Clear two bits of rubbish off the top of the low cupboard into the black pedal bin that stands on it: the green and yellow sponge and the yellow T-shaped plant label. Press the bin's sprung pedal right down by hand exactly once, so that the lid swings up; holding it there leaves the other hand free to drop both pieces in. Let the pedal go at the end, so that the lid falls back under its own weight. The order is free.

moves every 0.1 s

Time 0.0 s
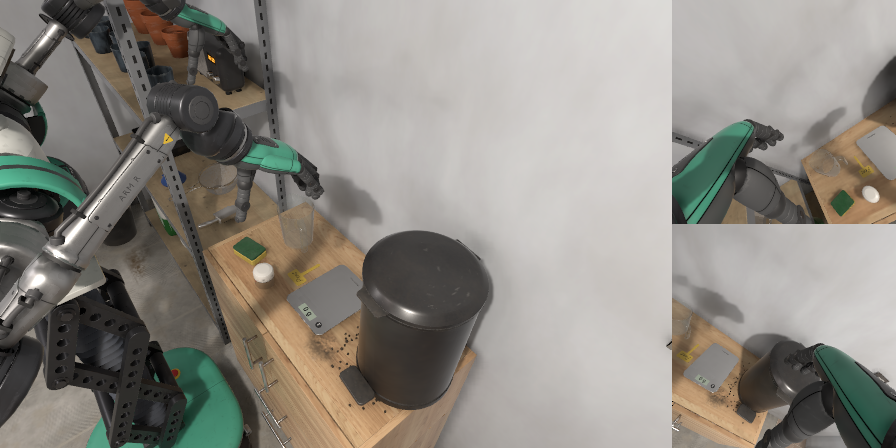C542 R476601375500600500579500562096t515488623i521606624m504606625r487607622l472604602e414589297 L438585459500600499421500438096t515512623i521394624m504394625r487393622l472396602e356565495

hold
Rt507504501i500503499m500501500
Rt537527501i501509496m500509499r500504499
Rt558557487i503525486m500522495r499513495l497504497
Rt551582467i505530479m500539482r497528485l494509493
Rt511588453i505530475m500536479r496531480l490516486
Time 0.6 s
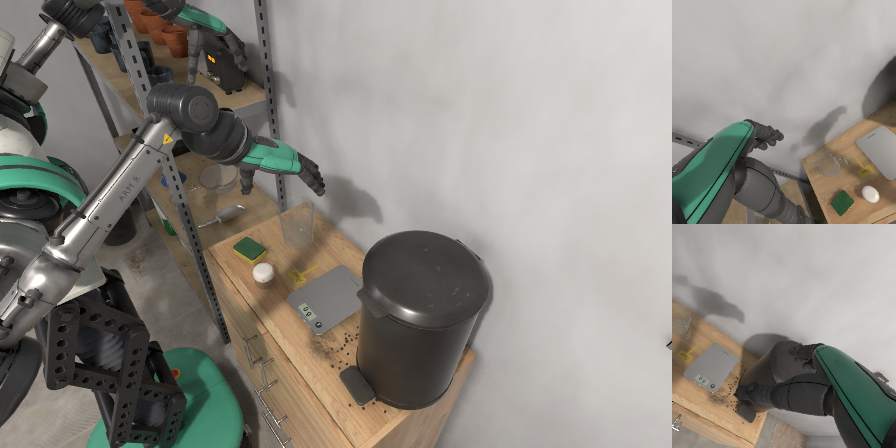C542 R476601375500600500579500561074t574539612i524627613m504630620r486621616l470606601e414589297 L438585459500600499421500438096t515512623i521394624m504394625r487393622l472396602e356565495

Rt486562463i503516485r496522484l491516485
Ri501505495r498509492l494508492
Rt488510495i499499501m501499500
Rt495494506i493474519m500477515r500489509l499499500
Rt492479512i491442527m500425517r502450520l502477512
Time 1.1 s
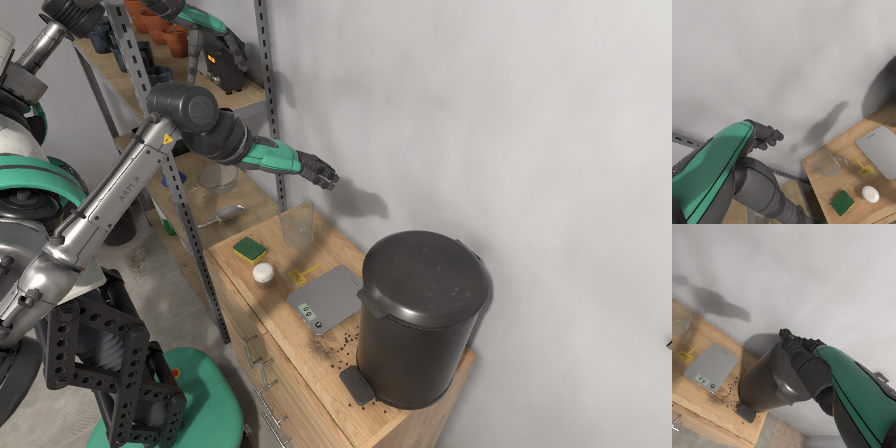C542 R476601375500600500579500561025t559600578i524633608m504646609r483640603l462617592e414589297 L438585459500600499421500438096t515512623i521394624m504394625r487393622l472396602e356565495

Rt482465511i493422519m501400482r505410499l510438505
Rt471456500i497440505m502421455r507414460l515425476
Rt471463494m502466455r506450446l512449456
Rt482479493i501485497
Rt491492495m501499494l503499485
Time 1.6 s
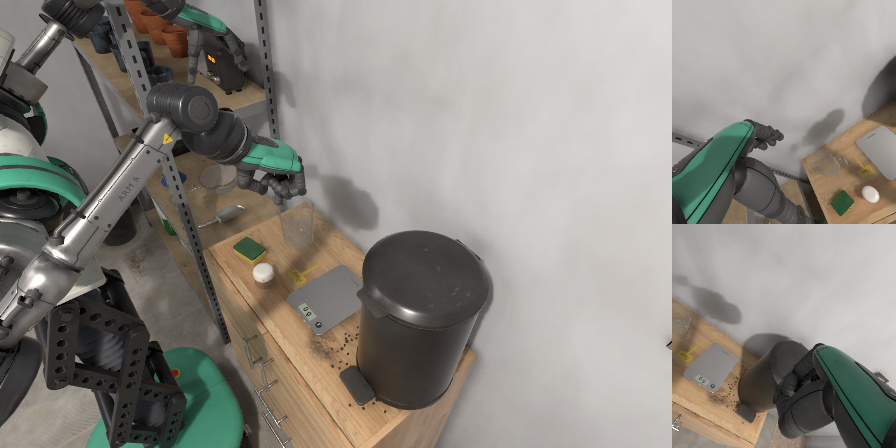C542 R476601375500600500579500561000t528551584i517554626m506544577r490540572l476539568e414589297 L438585459500600499421500439096t515512623i521394624m504394625r487393622l472396602e356565495

Rt496496499l501500495
Rt498498499i500498499 Lm500502500
Rt498497500 Li498500500m500519499r500511501l500502501
Li496500500m500544485r500542494l502524507
Ri500497499 Li495500500m502555462r502564467l506554496
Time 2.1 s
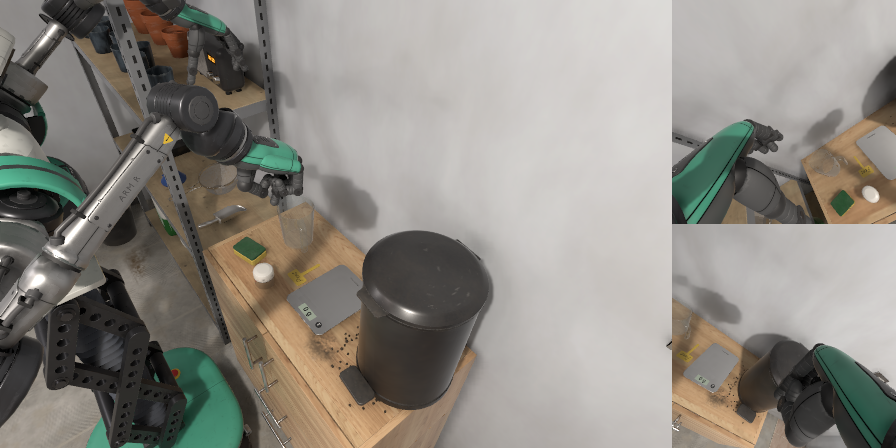C542 R476601375500600500579500561000t521544581i517548624m507544574r490540566l478539559e414589297 L438585459500600499421500438092t515512623i519394624m504416623r487409622l472402605e356565495

Lm502542456r503552448l507561468
Li498500500m502518468r502524456l504538454
Ri500500501 Ll502512463
Lm500501494r500500495l500500483
Ri500502501 Lm500500496r500499495l501500494
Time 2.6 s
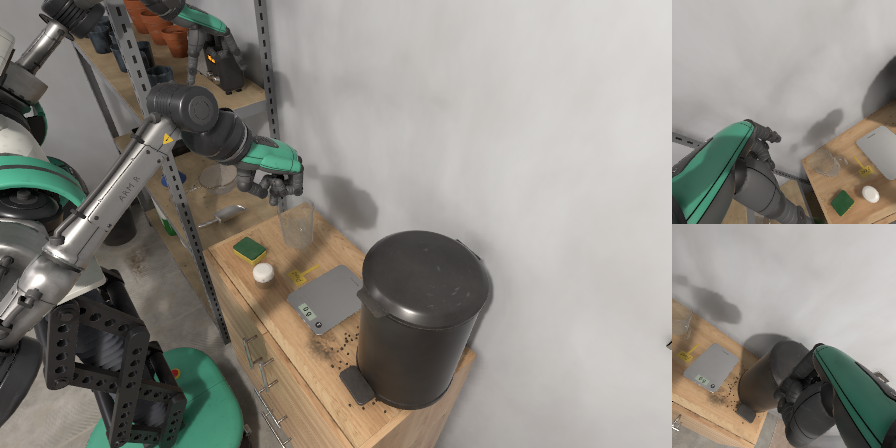C542 R476601375500600500579500561000t521544581i517547624m507544574r490540566l478539559e414589297 L438585459500600499421500438072t515512623i516395624m506456577r490461570l479461562e356565495

Lr500499496e495493498
Le487481494
L499499500e482474490
L499498500e481473487
L499498500e482475485
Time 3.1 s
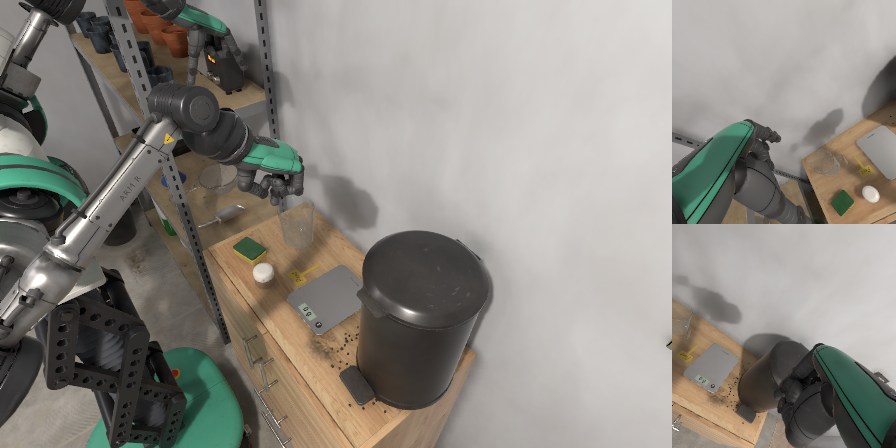C542 R476601375500600500579500562000t521544581i518548625m507544574r490540566l478539559e415589297 L438585459500600499421499438072t515512623i516395624m506456575r490460567l479461559e349555491

Le482476483
Le483477480
Le485480480
hold
L500498500
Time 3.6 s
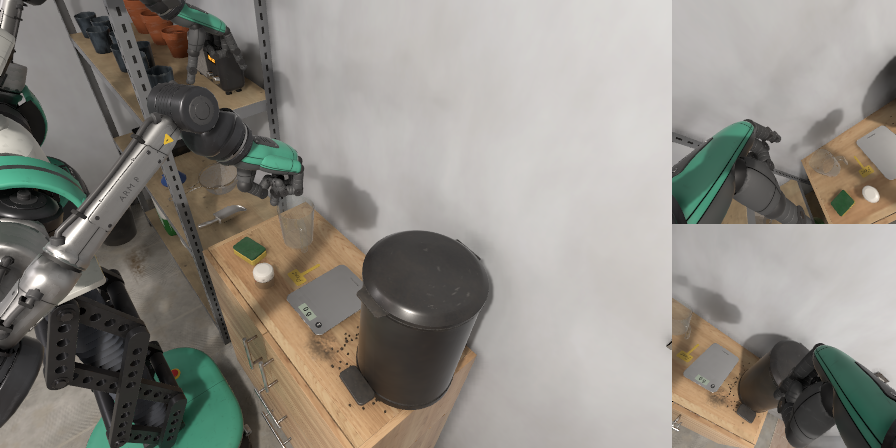C542 R476601375500600500579500562000t521544581i518548625m507544574r490540566l478539559e415590297 L438585458500600499421499438072t515512623i516395624m506456575r490460567l479461559e342545482

L500499501
hold
hold
R508499500 L499506501501500500500t500496501i500504501e498498498
R518499500501501499500 L499514502502499501500t500495501
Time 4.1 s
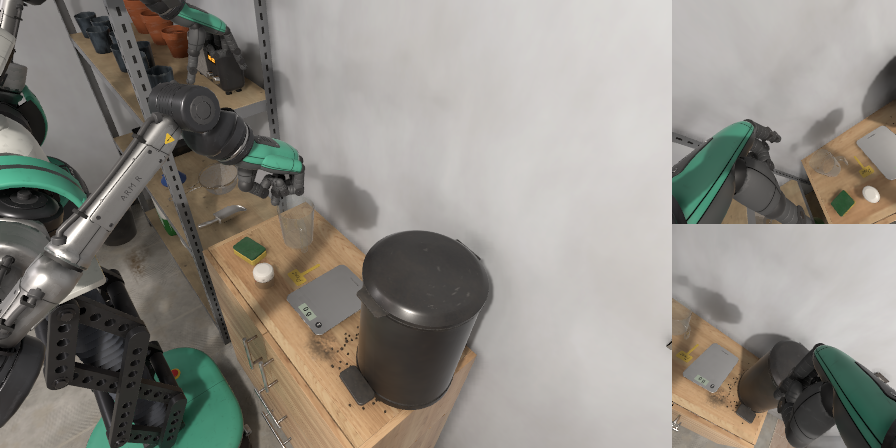C542 R477601375500600500579500561000t521544581i518548625m507544574r490540566l478539559e416590298 L438586459500600500421500438071t515511623i516396624m506456575r490460567l479461559e342545482

R531501500502501499500 L499525504504497502500t500496501i500504501
R543501501503501498500 L500534507505496503500t500497501i500503501
R552501502503502498500 L500539509505496504500t500491502i500510502m500500499r500500499
R555501502503502498500 L499542509506496504500t500497500i500503500
R555501502503502498500 L499543509506496504500t500495501i500506501e514510503
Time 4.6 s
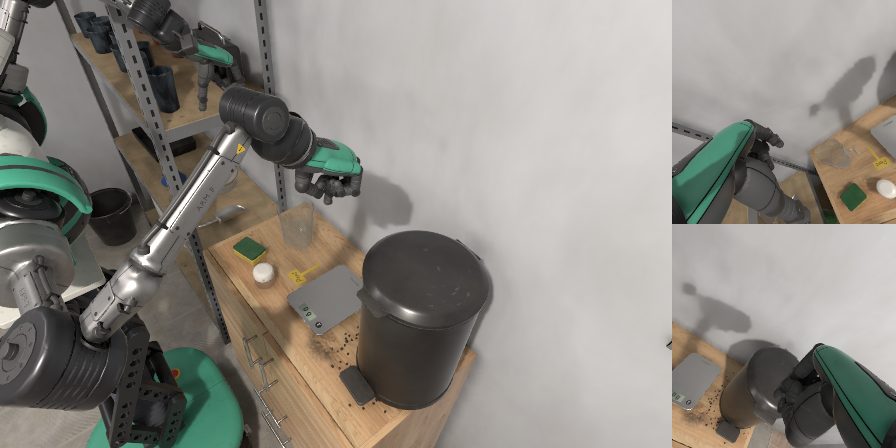C542 R500601376502600505580495559000t521544581i518548625m507544574r490540566l478539559e432600307 L437604463494599508426501433056t515502625i516406626m506456574r490460566l479461559e345547482

R554501501503502497500 L498542508506496504500t500485501i500515501m500500497r500500497l500499498
R554500502502502497500 L498542508506496503500t499500500i500501500m500500501r501500500l500499500
R553500502502502497500 L498542509507496503500t500494500i500506500m500500499r500500499l500500499e520515504
R553499503502502497500 L498542508506496504500t500510498i500488498m500500502r500500502l500500501e522520507
R553500502502502496500 L498542508506496504500e523524508
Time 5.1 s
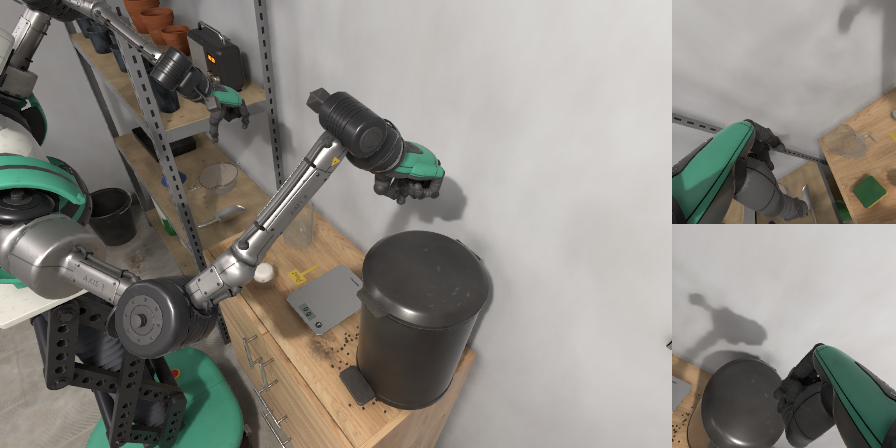C542 R529601377506599511582489556000t521544581i518548625m507544574r490540566l478539559e449608330 L436626468486597519431504428048t515497626i516411627m506456573r490460565l479461558e355554484

R549505500503503496500 L498543508506496503500r500500501l500500501e523530510
R543511494504503496500 L498543506505496503500e522534511
R531522485505504494500 L497544505505497503500e521535509
R520533476507505493500 L497543504505497503500e520536507
R513540469509506493500 L498540502505497503500e518531502
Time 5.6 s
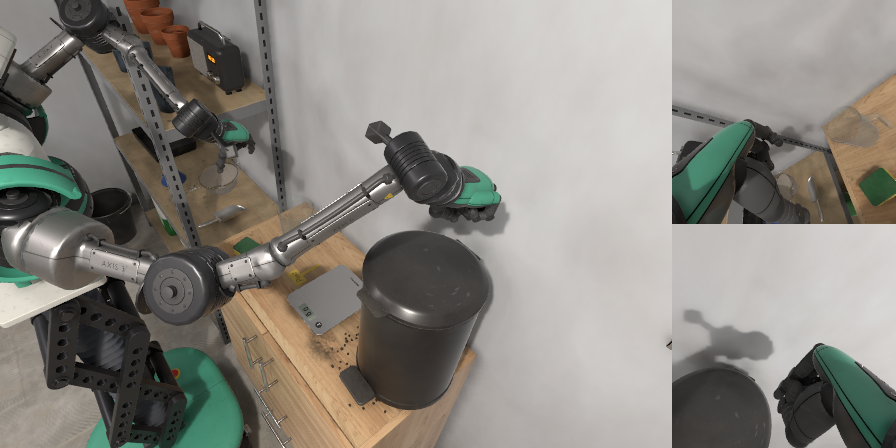C542 R549609374512598517584480551000t521544581i518548625m507544574r490540566l478539559e452609337 L435648472479594526435507424059t515504624i516403625m506456574r490460566l478461559e367572489

R510544466509506493500 L498537502505497502500e516530500
R508545466509506493500 L498529502504498501500e511527502
R507545468510505494500 L499519502502499501500
R507546469509505494500 L499509502
R507546469509505494500
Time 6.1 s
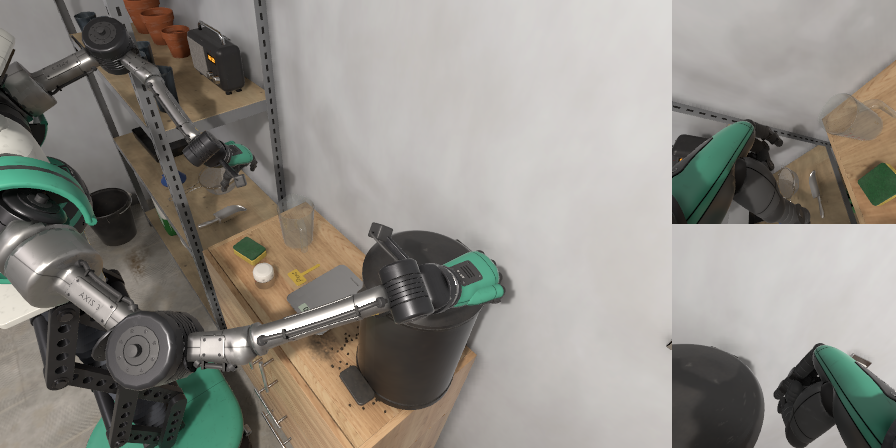C542 R555634356527590533585461536000t521544581i518548625m507544574r490540566l478539559e442621321 L434663473475592531438509422059t515504624i516403625m506456574r490460566l478461559e372583489

R506545470508505494500
R505543472508505495500
R504533479506504496500
R503522487503503498500
R502510494501502499500
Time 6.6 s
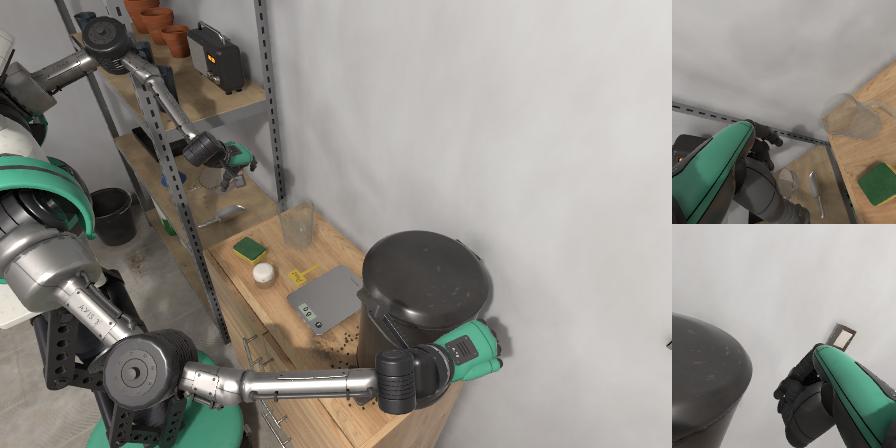C542 R559653344537583541583450525000t521544581i518548625m507544574r490540566l478539559e438631321 L434663473475592531438509422059t515504624i516403625m506456574r490460566l478461559e372583489

hold
R499499501500500500500
hold
R500500500 L500500500
R500502500 L500503500e500508503
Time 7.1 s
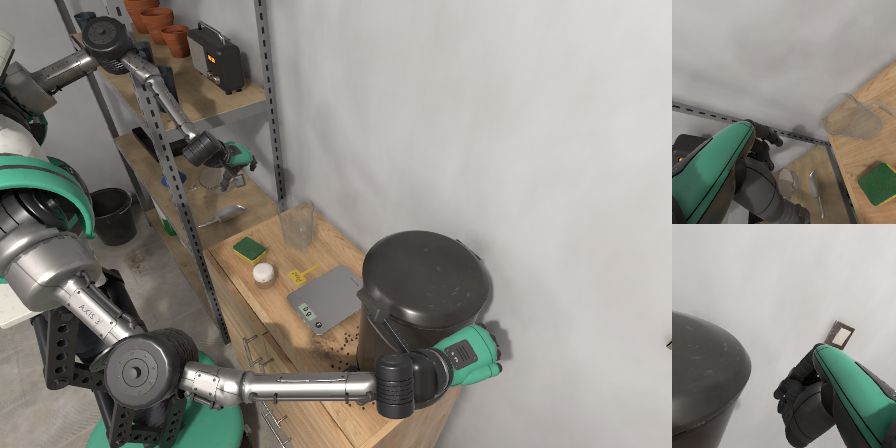C542 R559653343538583542583450524000t521544581i518548625m507544574r490540566l478539559e438631322 L434663473475592531438509422059t515504624i516403625m506456574r490460566l478461559e372583490

R500507501e500508501 L500507500e500519507
R500512501e501515503 L500512501e499528509
R500516501e501521504 L500517501e500532508
R500520500e501525504 L499521500e500536508
R500524500e501527505 L499524500e500539507
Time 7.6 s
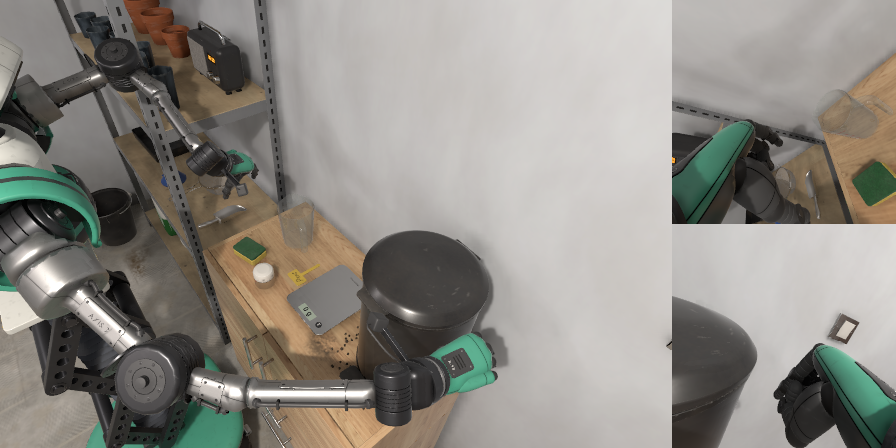C542 R559661343538583541583450524000t521544581i518548625m507544574r490540566l478539559e438640323 L434671473475592531438509422059t515504624i516403625m506456574r490460566l478461559e372598494

R500523500e501525504 L500523500e501536506
R500520499e501522502 L500520500e501531504
R500517500e501521501 L500517500e501527504
R500518501e501522501 L499519500e501528504
R500520500e501523501 L499520500e501530504
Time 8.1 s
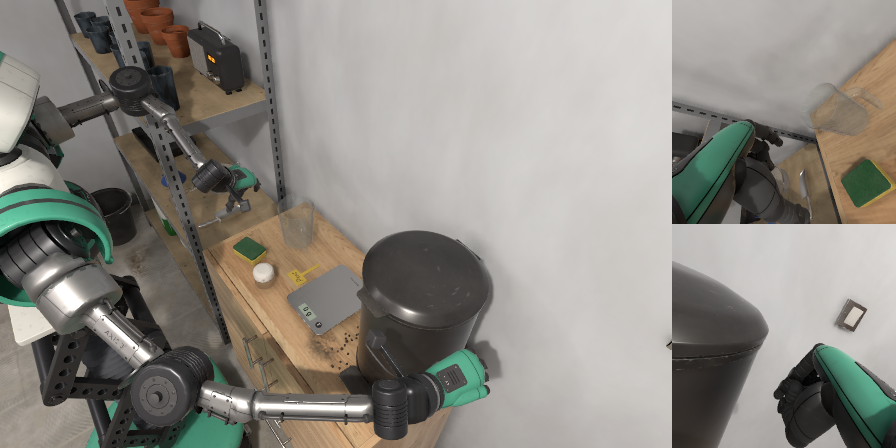C542 R559672343538583541583450524000t521544581i518548625m507544574r490540566l478539559e439652325 L434681473475592531438509422059t515504624i516403625m506456574r490460566l478461559e372615497

R500520500e501523501 L500520500500500501500e502530504
R500518500e501523501 L501518500e502529504
R500519500e501523501 L500520500e502530504
R499520500e501523501 L499520500e502529504
R499519500e501522501 L499520500e502528504
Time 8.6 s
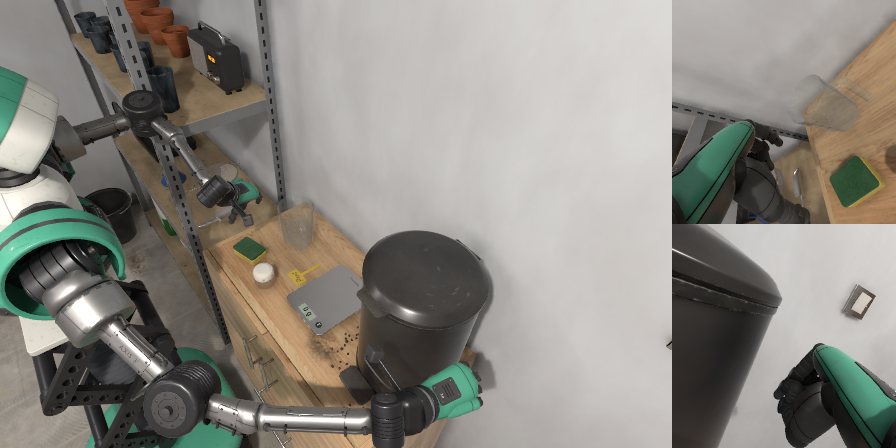C542 R559684343538583542583450524000t521544581i518548625m507544574r490540566l478539559e439665325 L434693473474592531438509422059t515504624i516403625m506456574r490460566l478461559e373631499

R500517500500500501500e501521501 L500517500e502526504
R500519500e502523501 L500519500e502528504
R500521500e501525501 L500521500e503532505
R500522500e500526501 L500522500e503533505
R500522500e501526501 L500522500e503533504
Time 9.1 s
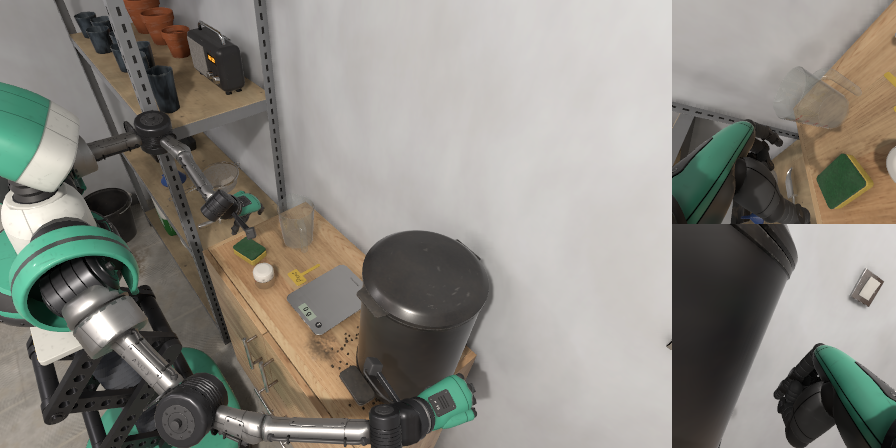C542 R559694343537583541584451524000t521544581i518548625m507544574r490540566l478539559e439678326 L434703473475592531438509422059t515504624i516403625m506456574r490460566l478461559e374647501

R500520500e501526501 L500521500e503532504
R500521500e501526502 L500521500e504529504
R500521499e501526502 L499521500e505524504
R500521500e501527502 L500521500e506519504
R499521500e501528502 L500522500e507517504
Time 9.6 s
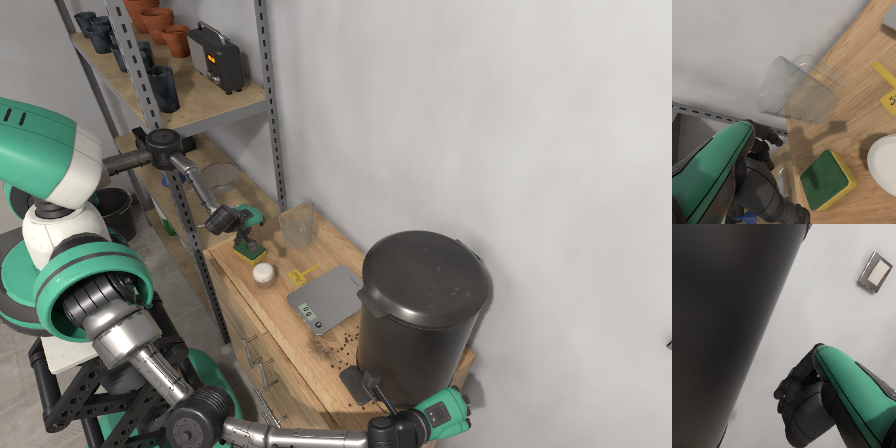C542 R559706343537583541584451524000t521544581i518548625m507544574r490540566l478539559e440692327 L434716473475592531438509422059t515504624i516403625m506456574r490460566l478461559e376661504

R499521500e501528503 L500521500e507516504
R500518500e501527503 L500517500e507515504
R500513499e502526502 L499513500e507514505
R499508499500500499500e502519502 L499509500e505509503
Re501510503 Le502503501
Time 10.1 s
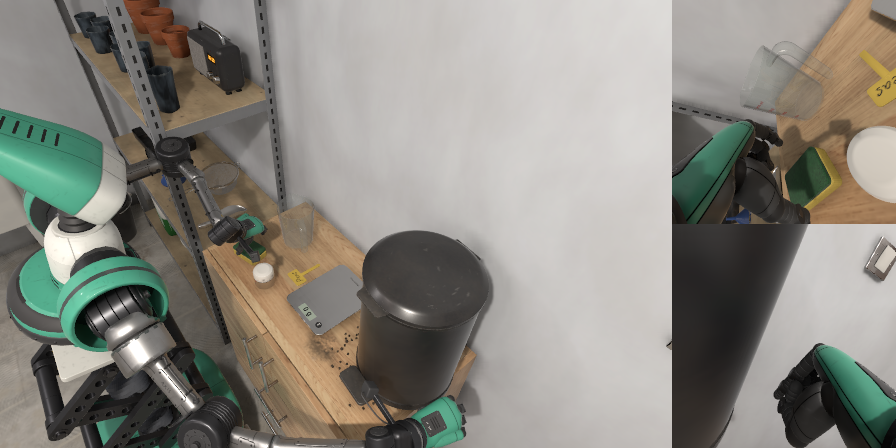C542 R559715343537583542583450524000t521544581i518548625m507544574r490540566l478539559e441706328 L434725473474592531437509422059t515504624i516403625m506456574r490460566l478461559e380669506

L500499499500499499500
R499500500
L500501500500500500500
hold
L500502501
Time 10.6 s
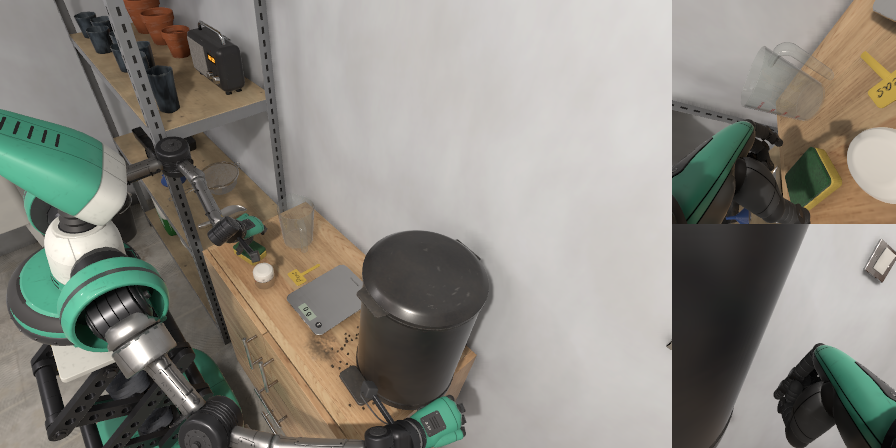C542 R559714343538583541583450524000t521544581i518548625m507544574r490540566l478539559e441706328 L434724473475592531438509422059t515504624i516403625m506456574r490460566l478461559e380669506

R500504502 L500503500500499501500
R501509504500498500500 L502506501500498502500e504498496
R504517509500496500500 L505510502500496503500e507495492
R507525514501495500500 L507514503501494504500e509494489
R508530516500494500500 L505517504501494504500e508494489
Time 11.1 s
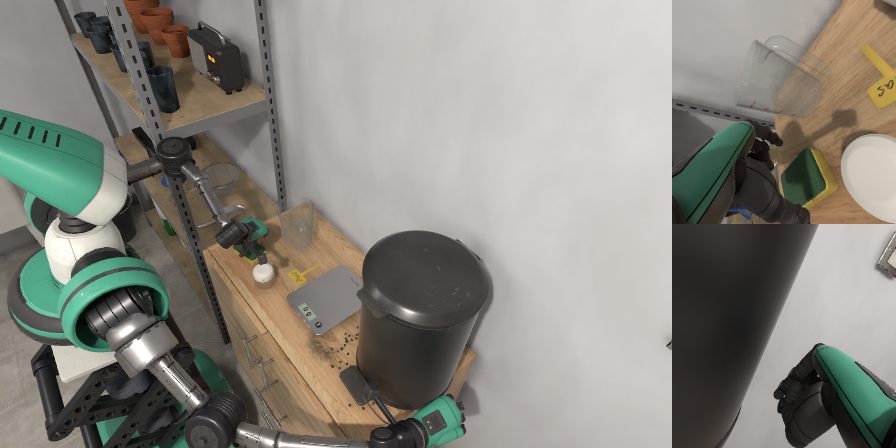C542 R560721347536583544582450528000t521544581i518548625m507544574r490540566l478539559e443707332 L436728474469590530442507419059t515504624i516403625m506456574r490460566l478461559e382667503

R508533517500494500500 L501520505500496503500e506495492
R508528518500494500500 L498519506500497501500e503494496
R507523519500495500500 L495518507e500498500
R504514517500497500500 L494515506e497501504
R500507515 L494513504
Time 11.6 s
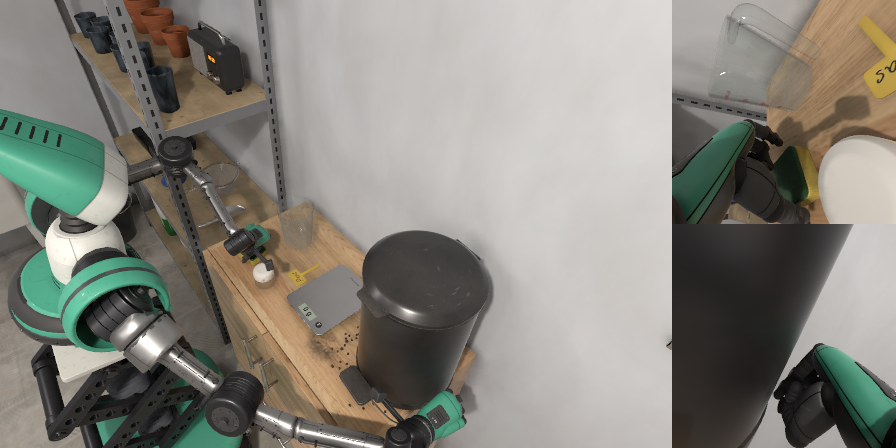C542 R564735356531583547579450535000t521544581i518548625m507544574r490540566l478539559e450705341 L435738477465589529446506416059t515504624i516403625m506456574r490460566l478461559e384665501

R497502511 L495509502
R494500508 L497506502t500499500i500501500
R491501510 L498504501t500494500i500507500
R489500512 L499502501t500491497i499512492
R489500510i500497499 Lt500488491i499512489
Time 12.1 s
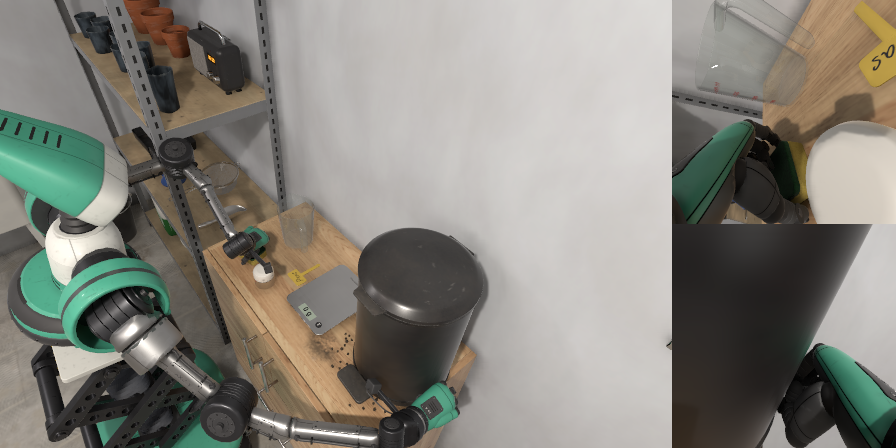C542 R561735361531583547579450535000t521544581i517551626m507544574r490540566l478539559e446711340 L433741477465589529446506416051t515499624i515411624m506456574r490460566l478461559e383667502

R489500507i500496499 Lt501489488i500505493
R490500507i500496499 L499500500t500497495i500503494
R491500506i501495498 L499500500t500497496i500501499
R492500506 Lt500495498i501506497m500500499r500500499l501500499
R494500504 L500500500t500492497i501507498m500500497r500500497l501500497
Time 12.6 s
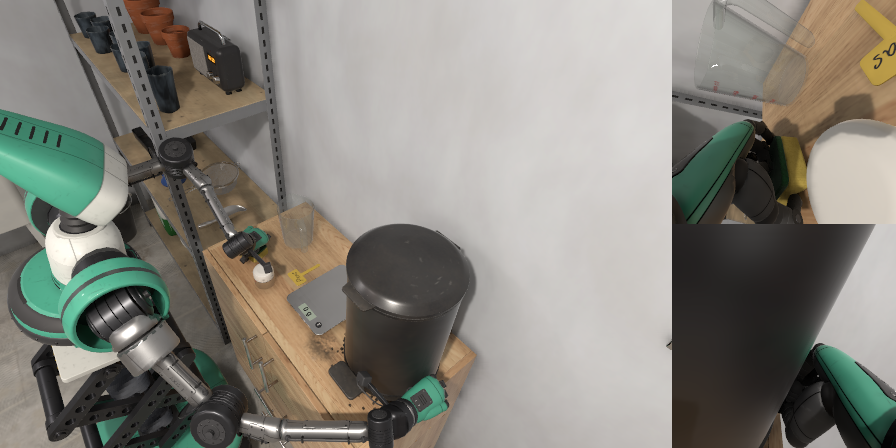C542 R557736365531583547579450535000t521544581i517549625m507544574r490540566l478539559e441715338 L433741478465589529446506416039t516491615i515416615m506456574r490460566l478461559e383667502

R496499503i500498500
Ri500499500 Lm500500497r500500497
Lm500500497r500500497l500500498
Ri500496499 Lm500500497l500500498
Ri501495498 Lm500500497r500500497l500500498
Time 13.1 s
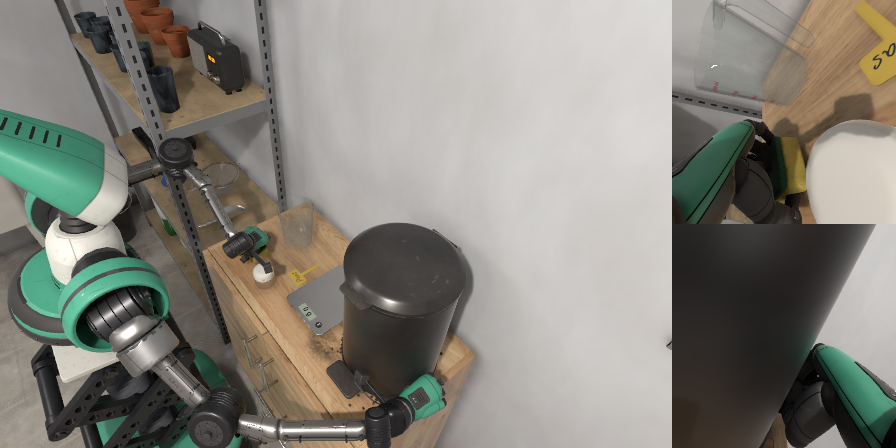C542 R556735366531583547579450536000t521544581i517549625m507544574r490540566l478539559e440716337 L433741478465589529446506416033t515487613i516421613m506456569r490460561l479461555e383667502

Ri501495498 Li500502499m500500497r500500497l500499498
Ri501495498 Lt500496499m500500497r500499498
Ri501494498 Li500502499r500499498l500499498
Lm500500498l500499499
Li500502499r499499499
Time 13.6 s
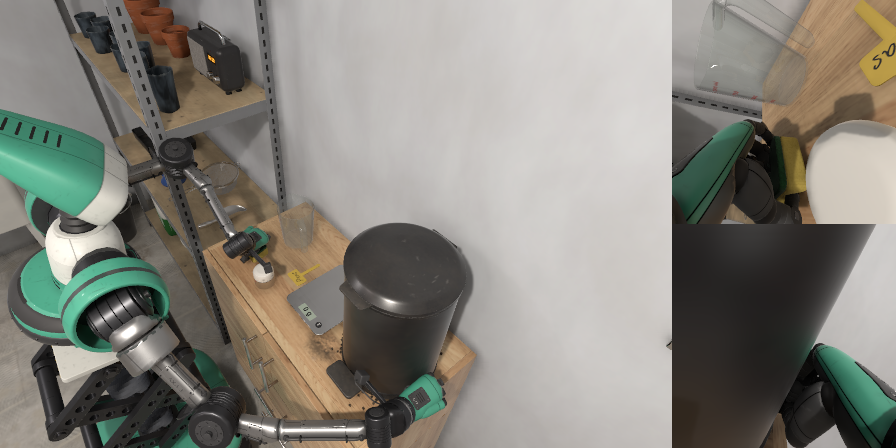C542 R556735366531583547579450535000t521544581i517547624m507544574r490540566l478539559e440716337 L433741478465589529446506416033t515486612i516422612m506455566r490459558l478459552e383667502

R499500500i501496499
Ri500498499 Lt500496499r499498499
hold
hold
hold
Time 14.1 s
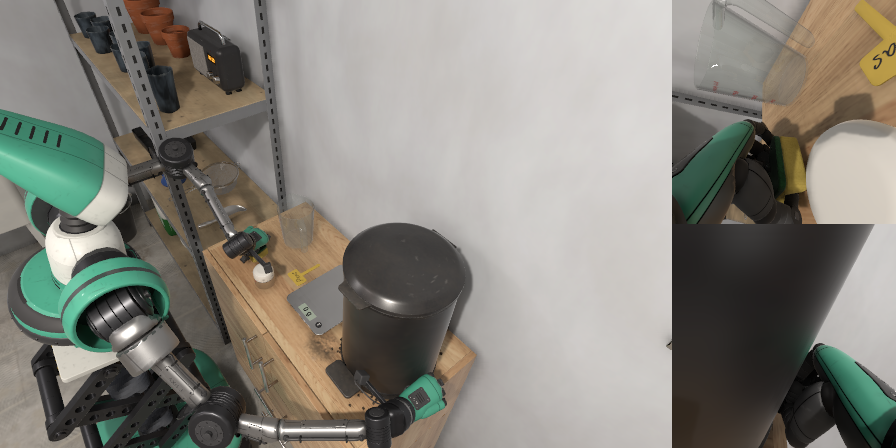C542 R556736365531583547579450536000t521543581i518545624m507544574r490540566l478539559e440716337 L433741478465589529446506416032t515486612i515422612m506455565r489457557l478459552e383667502

hold
hold
hold
hold
Ri499500500
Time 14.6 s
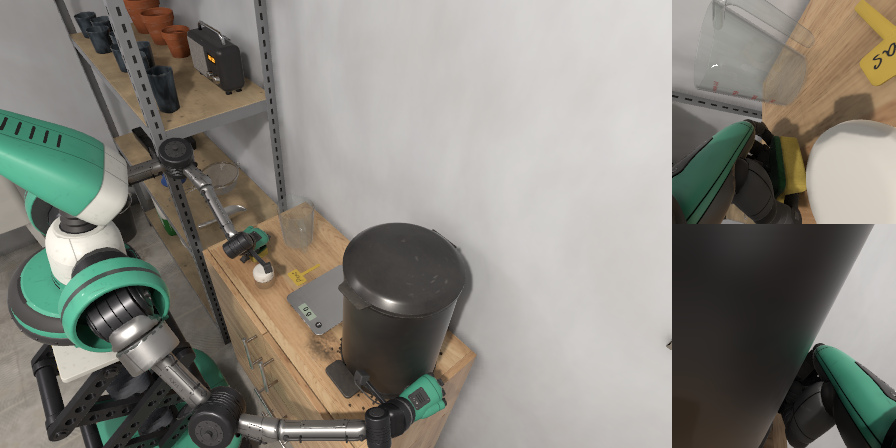C542 R556736365531583547579450536000t521543581i518545624m507544574r490540566l478539559e440716337 L433741478465589529446506416032t515486612i515422612m506455565r489457557l478459552e383667502

Li500502499
Ri500501500
Ri500501500
Ri500501500 Lt500496499
hold
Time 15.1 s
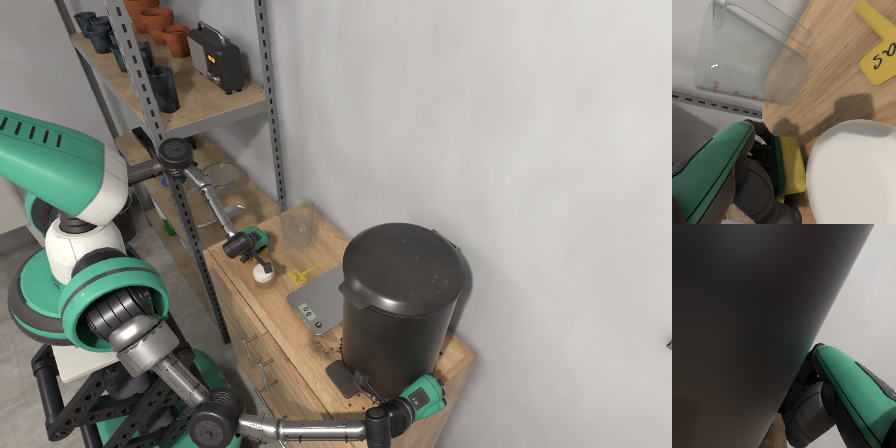C542 R556736365531583547579450536000t521544581i518546624m507544574r490540566l478539559e440716337 L433741478465589529446506416032t515486612i515423611m506455565r489457557l478459552e383667502

Ri499502501
hold
Ri499503501
hold
hold
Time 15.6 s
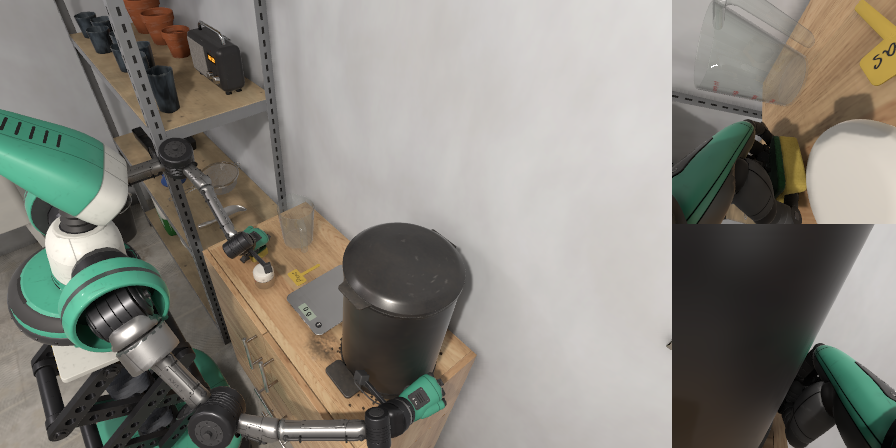C542 R556736366531583547579450536000t521544581i517548624m507544574r490540566l478539559e440716337 L433741478465589529446506416032t515486611i515423611m506455565r489457557l478459552e383667502

hold
hold
hold
Ri500499500
hold
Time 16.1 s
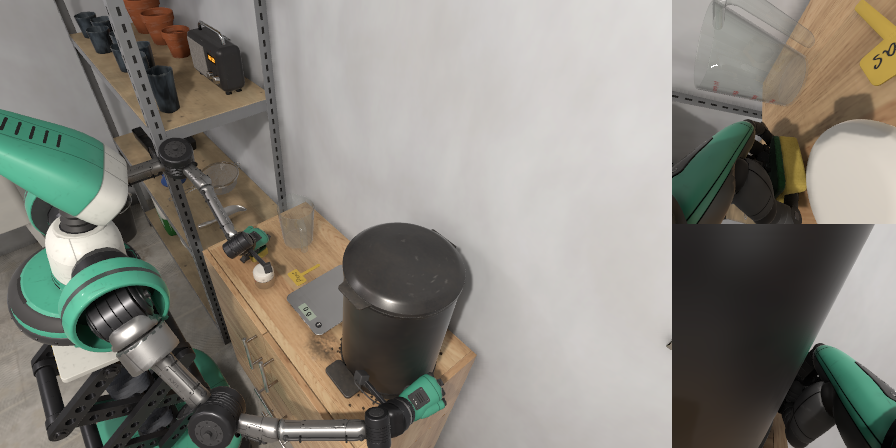C542 R556736366531583547579450536000t521544581i517548625m507544574r490540566l478539559e440716337 L433741478465589529446506416032t515486611i515423611m506455565r489457557l478459552e383667502

hold
hold
hold
hold
hold
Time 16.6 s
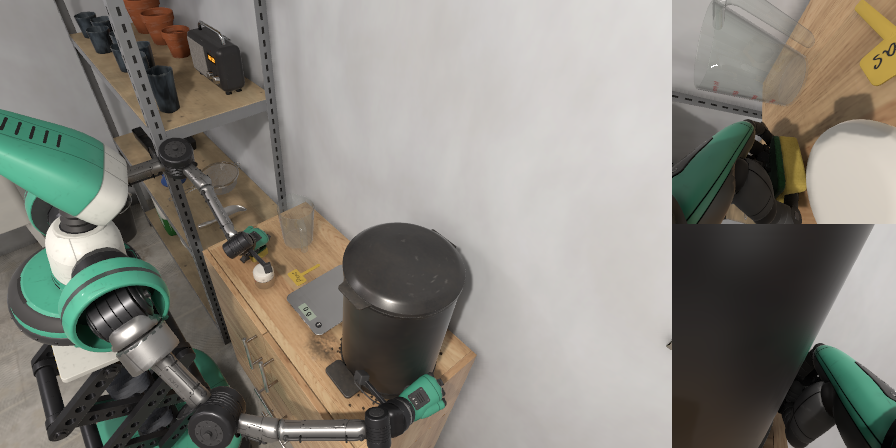C542 R556736366531583547579450536000t521544581i517548624m507544574r490540566l478539559e440716337 L433741478465589529446506416032t515486611i515423611m506455565r489457557l478459552e383667502

hold
hold
hold
hold
hold
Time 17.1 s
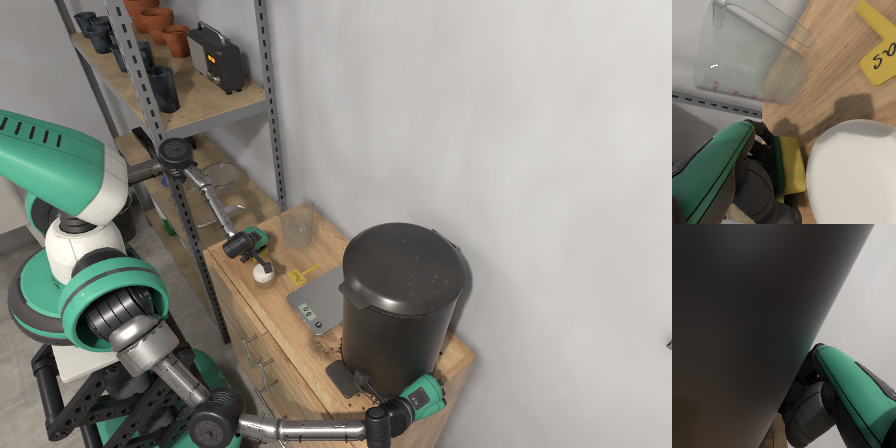C542 R556736366531583547579450536000t521544581i517548624m507544574r490540566l478539559e440716337 L433741478465589529446506416032t515486611i515423611m506455565r489457557l478459552e383667502

hold
hold
hold
hold
hold
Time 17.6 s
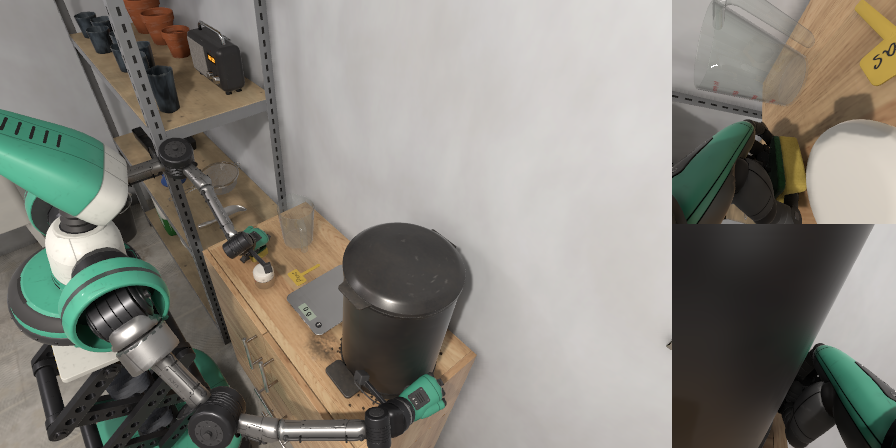C542 R556736366531583547579450536000t521544581i517548624m507544574r490540566l478539559e440716337 L433741478465589529446506416032t515486611i515423611m506455565r489457557l478459552e383667502

hold
hold
hold
hold
hold
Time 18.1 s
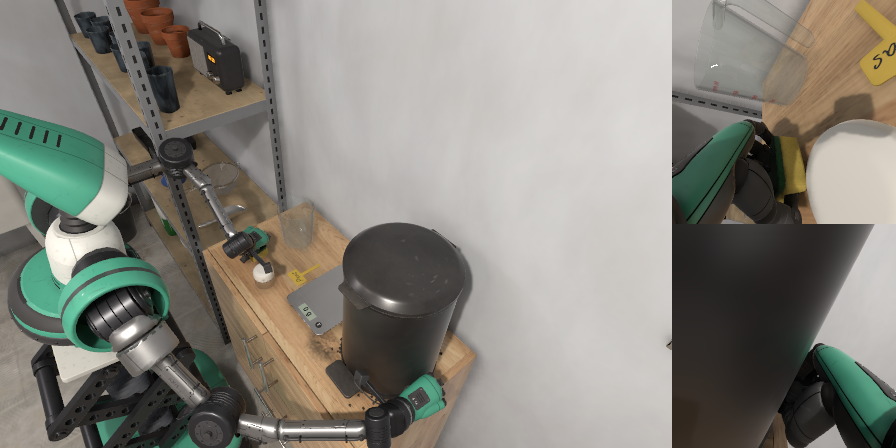C542 R556736366531583547579450536000t521544581i517548624m507544574r490540566l478539559e440716337 L433741478465589529446506416032t515486611i515423611m506455565r489457557l478459552e383667502

hold
hold
hold
hold
hold
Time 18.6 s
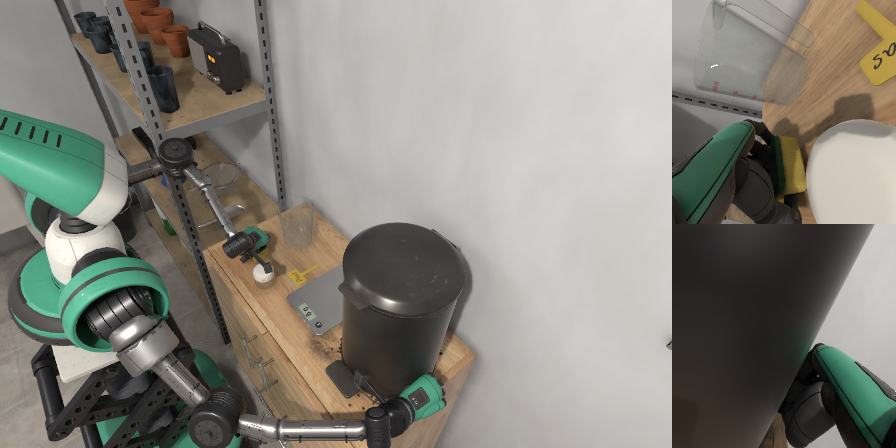C542 R556736366531583547579450536000t521544581i517548624m507544574r490540566l478539559e440716337 L433741478465589529446506416032t515486611i515423611m506455565r489457557l478459552e383667502

hold
hold
hold
hold
hold
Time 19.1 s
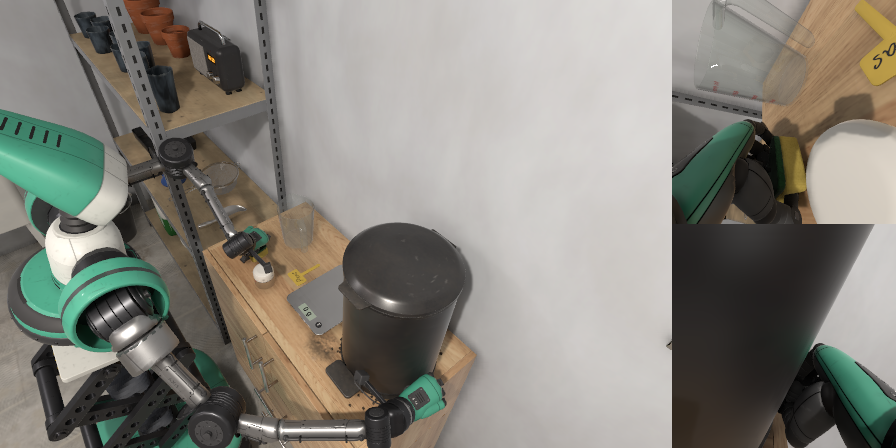C542 R556736366531583547579450536000t521544581i517548624m507544574r490540566l478539559e440716337 L433741478465589529446506416032t515486611i515423611m506455565r489457557l478459552e383667502

hold
hold
hold
hold
hold
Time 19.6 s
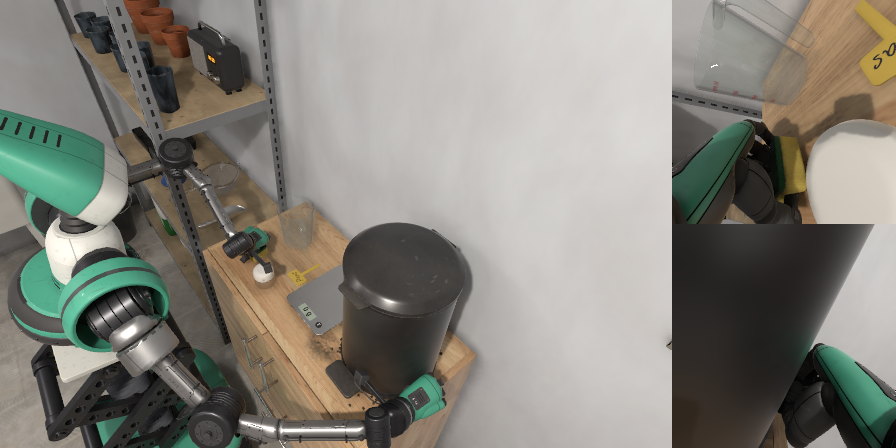C542 R556736366531583547579450536000t521544581i517548624m507544574r490540566l478539559e440716337 L433741478465589529446506416032t515486611i515423611m506455565r489457557l478459552e383667502

hold
hold
hold
hold
hold
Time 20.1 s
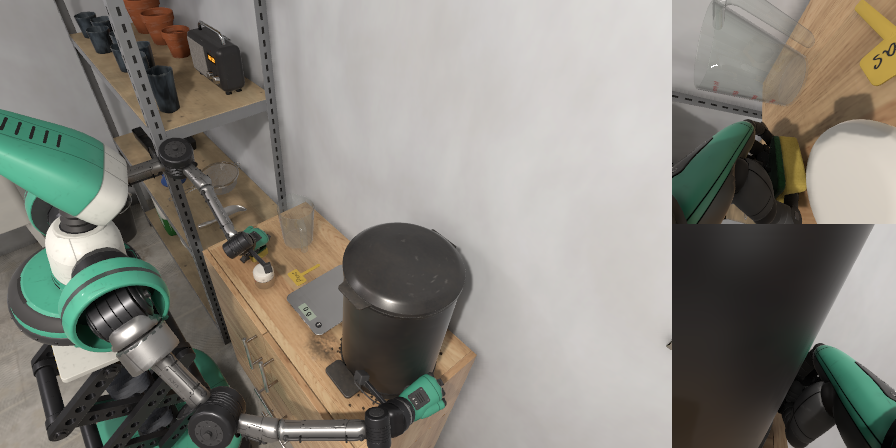C542 R556736366531583547579450536000t521544581i517548624m507544574r490540566l478539559e440716337 L433741478465589529446506416032t515486611i515423611m506455565r489457557l478459552e383667502

hold
hold
hold
hold
hold
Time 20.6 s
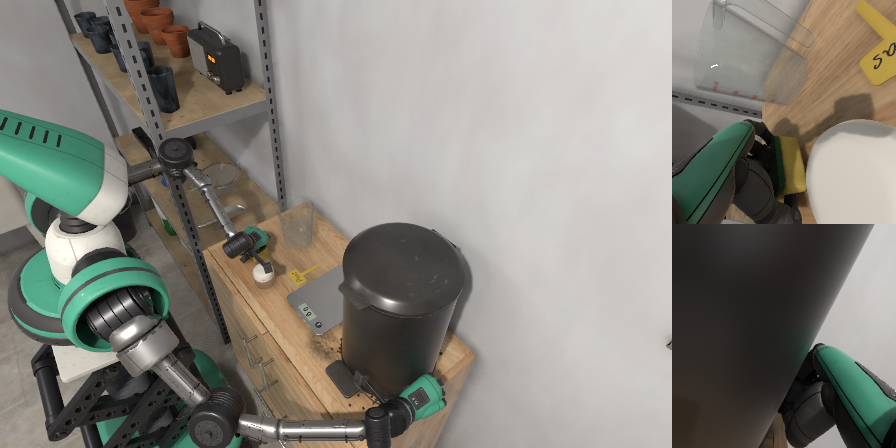C542 R556736366531583547579450536000t521544581i517548624m507544574r490540566l478539559e440716337 L433741478465589529446506416032t515486611i515423611m506455565r489457557l478459552e383667502

hold
hold
hold
hold
hold
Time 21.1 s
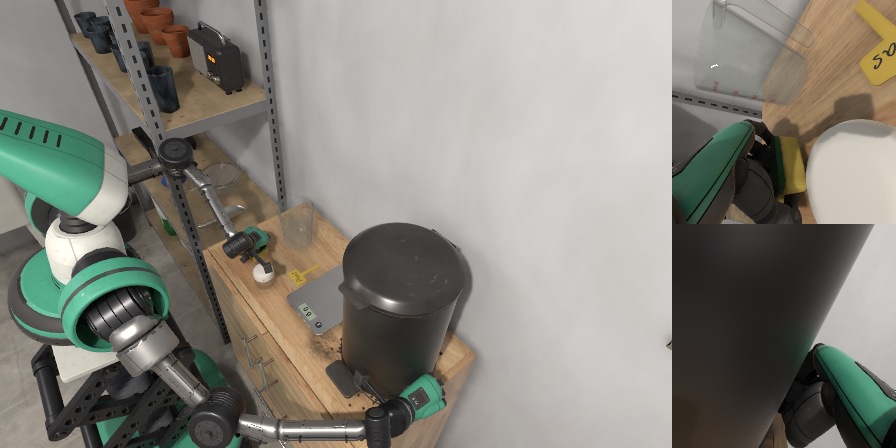C542 R556736366531583547579450536000t521544581i517548624m507544574r490540566l478539559e440716337 L433741478465589529446506416032t515486611i515423611m506455565r489457557l478459552e383667502

hold
hold
hold
hold
hold
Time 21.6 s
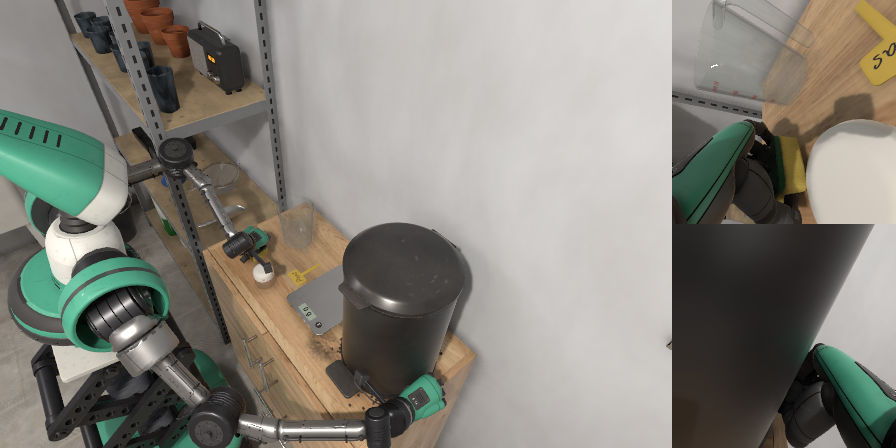C542 R556736366531583547579450536000t521544581i517548624m507544574r490540566l478539559e440716337 L433741478465589529446506416032t515486611i515423611m506455565r489457557l478459552e383667502

hold
hold
R498499496 L500495500
R494498490 L500489500
R488496483 L500480499
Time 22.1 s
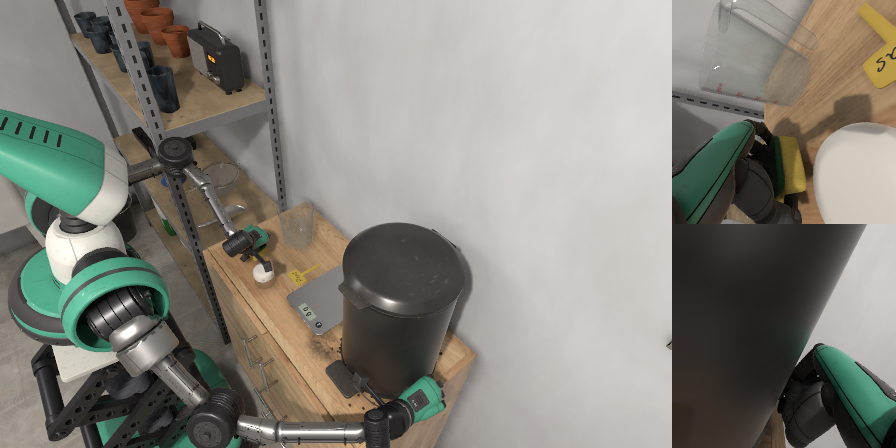C542 R555735364531583547579450536000t521544581i517547624m507544574r490540566l478539559e439716336 L433739478465589528446506416032t515486611i515423611m506455565r489457557l478459552e383666502

R482495478499500499500 L500471498499501499500
R473493477497499498500 L503463493498501497500e496472500
R464490479496498497500 L506460486496502495500e497466496
R457487480494497496500 L510459475493504492500e498473495
R453487482493497496500i500501500 L513461468491505490500e498483497
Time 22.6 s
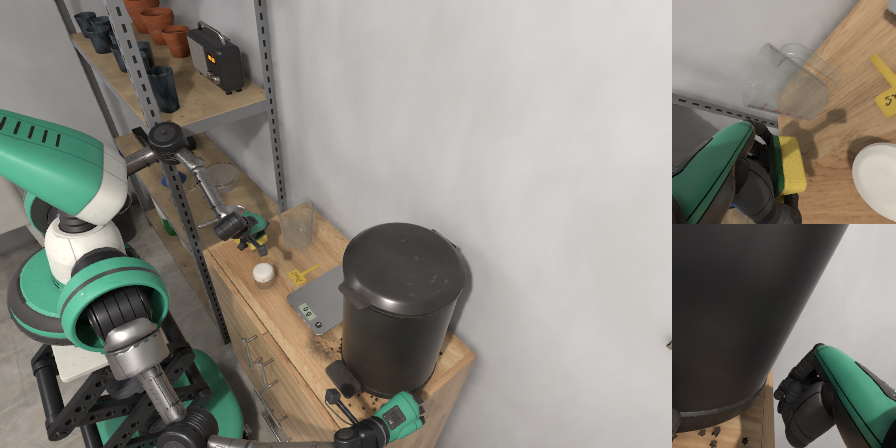C542 R539731352534584542576449540000t521544581i517547624m507544574r490540566l478539559e424720327 L436720471474593524443505418032t515486611i515423611m506455565r489457557l478459552e381654502

R454487489494496496500 L515461465490506488500e499486496
R458489498494496496500i500501500 L516461464490506487500e499487496
R462493511494496496500i500499500 L516462463489506487500e500489495
R466495522494496497500i500497499 L516463463489506487500
R469497528495496497500i500499500 L516463464489506486500
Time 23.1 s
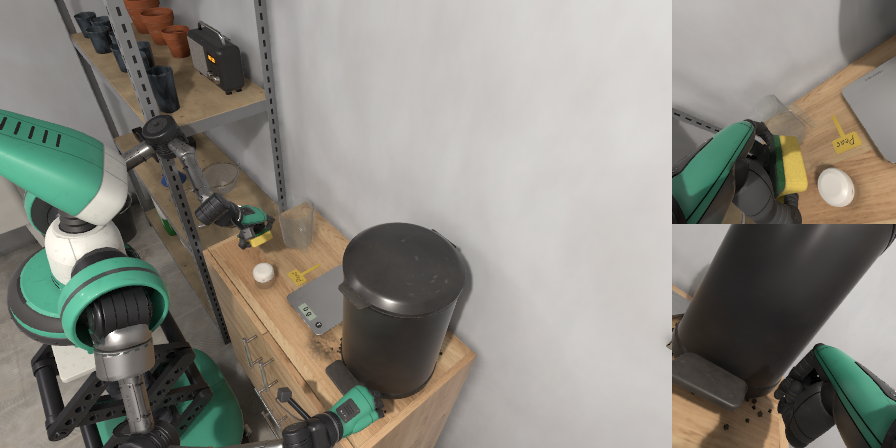C542 R517726354539585534569448551000t521544581i517547624m507544574r490540566l478539559e404725324 L446700451498600507435505424032t515486611i515423611m506455565r489457557l478459552e382647499

R471499531495497497500i500501500 L516463464490506486500
R473501530495497497500 L516462464490507486500
R477503526496497497500 L516463464489507487500e502491491
R484509518497498498500i500502501 L516464464489506487500
R491515511498498499500i500502501 L516464464489506486500
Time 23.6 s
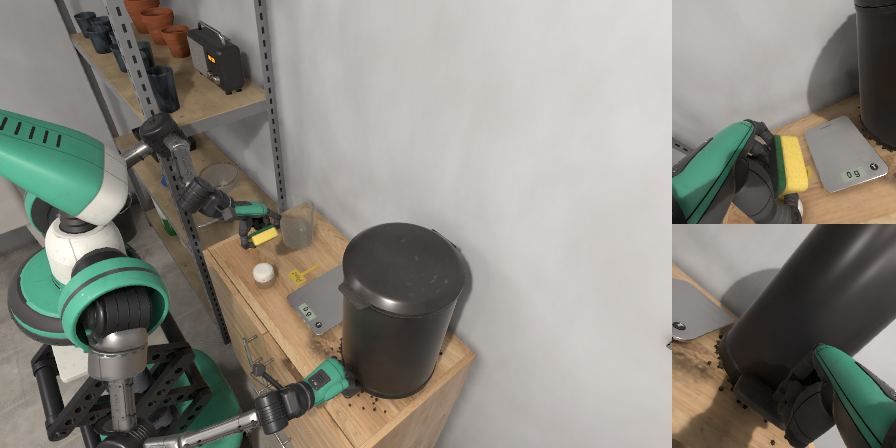C542 R504728367542586529563449558000t521544581i518546624m507544574r490540566l478539559e392728326 L455680431523597487428507431032t515486611i515423611m506455565r489457557l478459552e383643493

R496518505 L517463464489506486500e502488487
R498518501 L517463464489506486500e495475486
R499522500 L517463463489507486500e490467484
R501527501i500499500 L518465464490507487500e489467481
R503530502i500496499 L520465464490506487500e488468478
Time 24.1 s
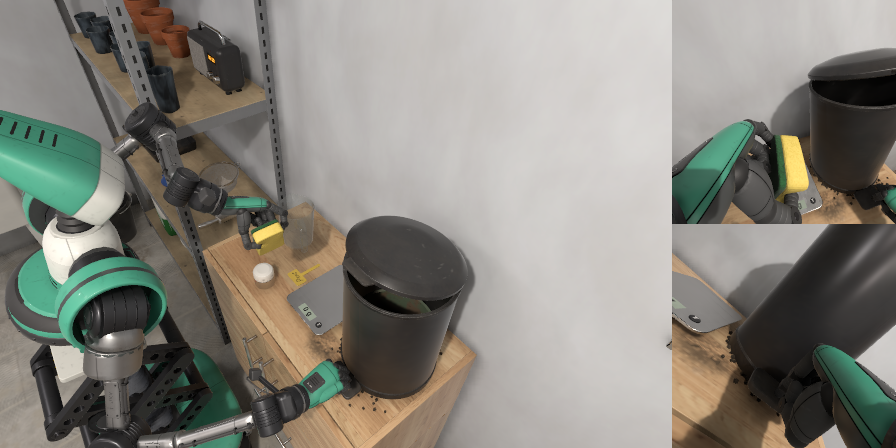C542 R502733368544585530561447559000t521544581i517551626m507544574r490540566l478539559e389729328 L464660410543584466423514438032t515486611i515423611m506455565r489457557l478459552e381630484

R503531502 L521466465489506487500e488471475
R503531502 L521467466489506487500e491480477
R504529502i501494498 L521470469490506488500e498491481
R504523503 L517478477493504491500
Ri501493498 L512485485495503494500
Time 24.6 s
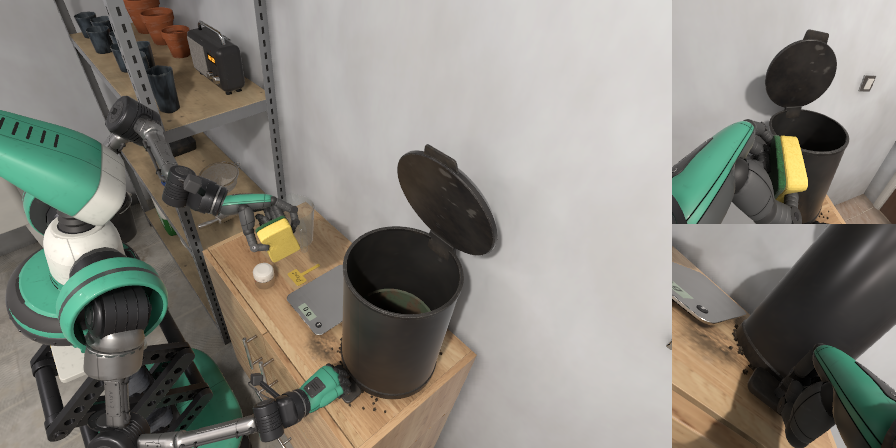C542 R503738368545584530561447558000t521544581i517551626m507544574r490540566l478539559e387730330 L473642392554566448421520443032t515486611i515423611m506455565r489457557l478459552e379621473

L508493493
R503517502 L505499498499500499500
Ri501491497
Ri502491497
Ri502490497
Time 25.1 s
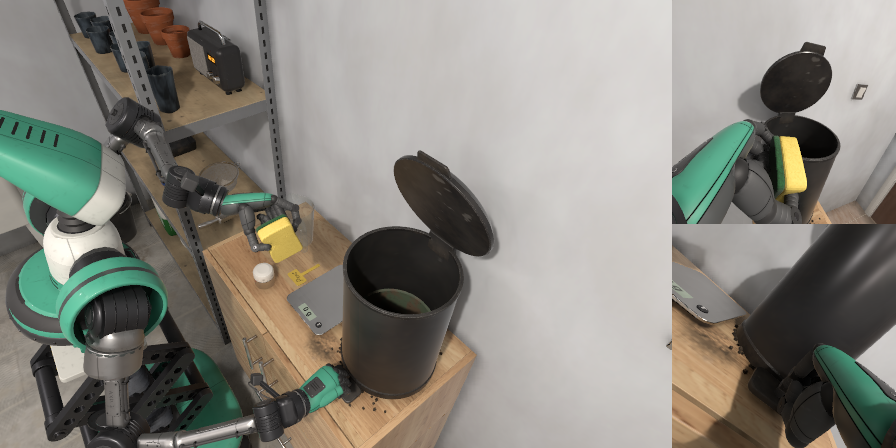C542 R502738368545584530561447558000t521544581i517551626m507544574r490540566l478539559e388730330 L474640390556563446421521443032t515486611i515423611m506455565r489457557l478459552e379622472

Ri502490496
Ri502489496 L505502500
R502517502 L507502500
Ri502490496 L507502500
hold
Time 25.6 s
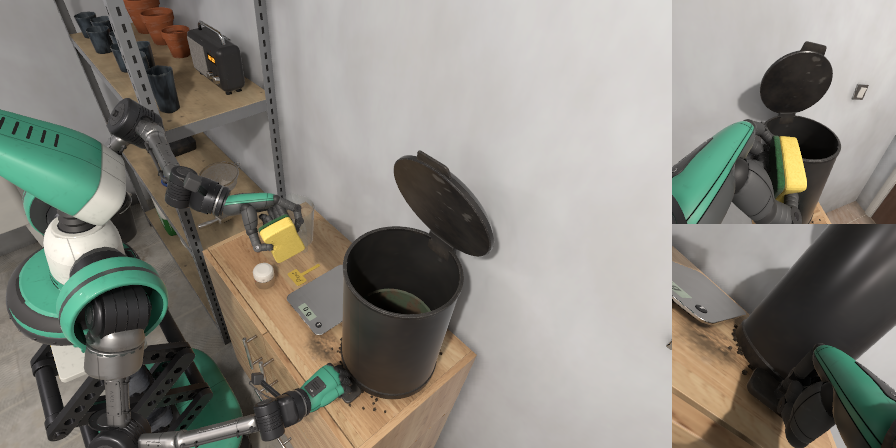C542 R503738368545584530561447558000t521544581i517549625m507544574r490540566l478539559e388730330 L475640390556563446421521443032t515486611i515423611m506455565r489457557l478459552e380622472

hold
hold
hold
hold
hold
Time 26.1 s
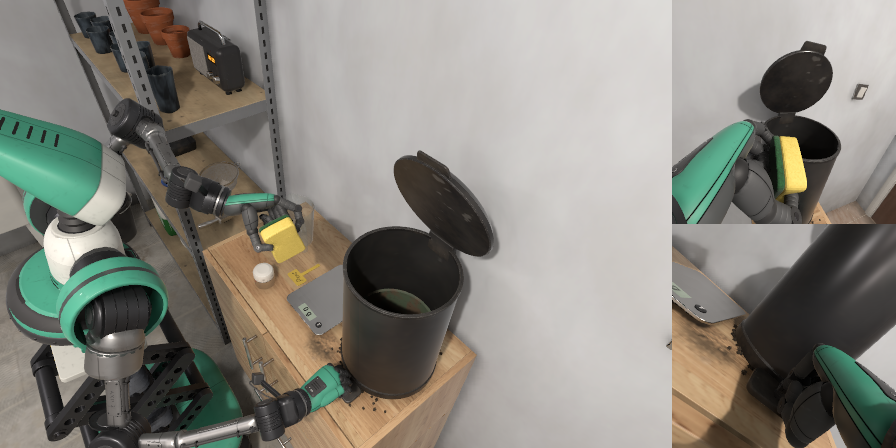C542 R503738368545584530561447558000t521544581i518549625m507544574r490540566l478539559e388730330 L475640390556563446421521443032t515486611i515423611m506455565r489457557l478459552e380622472

hold
hold
hold
Ri501491496
hold
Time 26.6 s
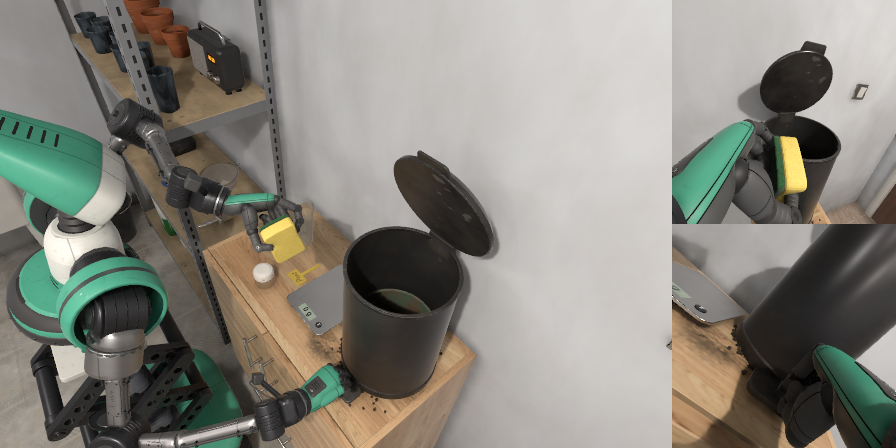C542 R503738368545584530561447558000t521544581i517549625m507544574r490540566l478539559e388730330 L475640390556563446421521443032t515486611i515423611m506455565r489457557l478459552e380622472

Ri501491496
hold
Ri501492496
hold
Ri501493497
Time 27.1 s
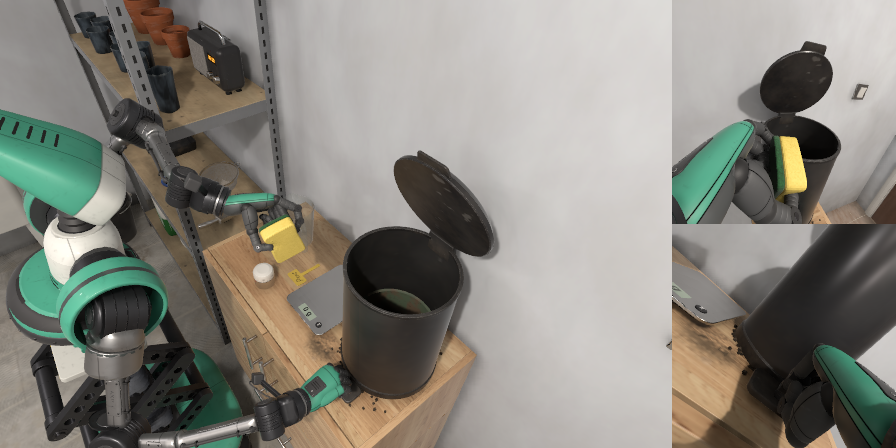C542 R503738368545584530561447558000t521544581i517549625m507544574r490540566l478539559e388730330 L475640390556563446421521443032t515486611i515423611m506455565r489457557l478459552e380622472

hold
hold
Ri501494497
hold
Ri500495498
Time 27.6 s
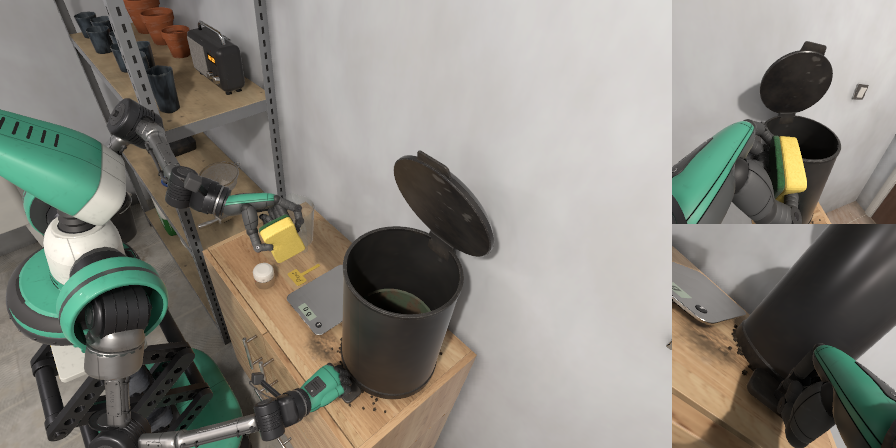C542 R503738368545584530561447558000t521544581i517549625m507544574r490540566l478539559e388730330 L475640390556563446421521443032t515486611i515423611m506455565r489457557l478459552e380622472

hold
hold
Ri500496498
hold
Ri500496498
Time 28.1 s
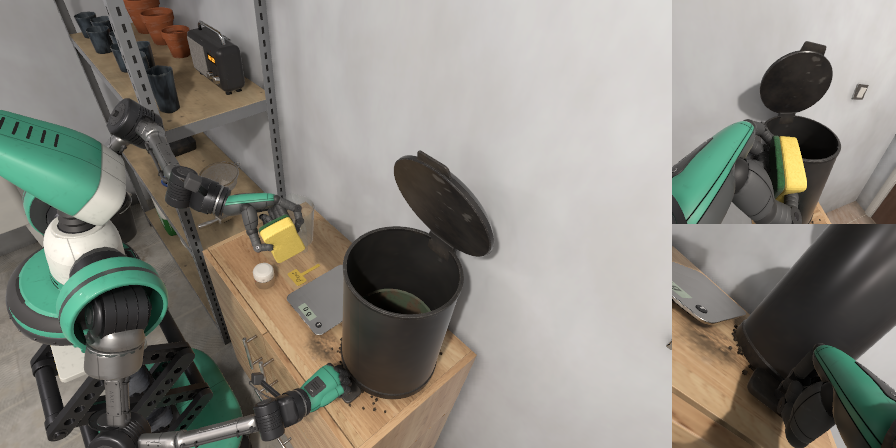C542 R503738368545584530561447558000t521544581i517549625m507544574r490540566l478539559e388730330 L475640390556563446421521443032t515486611i515423611m506455565r489457557l478459552e380622472

Ri500496498
Ri500497498
hold
hold
Ri500497498
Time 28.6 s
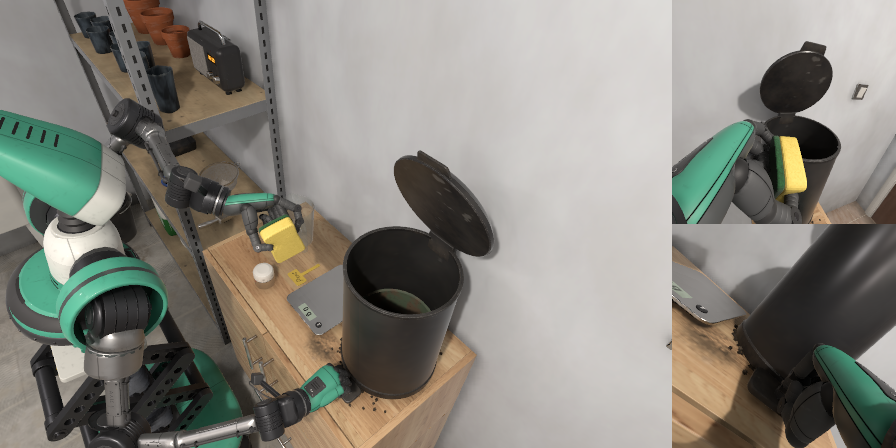C542 R503738368545584530561447558000t521544581i517550625m507544574r490540566l478539559e388730330 L475640390556563446421521443032t515486611i515423611m506455565r489457557l478459552e380622472

Ri500497499 L504502500
Ri500498499
hold
hold
hold
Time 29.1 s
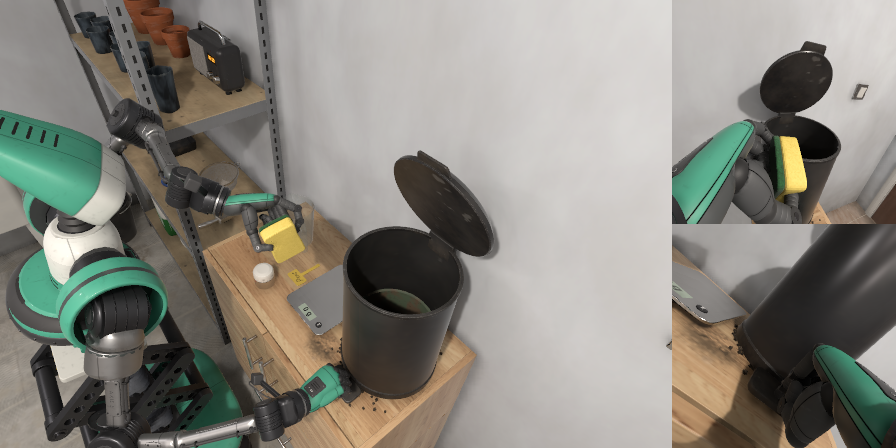C542 R503738368545584530561447558000t521544581i517550625m507544574r490540566l478539559e388730330 L475640390556563446421521443032t515486611i515423611m506455565r489457557l478459552e380622472

hold
hold
Ri499499499
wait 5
Ri499499499
hold
Ri499500499
hold
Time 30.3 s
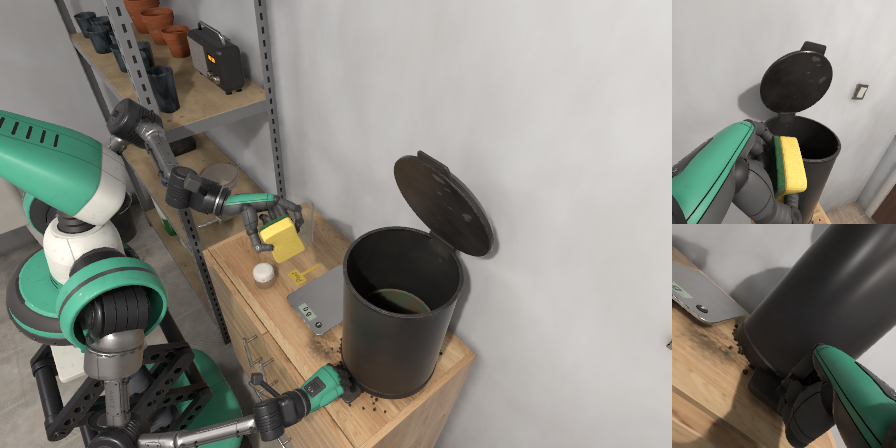C542 R503738368545584530561447559000t521544581i517550625m507544574r490540566l478539559e388730330 L475640390556563446421521443032t515486611i515423611m506455565r489457557l478459552e380622472

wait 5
Ri499500499
hold
hold
hold
Ri499500499 L510502502498501498500
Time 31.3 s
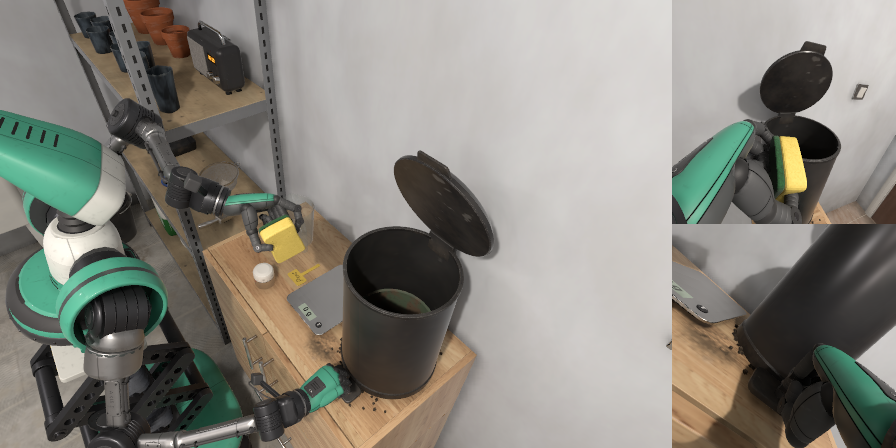C542 R503738368545584530561447559000t521544581i517550625m507544574r490540566l478539559e388730330 L475640390556563446421521443032t515486611i515423611m506455565r489457557l478459552e380622472

L517501504496503496500
Ri499500499 L528501508494504493500
L537501511492505489500e511517508
L542502512490506488500e514522507
L544502512489506487500
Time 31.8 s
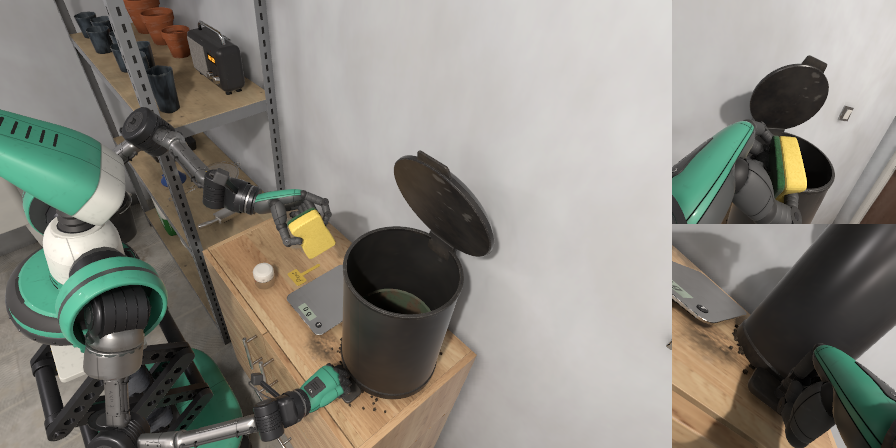C542 R503738368545584530561447559000t521544581i517551625m507544574r490540566l478539559e388730330 L489639394560546435420527446032t515486611i515423611m506455565r489457557l478459552e385630475

L545503512489506487500e521543505
L545503512490507486500e523550500
Ri499500499 L544503512490506487500
L540503511490505488500
Ri499501500 L531504508492504491500
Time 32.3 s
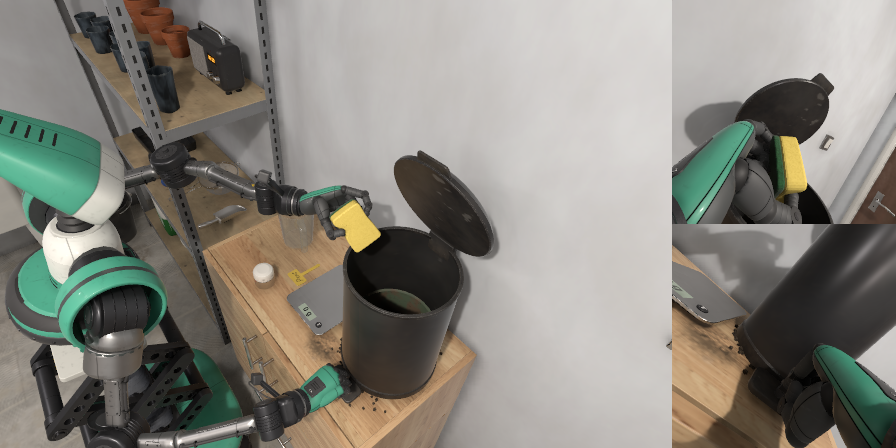C542 R503738368545584530561447558000t521544581i517551625m507544574r490540566l478539559e388730330 L512638400559517421422537450032t515486611i515423611m506455565r489457557l478459552e395653472

L523504506495502494500e507524483
L513503503497501497500e504511490
Le502505497
L504501500
hold
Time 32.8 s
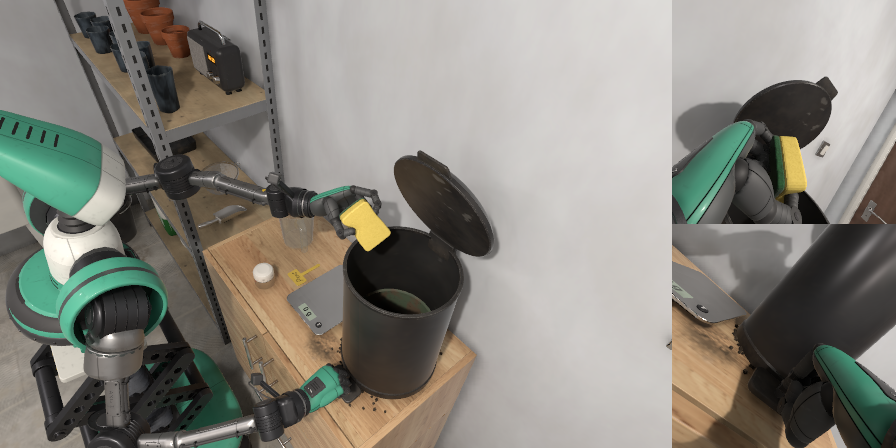C542 R503738368545584530561447558000t521544581i517551625m507544574r490540566l478539559e388730330 L515638401558512420423539450032t515486611i515423611m506455565r489457557l478459552e397659468

hold
hold
hold
hold
hold
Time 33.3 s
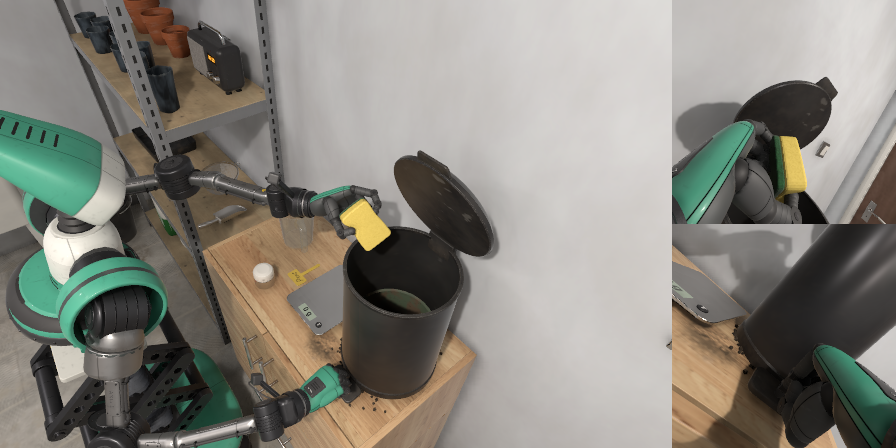C542 R503738368545584530561447559000t521544581i517551625m507544574r490540566l478539559e388730330 L515638401558511420423539449032t515486611i515423611m506455565r489457557l478459552e397659468

hold
hold
hold
hold
hold
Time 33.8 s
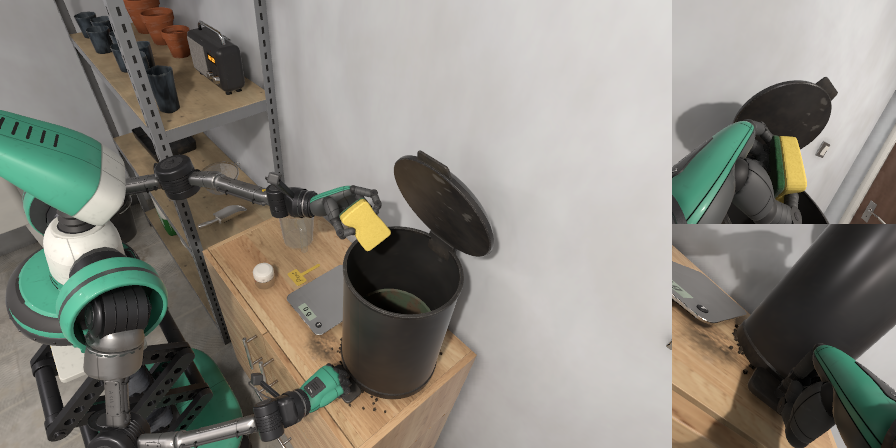C542 R503738368545584530561447559000t521544581i517551625m507544574r490540566l478539559e388730330 L515638401558511420423539449032t515486611i515423611m506455565r489457557l478459552e397659468

hold
Lt501500505i500498505m500501502r500500502l501501501
Lt503507511i499491512m500501505r500502504l501502503
Lt501512512i500487513m500500506r501502507l501502506
Lt499512508i501492509m500500506r500501504
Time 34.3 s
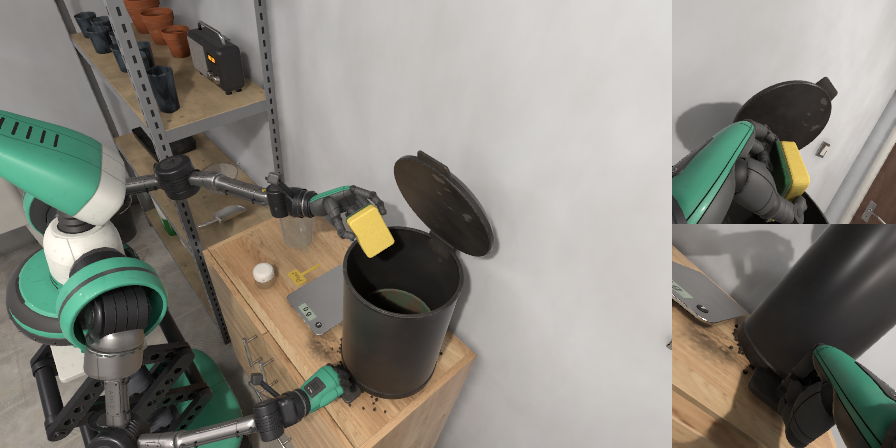C542 R503738368545584530561447559000t521544581i517551625m507544574r490540566l478539559e388730330 L515638401558511420423539449043t517493622i514412622m506456569r490459561l479461556e397659468

Lt501507503i501494503m500501505r500500502
Lt501503501m500501503r500500502l500500502
Lt501501500
Lt498500500r500500502
hold
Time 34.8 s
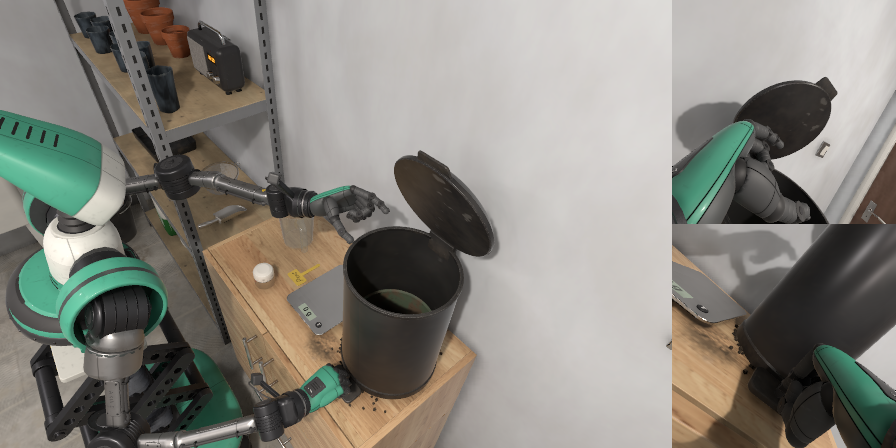C542 R503738368545584530561447559000t521544581i517551625m507544574r490540566l478539559e388730330 L515638401558511420423539449053t516500625i515407626m506457574r490459565l479461560e397659468

Lr500501501
hold
hold
hold
hold
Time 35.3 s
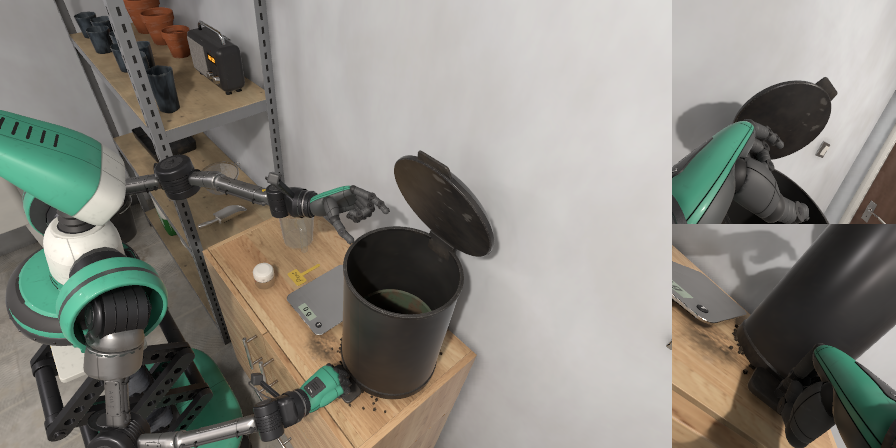C542 R503738368545584530561447559000t521544581i517551625m507544574r490540566l478539559e388730330 L515638401558511420423539449053t515500625i515407626m506457574r490460566l479461560e397659468

hold
hold
hold
hold
hold
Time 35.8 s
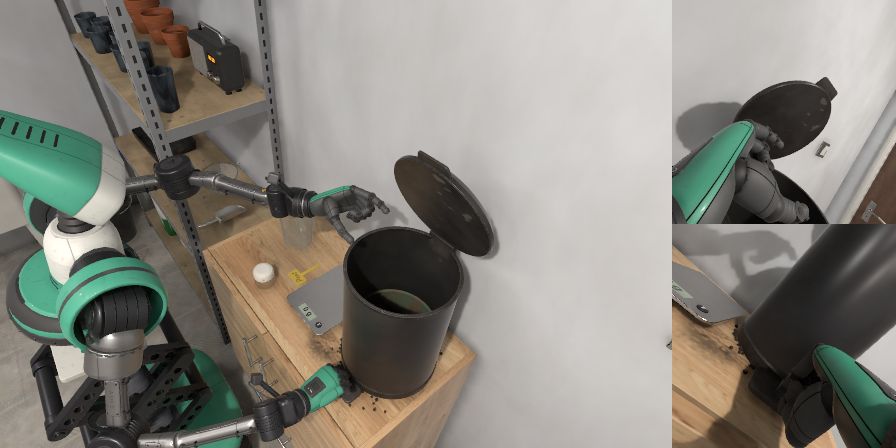C542 R503738368545584530561447559000t521544581i517551625m507544574r490540566l478539559e388730330 L515638401558511420423539449053t515500625i515407626m506457574r490460566l479461560e397659468

hold
hold
hold
hold
hold
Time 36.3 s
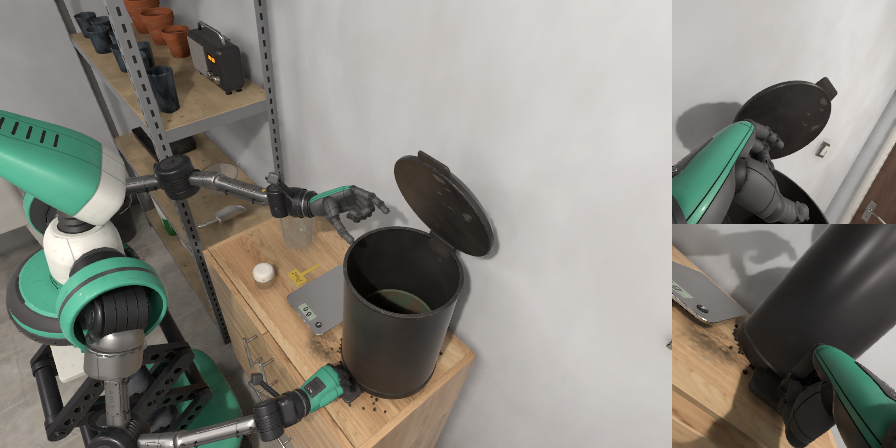C542 R503738368545584530561447559000t521544581i517551625m507544574r490540566l478539559e388730330 L515638401558511420423539449053t515500625i515407626m506457574r490460566l479461560e397659468

hold
hold
hold
hold
hold
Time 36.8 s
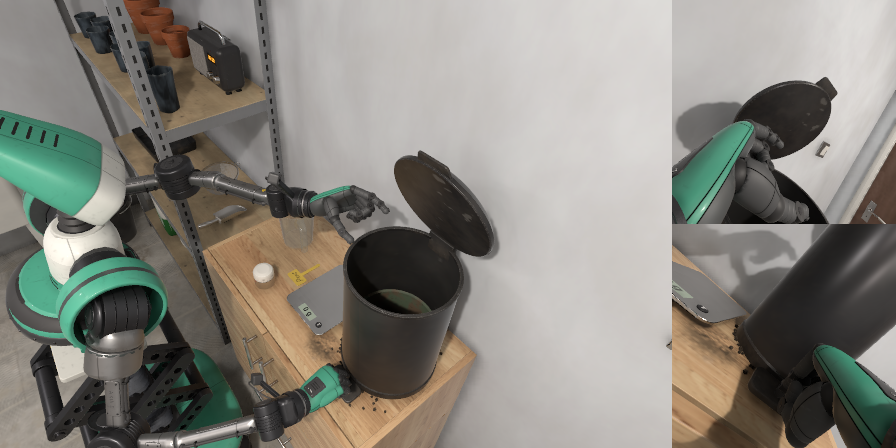C542 R503738368545584530561447559000t521544581i517551625m507544574r490540566l478539559e388730330 L515638401558511420423539449053t515500625i515407626m506457574r490460566l479461560e397659468

hold
hold
hold
hold
hold
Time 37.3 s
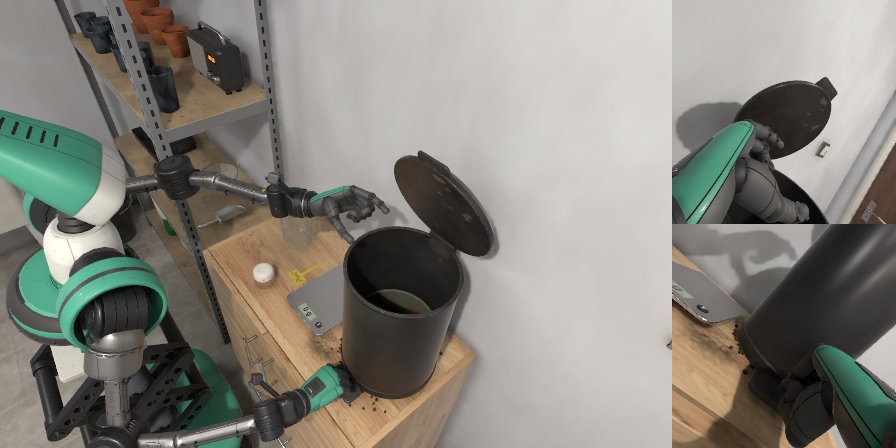C542 R503738368545584530561447559000t521544581i517551625m507544574r490540566l478539559e388730330 L515638401558511420423539449053t515500625i515407626m506457574r490460566l479461560e397659468

hold
hold
hold
hold
hold
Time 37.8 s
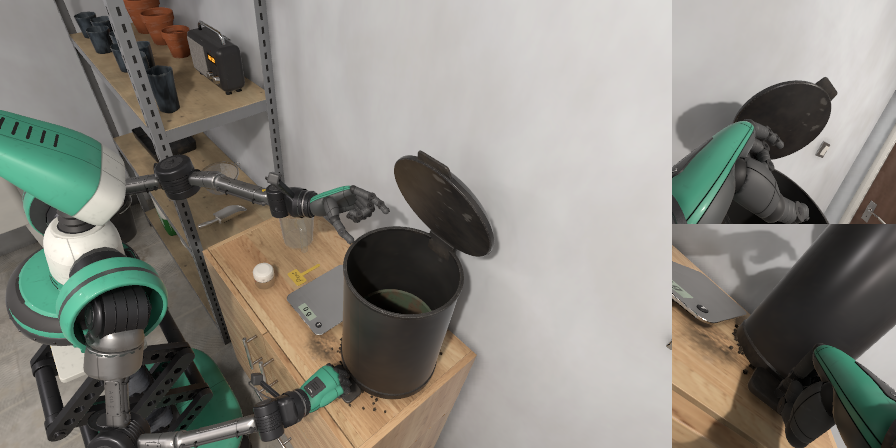C542 R503738368545584530561447559000t521544581i517551625m507544574r490540566l478539559e388730330 L515638401558511420423539449053t515500625i515407626m506457574r490460566l479461560e397659468

hold
hold
hold
hold
Ri500501500
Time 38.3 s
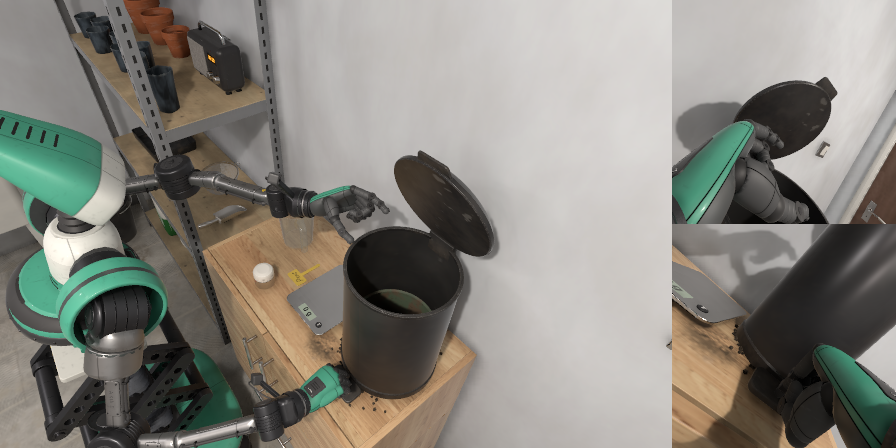C542 R503738368545584530561447559000t521544581i517551625m507544574r490540566l478539559e388730330 L515638401558511420423539449053t515500625i515407626m506457574r490460566l479461560e397659468

hold
hold
hold
hold
hold
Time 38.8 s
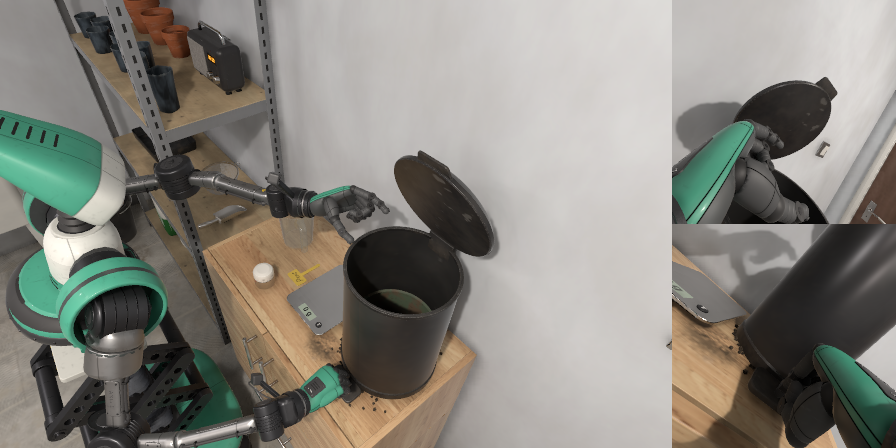C542 R503738368544584530561447559000t521544581i517551625m507544574r490540566l478539559e388730330 L515638401558511420423539449053t515500625i515407626m506457574r490460566l479461560e397659468

hold
hold
hold
hold
hold
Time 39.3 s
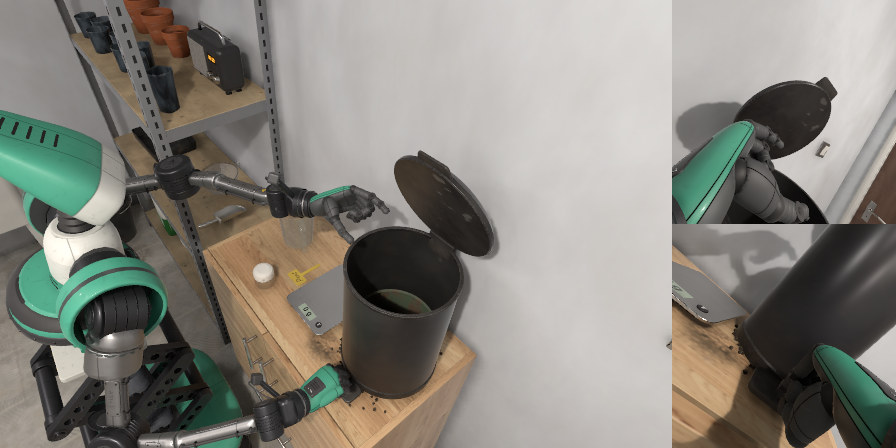C542 R503738368544584530561447559000t521544581i517551625m507544574r490540566l478539559e388730330 L515638401558511420423539449053t515500625i515407626m506457574r490460566l479461560e397659468

hold
hold
hold
hold
hold
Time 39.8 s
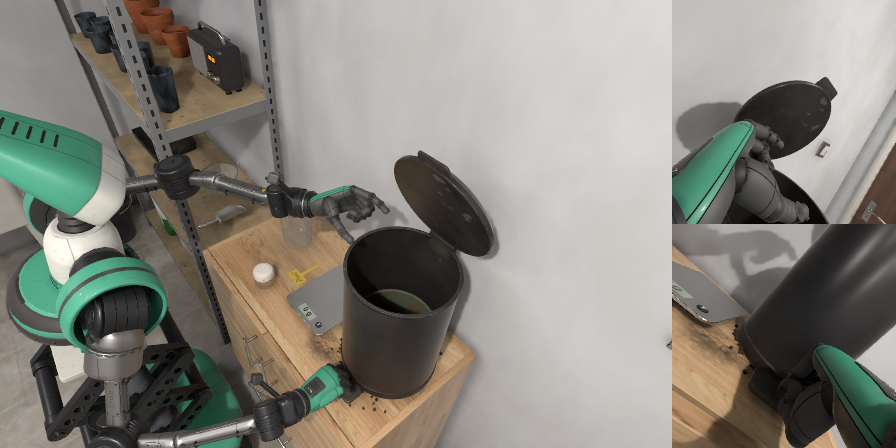C542 R503738368544584530561447559000t521544581i517551625m507544574r490540566l478539559e388730330 L515638401558511420423539449053t515500625i515407626m506457574r490460566l479461560e397659468

hold
hold
hold
hold
hold
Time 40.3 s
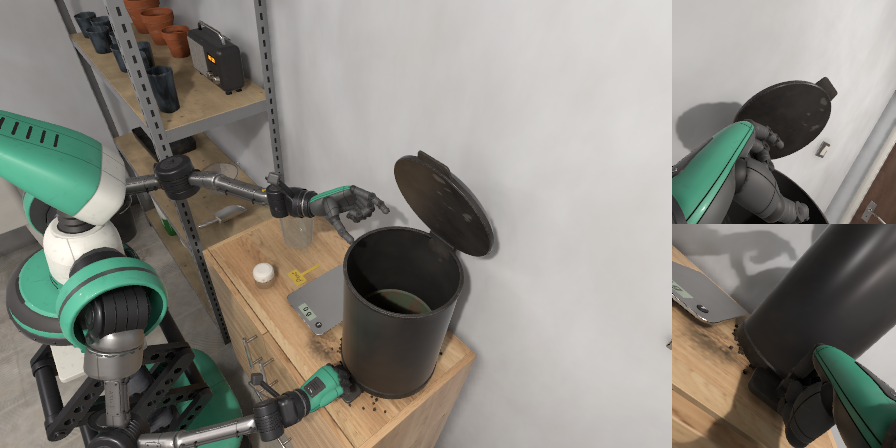C542 R503738368544584530561447559000t521544581i517551625m507544574r490540566l478539559e388730330 L515638401558511420423539449053t515500625i515407626m506457574r490460566l479461560e397659468

hold
hold
Ri500500499
hold
hold
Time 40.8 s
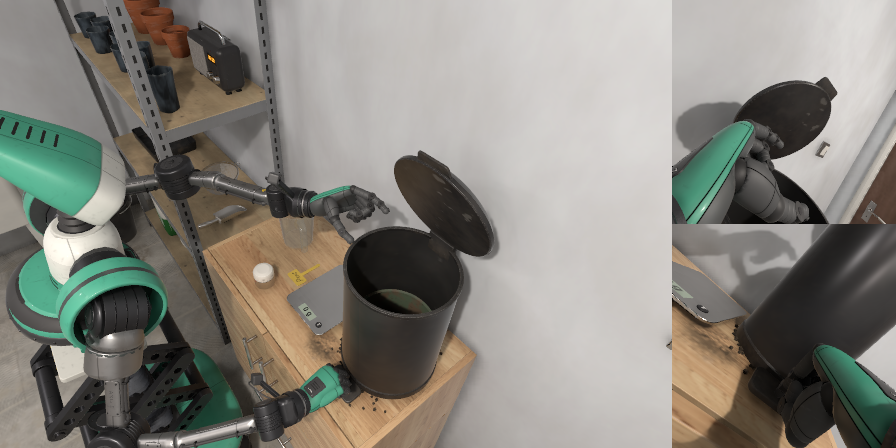C542 R503738368545584530561447559000t521544581i517551625m507544574r490540566l478539559e388730330 L515638401558511420423539449053t515500625i515407626m506457574r490460566l479461560e397659468

hold
hold
hold
hold
hold
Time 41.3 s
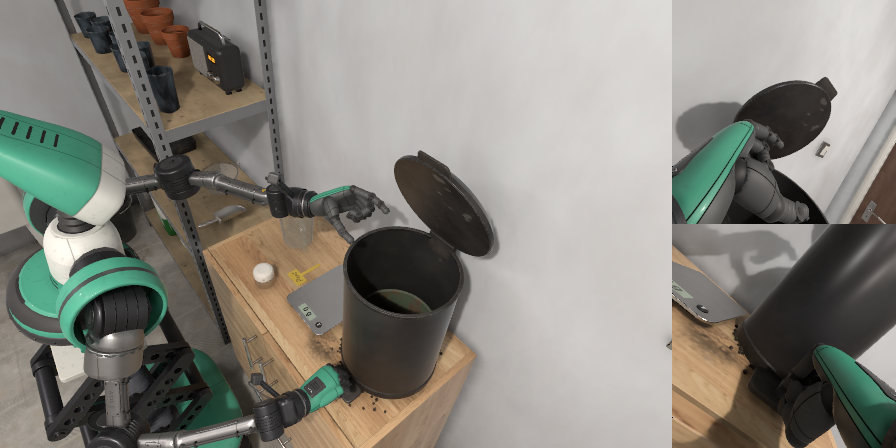C542 R503738368545584530561447559000t521544581i517551625m507544574r490540566l478539559e388730330 L515638401558511420423539449053t515500625i515407626m506457574r490460566l479461560e397659468

hold
hold
hold
hold
hold
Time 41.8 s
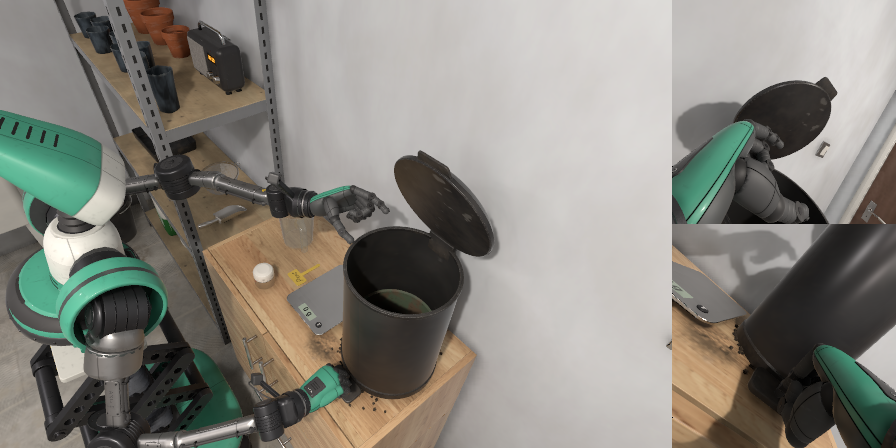C542 R503738368544584530561447559000t521544581i517551625m507544574r490540566l478539559e388730330 L515638401558511420423539449053t515500625i515407626m506457574r490460566l479461560e397659468

hold
L499508501502499502500i500502500
L492515502504499505500t500496498i500507493
L483525505507498508500t500492493i500512486
L476534506509496511500t500489486i501512483
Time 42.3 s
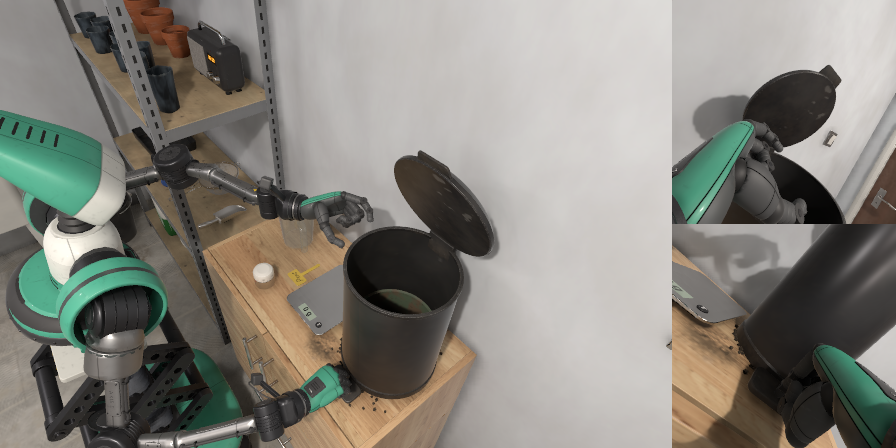C542 R503738368544584530561447559000t521544581i517551625m507544574r490540566l478539559e388730330 L509645403559522423421536450041t516493621i516418616m506457574r490460566l479461560e395656475

L471539507511496513500t501489484i500503492e486484532
L468542506513496515500t500496491i500503495e487487527
L467543506514496515500t499499498i499500500e488489522
L468543506513496515500t499498501i500504499m500500499r500499498l500500499e490494518
L469542507513496515500t500497498i500501499m500500501r500499500l501500500e493497513
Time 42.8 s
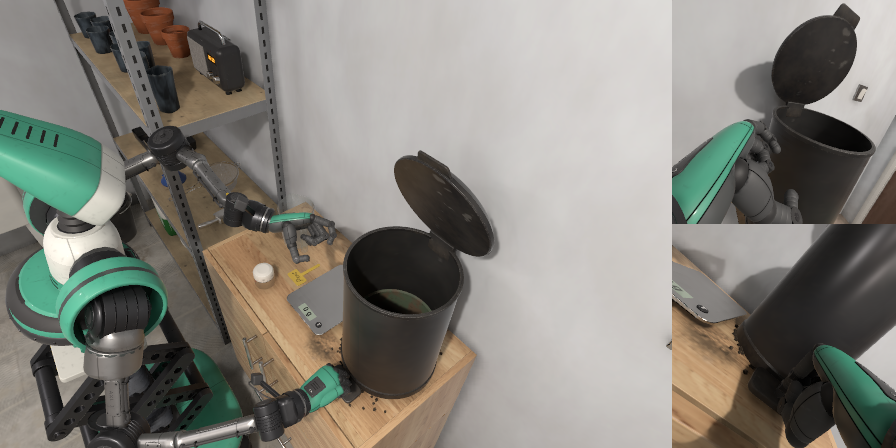C542 R503738368544584530561447559000t521544581i517551625m507544574r490540566l478539559e388730330 L491665406557549434418528450032t515486610i516422609m506457574r490460566l479461559e389651489

L471543508513496516500t500499500i500501499m500500499l501500500e495503511
L477541513513496515500t500498500i500502499m500500497r500500498l500499498e496501508
L484540518513496515500t500500498i500500499m500499500r500501500l500500501
L492540524513496515500m500500501l500500501
L498539529513496515500m500500502r500500502
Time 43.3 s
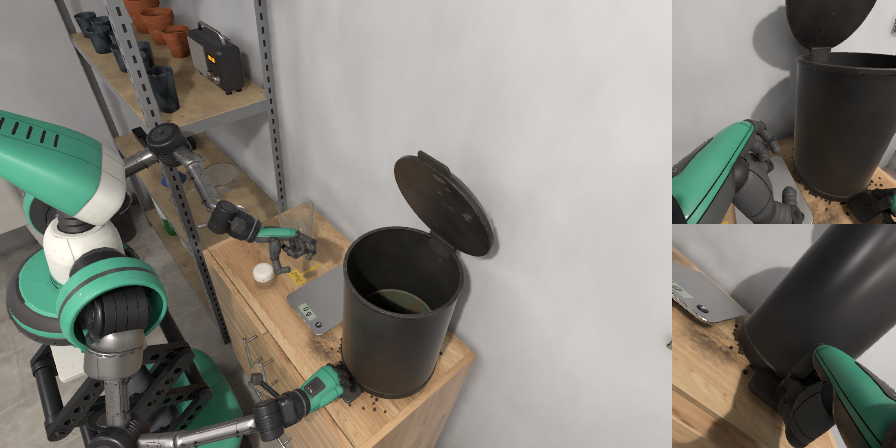C542 R503738368545584530561447558000t521544581i517551625m507544574r490540566l478539559e388730330 L478690417543578455416516448029t516483607i516423607m506456574r490460566l479461560e386651494

L500538532513495515500i500499500e498496501
L500538532513495515500e499496499
L500538531513496515500e502501497
L500539531513496515500
L500539532513495514500e506518498
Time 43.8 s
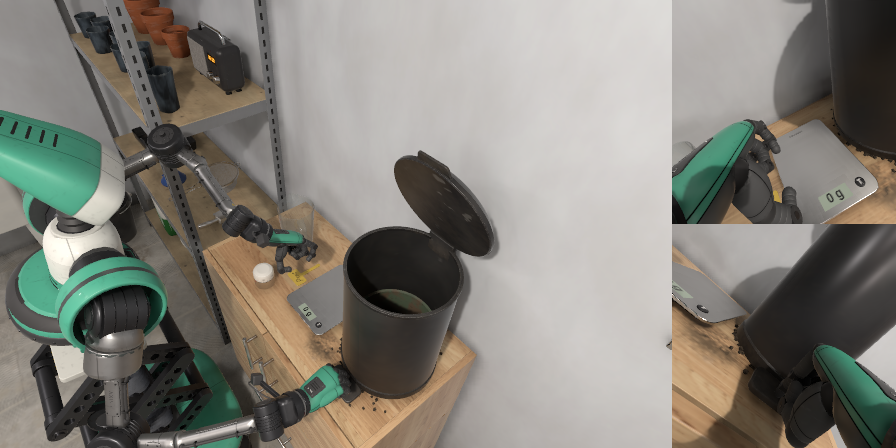C542 R503738368545584530561447558000t521544581i517551625m507544574r490540566l478539559e388730330 L475711435522595479417507444029t516484607i516423607m506456574r490460566l479461560e387651493

L500538531513495514500e507531500
L500538529513496514500e507538499
L500536527512496513500e506538496
L501527521509497510500e503530496
L501519514506498506500e502522497
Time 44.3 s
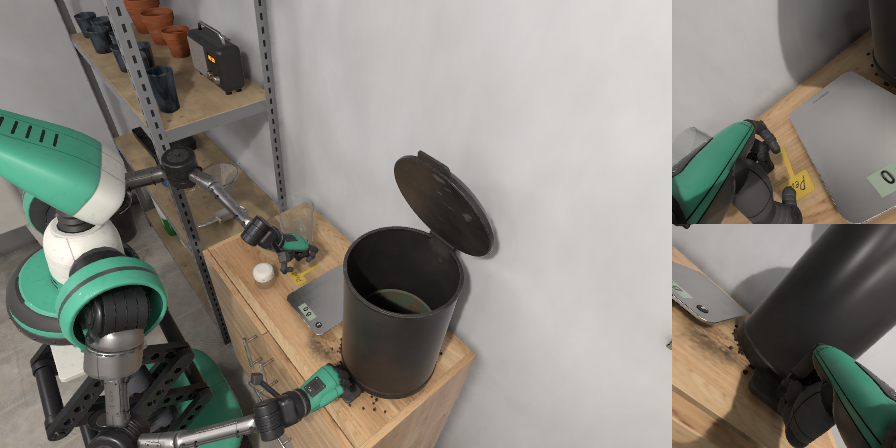C542 R503738368544584530561447559000t521544581i517551625m507544574r490540566l478539559e388730330 L473727449501600498420500439029t516484607i516423607m506456574r490460566l479461560e389669493

L502510507503499503500e501512498
hold
hold
hold
hold
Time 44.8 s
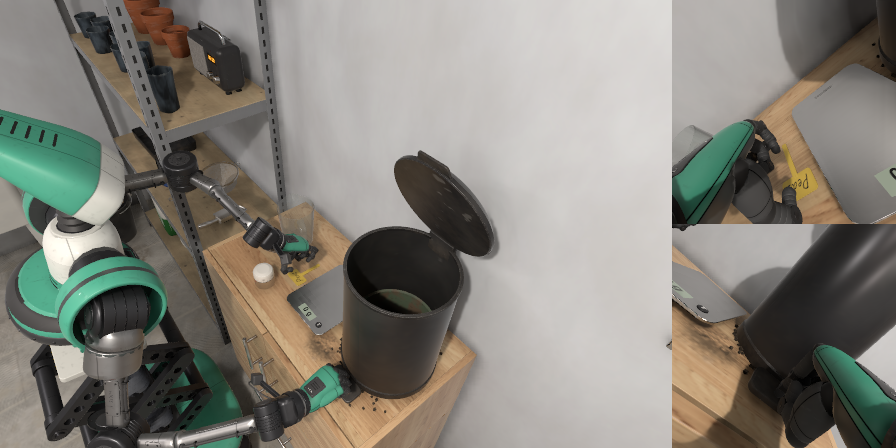C542 R503738368544584530561447559000t521544581i517551625m507544574r490540566l478539559e388730330 L473729451500600500421500439029t516484607i516423607m506456574r490460566l479461560e389672492

hold
L502502500
hold
L502502500
hold
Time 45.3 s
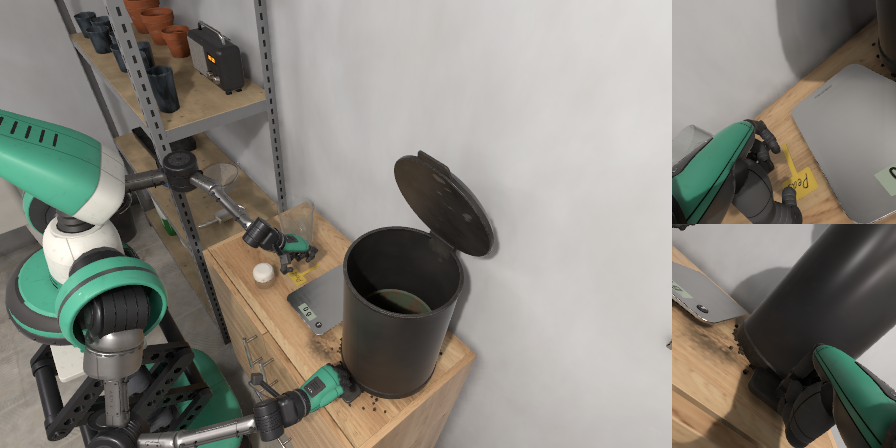C542 R503738368544584530561447559000t521544581i517551625m507544574r490540566l478539559e388730330 L473729450500600500421500439029t516484607i516423607m506456574r490460566l479461560e389672493

hold
hold
hold
hold
Ri500499499
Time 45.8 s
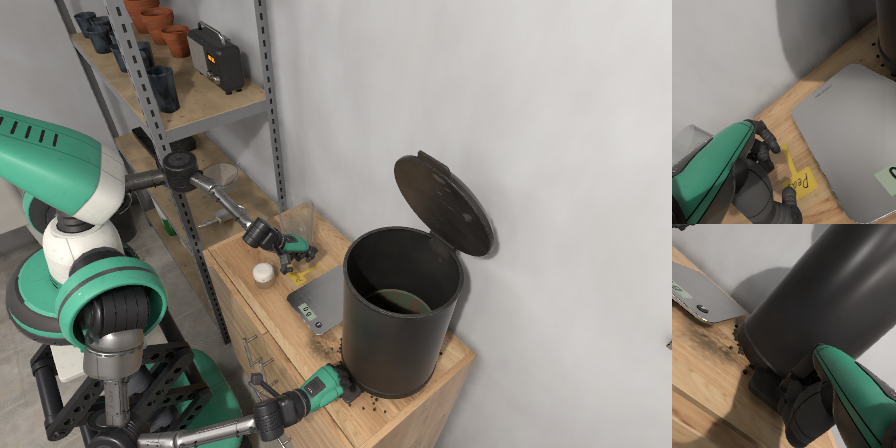C542 R503738368544584530561447559000t521544581i517551625m507544574r490540566l478539559e388730330 L473729451500600500421500439029t516484607i516423607m506456574r490460566l479461560e389672493

hold
hold
hold
hold
hold
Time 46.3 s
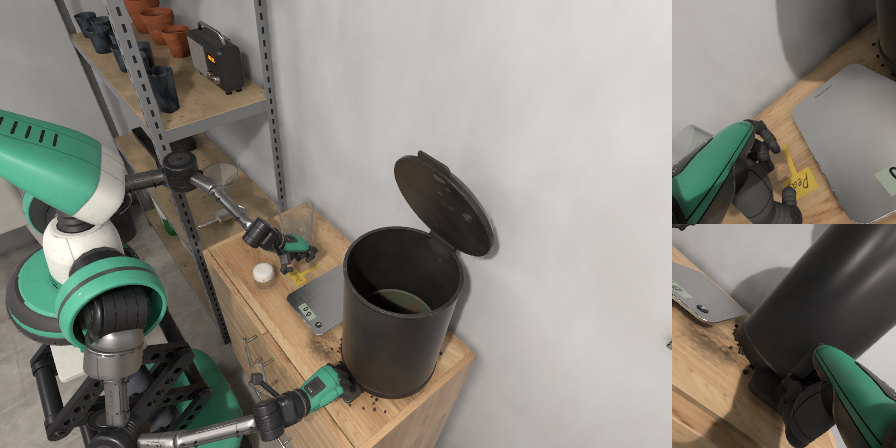C542 R503738368544584530561447559000t521544581i517551625m507544574r490540566l478539559e388730330 L473729451500600500421500439029t516484607i516423607m506456574r490460566l479461560e389672493

hold
hold
hold
hold
hold
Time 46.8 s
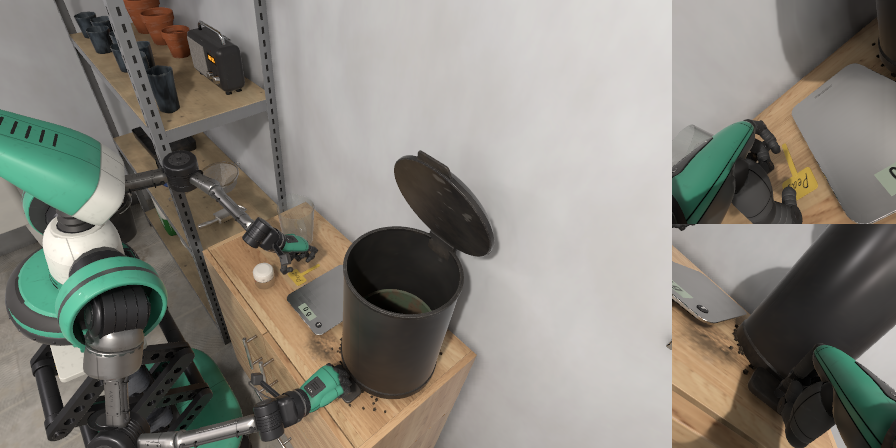C542 R503738368544584530561447559000t521544581i517551625m507544574r490540566l478539559e388730330 L473729451500600500421500439029t516484607i516423607m506456574r490460566l479461560e389672493

hold
L502509500e500509500
L503517500e499520499
L503527500e498530497
L503532500e498529496
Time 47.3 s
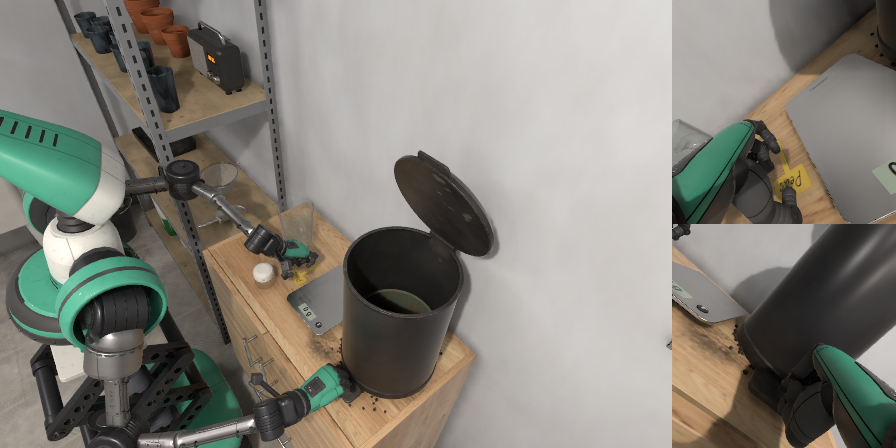C542 R503738368545584530561447559000t521544581i517551625m507544574r490540566l478539559e388730330 L473736451500600500421500439029t516484607i516423607m506456574r490460566l479461560e389679492

L502532500e497527496
L502527500e497523495
L502520500500499500500e498515496
L502515499
L503511499
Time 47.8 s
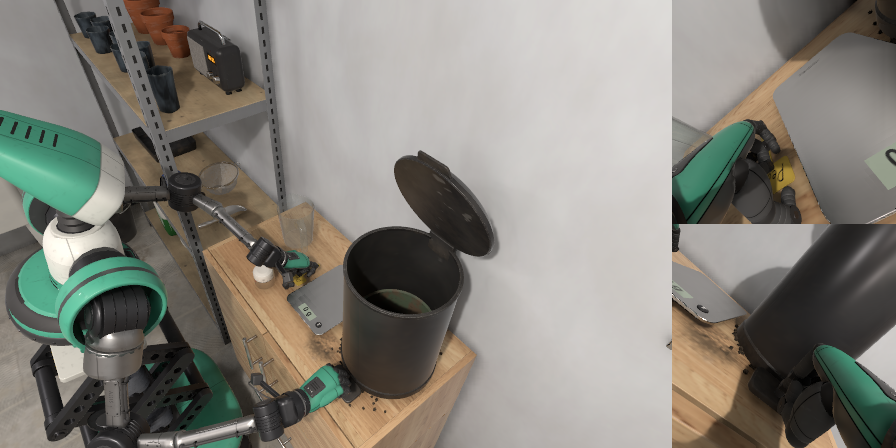C542 R502738368545584530561447558000t521544581i517551625m507544574r490540566l478539559e388730330 L473746450501600500421500438028t514483606i516423607m506456574r490460566l479461560e388689490

Ri500499499 L502512501t502501500
L502512501
Lt503498501i500502501
Lt502495500i500504501
hold
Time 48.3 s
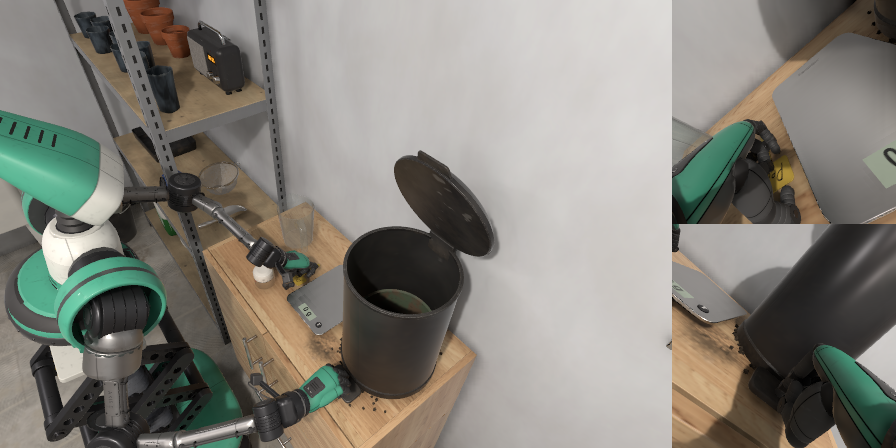C542 R502738368545584530561447558000t521544581i517552626m507544574r490540566l478539559e388730330 L473746450501600499421500438027t514482606i516423607m506456574r490460566l479461560e388689490

L503512502i500505501
Ri501497499
Li500504501
Lt501501501i500504501
Li500504501
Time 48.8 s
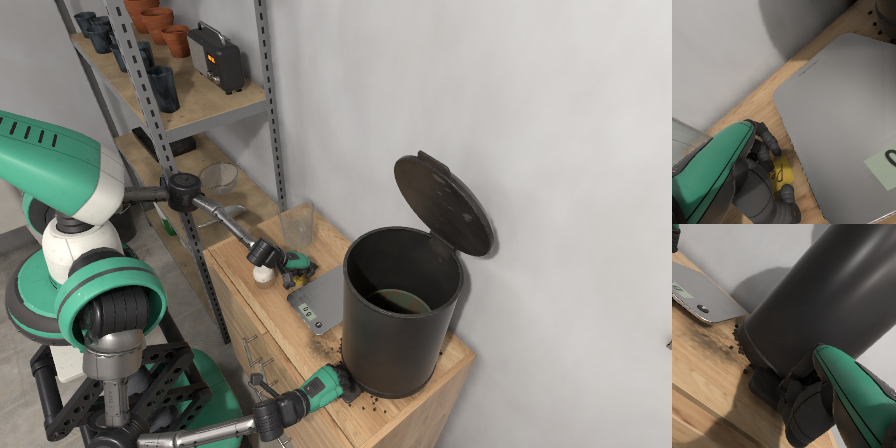C542 R502738368545584530561447558000t521544581i517552626m507544574r490540566l478539559e388730330 L473746450501600499421500438023t515480606i517428607m506456574r490460566l479461560e388689490

Li500504501
Li500504501
Li500504501
Ri501496498 Li500504501
Li500504501
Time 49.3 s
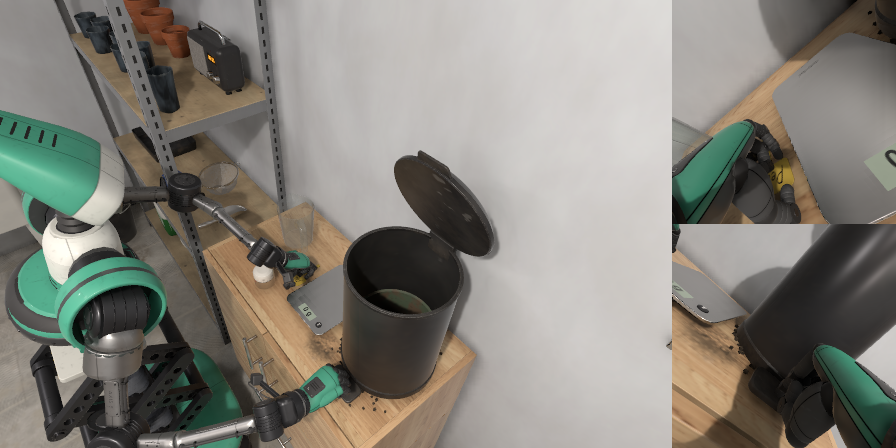C542 R502738368545584530561447558000t521544581i517551626m507544574r490540566l478539559e388730330 L473746450501600499421500438021t515481606i517433607m506456574r490460566l479461560e388689490

Li500504501
Lt502499500i500500501
Lt501496500i500502500m500500498r500500498l500500498
Li501503499m500500497r500500497
L502512501501500501500m500500497l501500497
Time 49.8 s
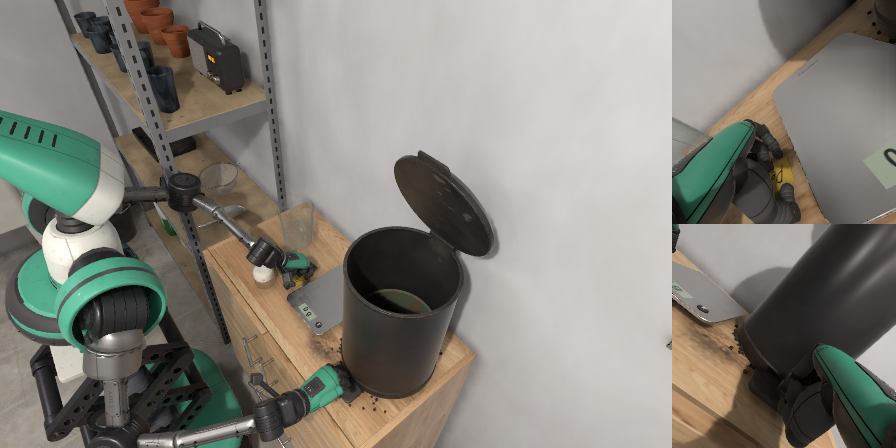C542 R502738368545584530561447558000t521544581i517551625m507544574r490540566l478539559e388730330 L473746450501600499421500438019t515479606i518433607m506456572r490460564l479461558e388689490

Lt502497500m500500497r500500497
Ri501496498 Lm500500497r500500497l501500497
hold
Lm500500497r500500497l500500498
Lm500500497l500500498
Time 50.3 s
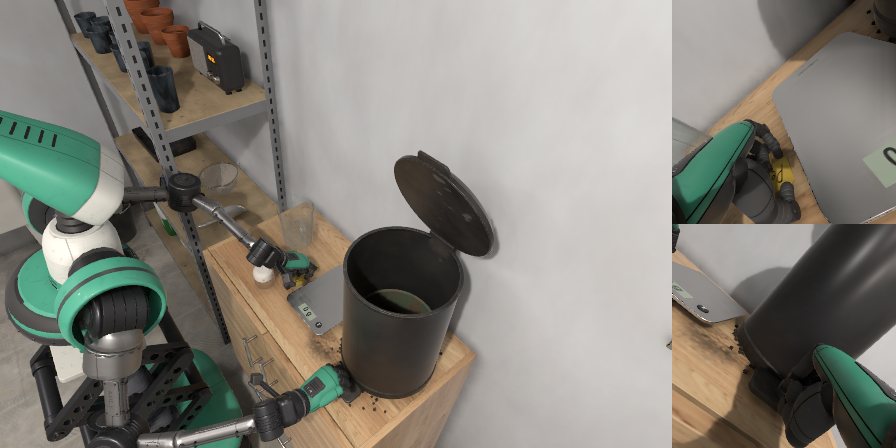C542 R502738368545584530561447558000t521544581i517551625m507544574r490540566l478539559e388730330 L473746450501600500421500439019t515478606i518432607m506456567r491460560l479461555e388689490

hold
Lm500499498r499499498l500499498
Ri501495498
hold
hold
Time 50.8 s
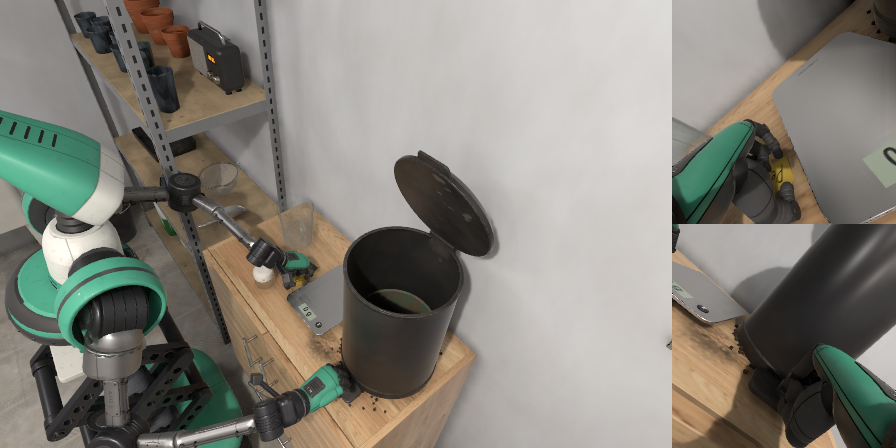C542 R502738368545584530561447558000t521544581i517551625m507544574r490540566l478539559e388730330 L473746450501600500421500439019t515478606i518432607m506455565r490459558l479460553e388689490

Lr500498499l500499500
hold
Ri501495498
Ri501495498
Ri501495498
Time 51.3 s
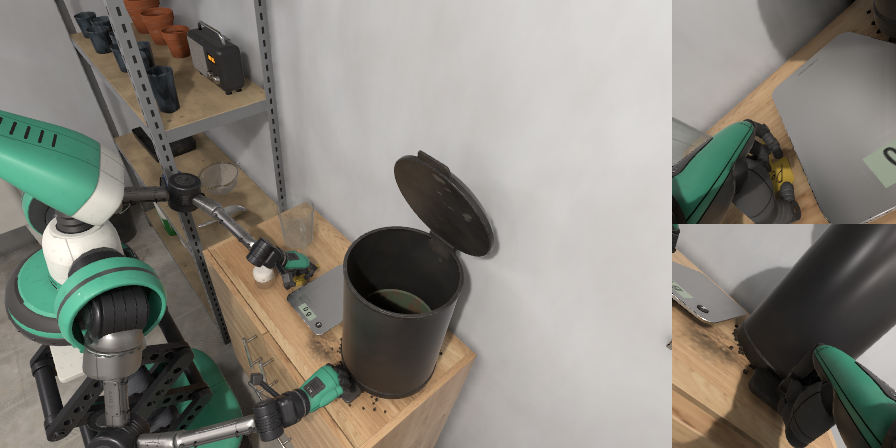C542 R502738368545584530561447558000t521544581i517551625m507544574r490540566l478539559e388730330 L473746450501600500421500439019t515478606i518432607m506455565r490458557l478459552e388689490

Ri501495498
hold
hold
hold
hold
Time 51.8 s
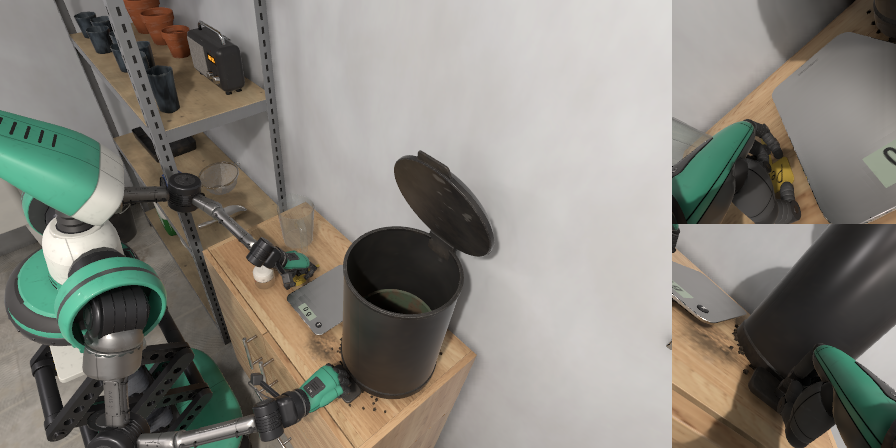C542 R502738368545584530561447558000t521544581i517551625m507544574r490540566l478539559e388730330 L473746450501600500421500439019t515478606i518432607m506455565r490458557l478459552e388689490

Ri501494498
hold
hold
hold
hold
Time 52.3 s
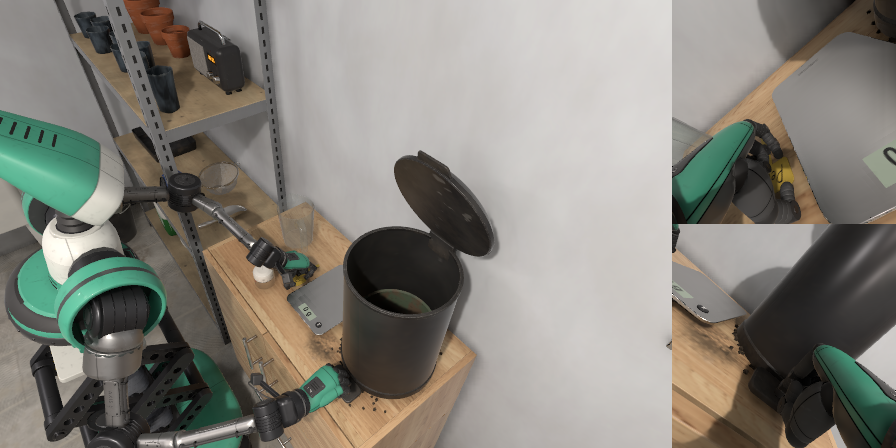C542 R502738368545584530561447558000t521544581i517551625m507544574r490540566l478539559e388730330 L473746450501600500421500439019t515478606i518432607m506455565r490458557l478459552e388689490

hold
hold
hold
hold
Ri501494497
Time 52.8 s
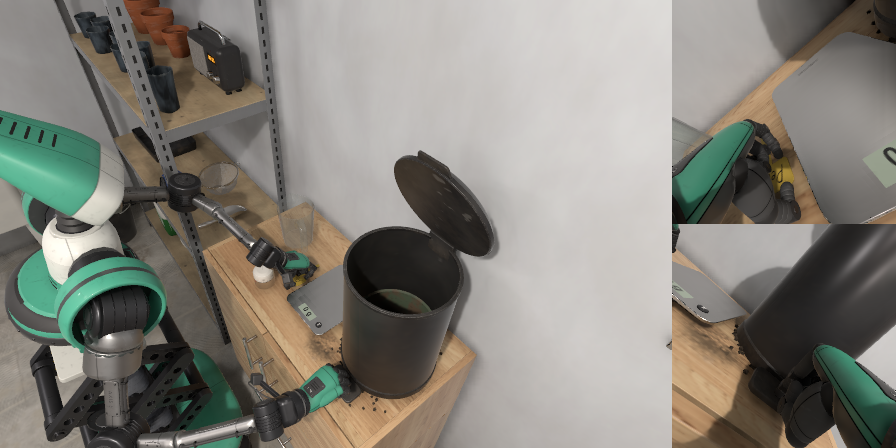C542 R502738368545584530561447558000t521544581i517551625m507544574r490540566l478539559e388730330 L473746450501600500421500439019t515478606i518432607m506455565r490458557l478459552e388689490

hold
hold
hold
hold
hold
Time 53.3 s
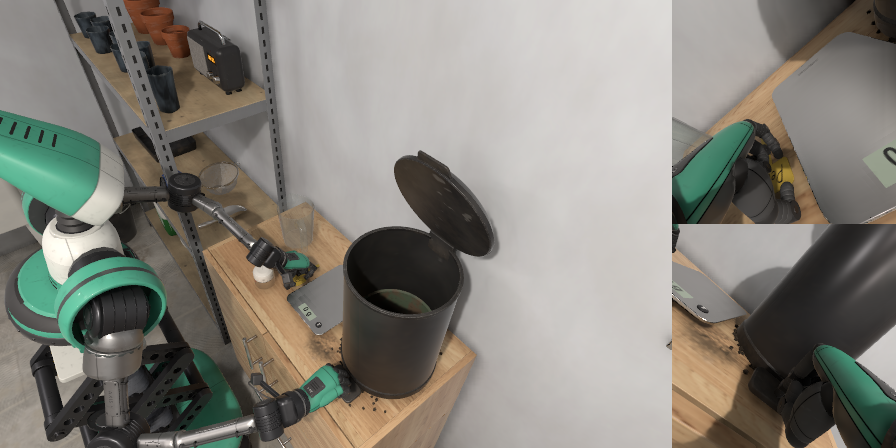C542 R502738368545584530561447558000t521544581i517551625m507544574r490540566l478539559e388730330 L473746450501600500421500439019t515478606i518432607m506455565r490458557l478459552e388689490

hold
hold
hold
hold
hold
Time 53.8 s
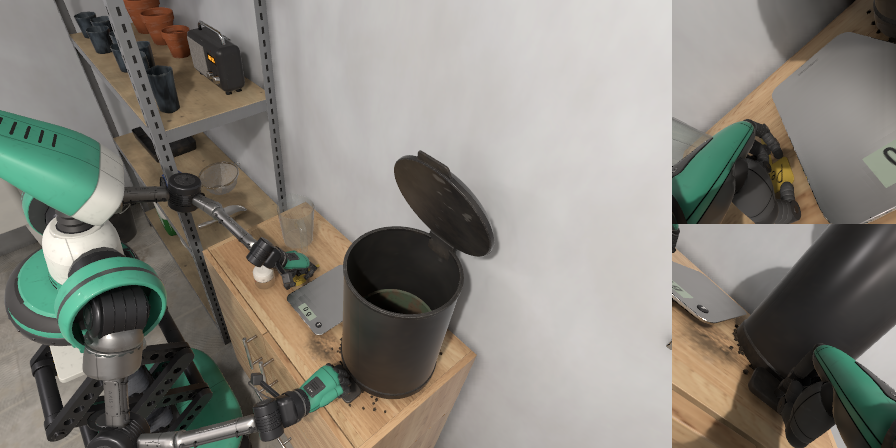C542 R502738368545584530561447558000t521544581i517551625m507544574r490540566l478539559e388730330 L473746450501600500421500439019t515478606i518432607m506455565r490458557l478459552e388689490

L503510502
Ri501493497 L503507502
L503503502
L503497501
L503488500
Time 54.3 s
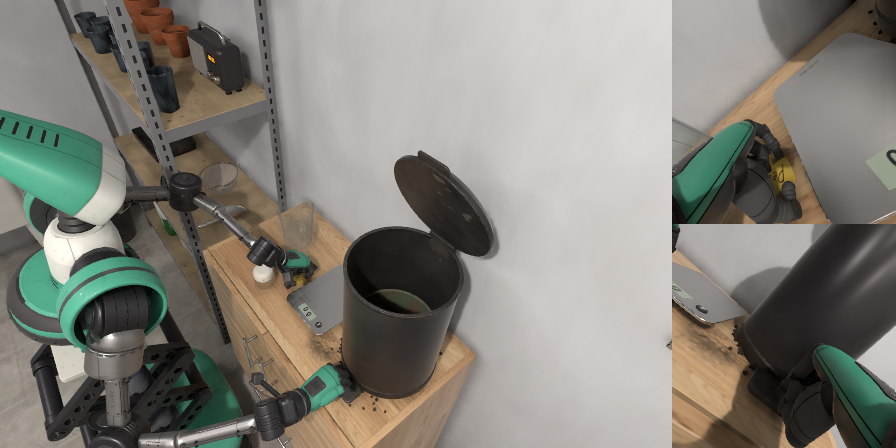C542 R503738368545584530561447558000t521544581i517549625m507544574r490540566l478539559e388730330 L473745451500600500421500438019t517478607i518433608m506455565r490458557l478459552e388689490

Ri501495498 L503478499499500500500t499498499
Ri501496498 L504469495498501498500
L505462489496501496500e501485505
Ri501496498 L507460481492502493500e501484504
Ri501497498 L510459476489503491500e501477505
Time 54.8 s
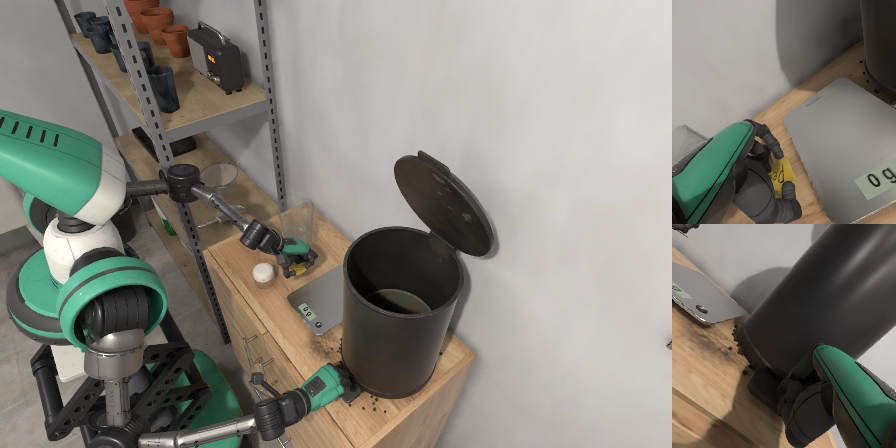C542 R503738368545584530561447558000t521544581i517549625m507544574r490540566l478539559e388730330 L475725444509599491420502440019t517478607i518433608m506455565r490458557l478459552e388682492

L511458473487503490500e502470505
L511459472487503489500e501470505
Ri501497499 L512459471486503488500e501474502
L512459470486504488500e500474500
L511459470486504489500e500479499
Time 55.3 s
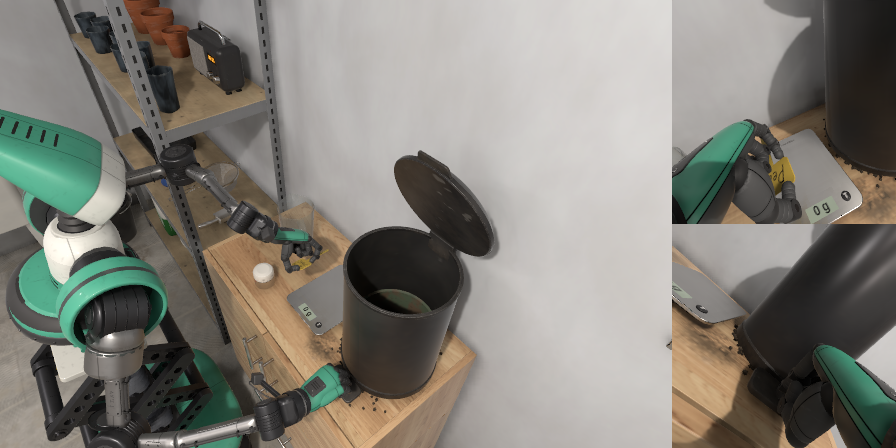C542 R503738368545584530561447558000t521544581i517550625m507544574r490540566l478539559e388730330 L481701428528590467417506445019t517478607i518433608m506455565r490458557l478459552e389667494

Ri500498499 L512459471487504489500e500479497
R501517501 L512461471487503488500e500478496
L513460471486503488500e500478494
L512461470486504488500e501481492
L512459470487504488500e502484490
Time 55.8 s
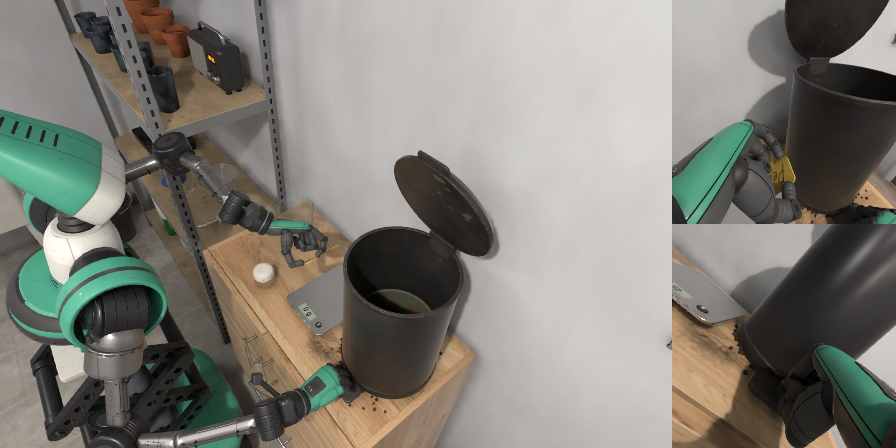C542 R503738368545584530561447559000t521544581i517550625m507544574r490540566l478539559e388730330 L486678411544571445415511448019t517478607i518433608m506455565r490458557l478459552e389655490

L512460471487503488500e503487488
L513460470486503488500e503487486
L513460471486504488500e503487485
L513462470487504488500e504489482
L513462471487503488500e505493480
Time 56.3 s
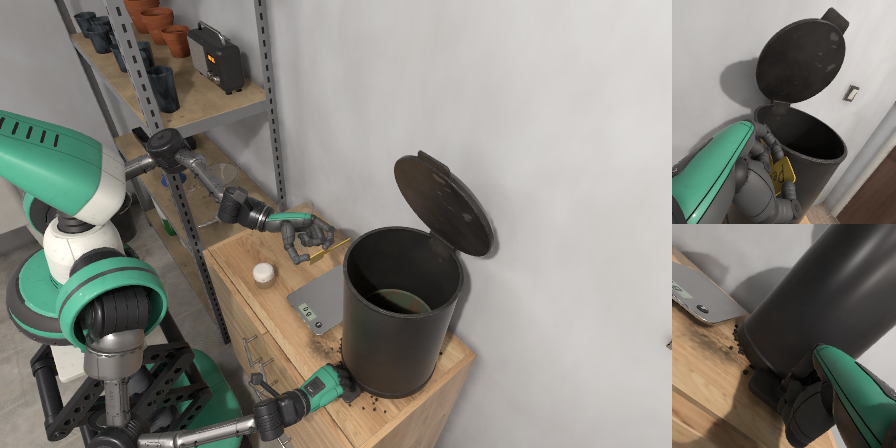C542 R503738368545584530561447558000t521544581i517551625m507544574r490540566l478539559e388730330 L491657396552547429415517450019t517478607i518433608m506455565r490458557l478459552e391648482

L514463472487503489500e505495479
L517469480488503490500t498499498i500505498e506505482
Ri500498499 L522478491489503490500e507515487
L529490508490502491500e508522492
L533499520491502493500e507525496
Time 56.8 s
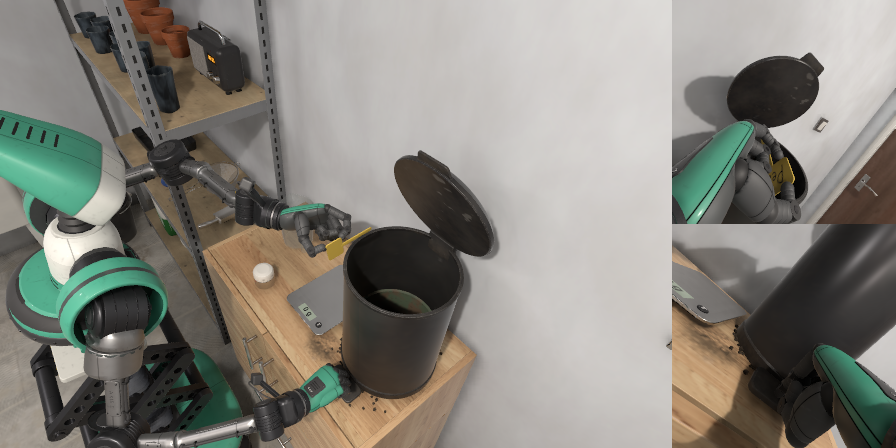C542 R503738368544584530561447559000t521544581i517551625m507544574r490540566l478539559e388730330 L502640389554519418416523450019t516478606i517433608m506455565r490458557l478459552e395651473

L534505526493501494500e506525496
L532508527494501495500e505523495
L526507521495501496500
L518506514
L511504507
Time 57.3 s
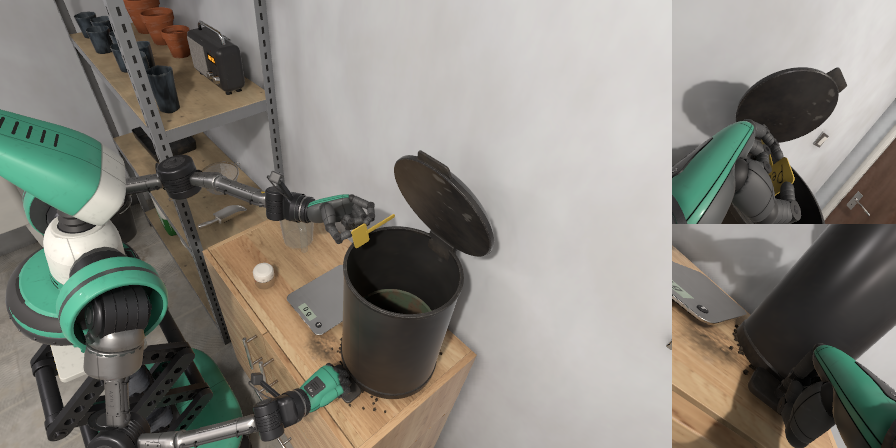C542 R503738368544584530561447559000t521544581i517551625m507544574r490540566l478539559e388730330 L513642400553508416417525450019t515478606i517433608m506455565r490458557l478459552e397661471

L506503502499500500500
hold
hold
hold
hold
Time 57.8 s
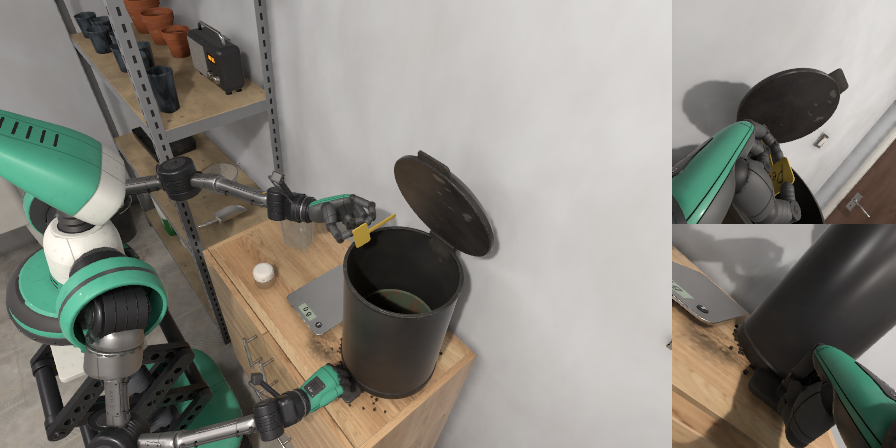C542 R503738368545584530561447559000t521544581i517551625m507544574r490540566l478539559e388730330 L514642400553507416417525450019t515478606i517433608m506455565r490458557l478459552e397662470

hold
hold
hold
hold
hold
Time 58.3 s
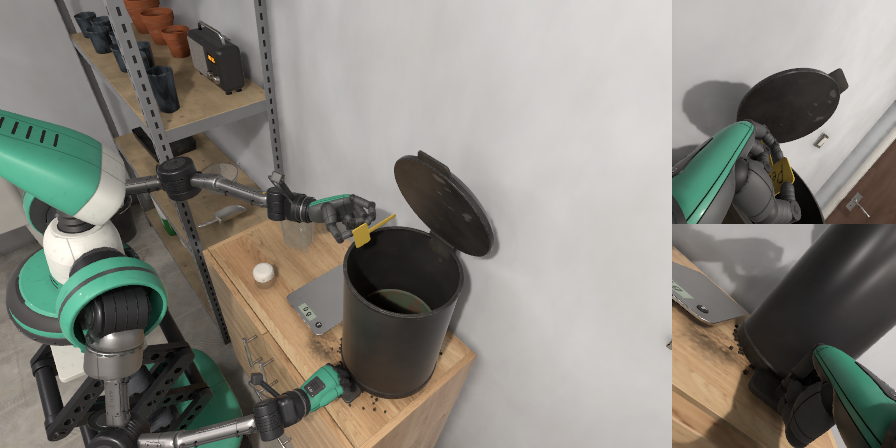C542 R503738368545584530561447559000t521544581i517551625m507544574r490540566l478539559e388730330 L514642400553507416417525450019t515478606i517433608m506455565r490458557l478459552e397662470

L504502500
hold
hold
hold
hold
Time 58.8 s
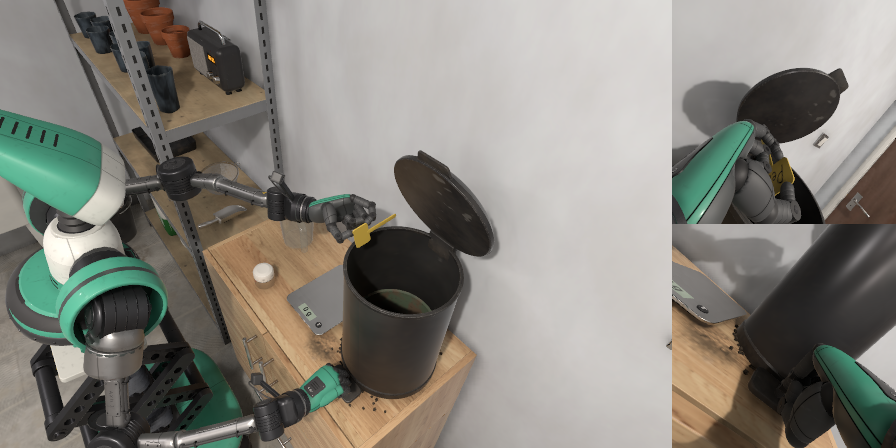C542 R503738368545584530561447559000t521544581i517551625m507544574r490540566l478539559e388730330 L514642400553507416417525450019t515478606i517433608m506455565r490458557l478459552e397662470

hold
hold
hold
hold
hold
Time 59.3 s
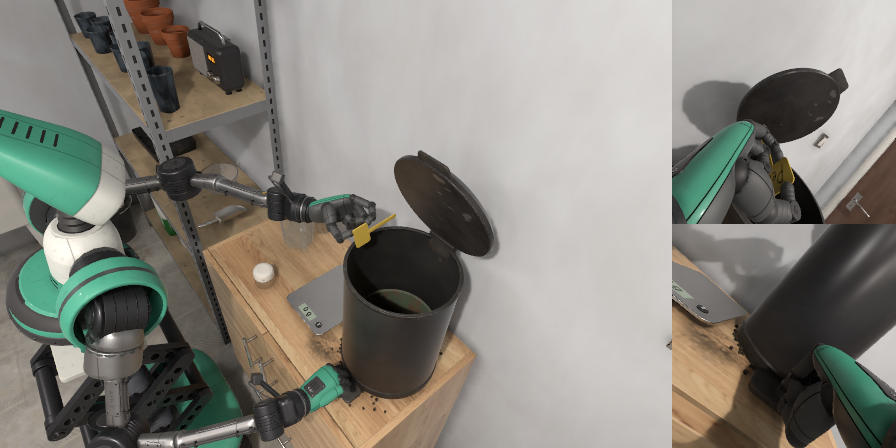C542 R503738368545584530561447559000t521544581i517551625m507544574r490540566l478539559e388730330 L514642400553507416417525450019t515478606i517433608m506455565r490458557l478459552e397662470

hold
hold
hold
hold
hold
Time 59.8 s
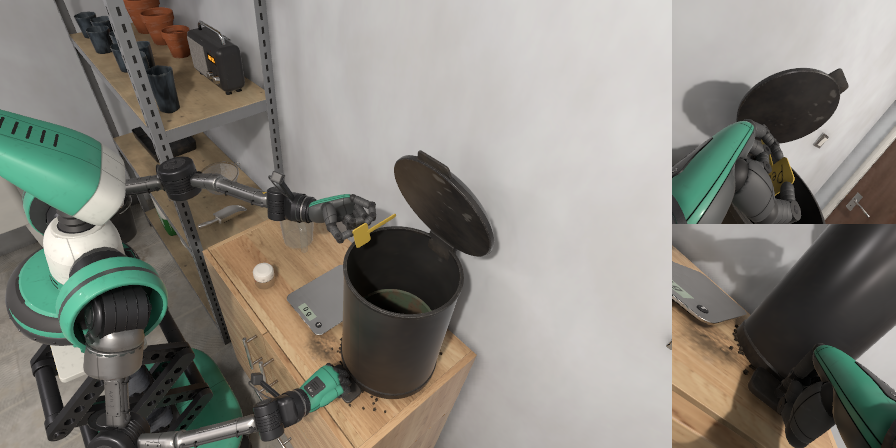C542 R503738368545584530561447558000t521544581i517551625m507544574r490540566l478539559e388730330 L514642400553507416417525450019t515478606i517433608m506455565r490458557l478459552e397662470

Lt500499500i501502499
Lt500501500i500499500
hold
Lt499502500i499498500
Lt499503500i499496500m500500501r500500501l500500501
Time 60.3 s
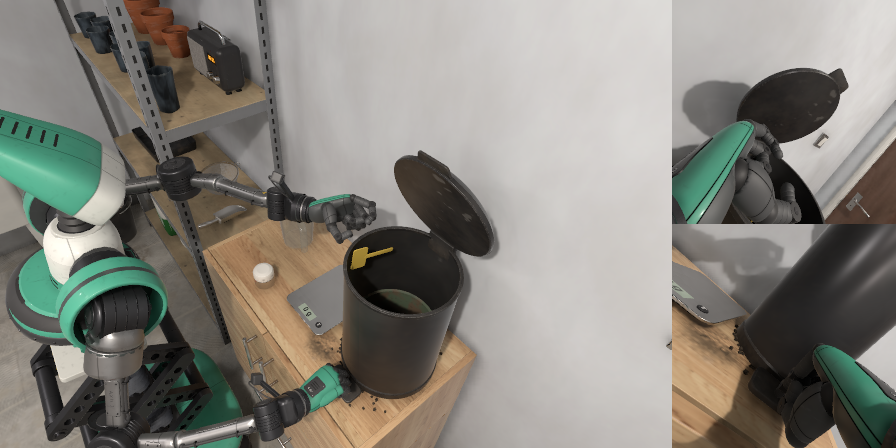C542 R503738368545584530561447559000t521544581i517551625m507544574r490540566l478539559e388730330 L514642400553507416417525450021t515480606i517431608m506455565r490458557l478459552e397662470

Lt499508505i498489501m500501505r500501504l500501504
Li498489503m500500506l500501503
Lt501504502m500500506r500500504l500500503
Lt501501499m500500504r500500503l501501503
Lm500501503
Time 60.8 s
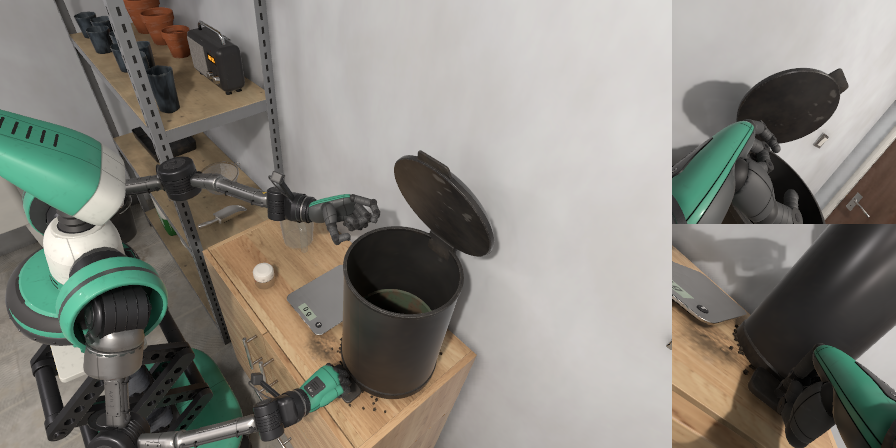C542 R503738368545584530561447559000t521544581i517551625m507544574r490540566l478539559e388730330 L514642400553507416417525450034t515486609i515420611m506456573r490458563l478460557e397662470

Lr500500502l501501503
Ri501498499 Lm500500501r500500502
hold
Lr500501501
hold
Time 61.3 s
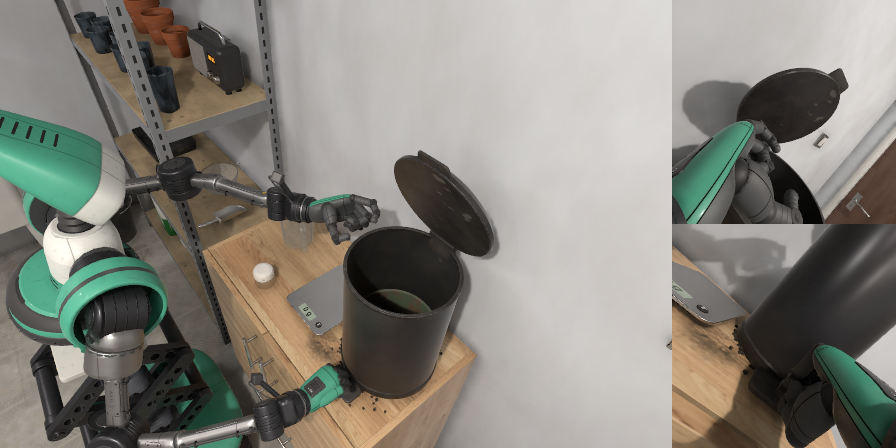C542 R503738368545584530561447558000t521544581i517551625m507544574r490540566l478539559e388730330 L514642400553507416417525450033t515487609i515420611m506456574r490459565l479461560e397662470

Lr500501501
hold
hold
Ri500498499
hold
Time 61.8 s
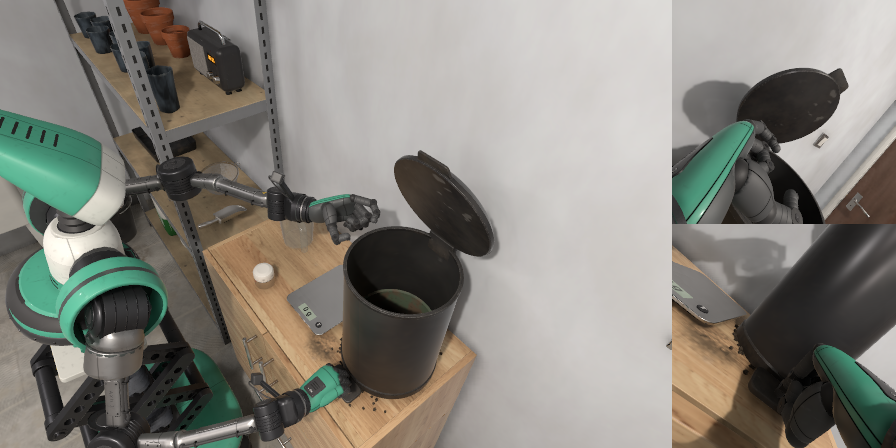C542 R503738368545584530561447558000t521544581i517551625m507544574r490540566l478539559e388730330 L514642400553507416417525450033t515487609i515420611m506456574r490460566l479461560e397662470

hold
hold
hold
hold
hold
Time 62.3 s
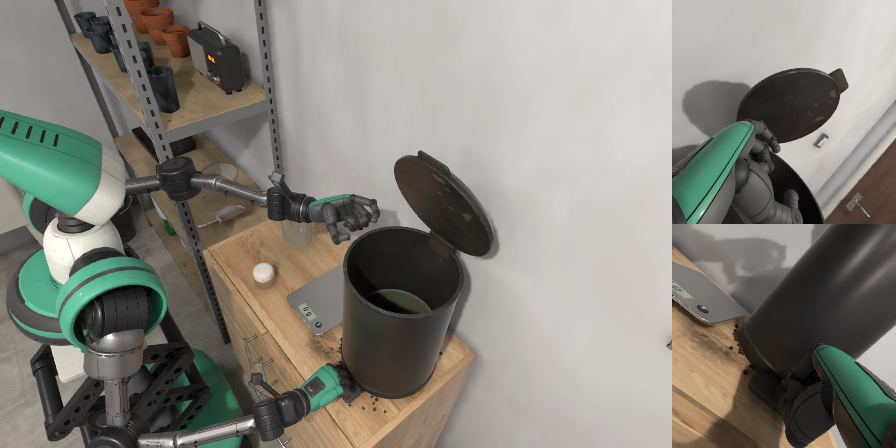C542 R503738368545584530561447559000t521544581i517551625m507544574r490540566l478539559e388730330 L514642400553507416417525450033t515487609i515420611m506456574r490460566l479461560e397662470

hold
hold
hold
hold
hold
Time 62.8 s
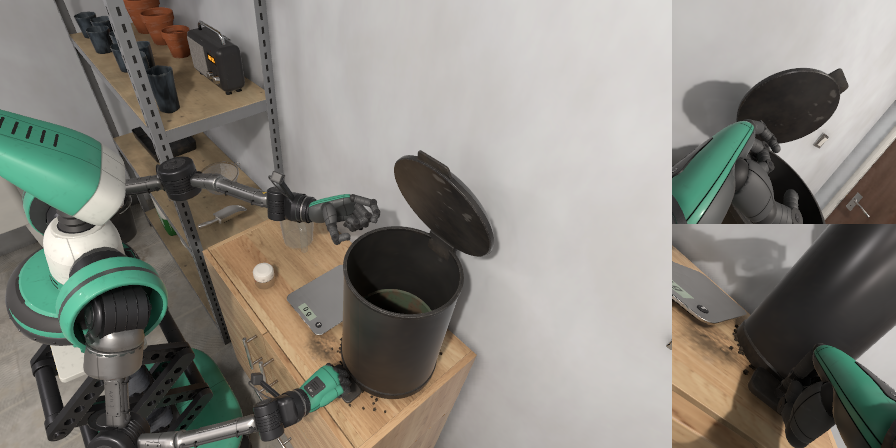C542 R503738368545584530561447559000t521544581i517551625m507544574r490540566l478539559e388730330 L514642400553507416417525450033t515487609i515420611m506456574r490460566l479461560e397662470

hold
hold
hold
hold
hold
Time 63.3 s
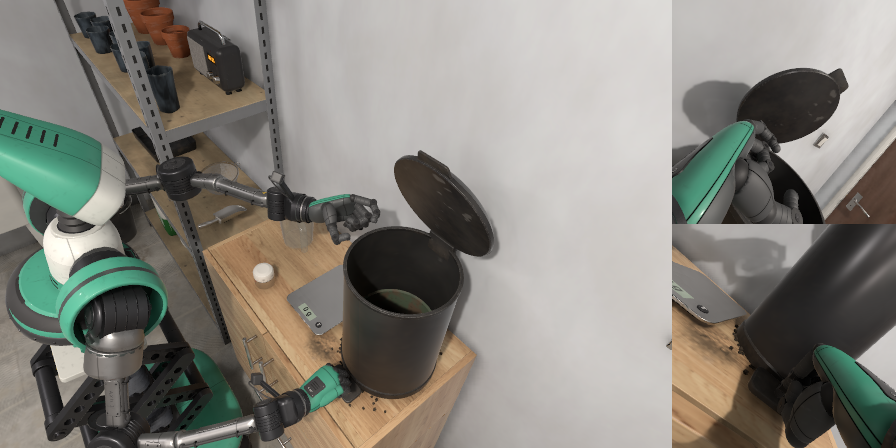C542 R503738368545584530561447559000t521544581i517551625m507544574r490540566l478539559e388730330 L514642400553507416417525450033t515487609i515420611m506456574r490460566l479461560e397662470

Ri500499499
hold
hold
hold
hold
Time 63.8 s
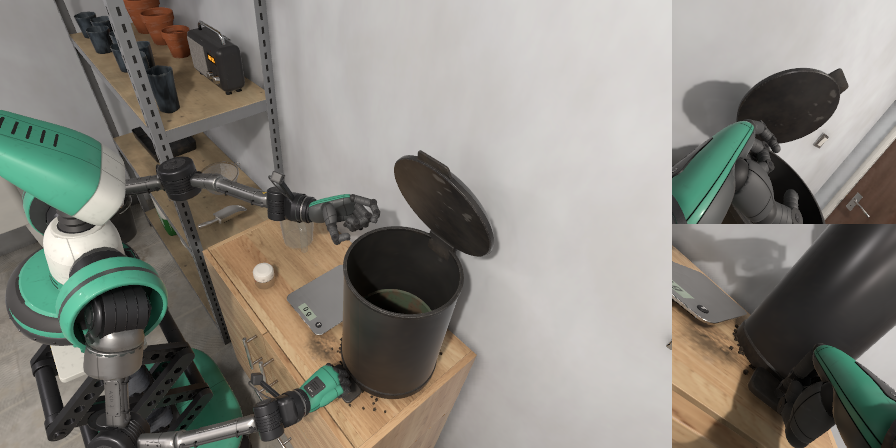C542 R502738368545584530561447559000t521544581i517551625m507544574r490540566l478539559e388730330 L514642400553507416417525450033t515487609i515420611m506456574r490460566l479461560e397662470

hold
hold
hold
hold
hold
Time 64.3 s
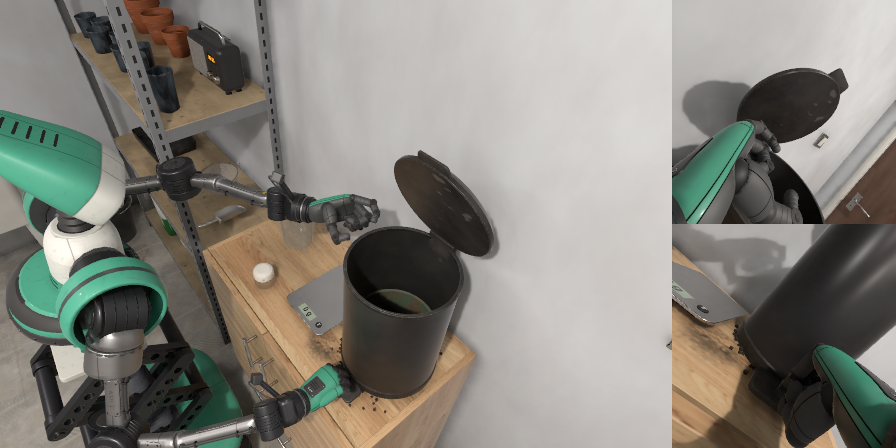C542 R502738368544584530561447559000t521544581i517551625m507544574r490540566l478539559e388730330 L514642400553507416417525450033t515487609i515420611m506456574r490460566l479461560e397662470

hold
hold
hold
hold
hold
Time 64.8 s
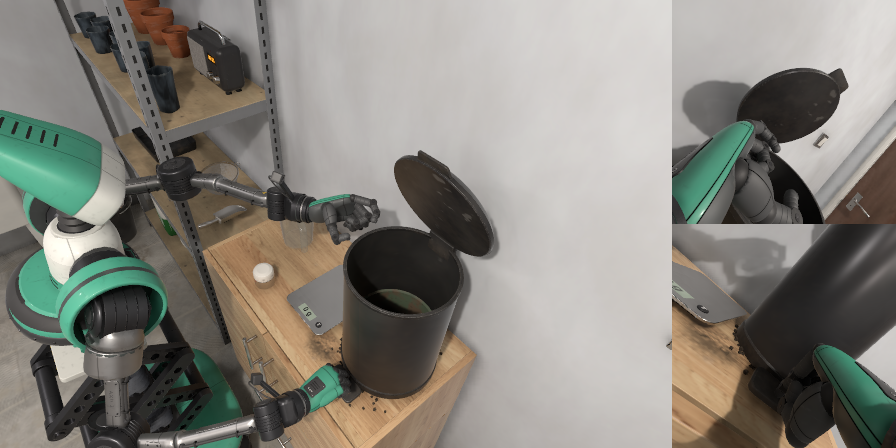C542 R502738368544584530561447559000t521544581i517551625m507544574r490540566l478539559e388730330 L514642400553507416417525450033t515487609i515420611m506456574r490460566l479461560e397662470

hold
hold
hold
hold
hold
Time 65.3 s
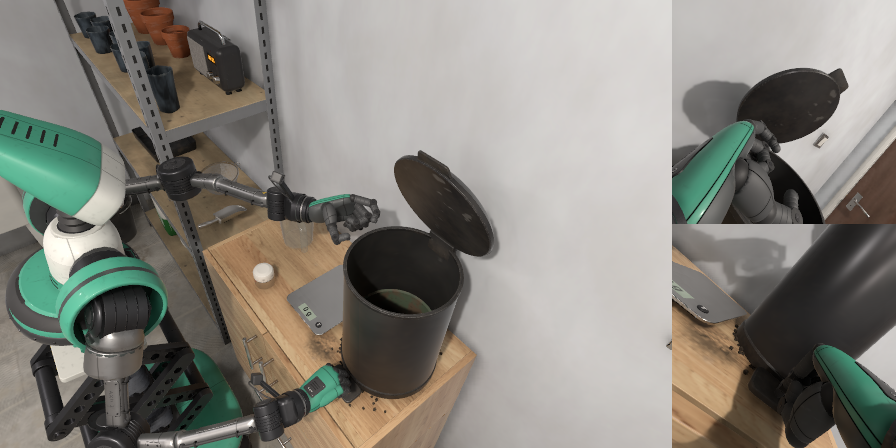C542 R502738368544584530561447559000t521544581i517551625m507544574r490540566l478539559e388730330 L514642400553507416417525450033t515487609i515420611m506456574r490460566l479461560e397662470

Ri501498499
hold
hold
hold
hold
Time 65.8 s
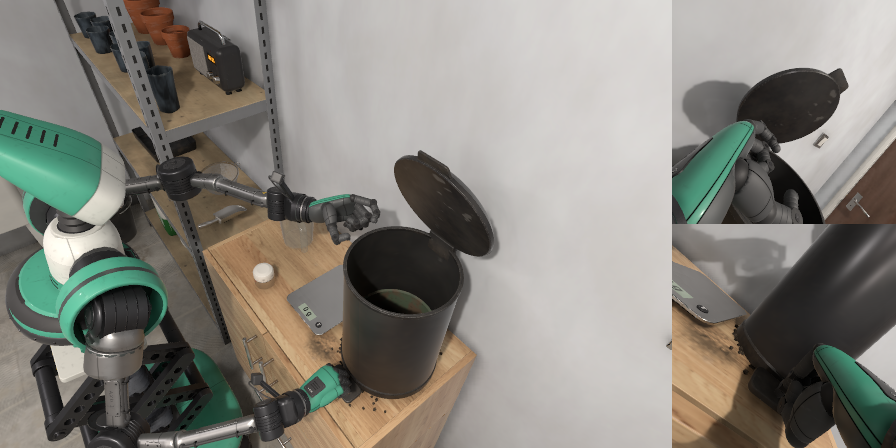C542 R503738368545584530561447558000t521544581i517551625m507544574r490540566l478539559e388730330 L514642400553507416417525450033t515487609i515420611m506456574r490460566l479461560e397662470

Ri500498499
hold
hold
hold
hold
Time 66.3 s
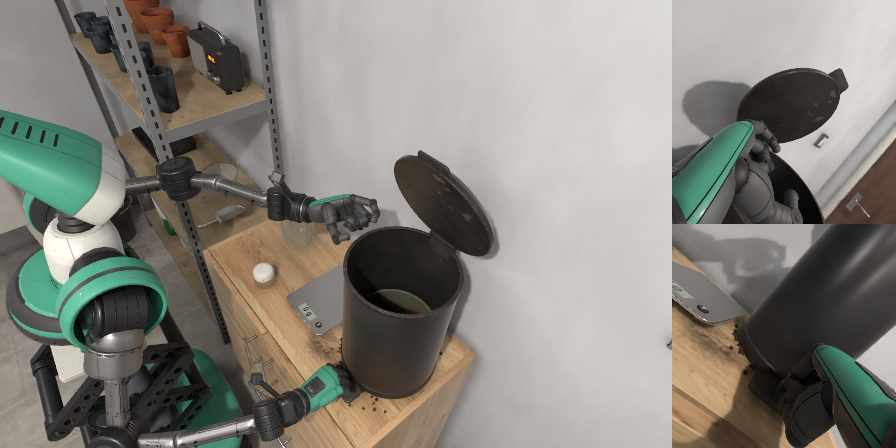C542 R502738368545584530561447559000t521544581i517551625m507544574r490540566l478539559e388730330 L514642400553507416417525450033t515487609i515420611m506456574r490460566l479461560e397662470

hold
hold
hold
hold
hold
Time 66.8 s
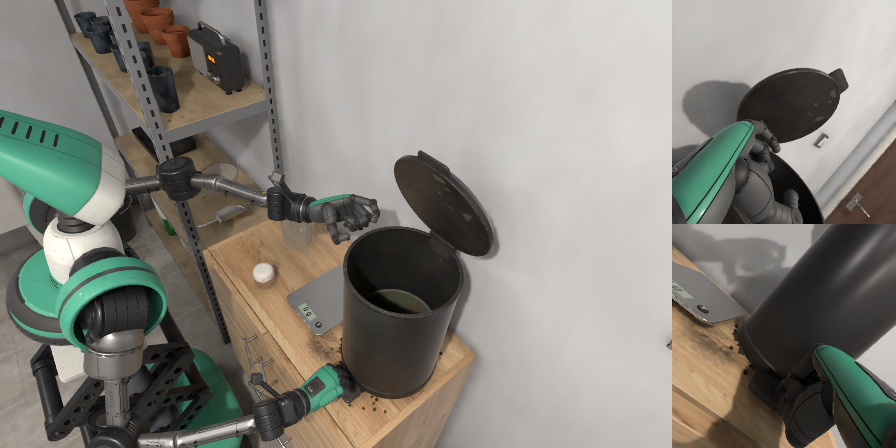C542 R502738368545584530561447559000t521544581i517551625m507544574r490540566l478539559e388730330 L514642400553507416417525450033t515487609i515420611m506456574r490460566l479461560e397662470

hold
hold
hold
hold
hold
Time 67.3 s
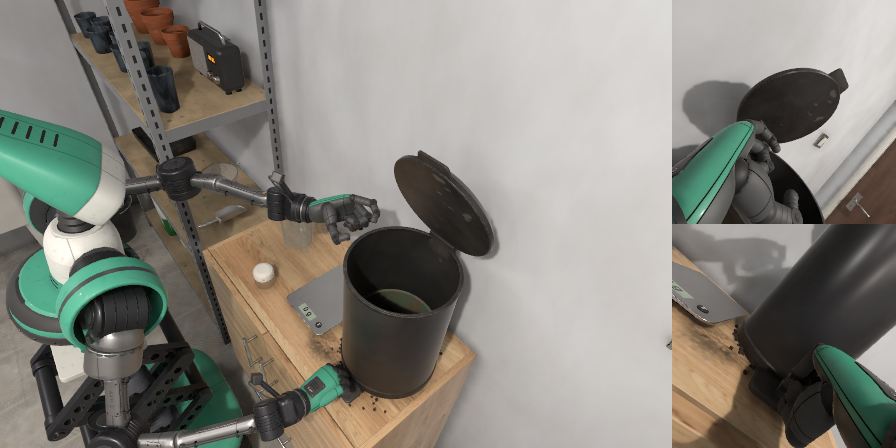C542 R502738368545584530561447559000t521544581i517551625m507544574r490540566l478539559e388730330 L514642400553507416417525450033t515487609i515420611m506456574r490460566l479461560e397662470

hold
hold
hold
hold
hold
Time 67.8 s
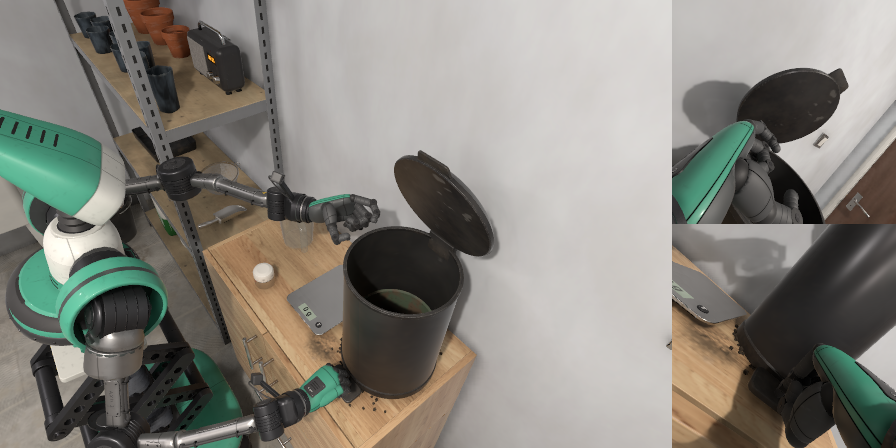C542 R502738368545584530561447559000t521544581i517551625m507544574r490540566l478539559e388730330 L514642400553507416417525450033t515487609i515420611m506456574r490460566l479461560e397662470

hold
hold
hold
hold
hold
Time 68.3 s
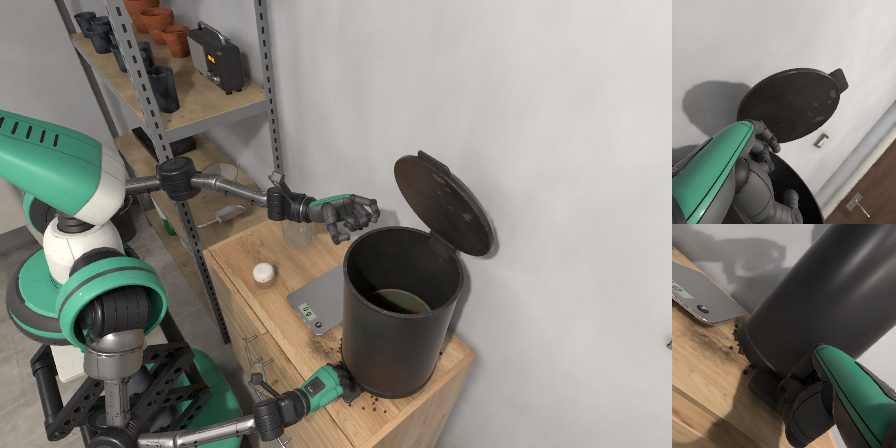C542 R502738368545584530561447559000t521544581i517551625m507544574r490540566l478539559e388730330 L514642400553507416417525450033t515487609i515420611m506456574r490460566l479461560e397662470

hold
hold
Ri501497499
hold
hold
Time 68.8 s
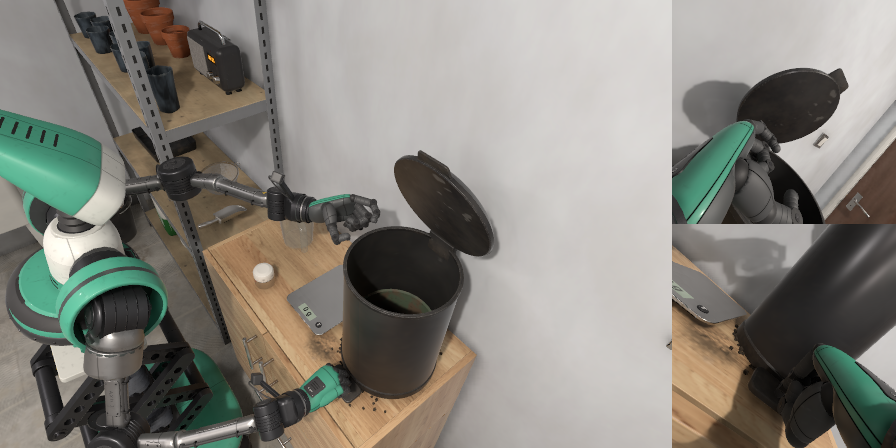C542 R503738368545584530561447558000t521544581i517551625m507544574r490540566l478539559e388730330 L514642400553507416417525450033t515487609i515420611m506456574r490460566l479461560e397662470

L496502497t500505508i500495508
L487502493t500508513i500492514e498498514
R502514501 L475502488t499510513e496498521
R502510501 L465502483t500506508
R502505501 L459502481501501501500t501502503i500497502
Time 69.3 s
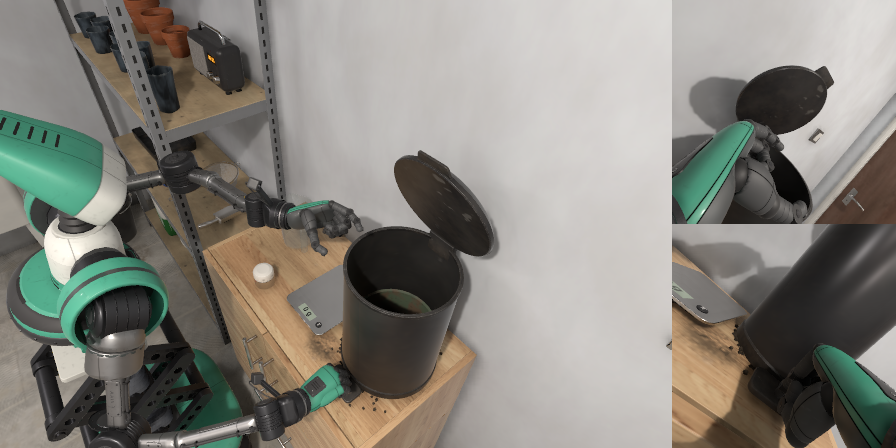C542 R503738368544585530562447559000t521544581i517551625m507544574r490540566l478539559e388730329 L502642395554507416417525450048t515497623i515411625m506456574r490460566l479461560e395662478

R502499501 L455500479t502501501e492492520
R501494501i500499499 L452500479500502501500e492486517
R500490500 L451500479500502501500t499502500e493488513
R500486500i499502500 L452500480e496493507
R500485500 L456500481500501501500e496488504
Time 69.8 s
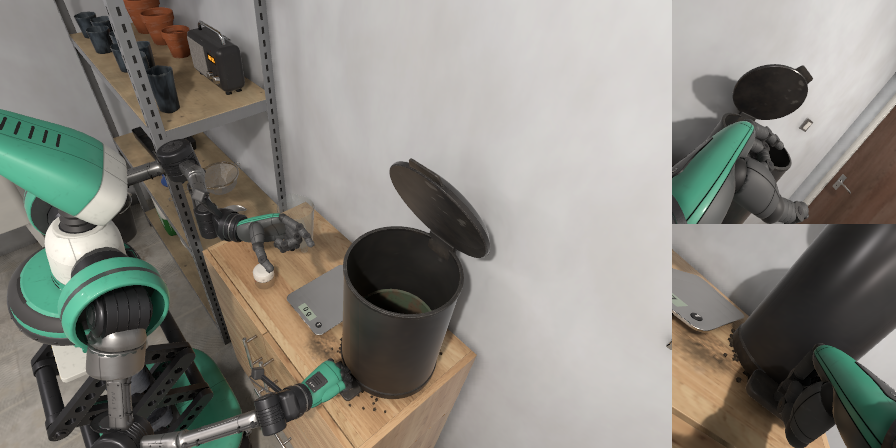C542 R503733369542586529562449559000t521544581i518546624m507544574r490540566l478539559e390729328 L475642384552509415416524451051t515498625i515408626m506456574r490460566l479461560e392658486

R498484503499500498500 L467500485e496484502
R495484507498498495500i500501500 L479500490501501501500e497486500
R490487513496497492500 L490501496e498493501
R486491519495495488500i500501500 L497500499
R484497524494494485500i500501500
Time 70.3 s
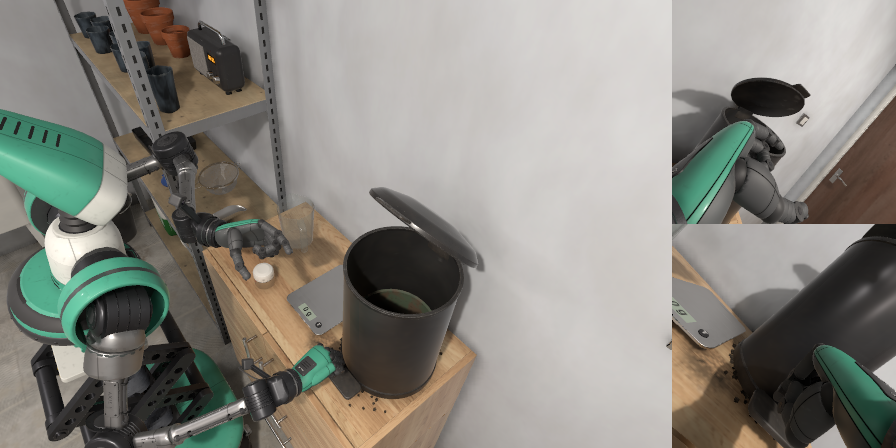C542 R498727375553580527551445566000t521543581i518545623m507544574r490540566l478539559e386729328 L467643380551510415415523452051t515498625i515408626m506456574r490460566l479461560e390653487

R486502526494494484500
R491508528493495484500i500501500
R498514530493495484500
R503517531493495485500i500501500e499498497
R505518528493496486500e504496491
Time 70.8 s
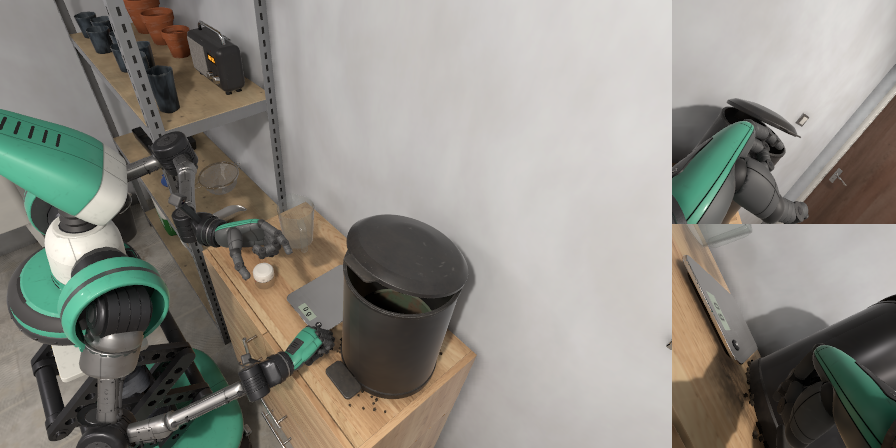C542 R497732391572565523528442577000t521543581i518544623m507544574r490540566l478539559e379730332 L467642380551510415415523452051t515498625i515408626m506456574r490460566l479461560e390653487

R504514521495497489500e505498495
R502510514497498493500i500501500
R501505507498499496500
hold
hold
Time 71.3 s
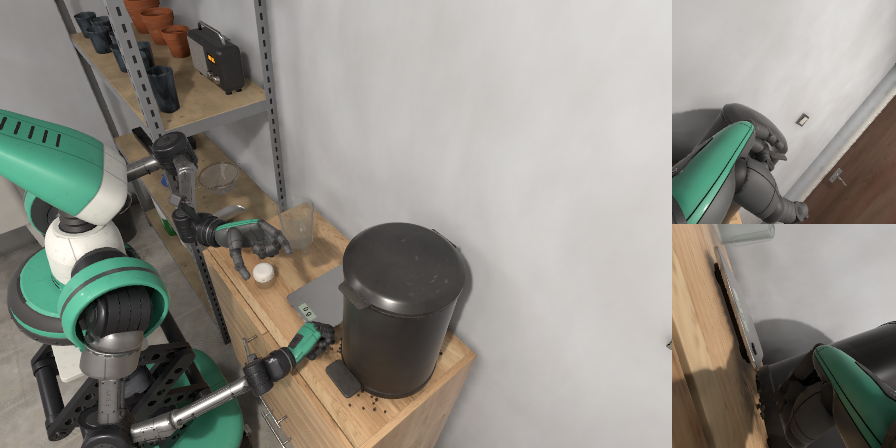C542 R498735395578559522520443580000t521543581i518544623m507544574r490540566l478539559e381730331 L467642380551510415415523452051t515498625i515408626m506456574r490460566l479461560e390653487

hold
hold
hold
L498499500
L497498500
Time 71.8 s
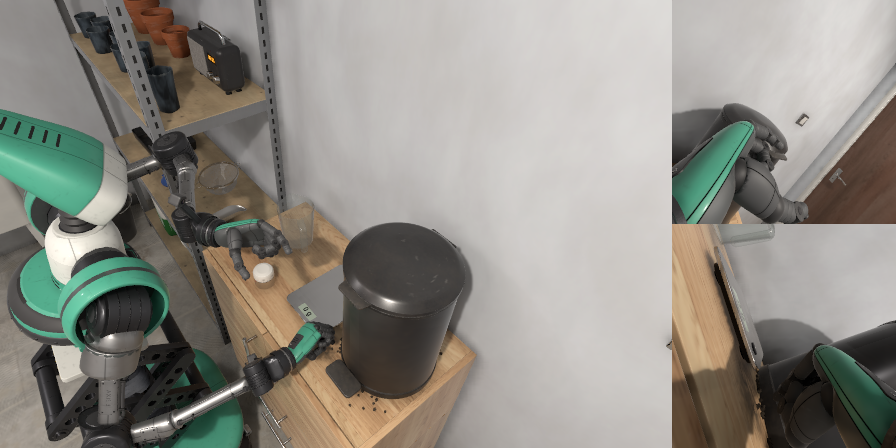C542 R498735395578559522521443580000t521543581i518544623m507544574r490540566l478539559e381730331 L466642380551510415415523452051t515498625i515408626m506456574r490460566l479461560e390653487

L497498500
hold
hold
hold
hold
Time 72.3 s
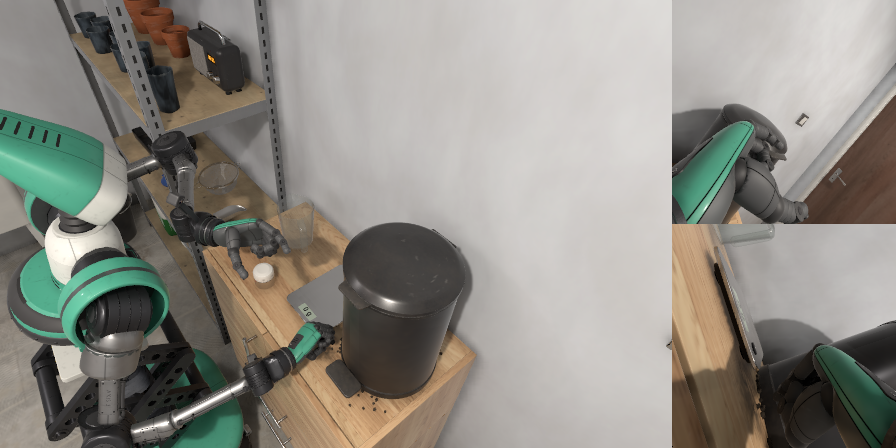C542 R498735395578559522521443580000t521543581i518544623m507544574r490540566l478539559e381730331 L466642380551510415415523452051t515498625i515408626m506456574r490460566l479461560e390653487

hold
hold
hold
hold
hold
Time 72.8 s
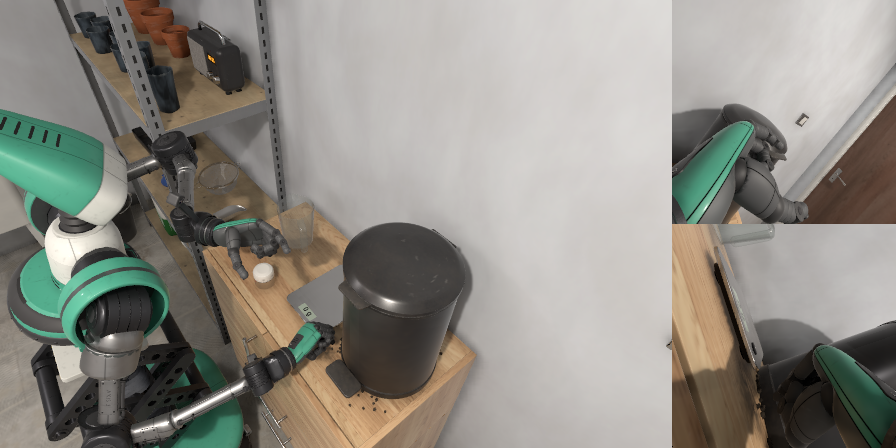C542 R498735395578559522521443580000t521543581i518544623m507544574r490540566l478539559e381730331 L466642380551510415415523452051t515498625i515408626m506456574r490460566l479461560e390653487

hold
hold
hold
hold
hold
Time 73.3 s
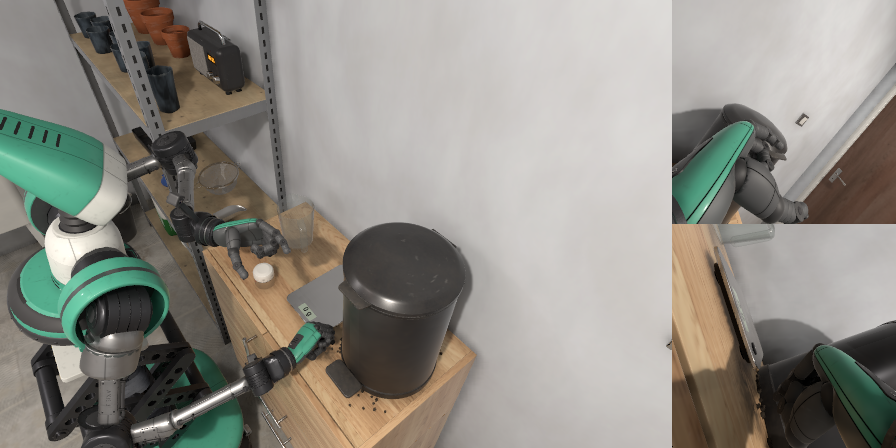C542 R498735395578559522521443580000t521543581i518544623m507544574r490540566l478539559e381730331 L466642380551510415415523452051t515498625i515408626m506456574r490460566l479461560e390653487

hold
hold
hold
hold
hold
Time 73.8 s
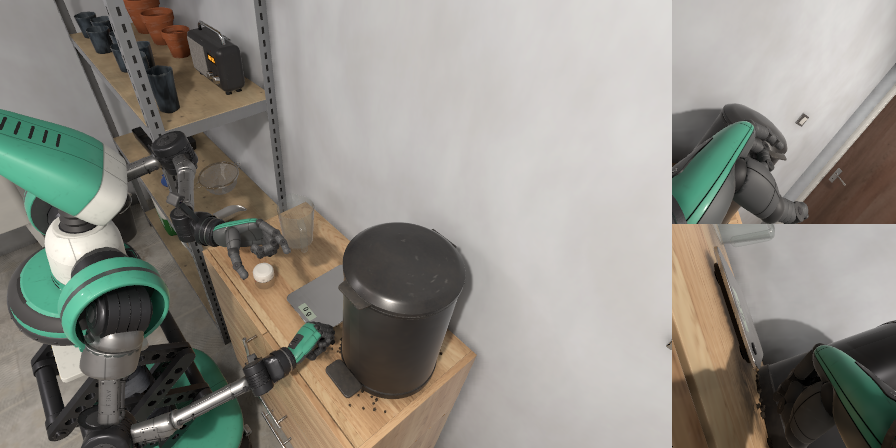C542 R498735395578559522521443580000t521543581i518544623m507544574r490540566l478539559e381730331 L466642380551510415415523452051t515498625i515408626m506456574r490460566l479461560e390653487

hold
hold
hold
hold
R502500500
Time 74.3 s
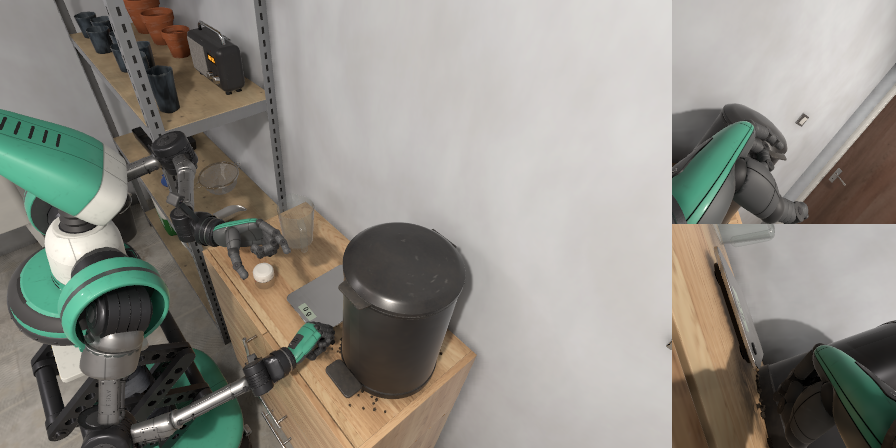C542 R498735395578559522521443580000t521543581i518544623m507544574r490540566l478539559e381730331 L466642380551510415415523452051t515498625i515408626m506456574r490460566l479461560e390653487

R505501500
R508502499
R511502498
R512501498
R512500498
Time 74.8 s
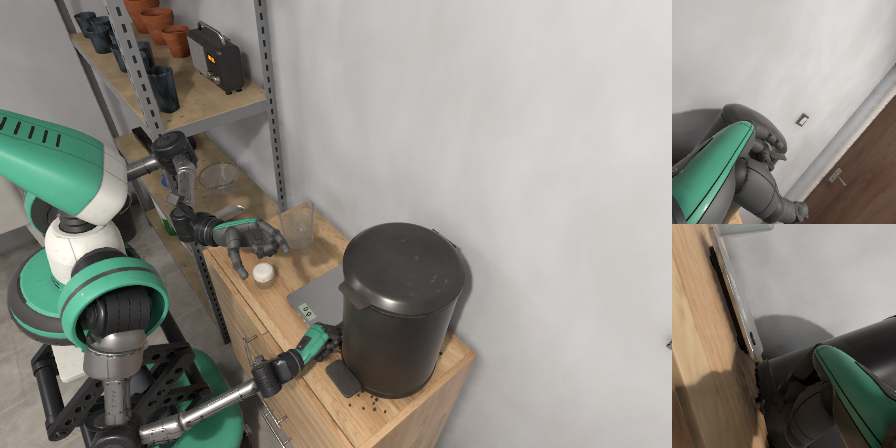C542 R503736395578559522521443580000t521543581i518544623m507544574r490540566l478539559e385730331 L466642380551510415415523452051t515498625i515408626m506456574r490460566l479461560e390653487

R512500498
R515500496i499504502
R514500495i499506503
R512500494i498508503 L505502499
R504497494500501500500
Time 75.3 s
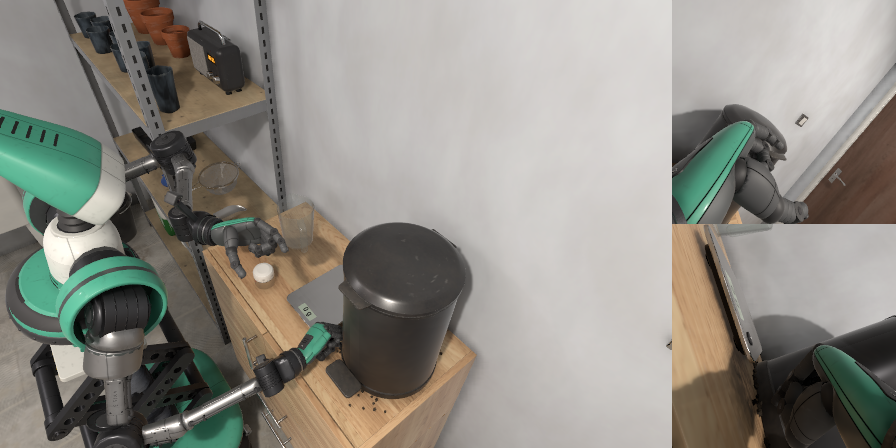C542 R504736395577559522520443580000t520542581i519538621m507544574r490540566l478539559e388731331 L465642380551510415415523452051t515498625i515408626m506456574r490460566l479461560e390653487

R496490493499500501500i497511504
R488481489497497503500i497512504r500501500
R482472484495495506500i498510503
R480465477494493508500i499505502
R482461472493492510500i500502501e507478473 L499499500
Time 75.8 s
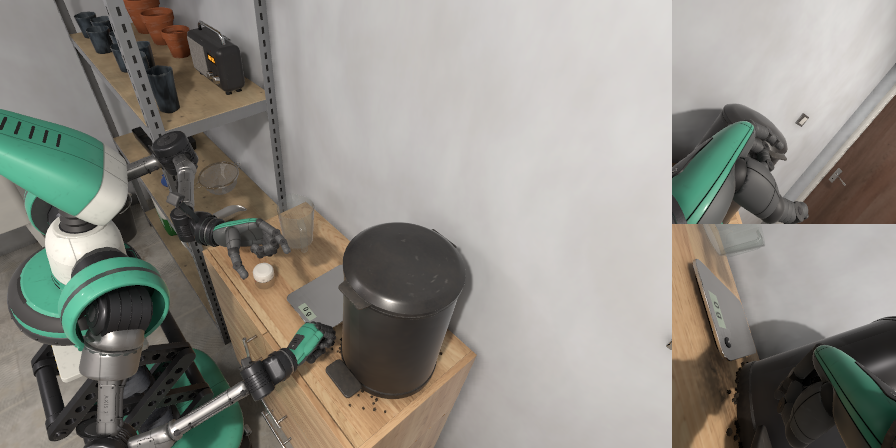C542 R497725388571566523519450584000t521543581i517548625m507544574r490541566l478539559e386725323 L466642380551510415415523452051t515498625i515408626m506456574r490460566l479461560e390653487

R483461472493491510500e512479476 L500500500
R485465474493492510500i500498500
R490473480494494508500
R494481486496496505500
R496491493
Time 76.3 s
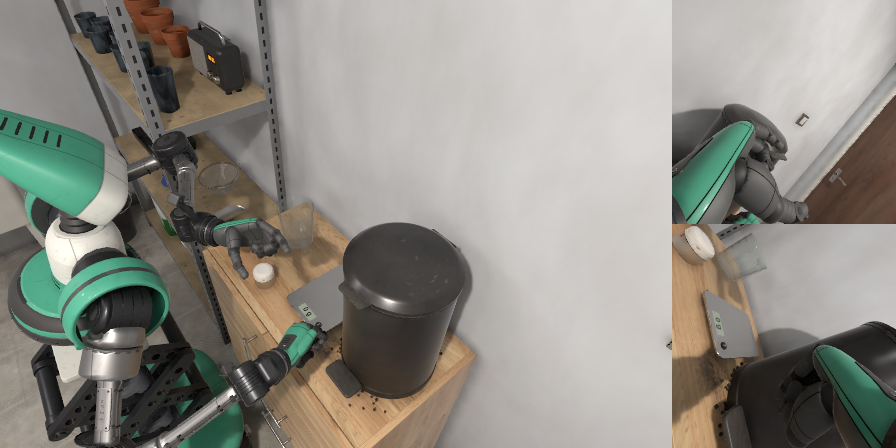C542 R490709376558578523515463592000t521544581i517548624m507544574r490541566l478539559e392716313 L466642380551510415415523452051t515498625i515408626m506456574r490460566l479461560e390653487

R498497498i500499500
hold
Ri500499500
Ri500501500
Ri500501500
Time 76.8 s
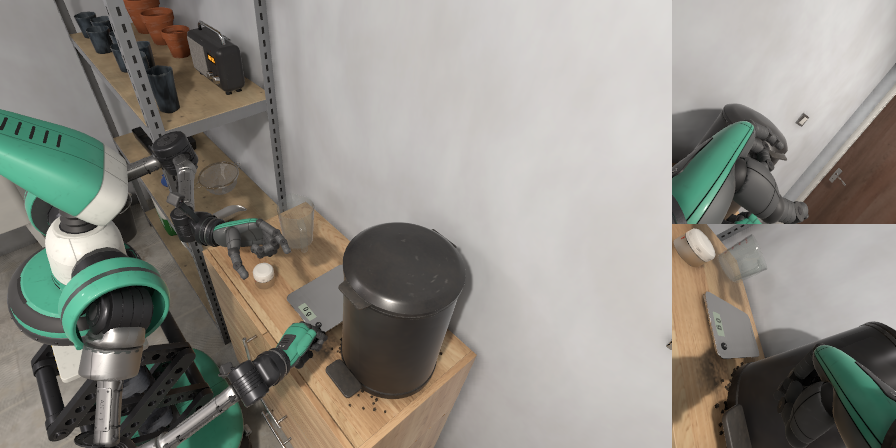C542 R490709375557579523514463592000t521544581i517546624m507544574r490541566l478539559e392715313 L466642380551510415415523452051t515498625i515408626m506456574r490460566l479461560e390653487

hold
Ri500502501
Ri500502501
hold
hold
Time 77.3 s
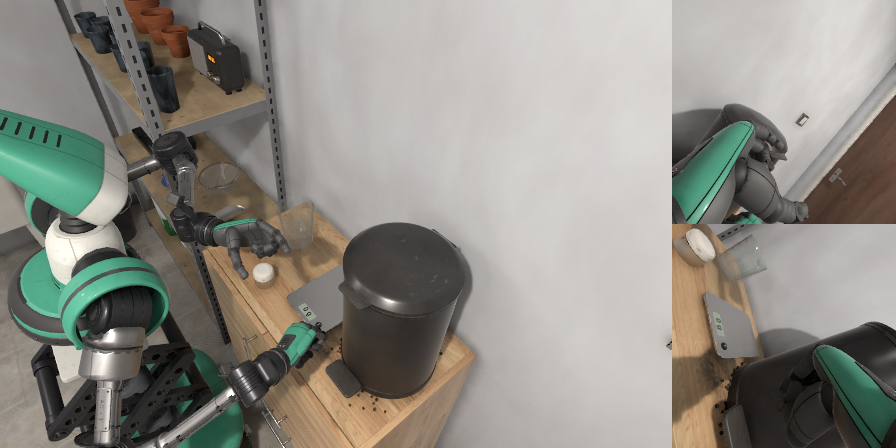C542 R490709375557579523514463592000t521544581i518547624m507544574r490541566l478539559e392715313 L466642380551510415415523452051t515498625i515408626m506456574r490460566l479461560e390653487

hold
hold
hold
hold
hold
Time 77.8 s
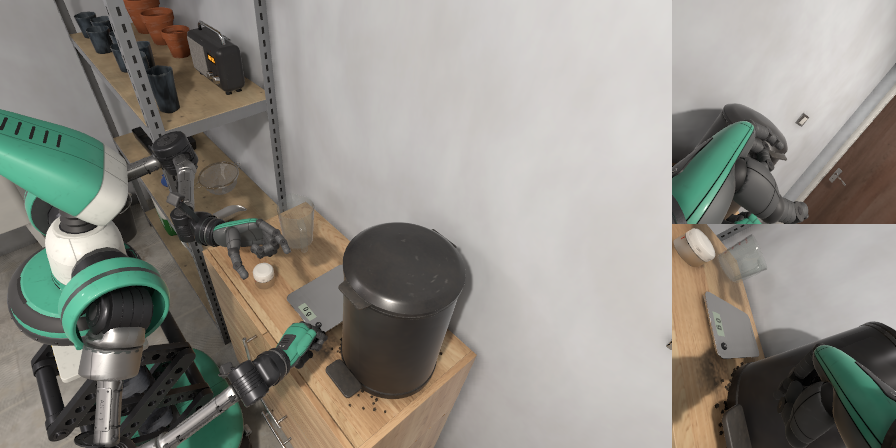C542 R490709375557579523514463592000t521544581i518547624m507544574r490541566l478539559e392715313 L466642380551510415415523452051t515498625i515408626m506456574r490460566l479461560e390653487

hold
hold
hold
hold
hold
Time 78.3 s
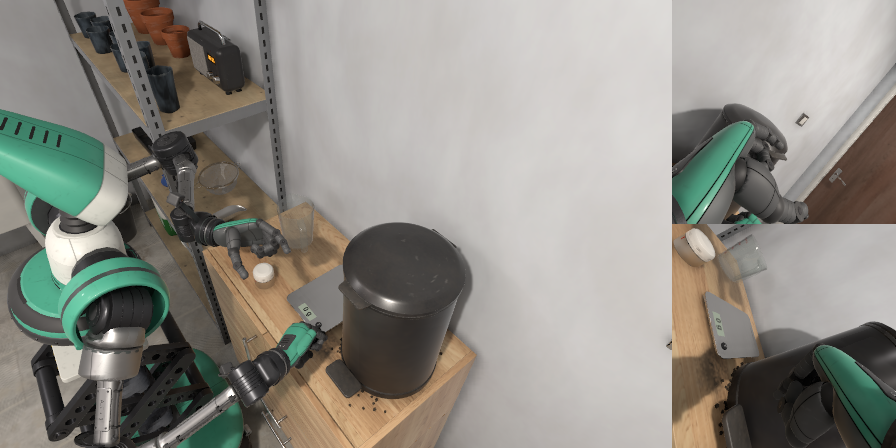C542 R490709375557579523514463592000t521544581i518547624m507544574r490541566l478539559e392715313 L466642380551510415415523452051t515498625i515408626m506456574r490460566l479461560e390653487

hold
hold
hold
hold
hold
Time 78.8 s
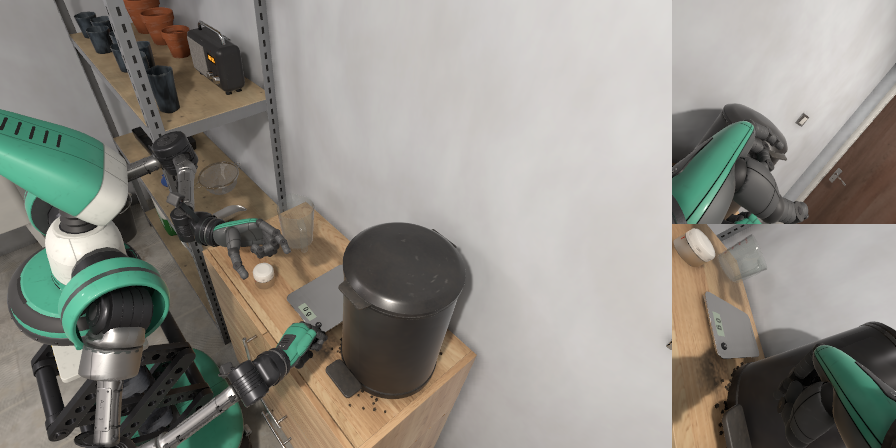C542 R490709375557579523514463592000t521544581i518547624m507544574r490541566l478539559e392715313 L466642380551510415415523452051t515498625i515408626m506456574r490460566l479461560e390653487

hold
hold
hold
hold
hold
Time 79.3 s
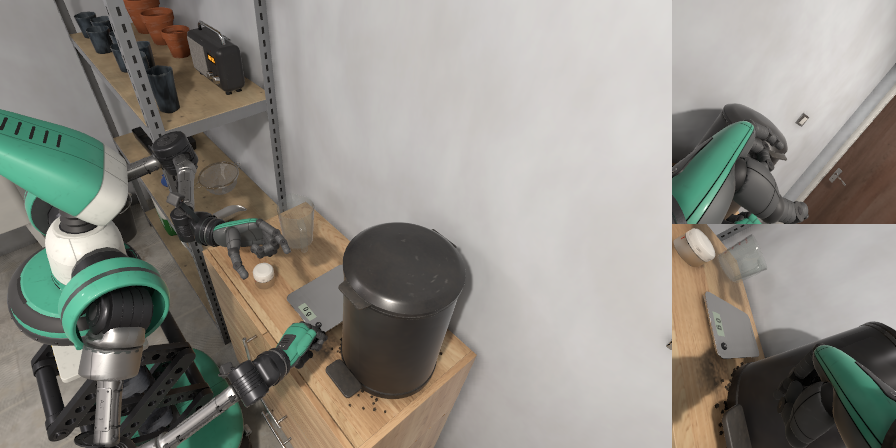C542 R490709375557579523514463592000t521544581i518547624m507544574r490541566l478539559e392715313 L466642380551510415415523452051t515498625i515408626m506456574r490460566l479461560e390653487

hold
hold
hold
hold
hold
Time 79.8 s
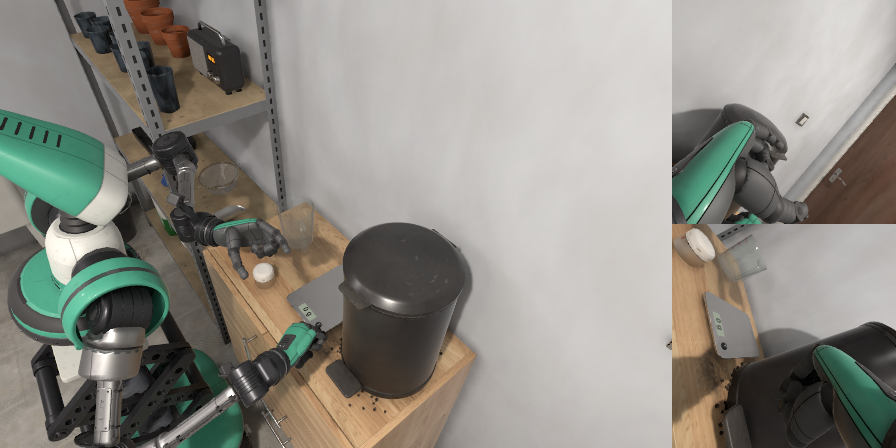C542 R490709375557579523514463592000t521544581i518547624m507544574r490541566l478539559e392715313 L466642380551510415415523452051t515498625i515408626m506456574r490460566l479461560e390653487

hold
hold
hold
hold
hold
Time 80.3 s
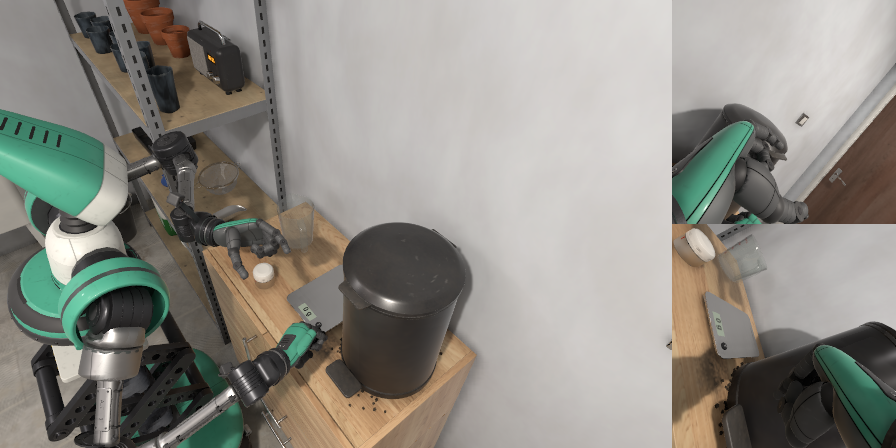C542 R490709375557579523514463592000t521544581i518547624m507544574r490541566l478539559e392715313 L466642380551510415415523452051t515498625i515408626m506456574r490460566l479461560e390653487

hold
hold
hold
hold
hold
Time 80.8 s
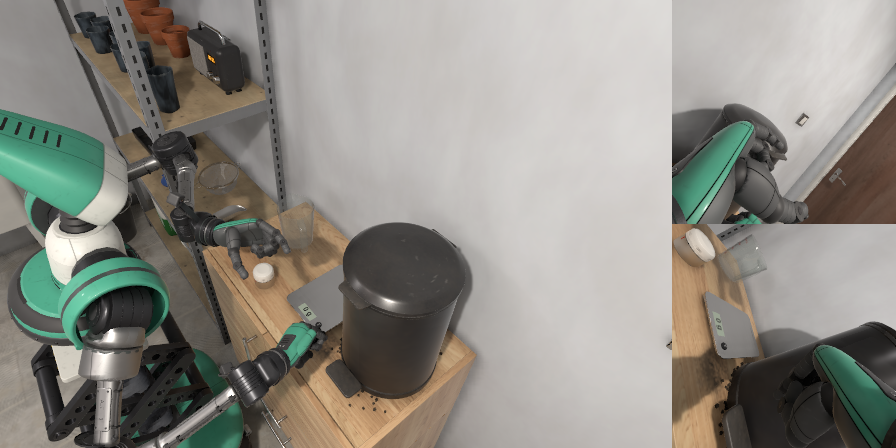C542 R490709375557579523514463592000t521544581i518547624m507544574r490541566l478539559e392715313 L466642380551510415415523452051t515498625i515408626m506456574r490460566l479461560e390653487

hold
hold
hold
hold
hold
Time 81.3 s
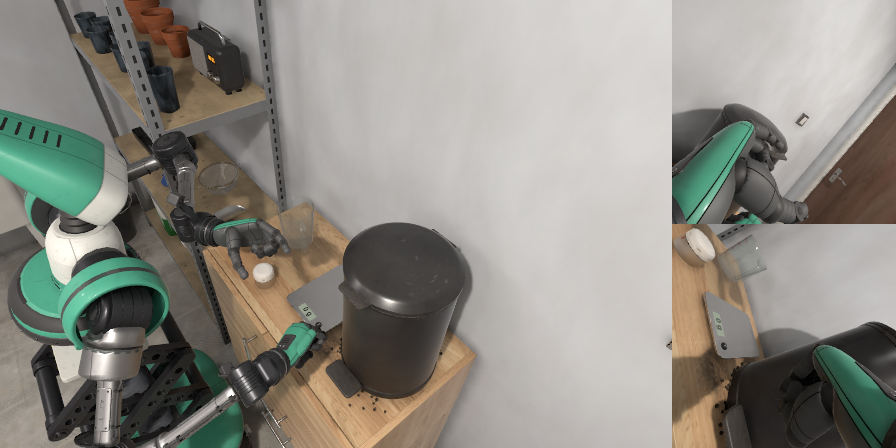C542 R490709375557579523514463592000t521544581i518547624m507544574r490541566l478539559e392715313 L466642380551510415415523452051t515498625i515408626m506456574r490460566l479461560e390653487

R501504503500498498500
R503509508500496496500
R505516514500494492500
R506521518500492489500
R507525521500491487500
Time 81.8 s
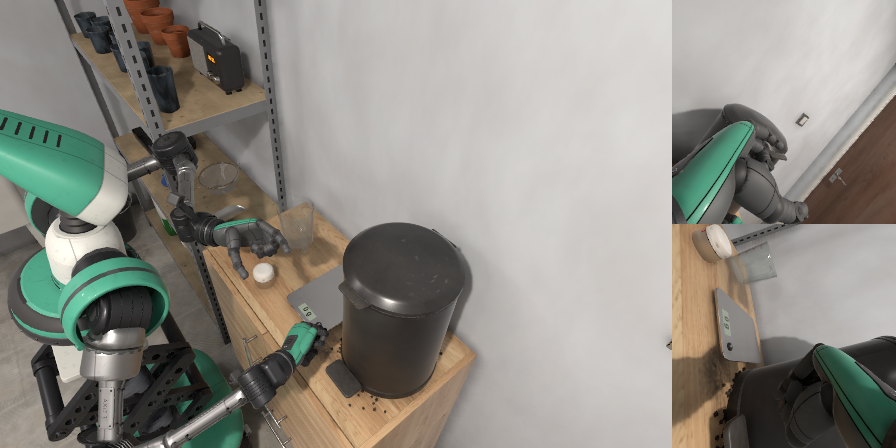C542 R492715381563572528502462592000t521544581i518547624m507544574r490541566l478539559e391719316 L466642380551510415415523452051t515498625i515408626m506456574r490460566l479461560e390653487

R507527523500490486500
R508527524500490486500
R509525523500490486500
R510522518500492489500
R512518514500494492500
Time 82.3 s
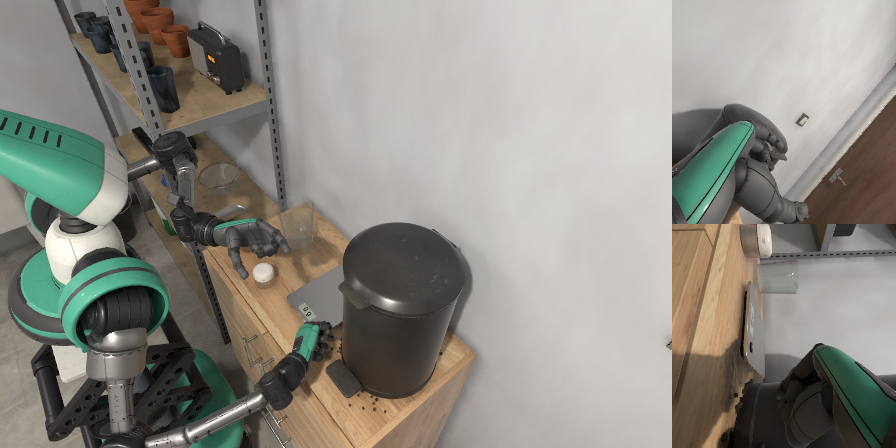C542 R498729394574554541476464590000t521544581i518547624m507544574r490541566l478539559e393727324 L466642380551510415415523452051t515498625i515408626m506456574r490460566l479461560e390653487

R514512509
R514507504500499498500
R513503502
R511500502
R511499501500500500500
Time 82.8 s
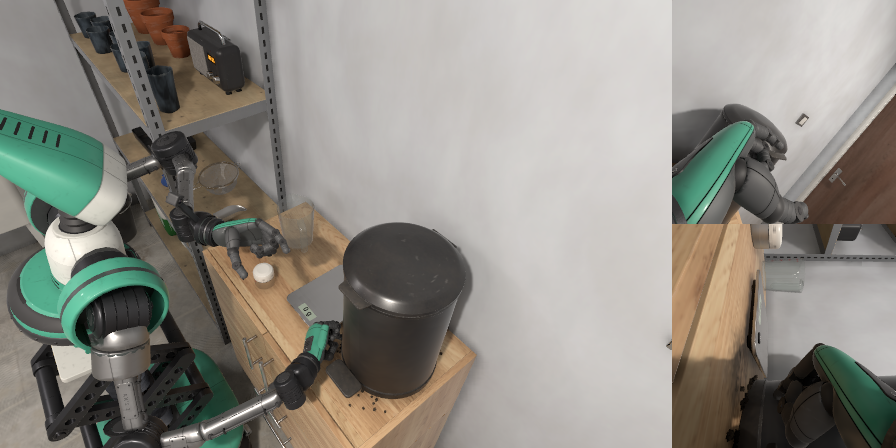C542 R503731396574552543473465590000t521544581i518547624m507544574r490541566l478539559e399729327 L465642380551510415415523452051t515498625i515408626m506456574r490460566l479461560e390653487

R515499500i499501500
R518500500
R521500499
R522500499
R520500498i499503501
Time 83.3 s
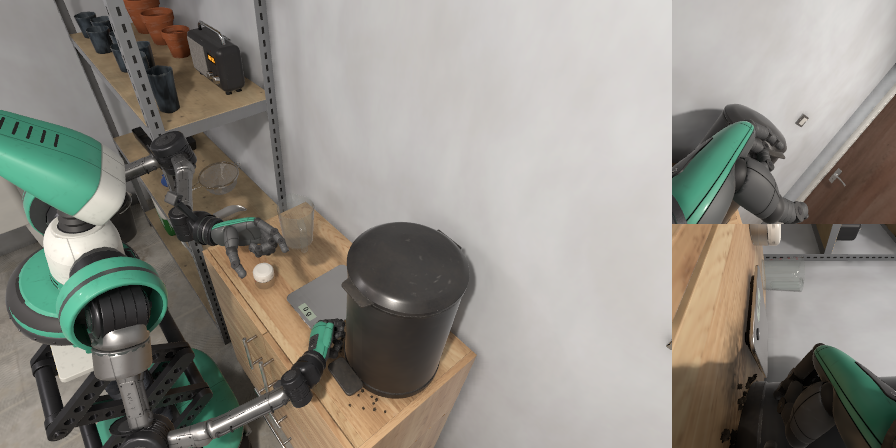C542 R506732398572553544472465589000t521543581i518547624m507544574r490541566l478539559e403728328 L465642381551510415415523452051t515498625i515408626m506456574r490460566l479461560e390653487

Ri498503501
hold
hold
Ri499500500
Ri499499499
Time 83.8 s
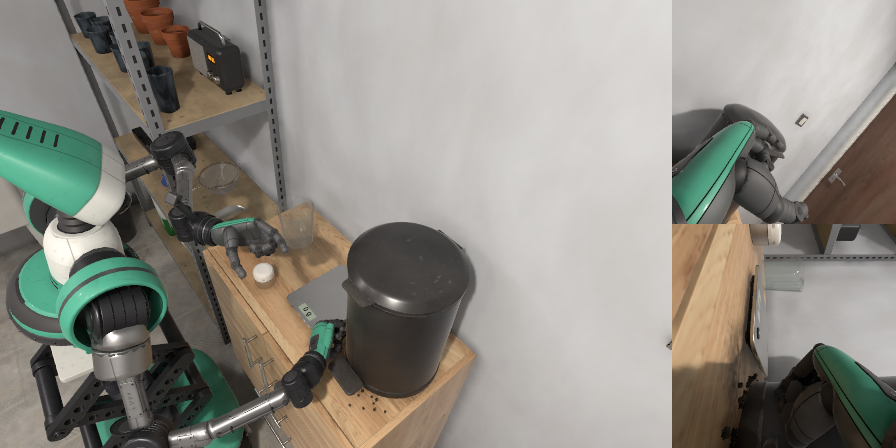C542 R506732397572553544472465589000t521544581i517550625m507544574r490541566l478539559e404728328 L465642380551510415415524452051t515498625i515408626m506456574r490460566l479461560e390653487

R515499497i499498499
hold
Ri498498499
hold
Ri499497499
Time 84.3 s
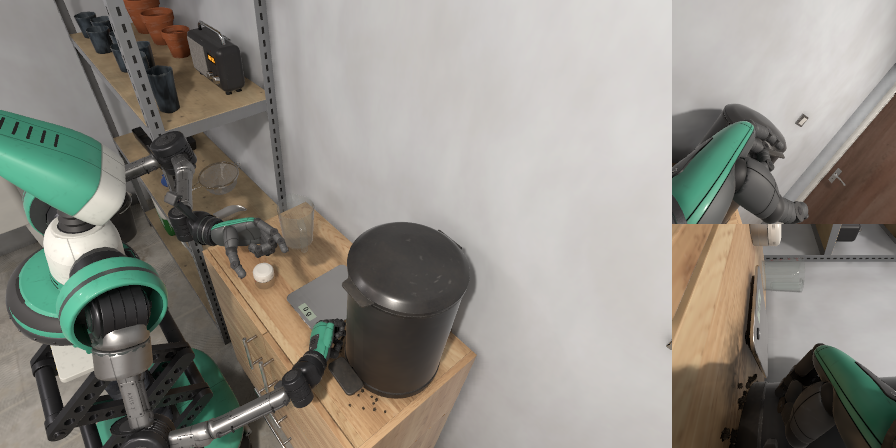C542 R506732398572553544471465589000t521544581i517551625m507544574r490541566l478539559e404728328 L465642380551510415415524452051t515498625i515408626m506456574r490460566l479461560e390653487

Ri499496499
Ri500495499
hold
Ri500494498
Ri500493498
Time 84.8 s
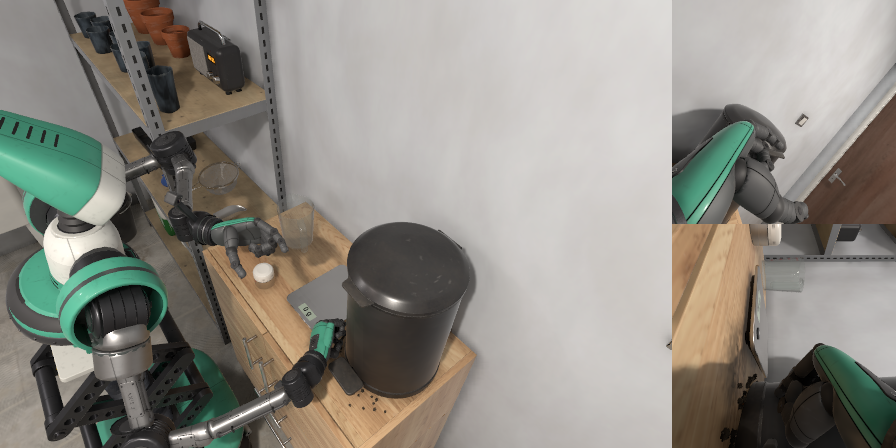C542 R506732398572553544471465589000t521544581i517551625m507544574r490541566l478539559e404728328 L465642380551510415415523452051t515498625i515408626m506456574r490460566l479461560e390653487

hold
Ri500492497
hold
Ri501492497
hold
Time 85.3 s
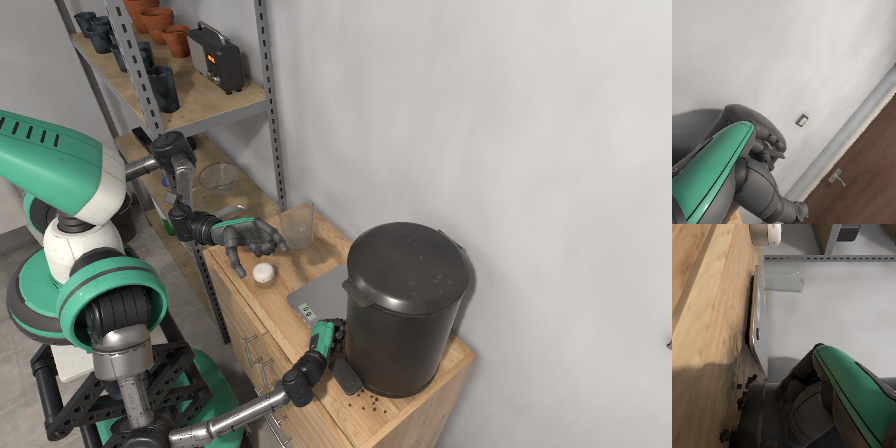C542 R506732398572553544471465589000t521544581i517550625m507544574r490541566l478539559e404728328 L465642381551510415415523452051t515498625i515408626m506456574r490460566l479461560e390653487

R515500495i501491497
hold
hold
Ri501490496
hold
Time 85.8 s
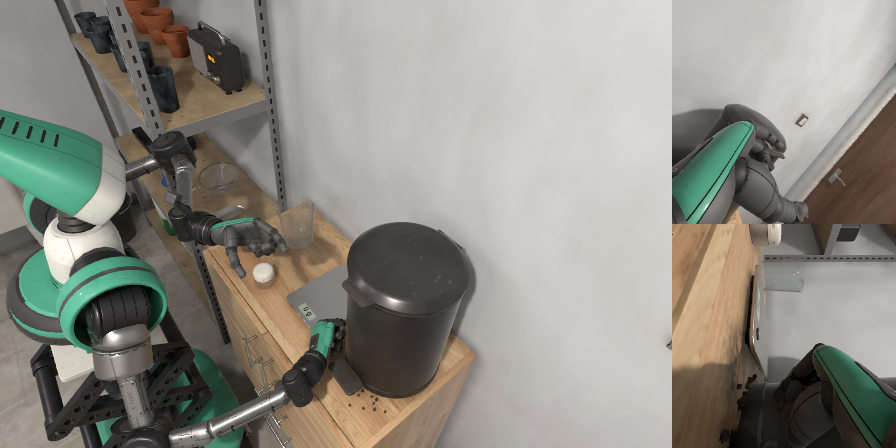C542 R506732398572553544471465589000t521544581i517550625m507544574r490541566l478539559e404729328 L465642381551510415415523452051t515498625i515408626m506456574r490460566l479461560e390653487

hold
Ri501490496
Ri502489496
hold
hold
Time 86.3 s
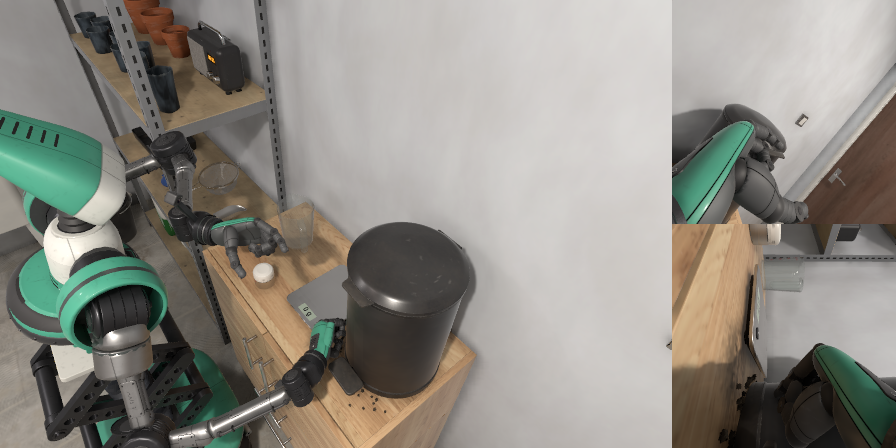C542 R506731398572553544471465589000t521544581i518549625m507544574r490541566l478539559e404729328 L465642380551510415415523452051t515498625i515408626m506456574r490460566l479461560e390653487

hold
hold
hold
hold
hold
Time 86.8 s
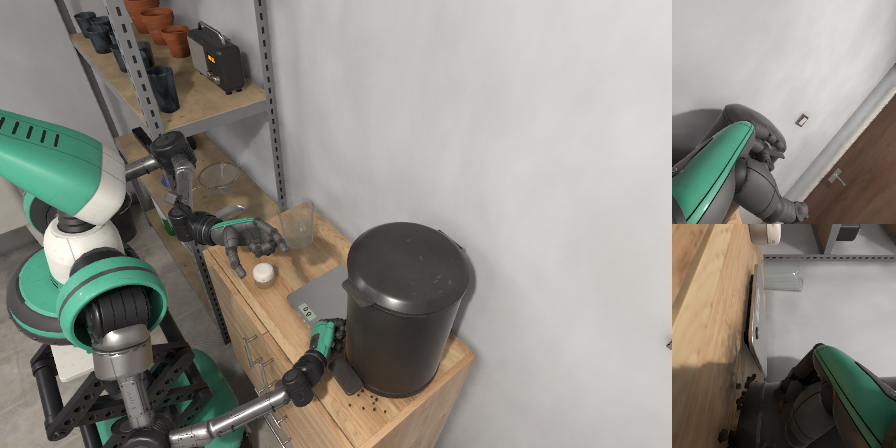C542 R506731398572553544471465589000t521544581i518549625m507544574r490541566l478539559e404729328 L465642380551510415415523452051t515498625i515408626m506456574r490460566l479461560e390653487

hold
hold
hold
hold
hold
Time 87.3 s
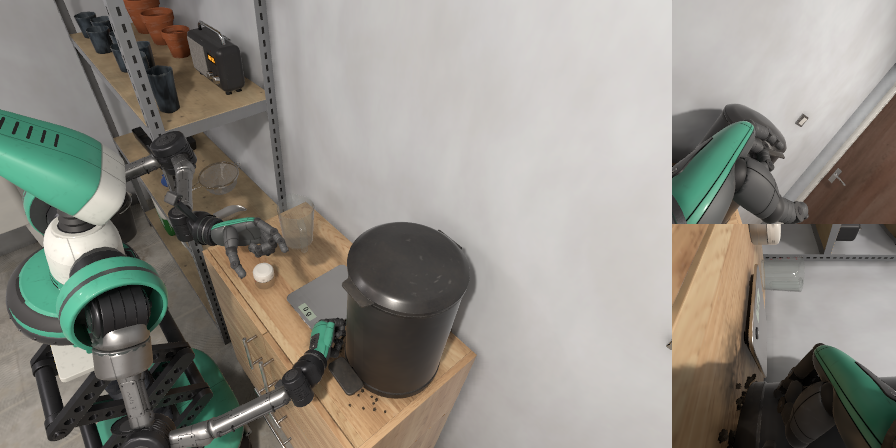C542 R506731398572553544471465589000t521544581i518549625m507544574r490541566l478539559e404729328 L465642380551510415415523452051t515498625i515408626m506456574r490460566l479461560e390653487

hold
hold
Ri501489496
hold
hold
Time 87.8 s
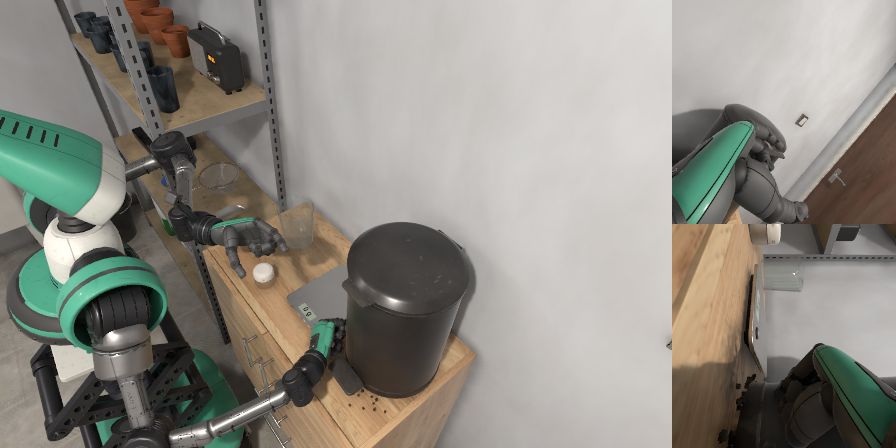C542 R506731398572553544471465589000t521544581i518549625m507544574r490541566l478539559e404729328 L465642381551510415415523452051t515498625i515408626m506456574r490460566l479461560e390653487

R514501495500503499500
R513500494i501489495
R509500494
R503498493i501488495
R495496491
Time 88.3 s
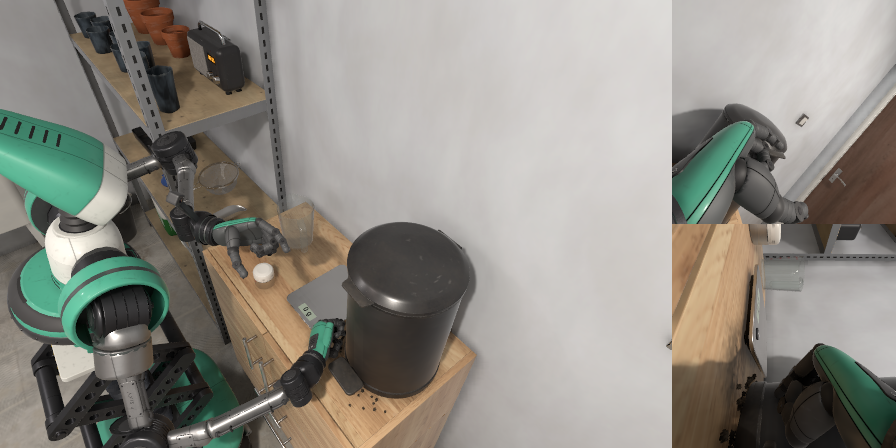C542 R506731398573553544472465589000t521544581i517550625m507544574r490541566l478539559e403729328 L466642381551510415415523452051t515498625i515408626m506456574r490460566l479461560e390653487

R485492488i501488495
R479487485i502488495
R476480484i499501500e477492490
R476473480i499504502e478490488
R477469476i499504502
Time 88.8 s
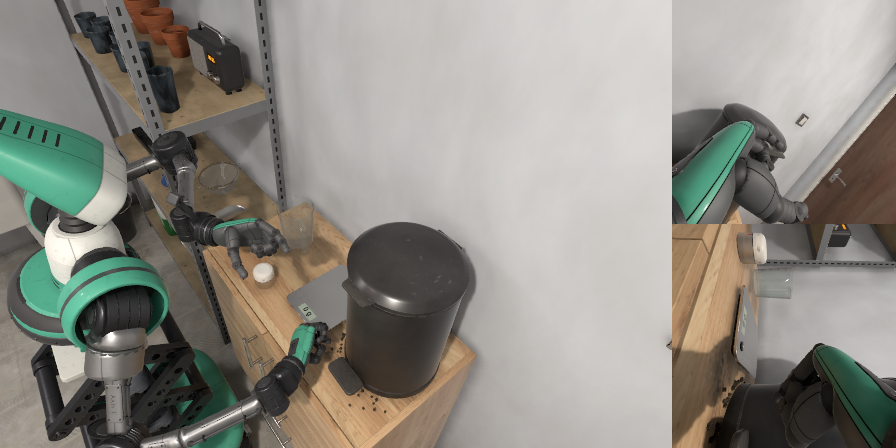C542 R495723389574552543473465590000t521543581i518542623m507544574r490541566l478539559e392726323 L466642380551510415415523452051t515498625i515408626m506456574r490460566l479461560e390653487

R479470475i499506502
R483473478 L501499499
R488480483i499502501
R492487490
R496494496i500502501
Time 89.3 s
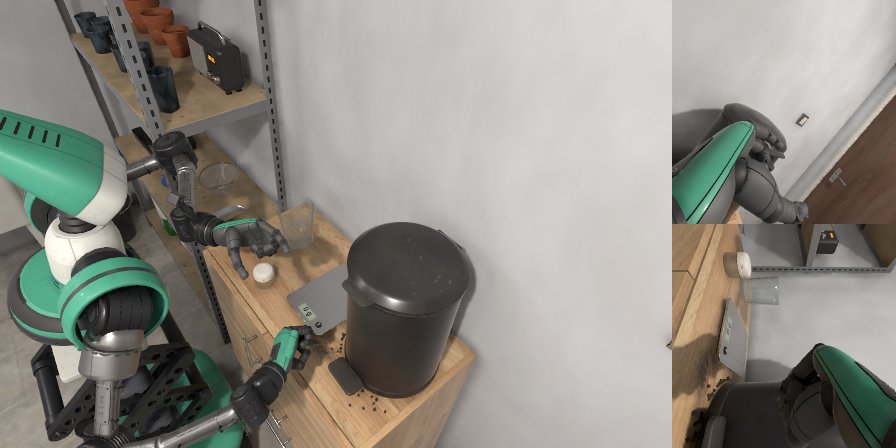C542 R487710379574552543473465590000t521544581i517546624m507544574r490541566l478539559e385723321 L466642380551510415415523452051t515498625i515408626m506456574r490460566l479461560e390653487

hold
hold
hold
hold
L499500500
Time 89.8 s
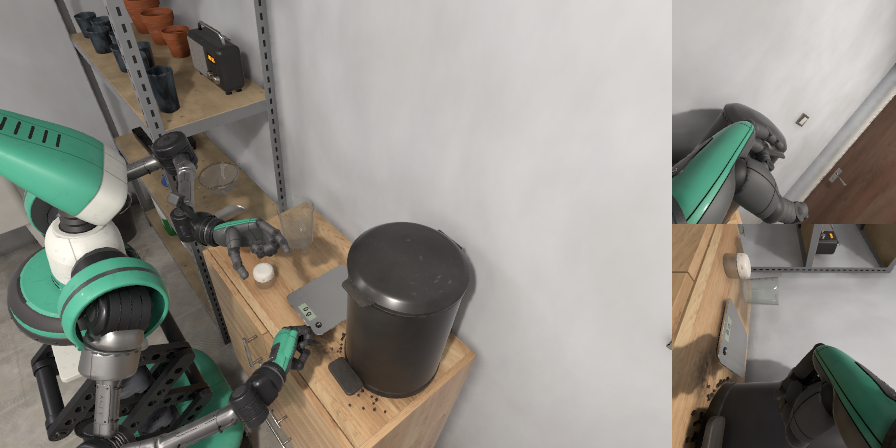C542 R487710379574552543473465590000t521544581i518547624m507544574r490541566l478539559e385723321 L466642380551510415415523452051t515498625i515408626m506456574r490460566l479461560e390653487

hold
hold
hold
hold
hold
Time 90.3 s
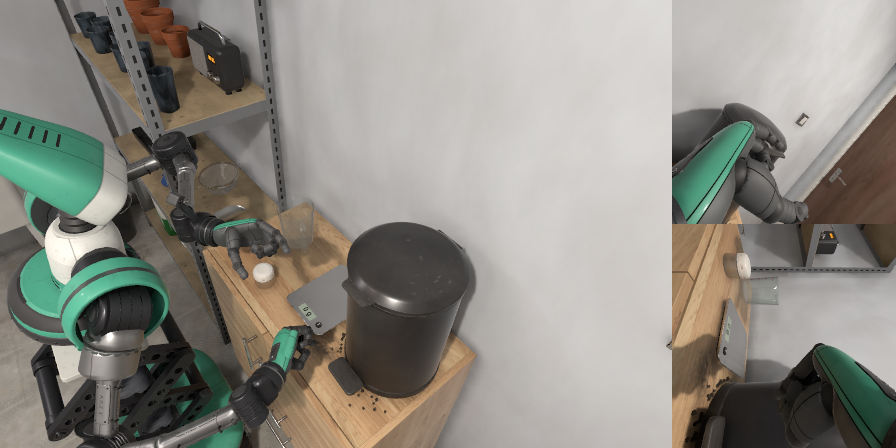C542 R487710379574552543473465590000t521544581i518547624m507544574r490541566l478539559e385723321 L466642380551510415415523452051t515498625i515408626m506456574r490460566l479461560e390653487

hold
hold
hold
hold
hold
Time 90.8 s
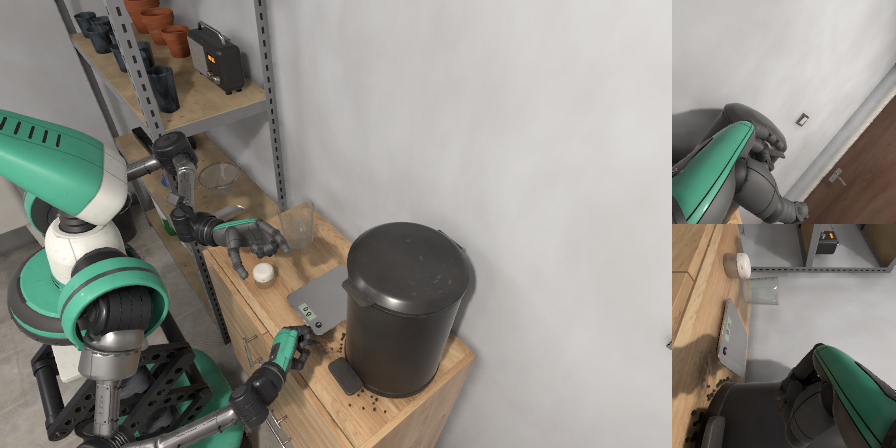C542 R487710379574552543473465590000t521544581i518547624m507544574r490541566l478539559e385723321 L466642380551510415415523452051t515498625i515408626m506456574r490460566l479461560e390653487

hold
hold
hold
hold
hold
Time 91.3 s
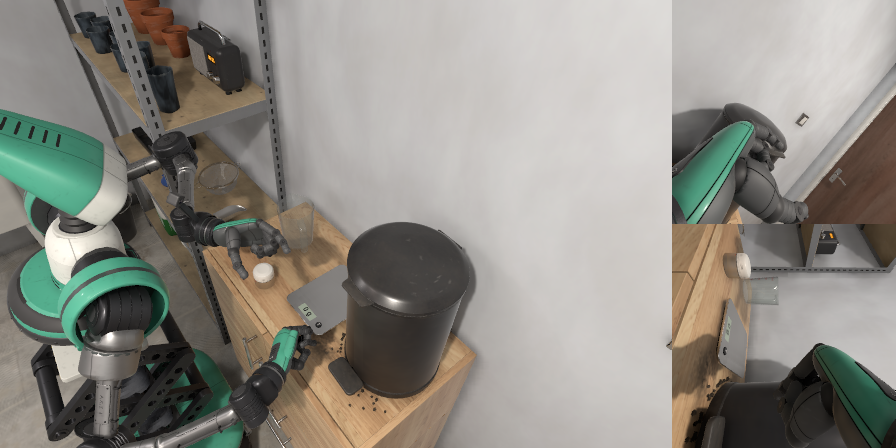C542 R487710379574552543473465590000t521544581i518547624m507544574r490541566l478539559e385723321 L466642380551510415415523452051t515498625i515408626m506456574r490460566l479461560e390653487

hold
hold
hold
hold
hold
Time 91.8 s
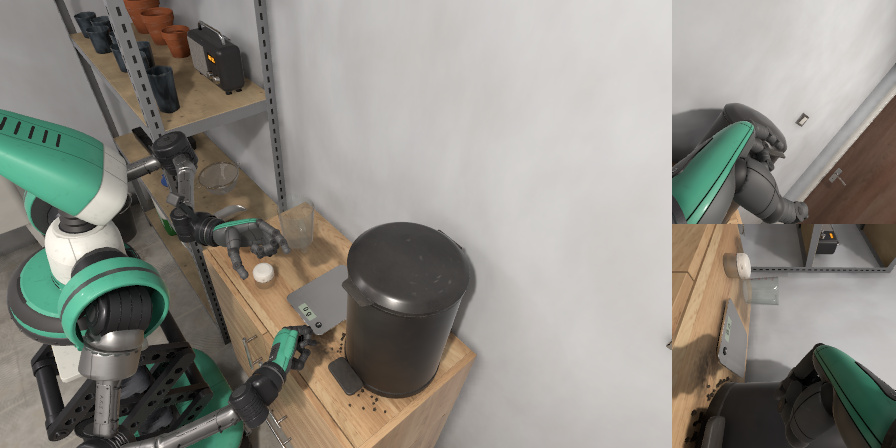C542 R487710379574552543473465590000t521544581i518547624m507544574r490541566l478539559e385723321 L466642380551510415415523452051t515498625i515408626m506456574r490460566l479461560e390653487

hold
hold
hold
hold
hold
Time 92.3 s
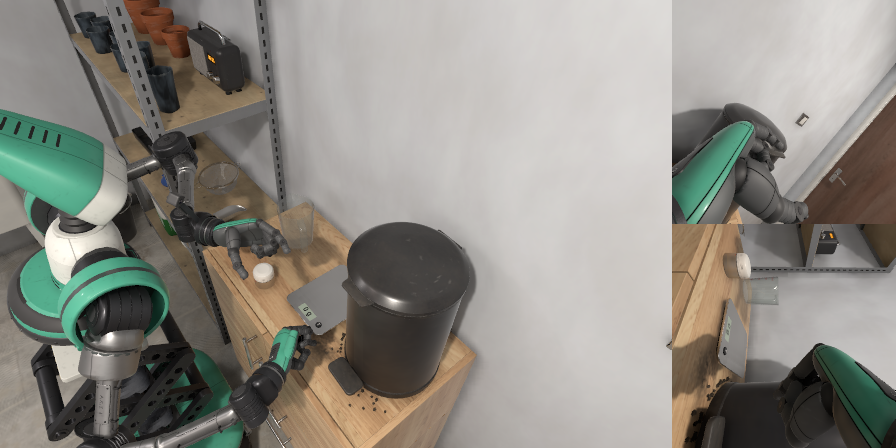C542 R487710379574552543473465590000t521544581i518547624m507544574r490541566l478539559e385723321 L466642380551510415415523452051t515498625i515408626m506456574r490460566l479461560e390653487

done
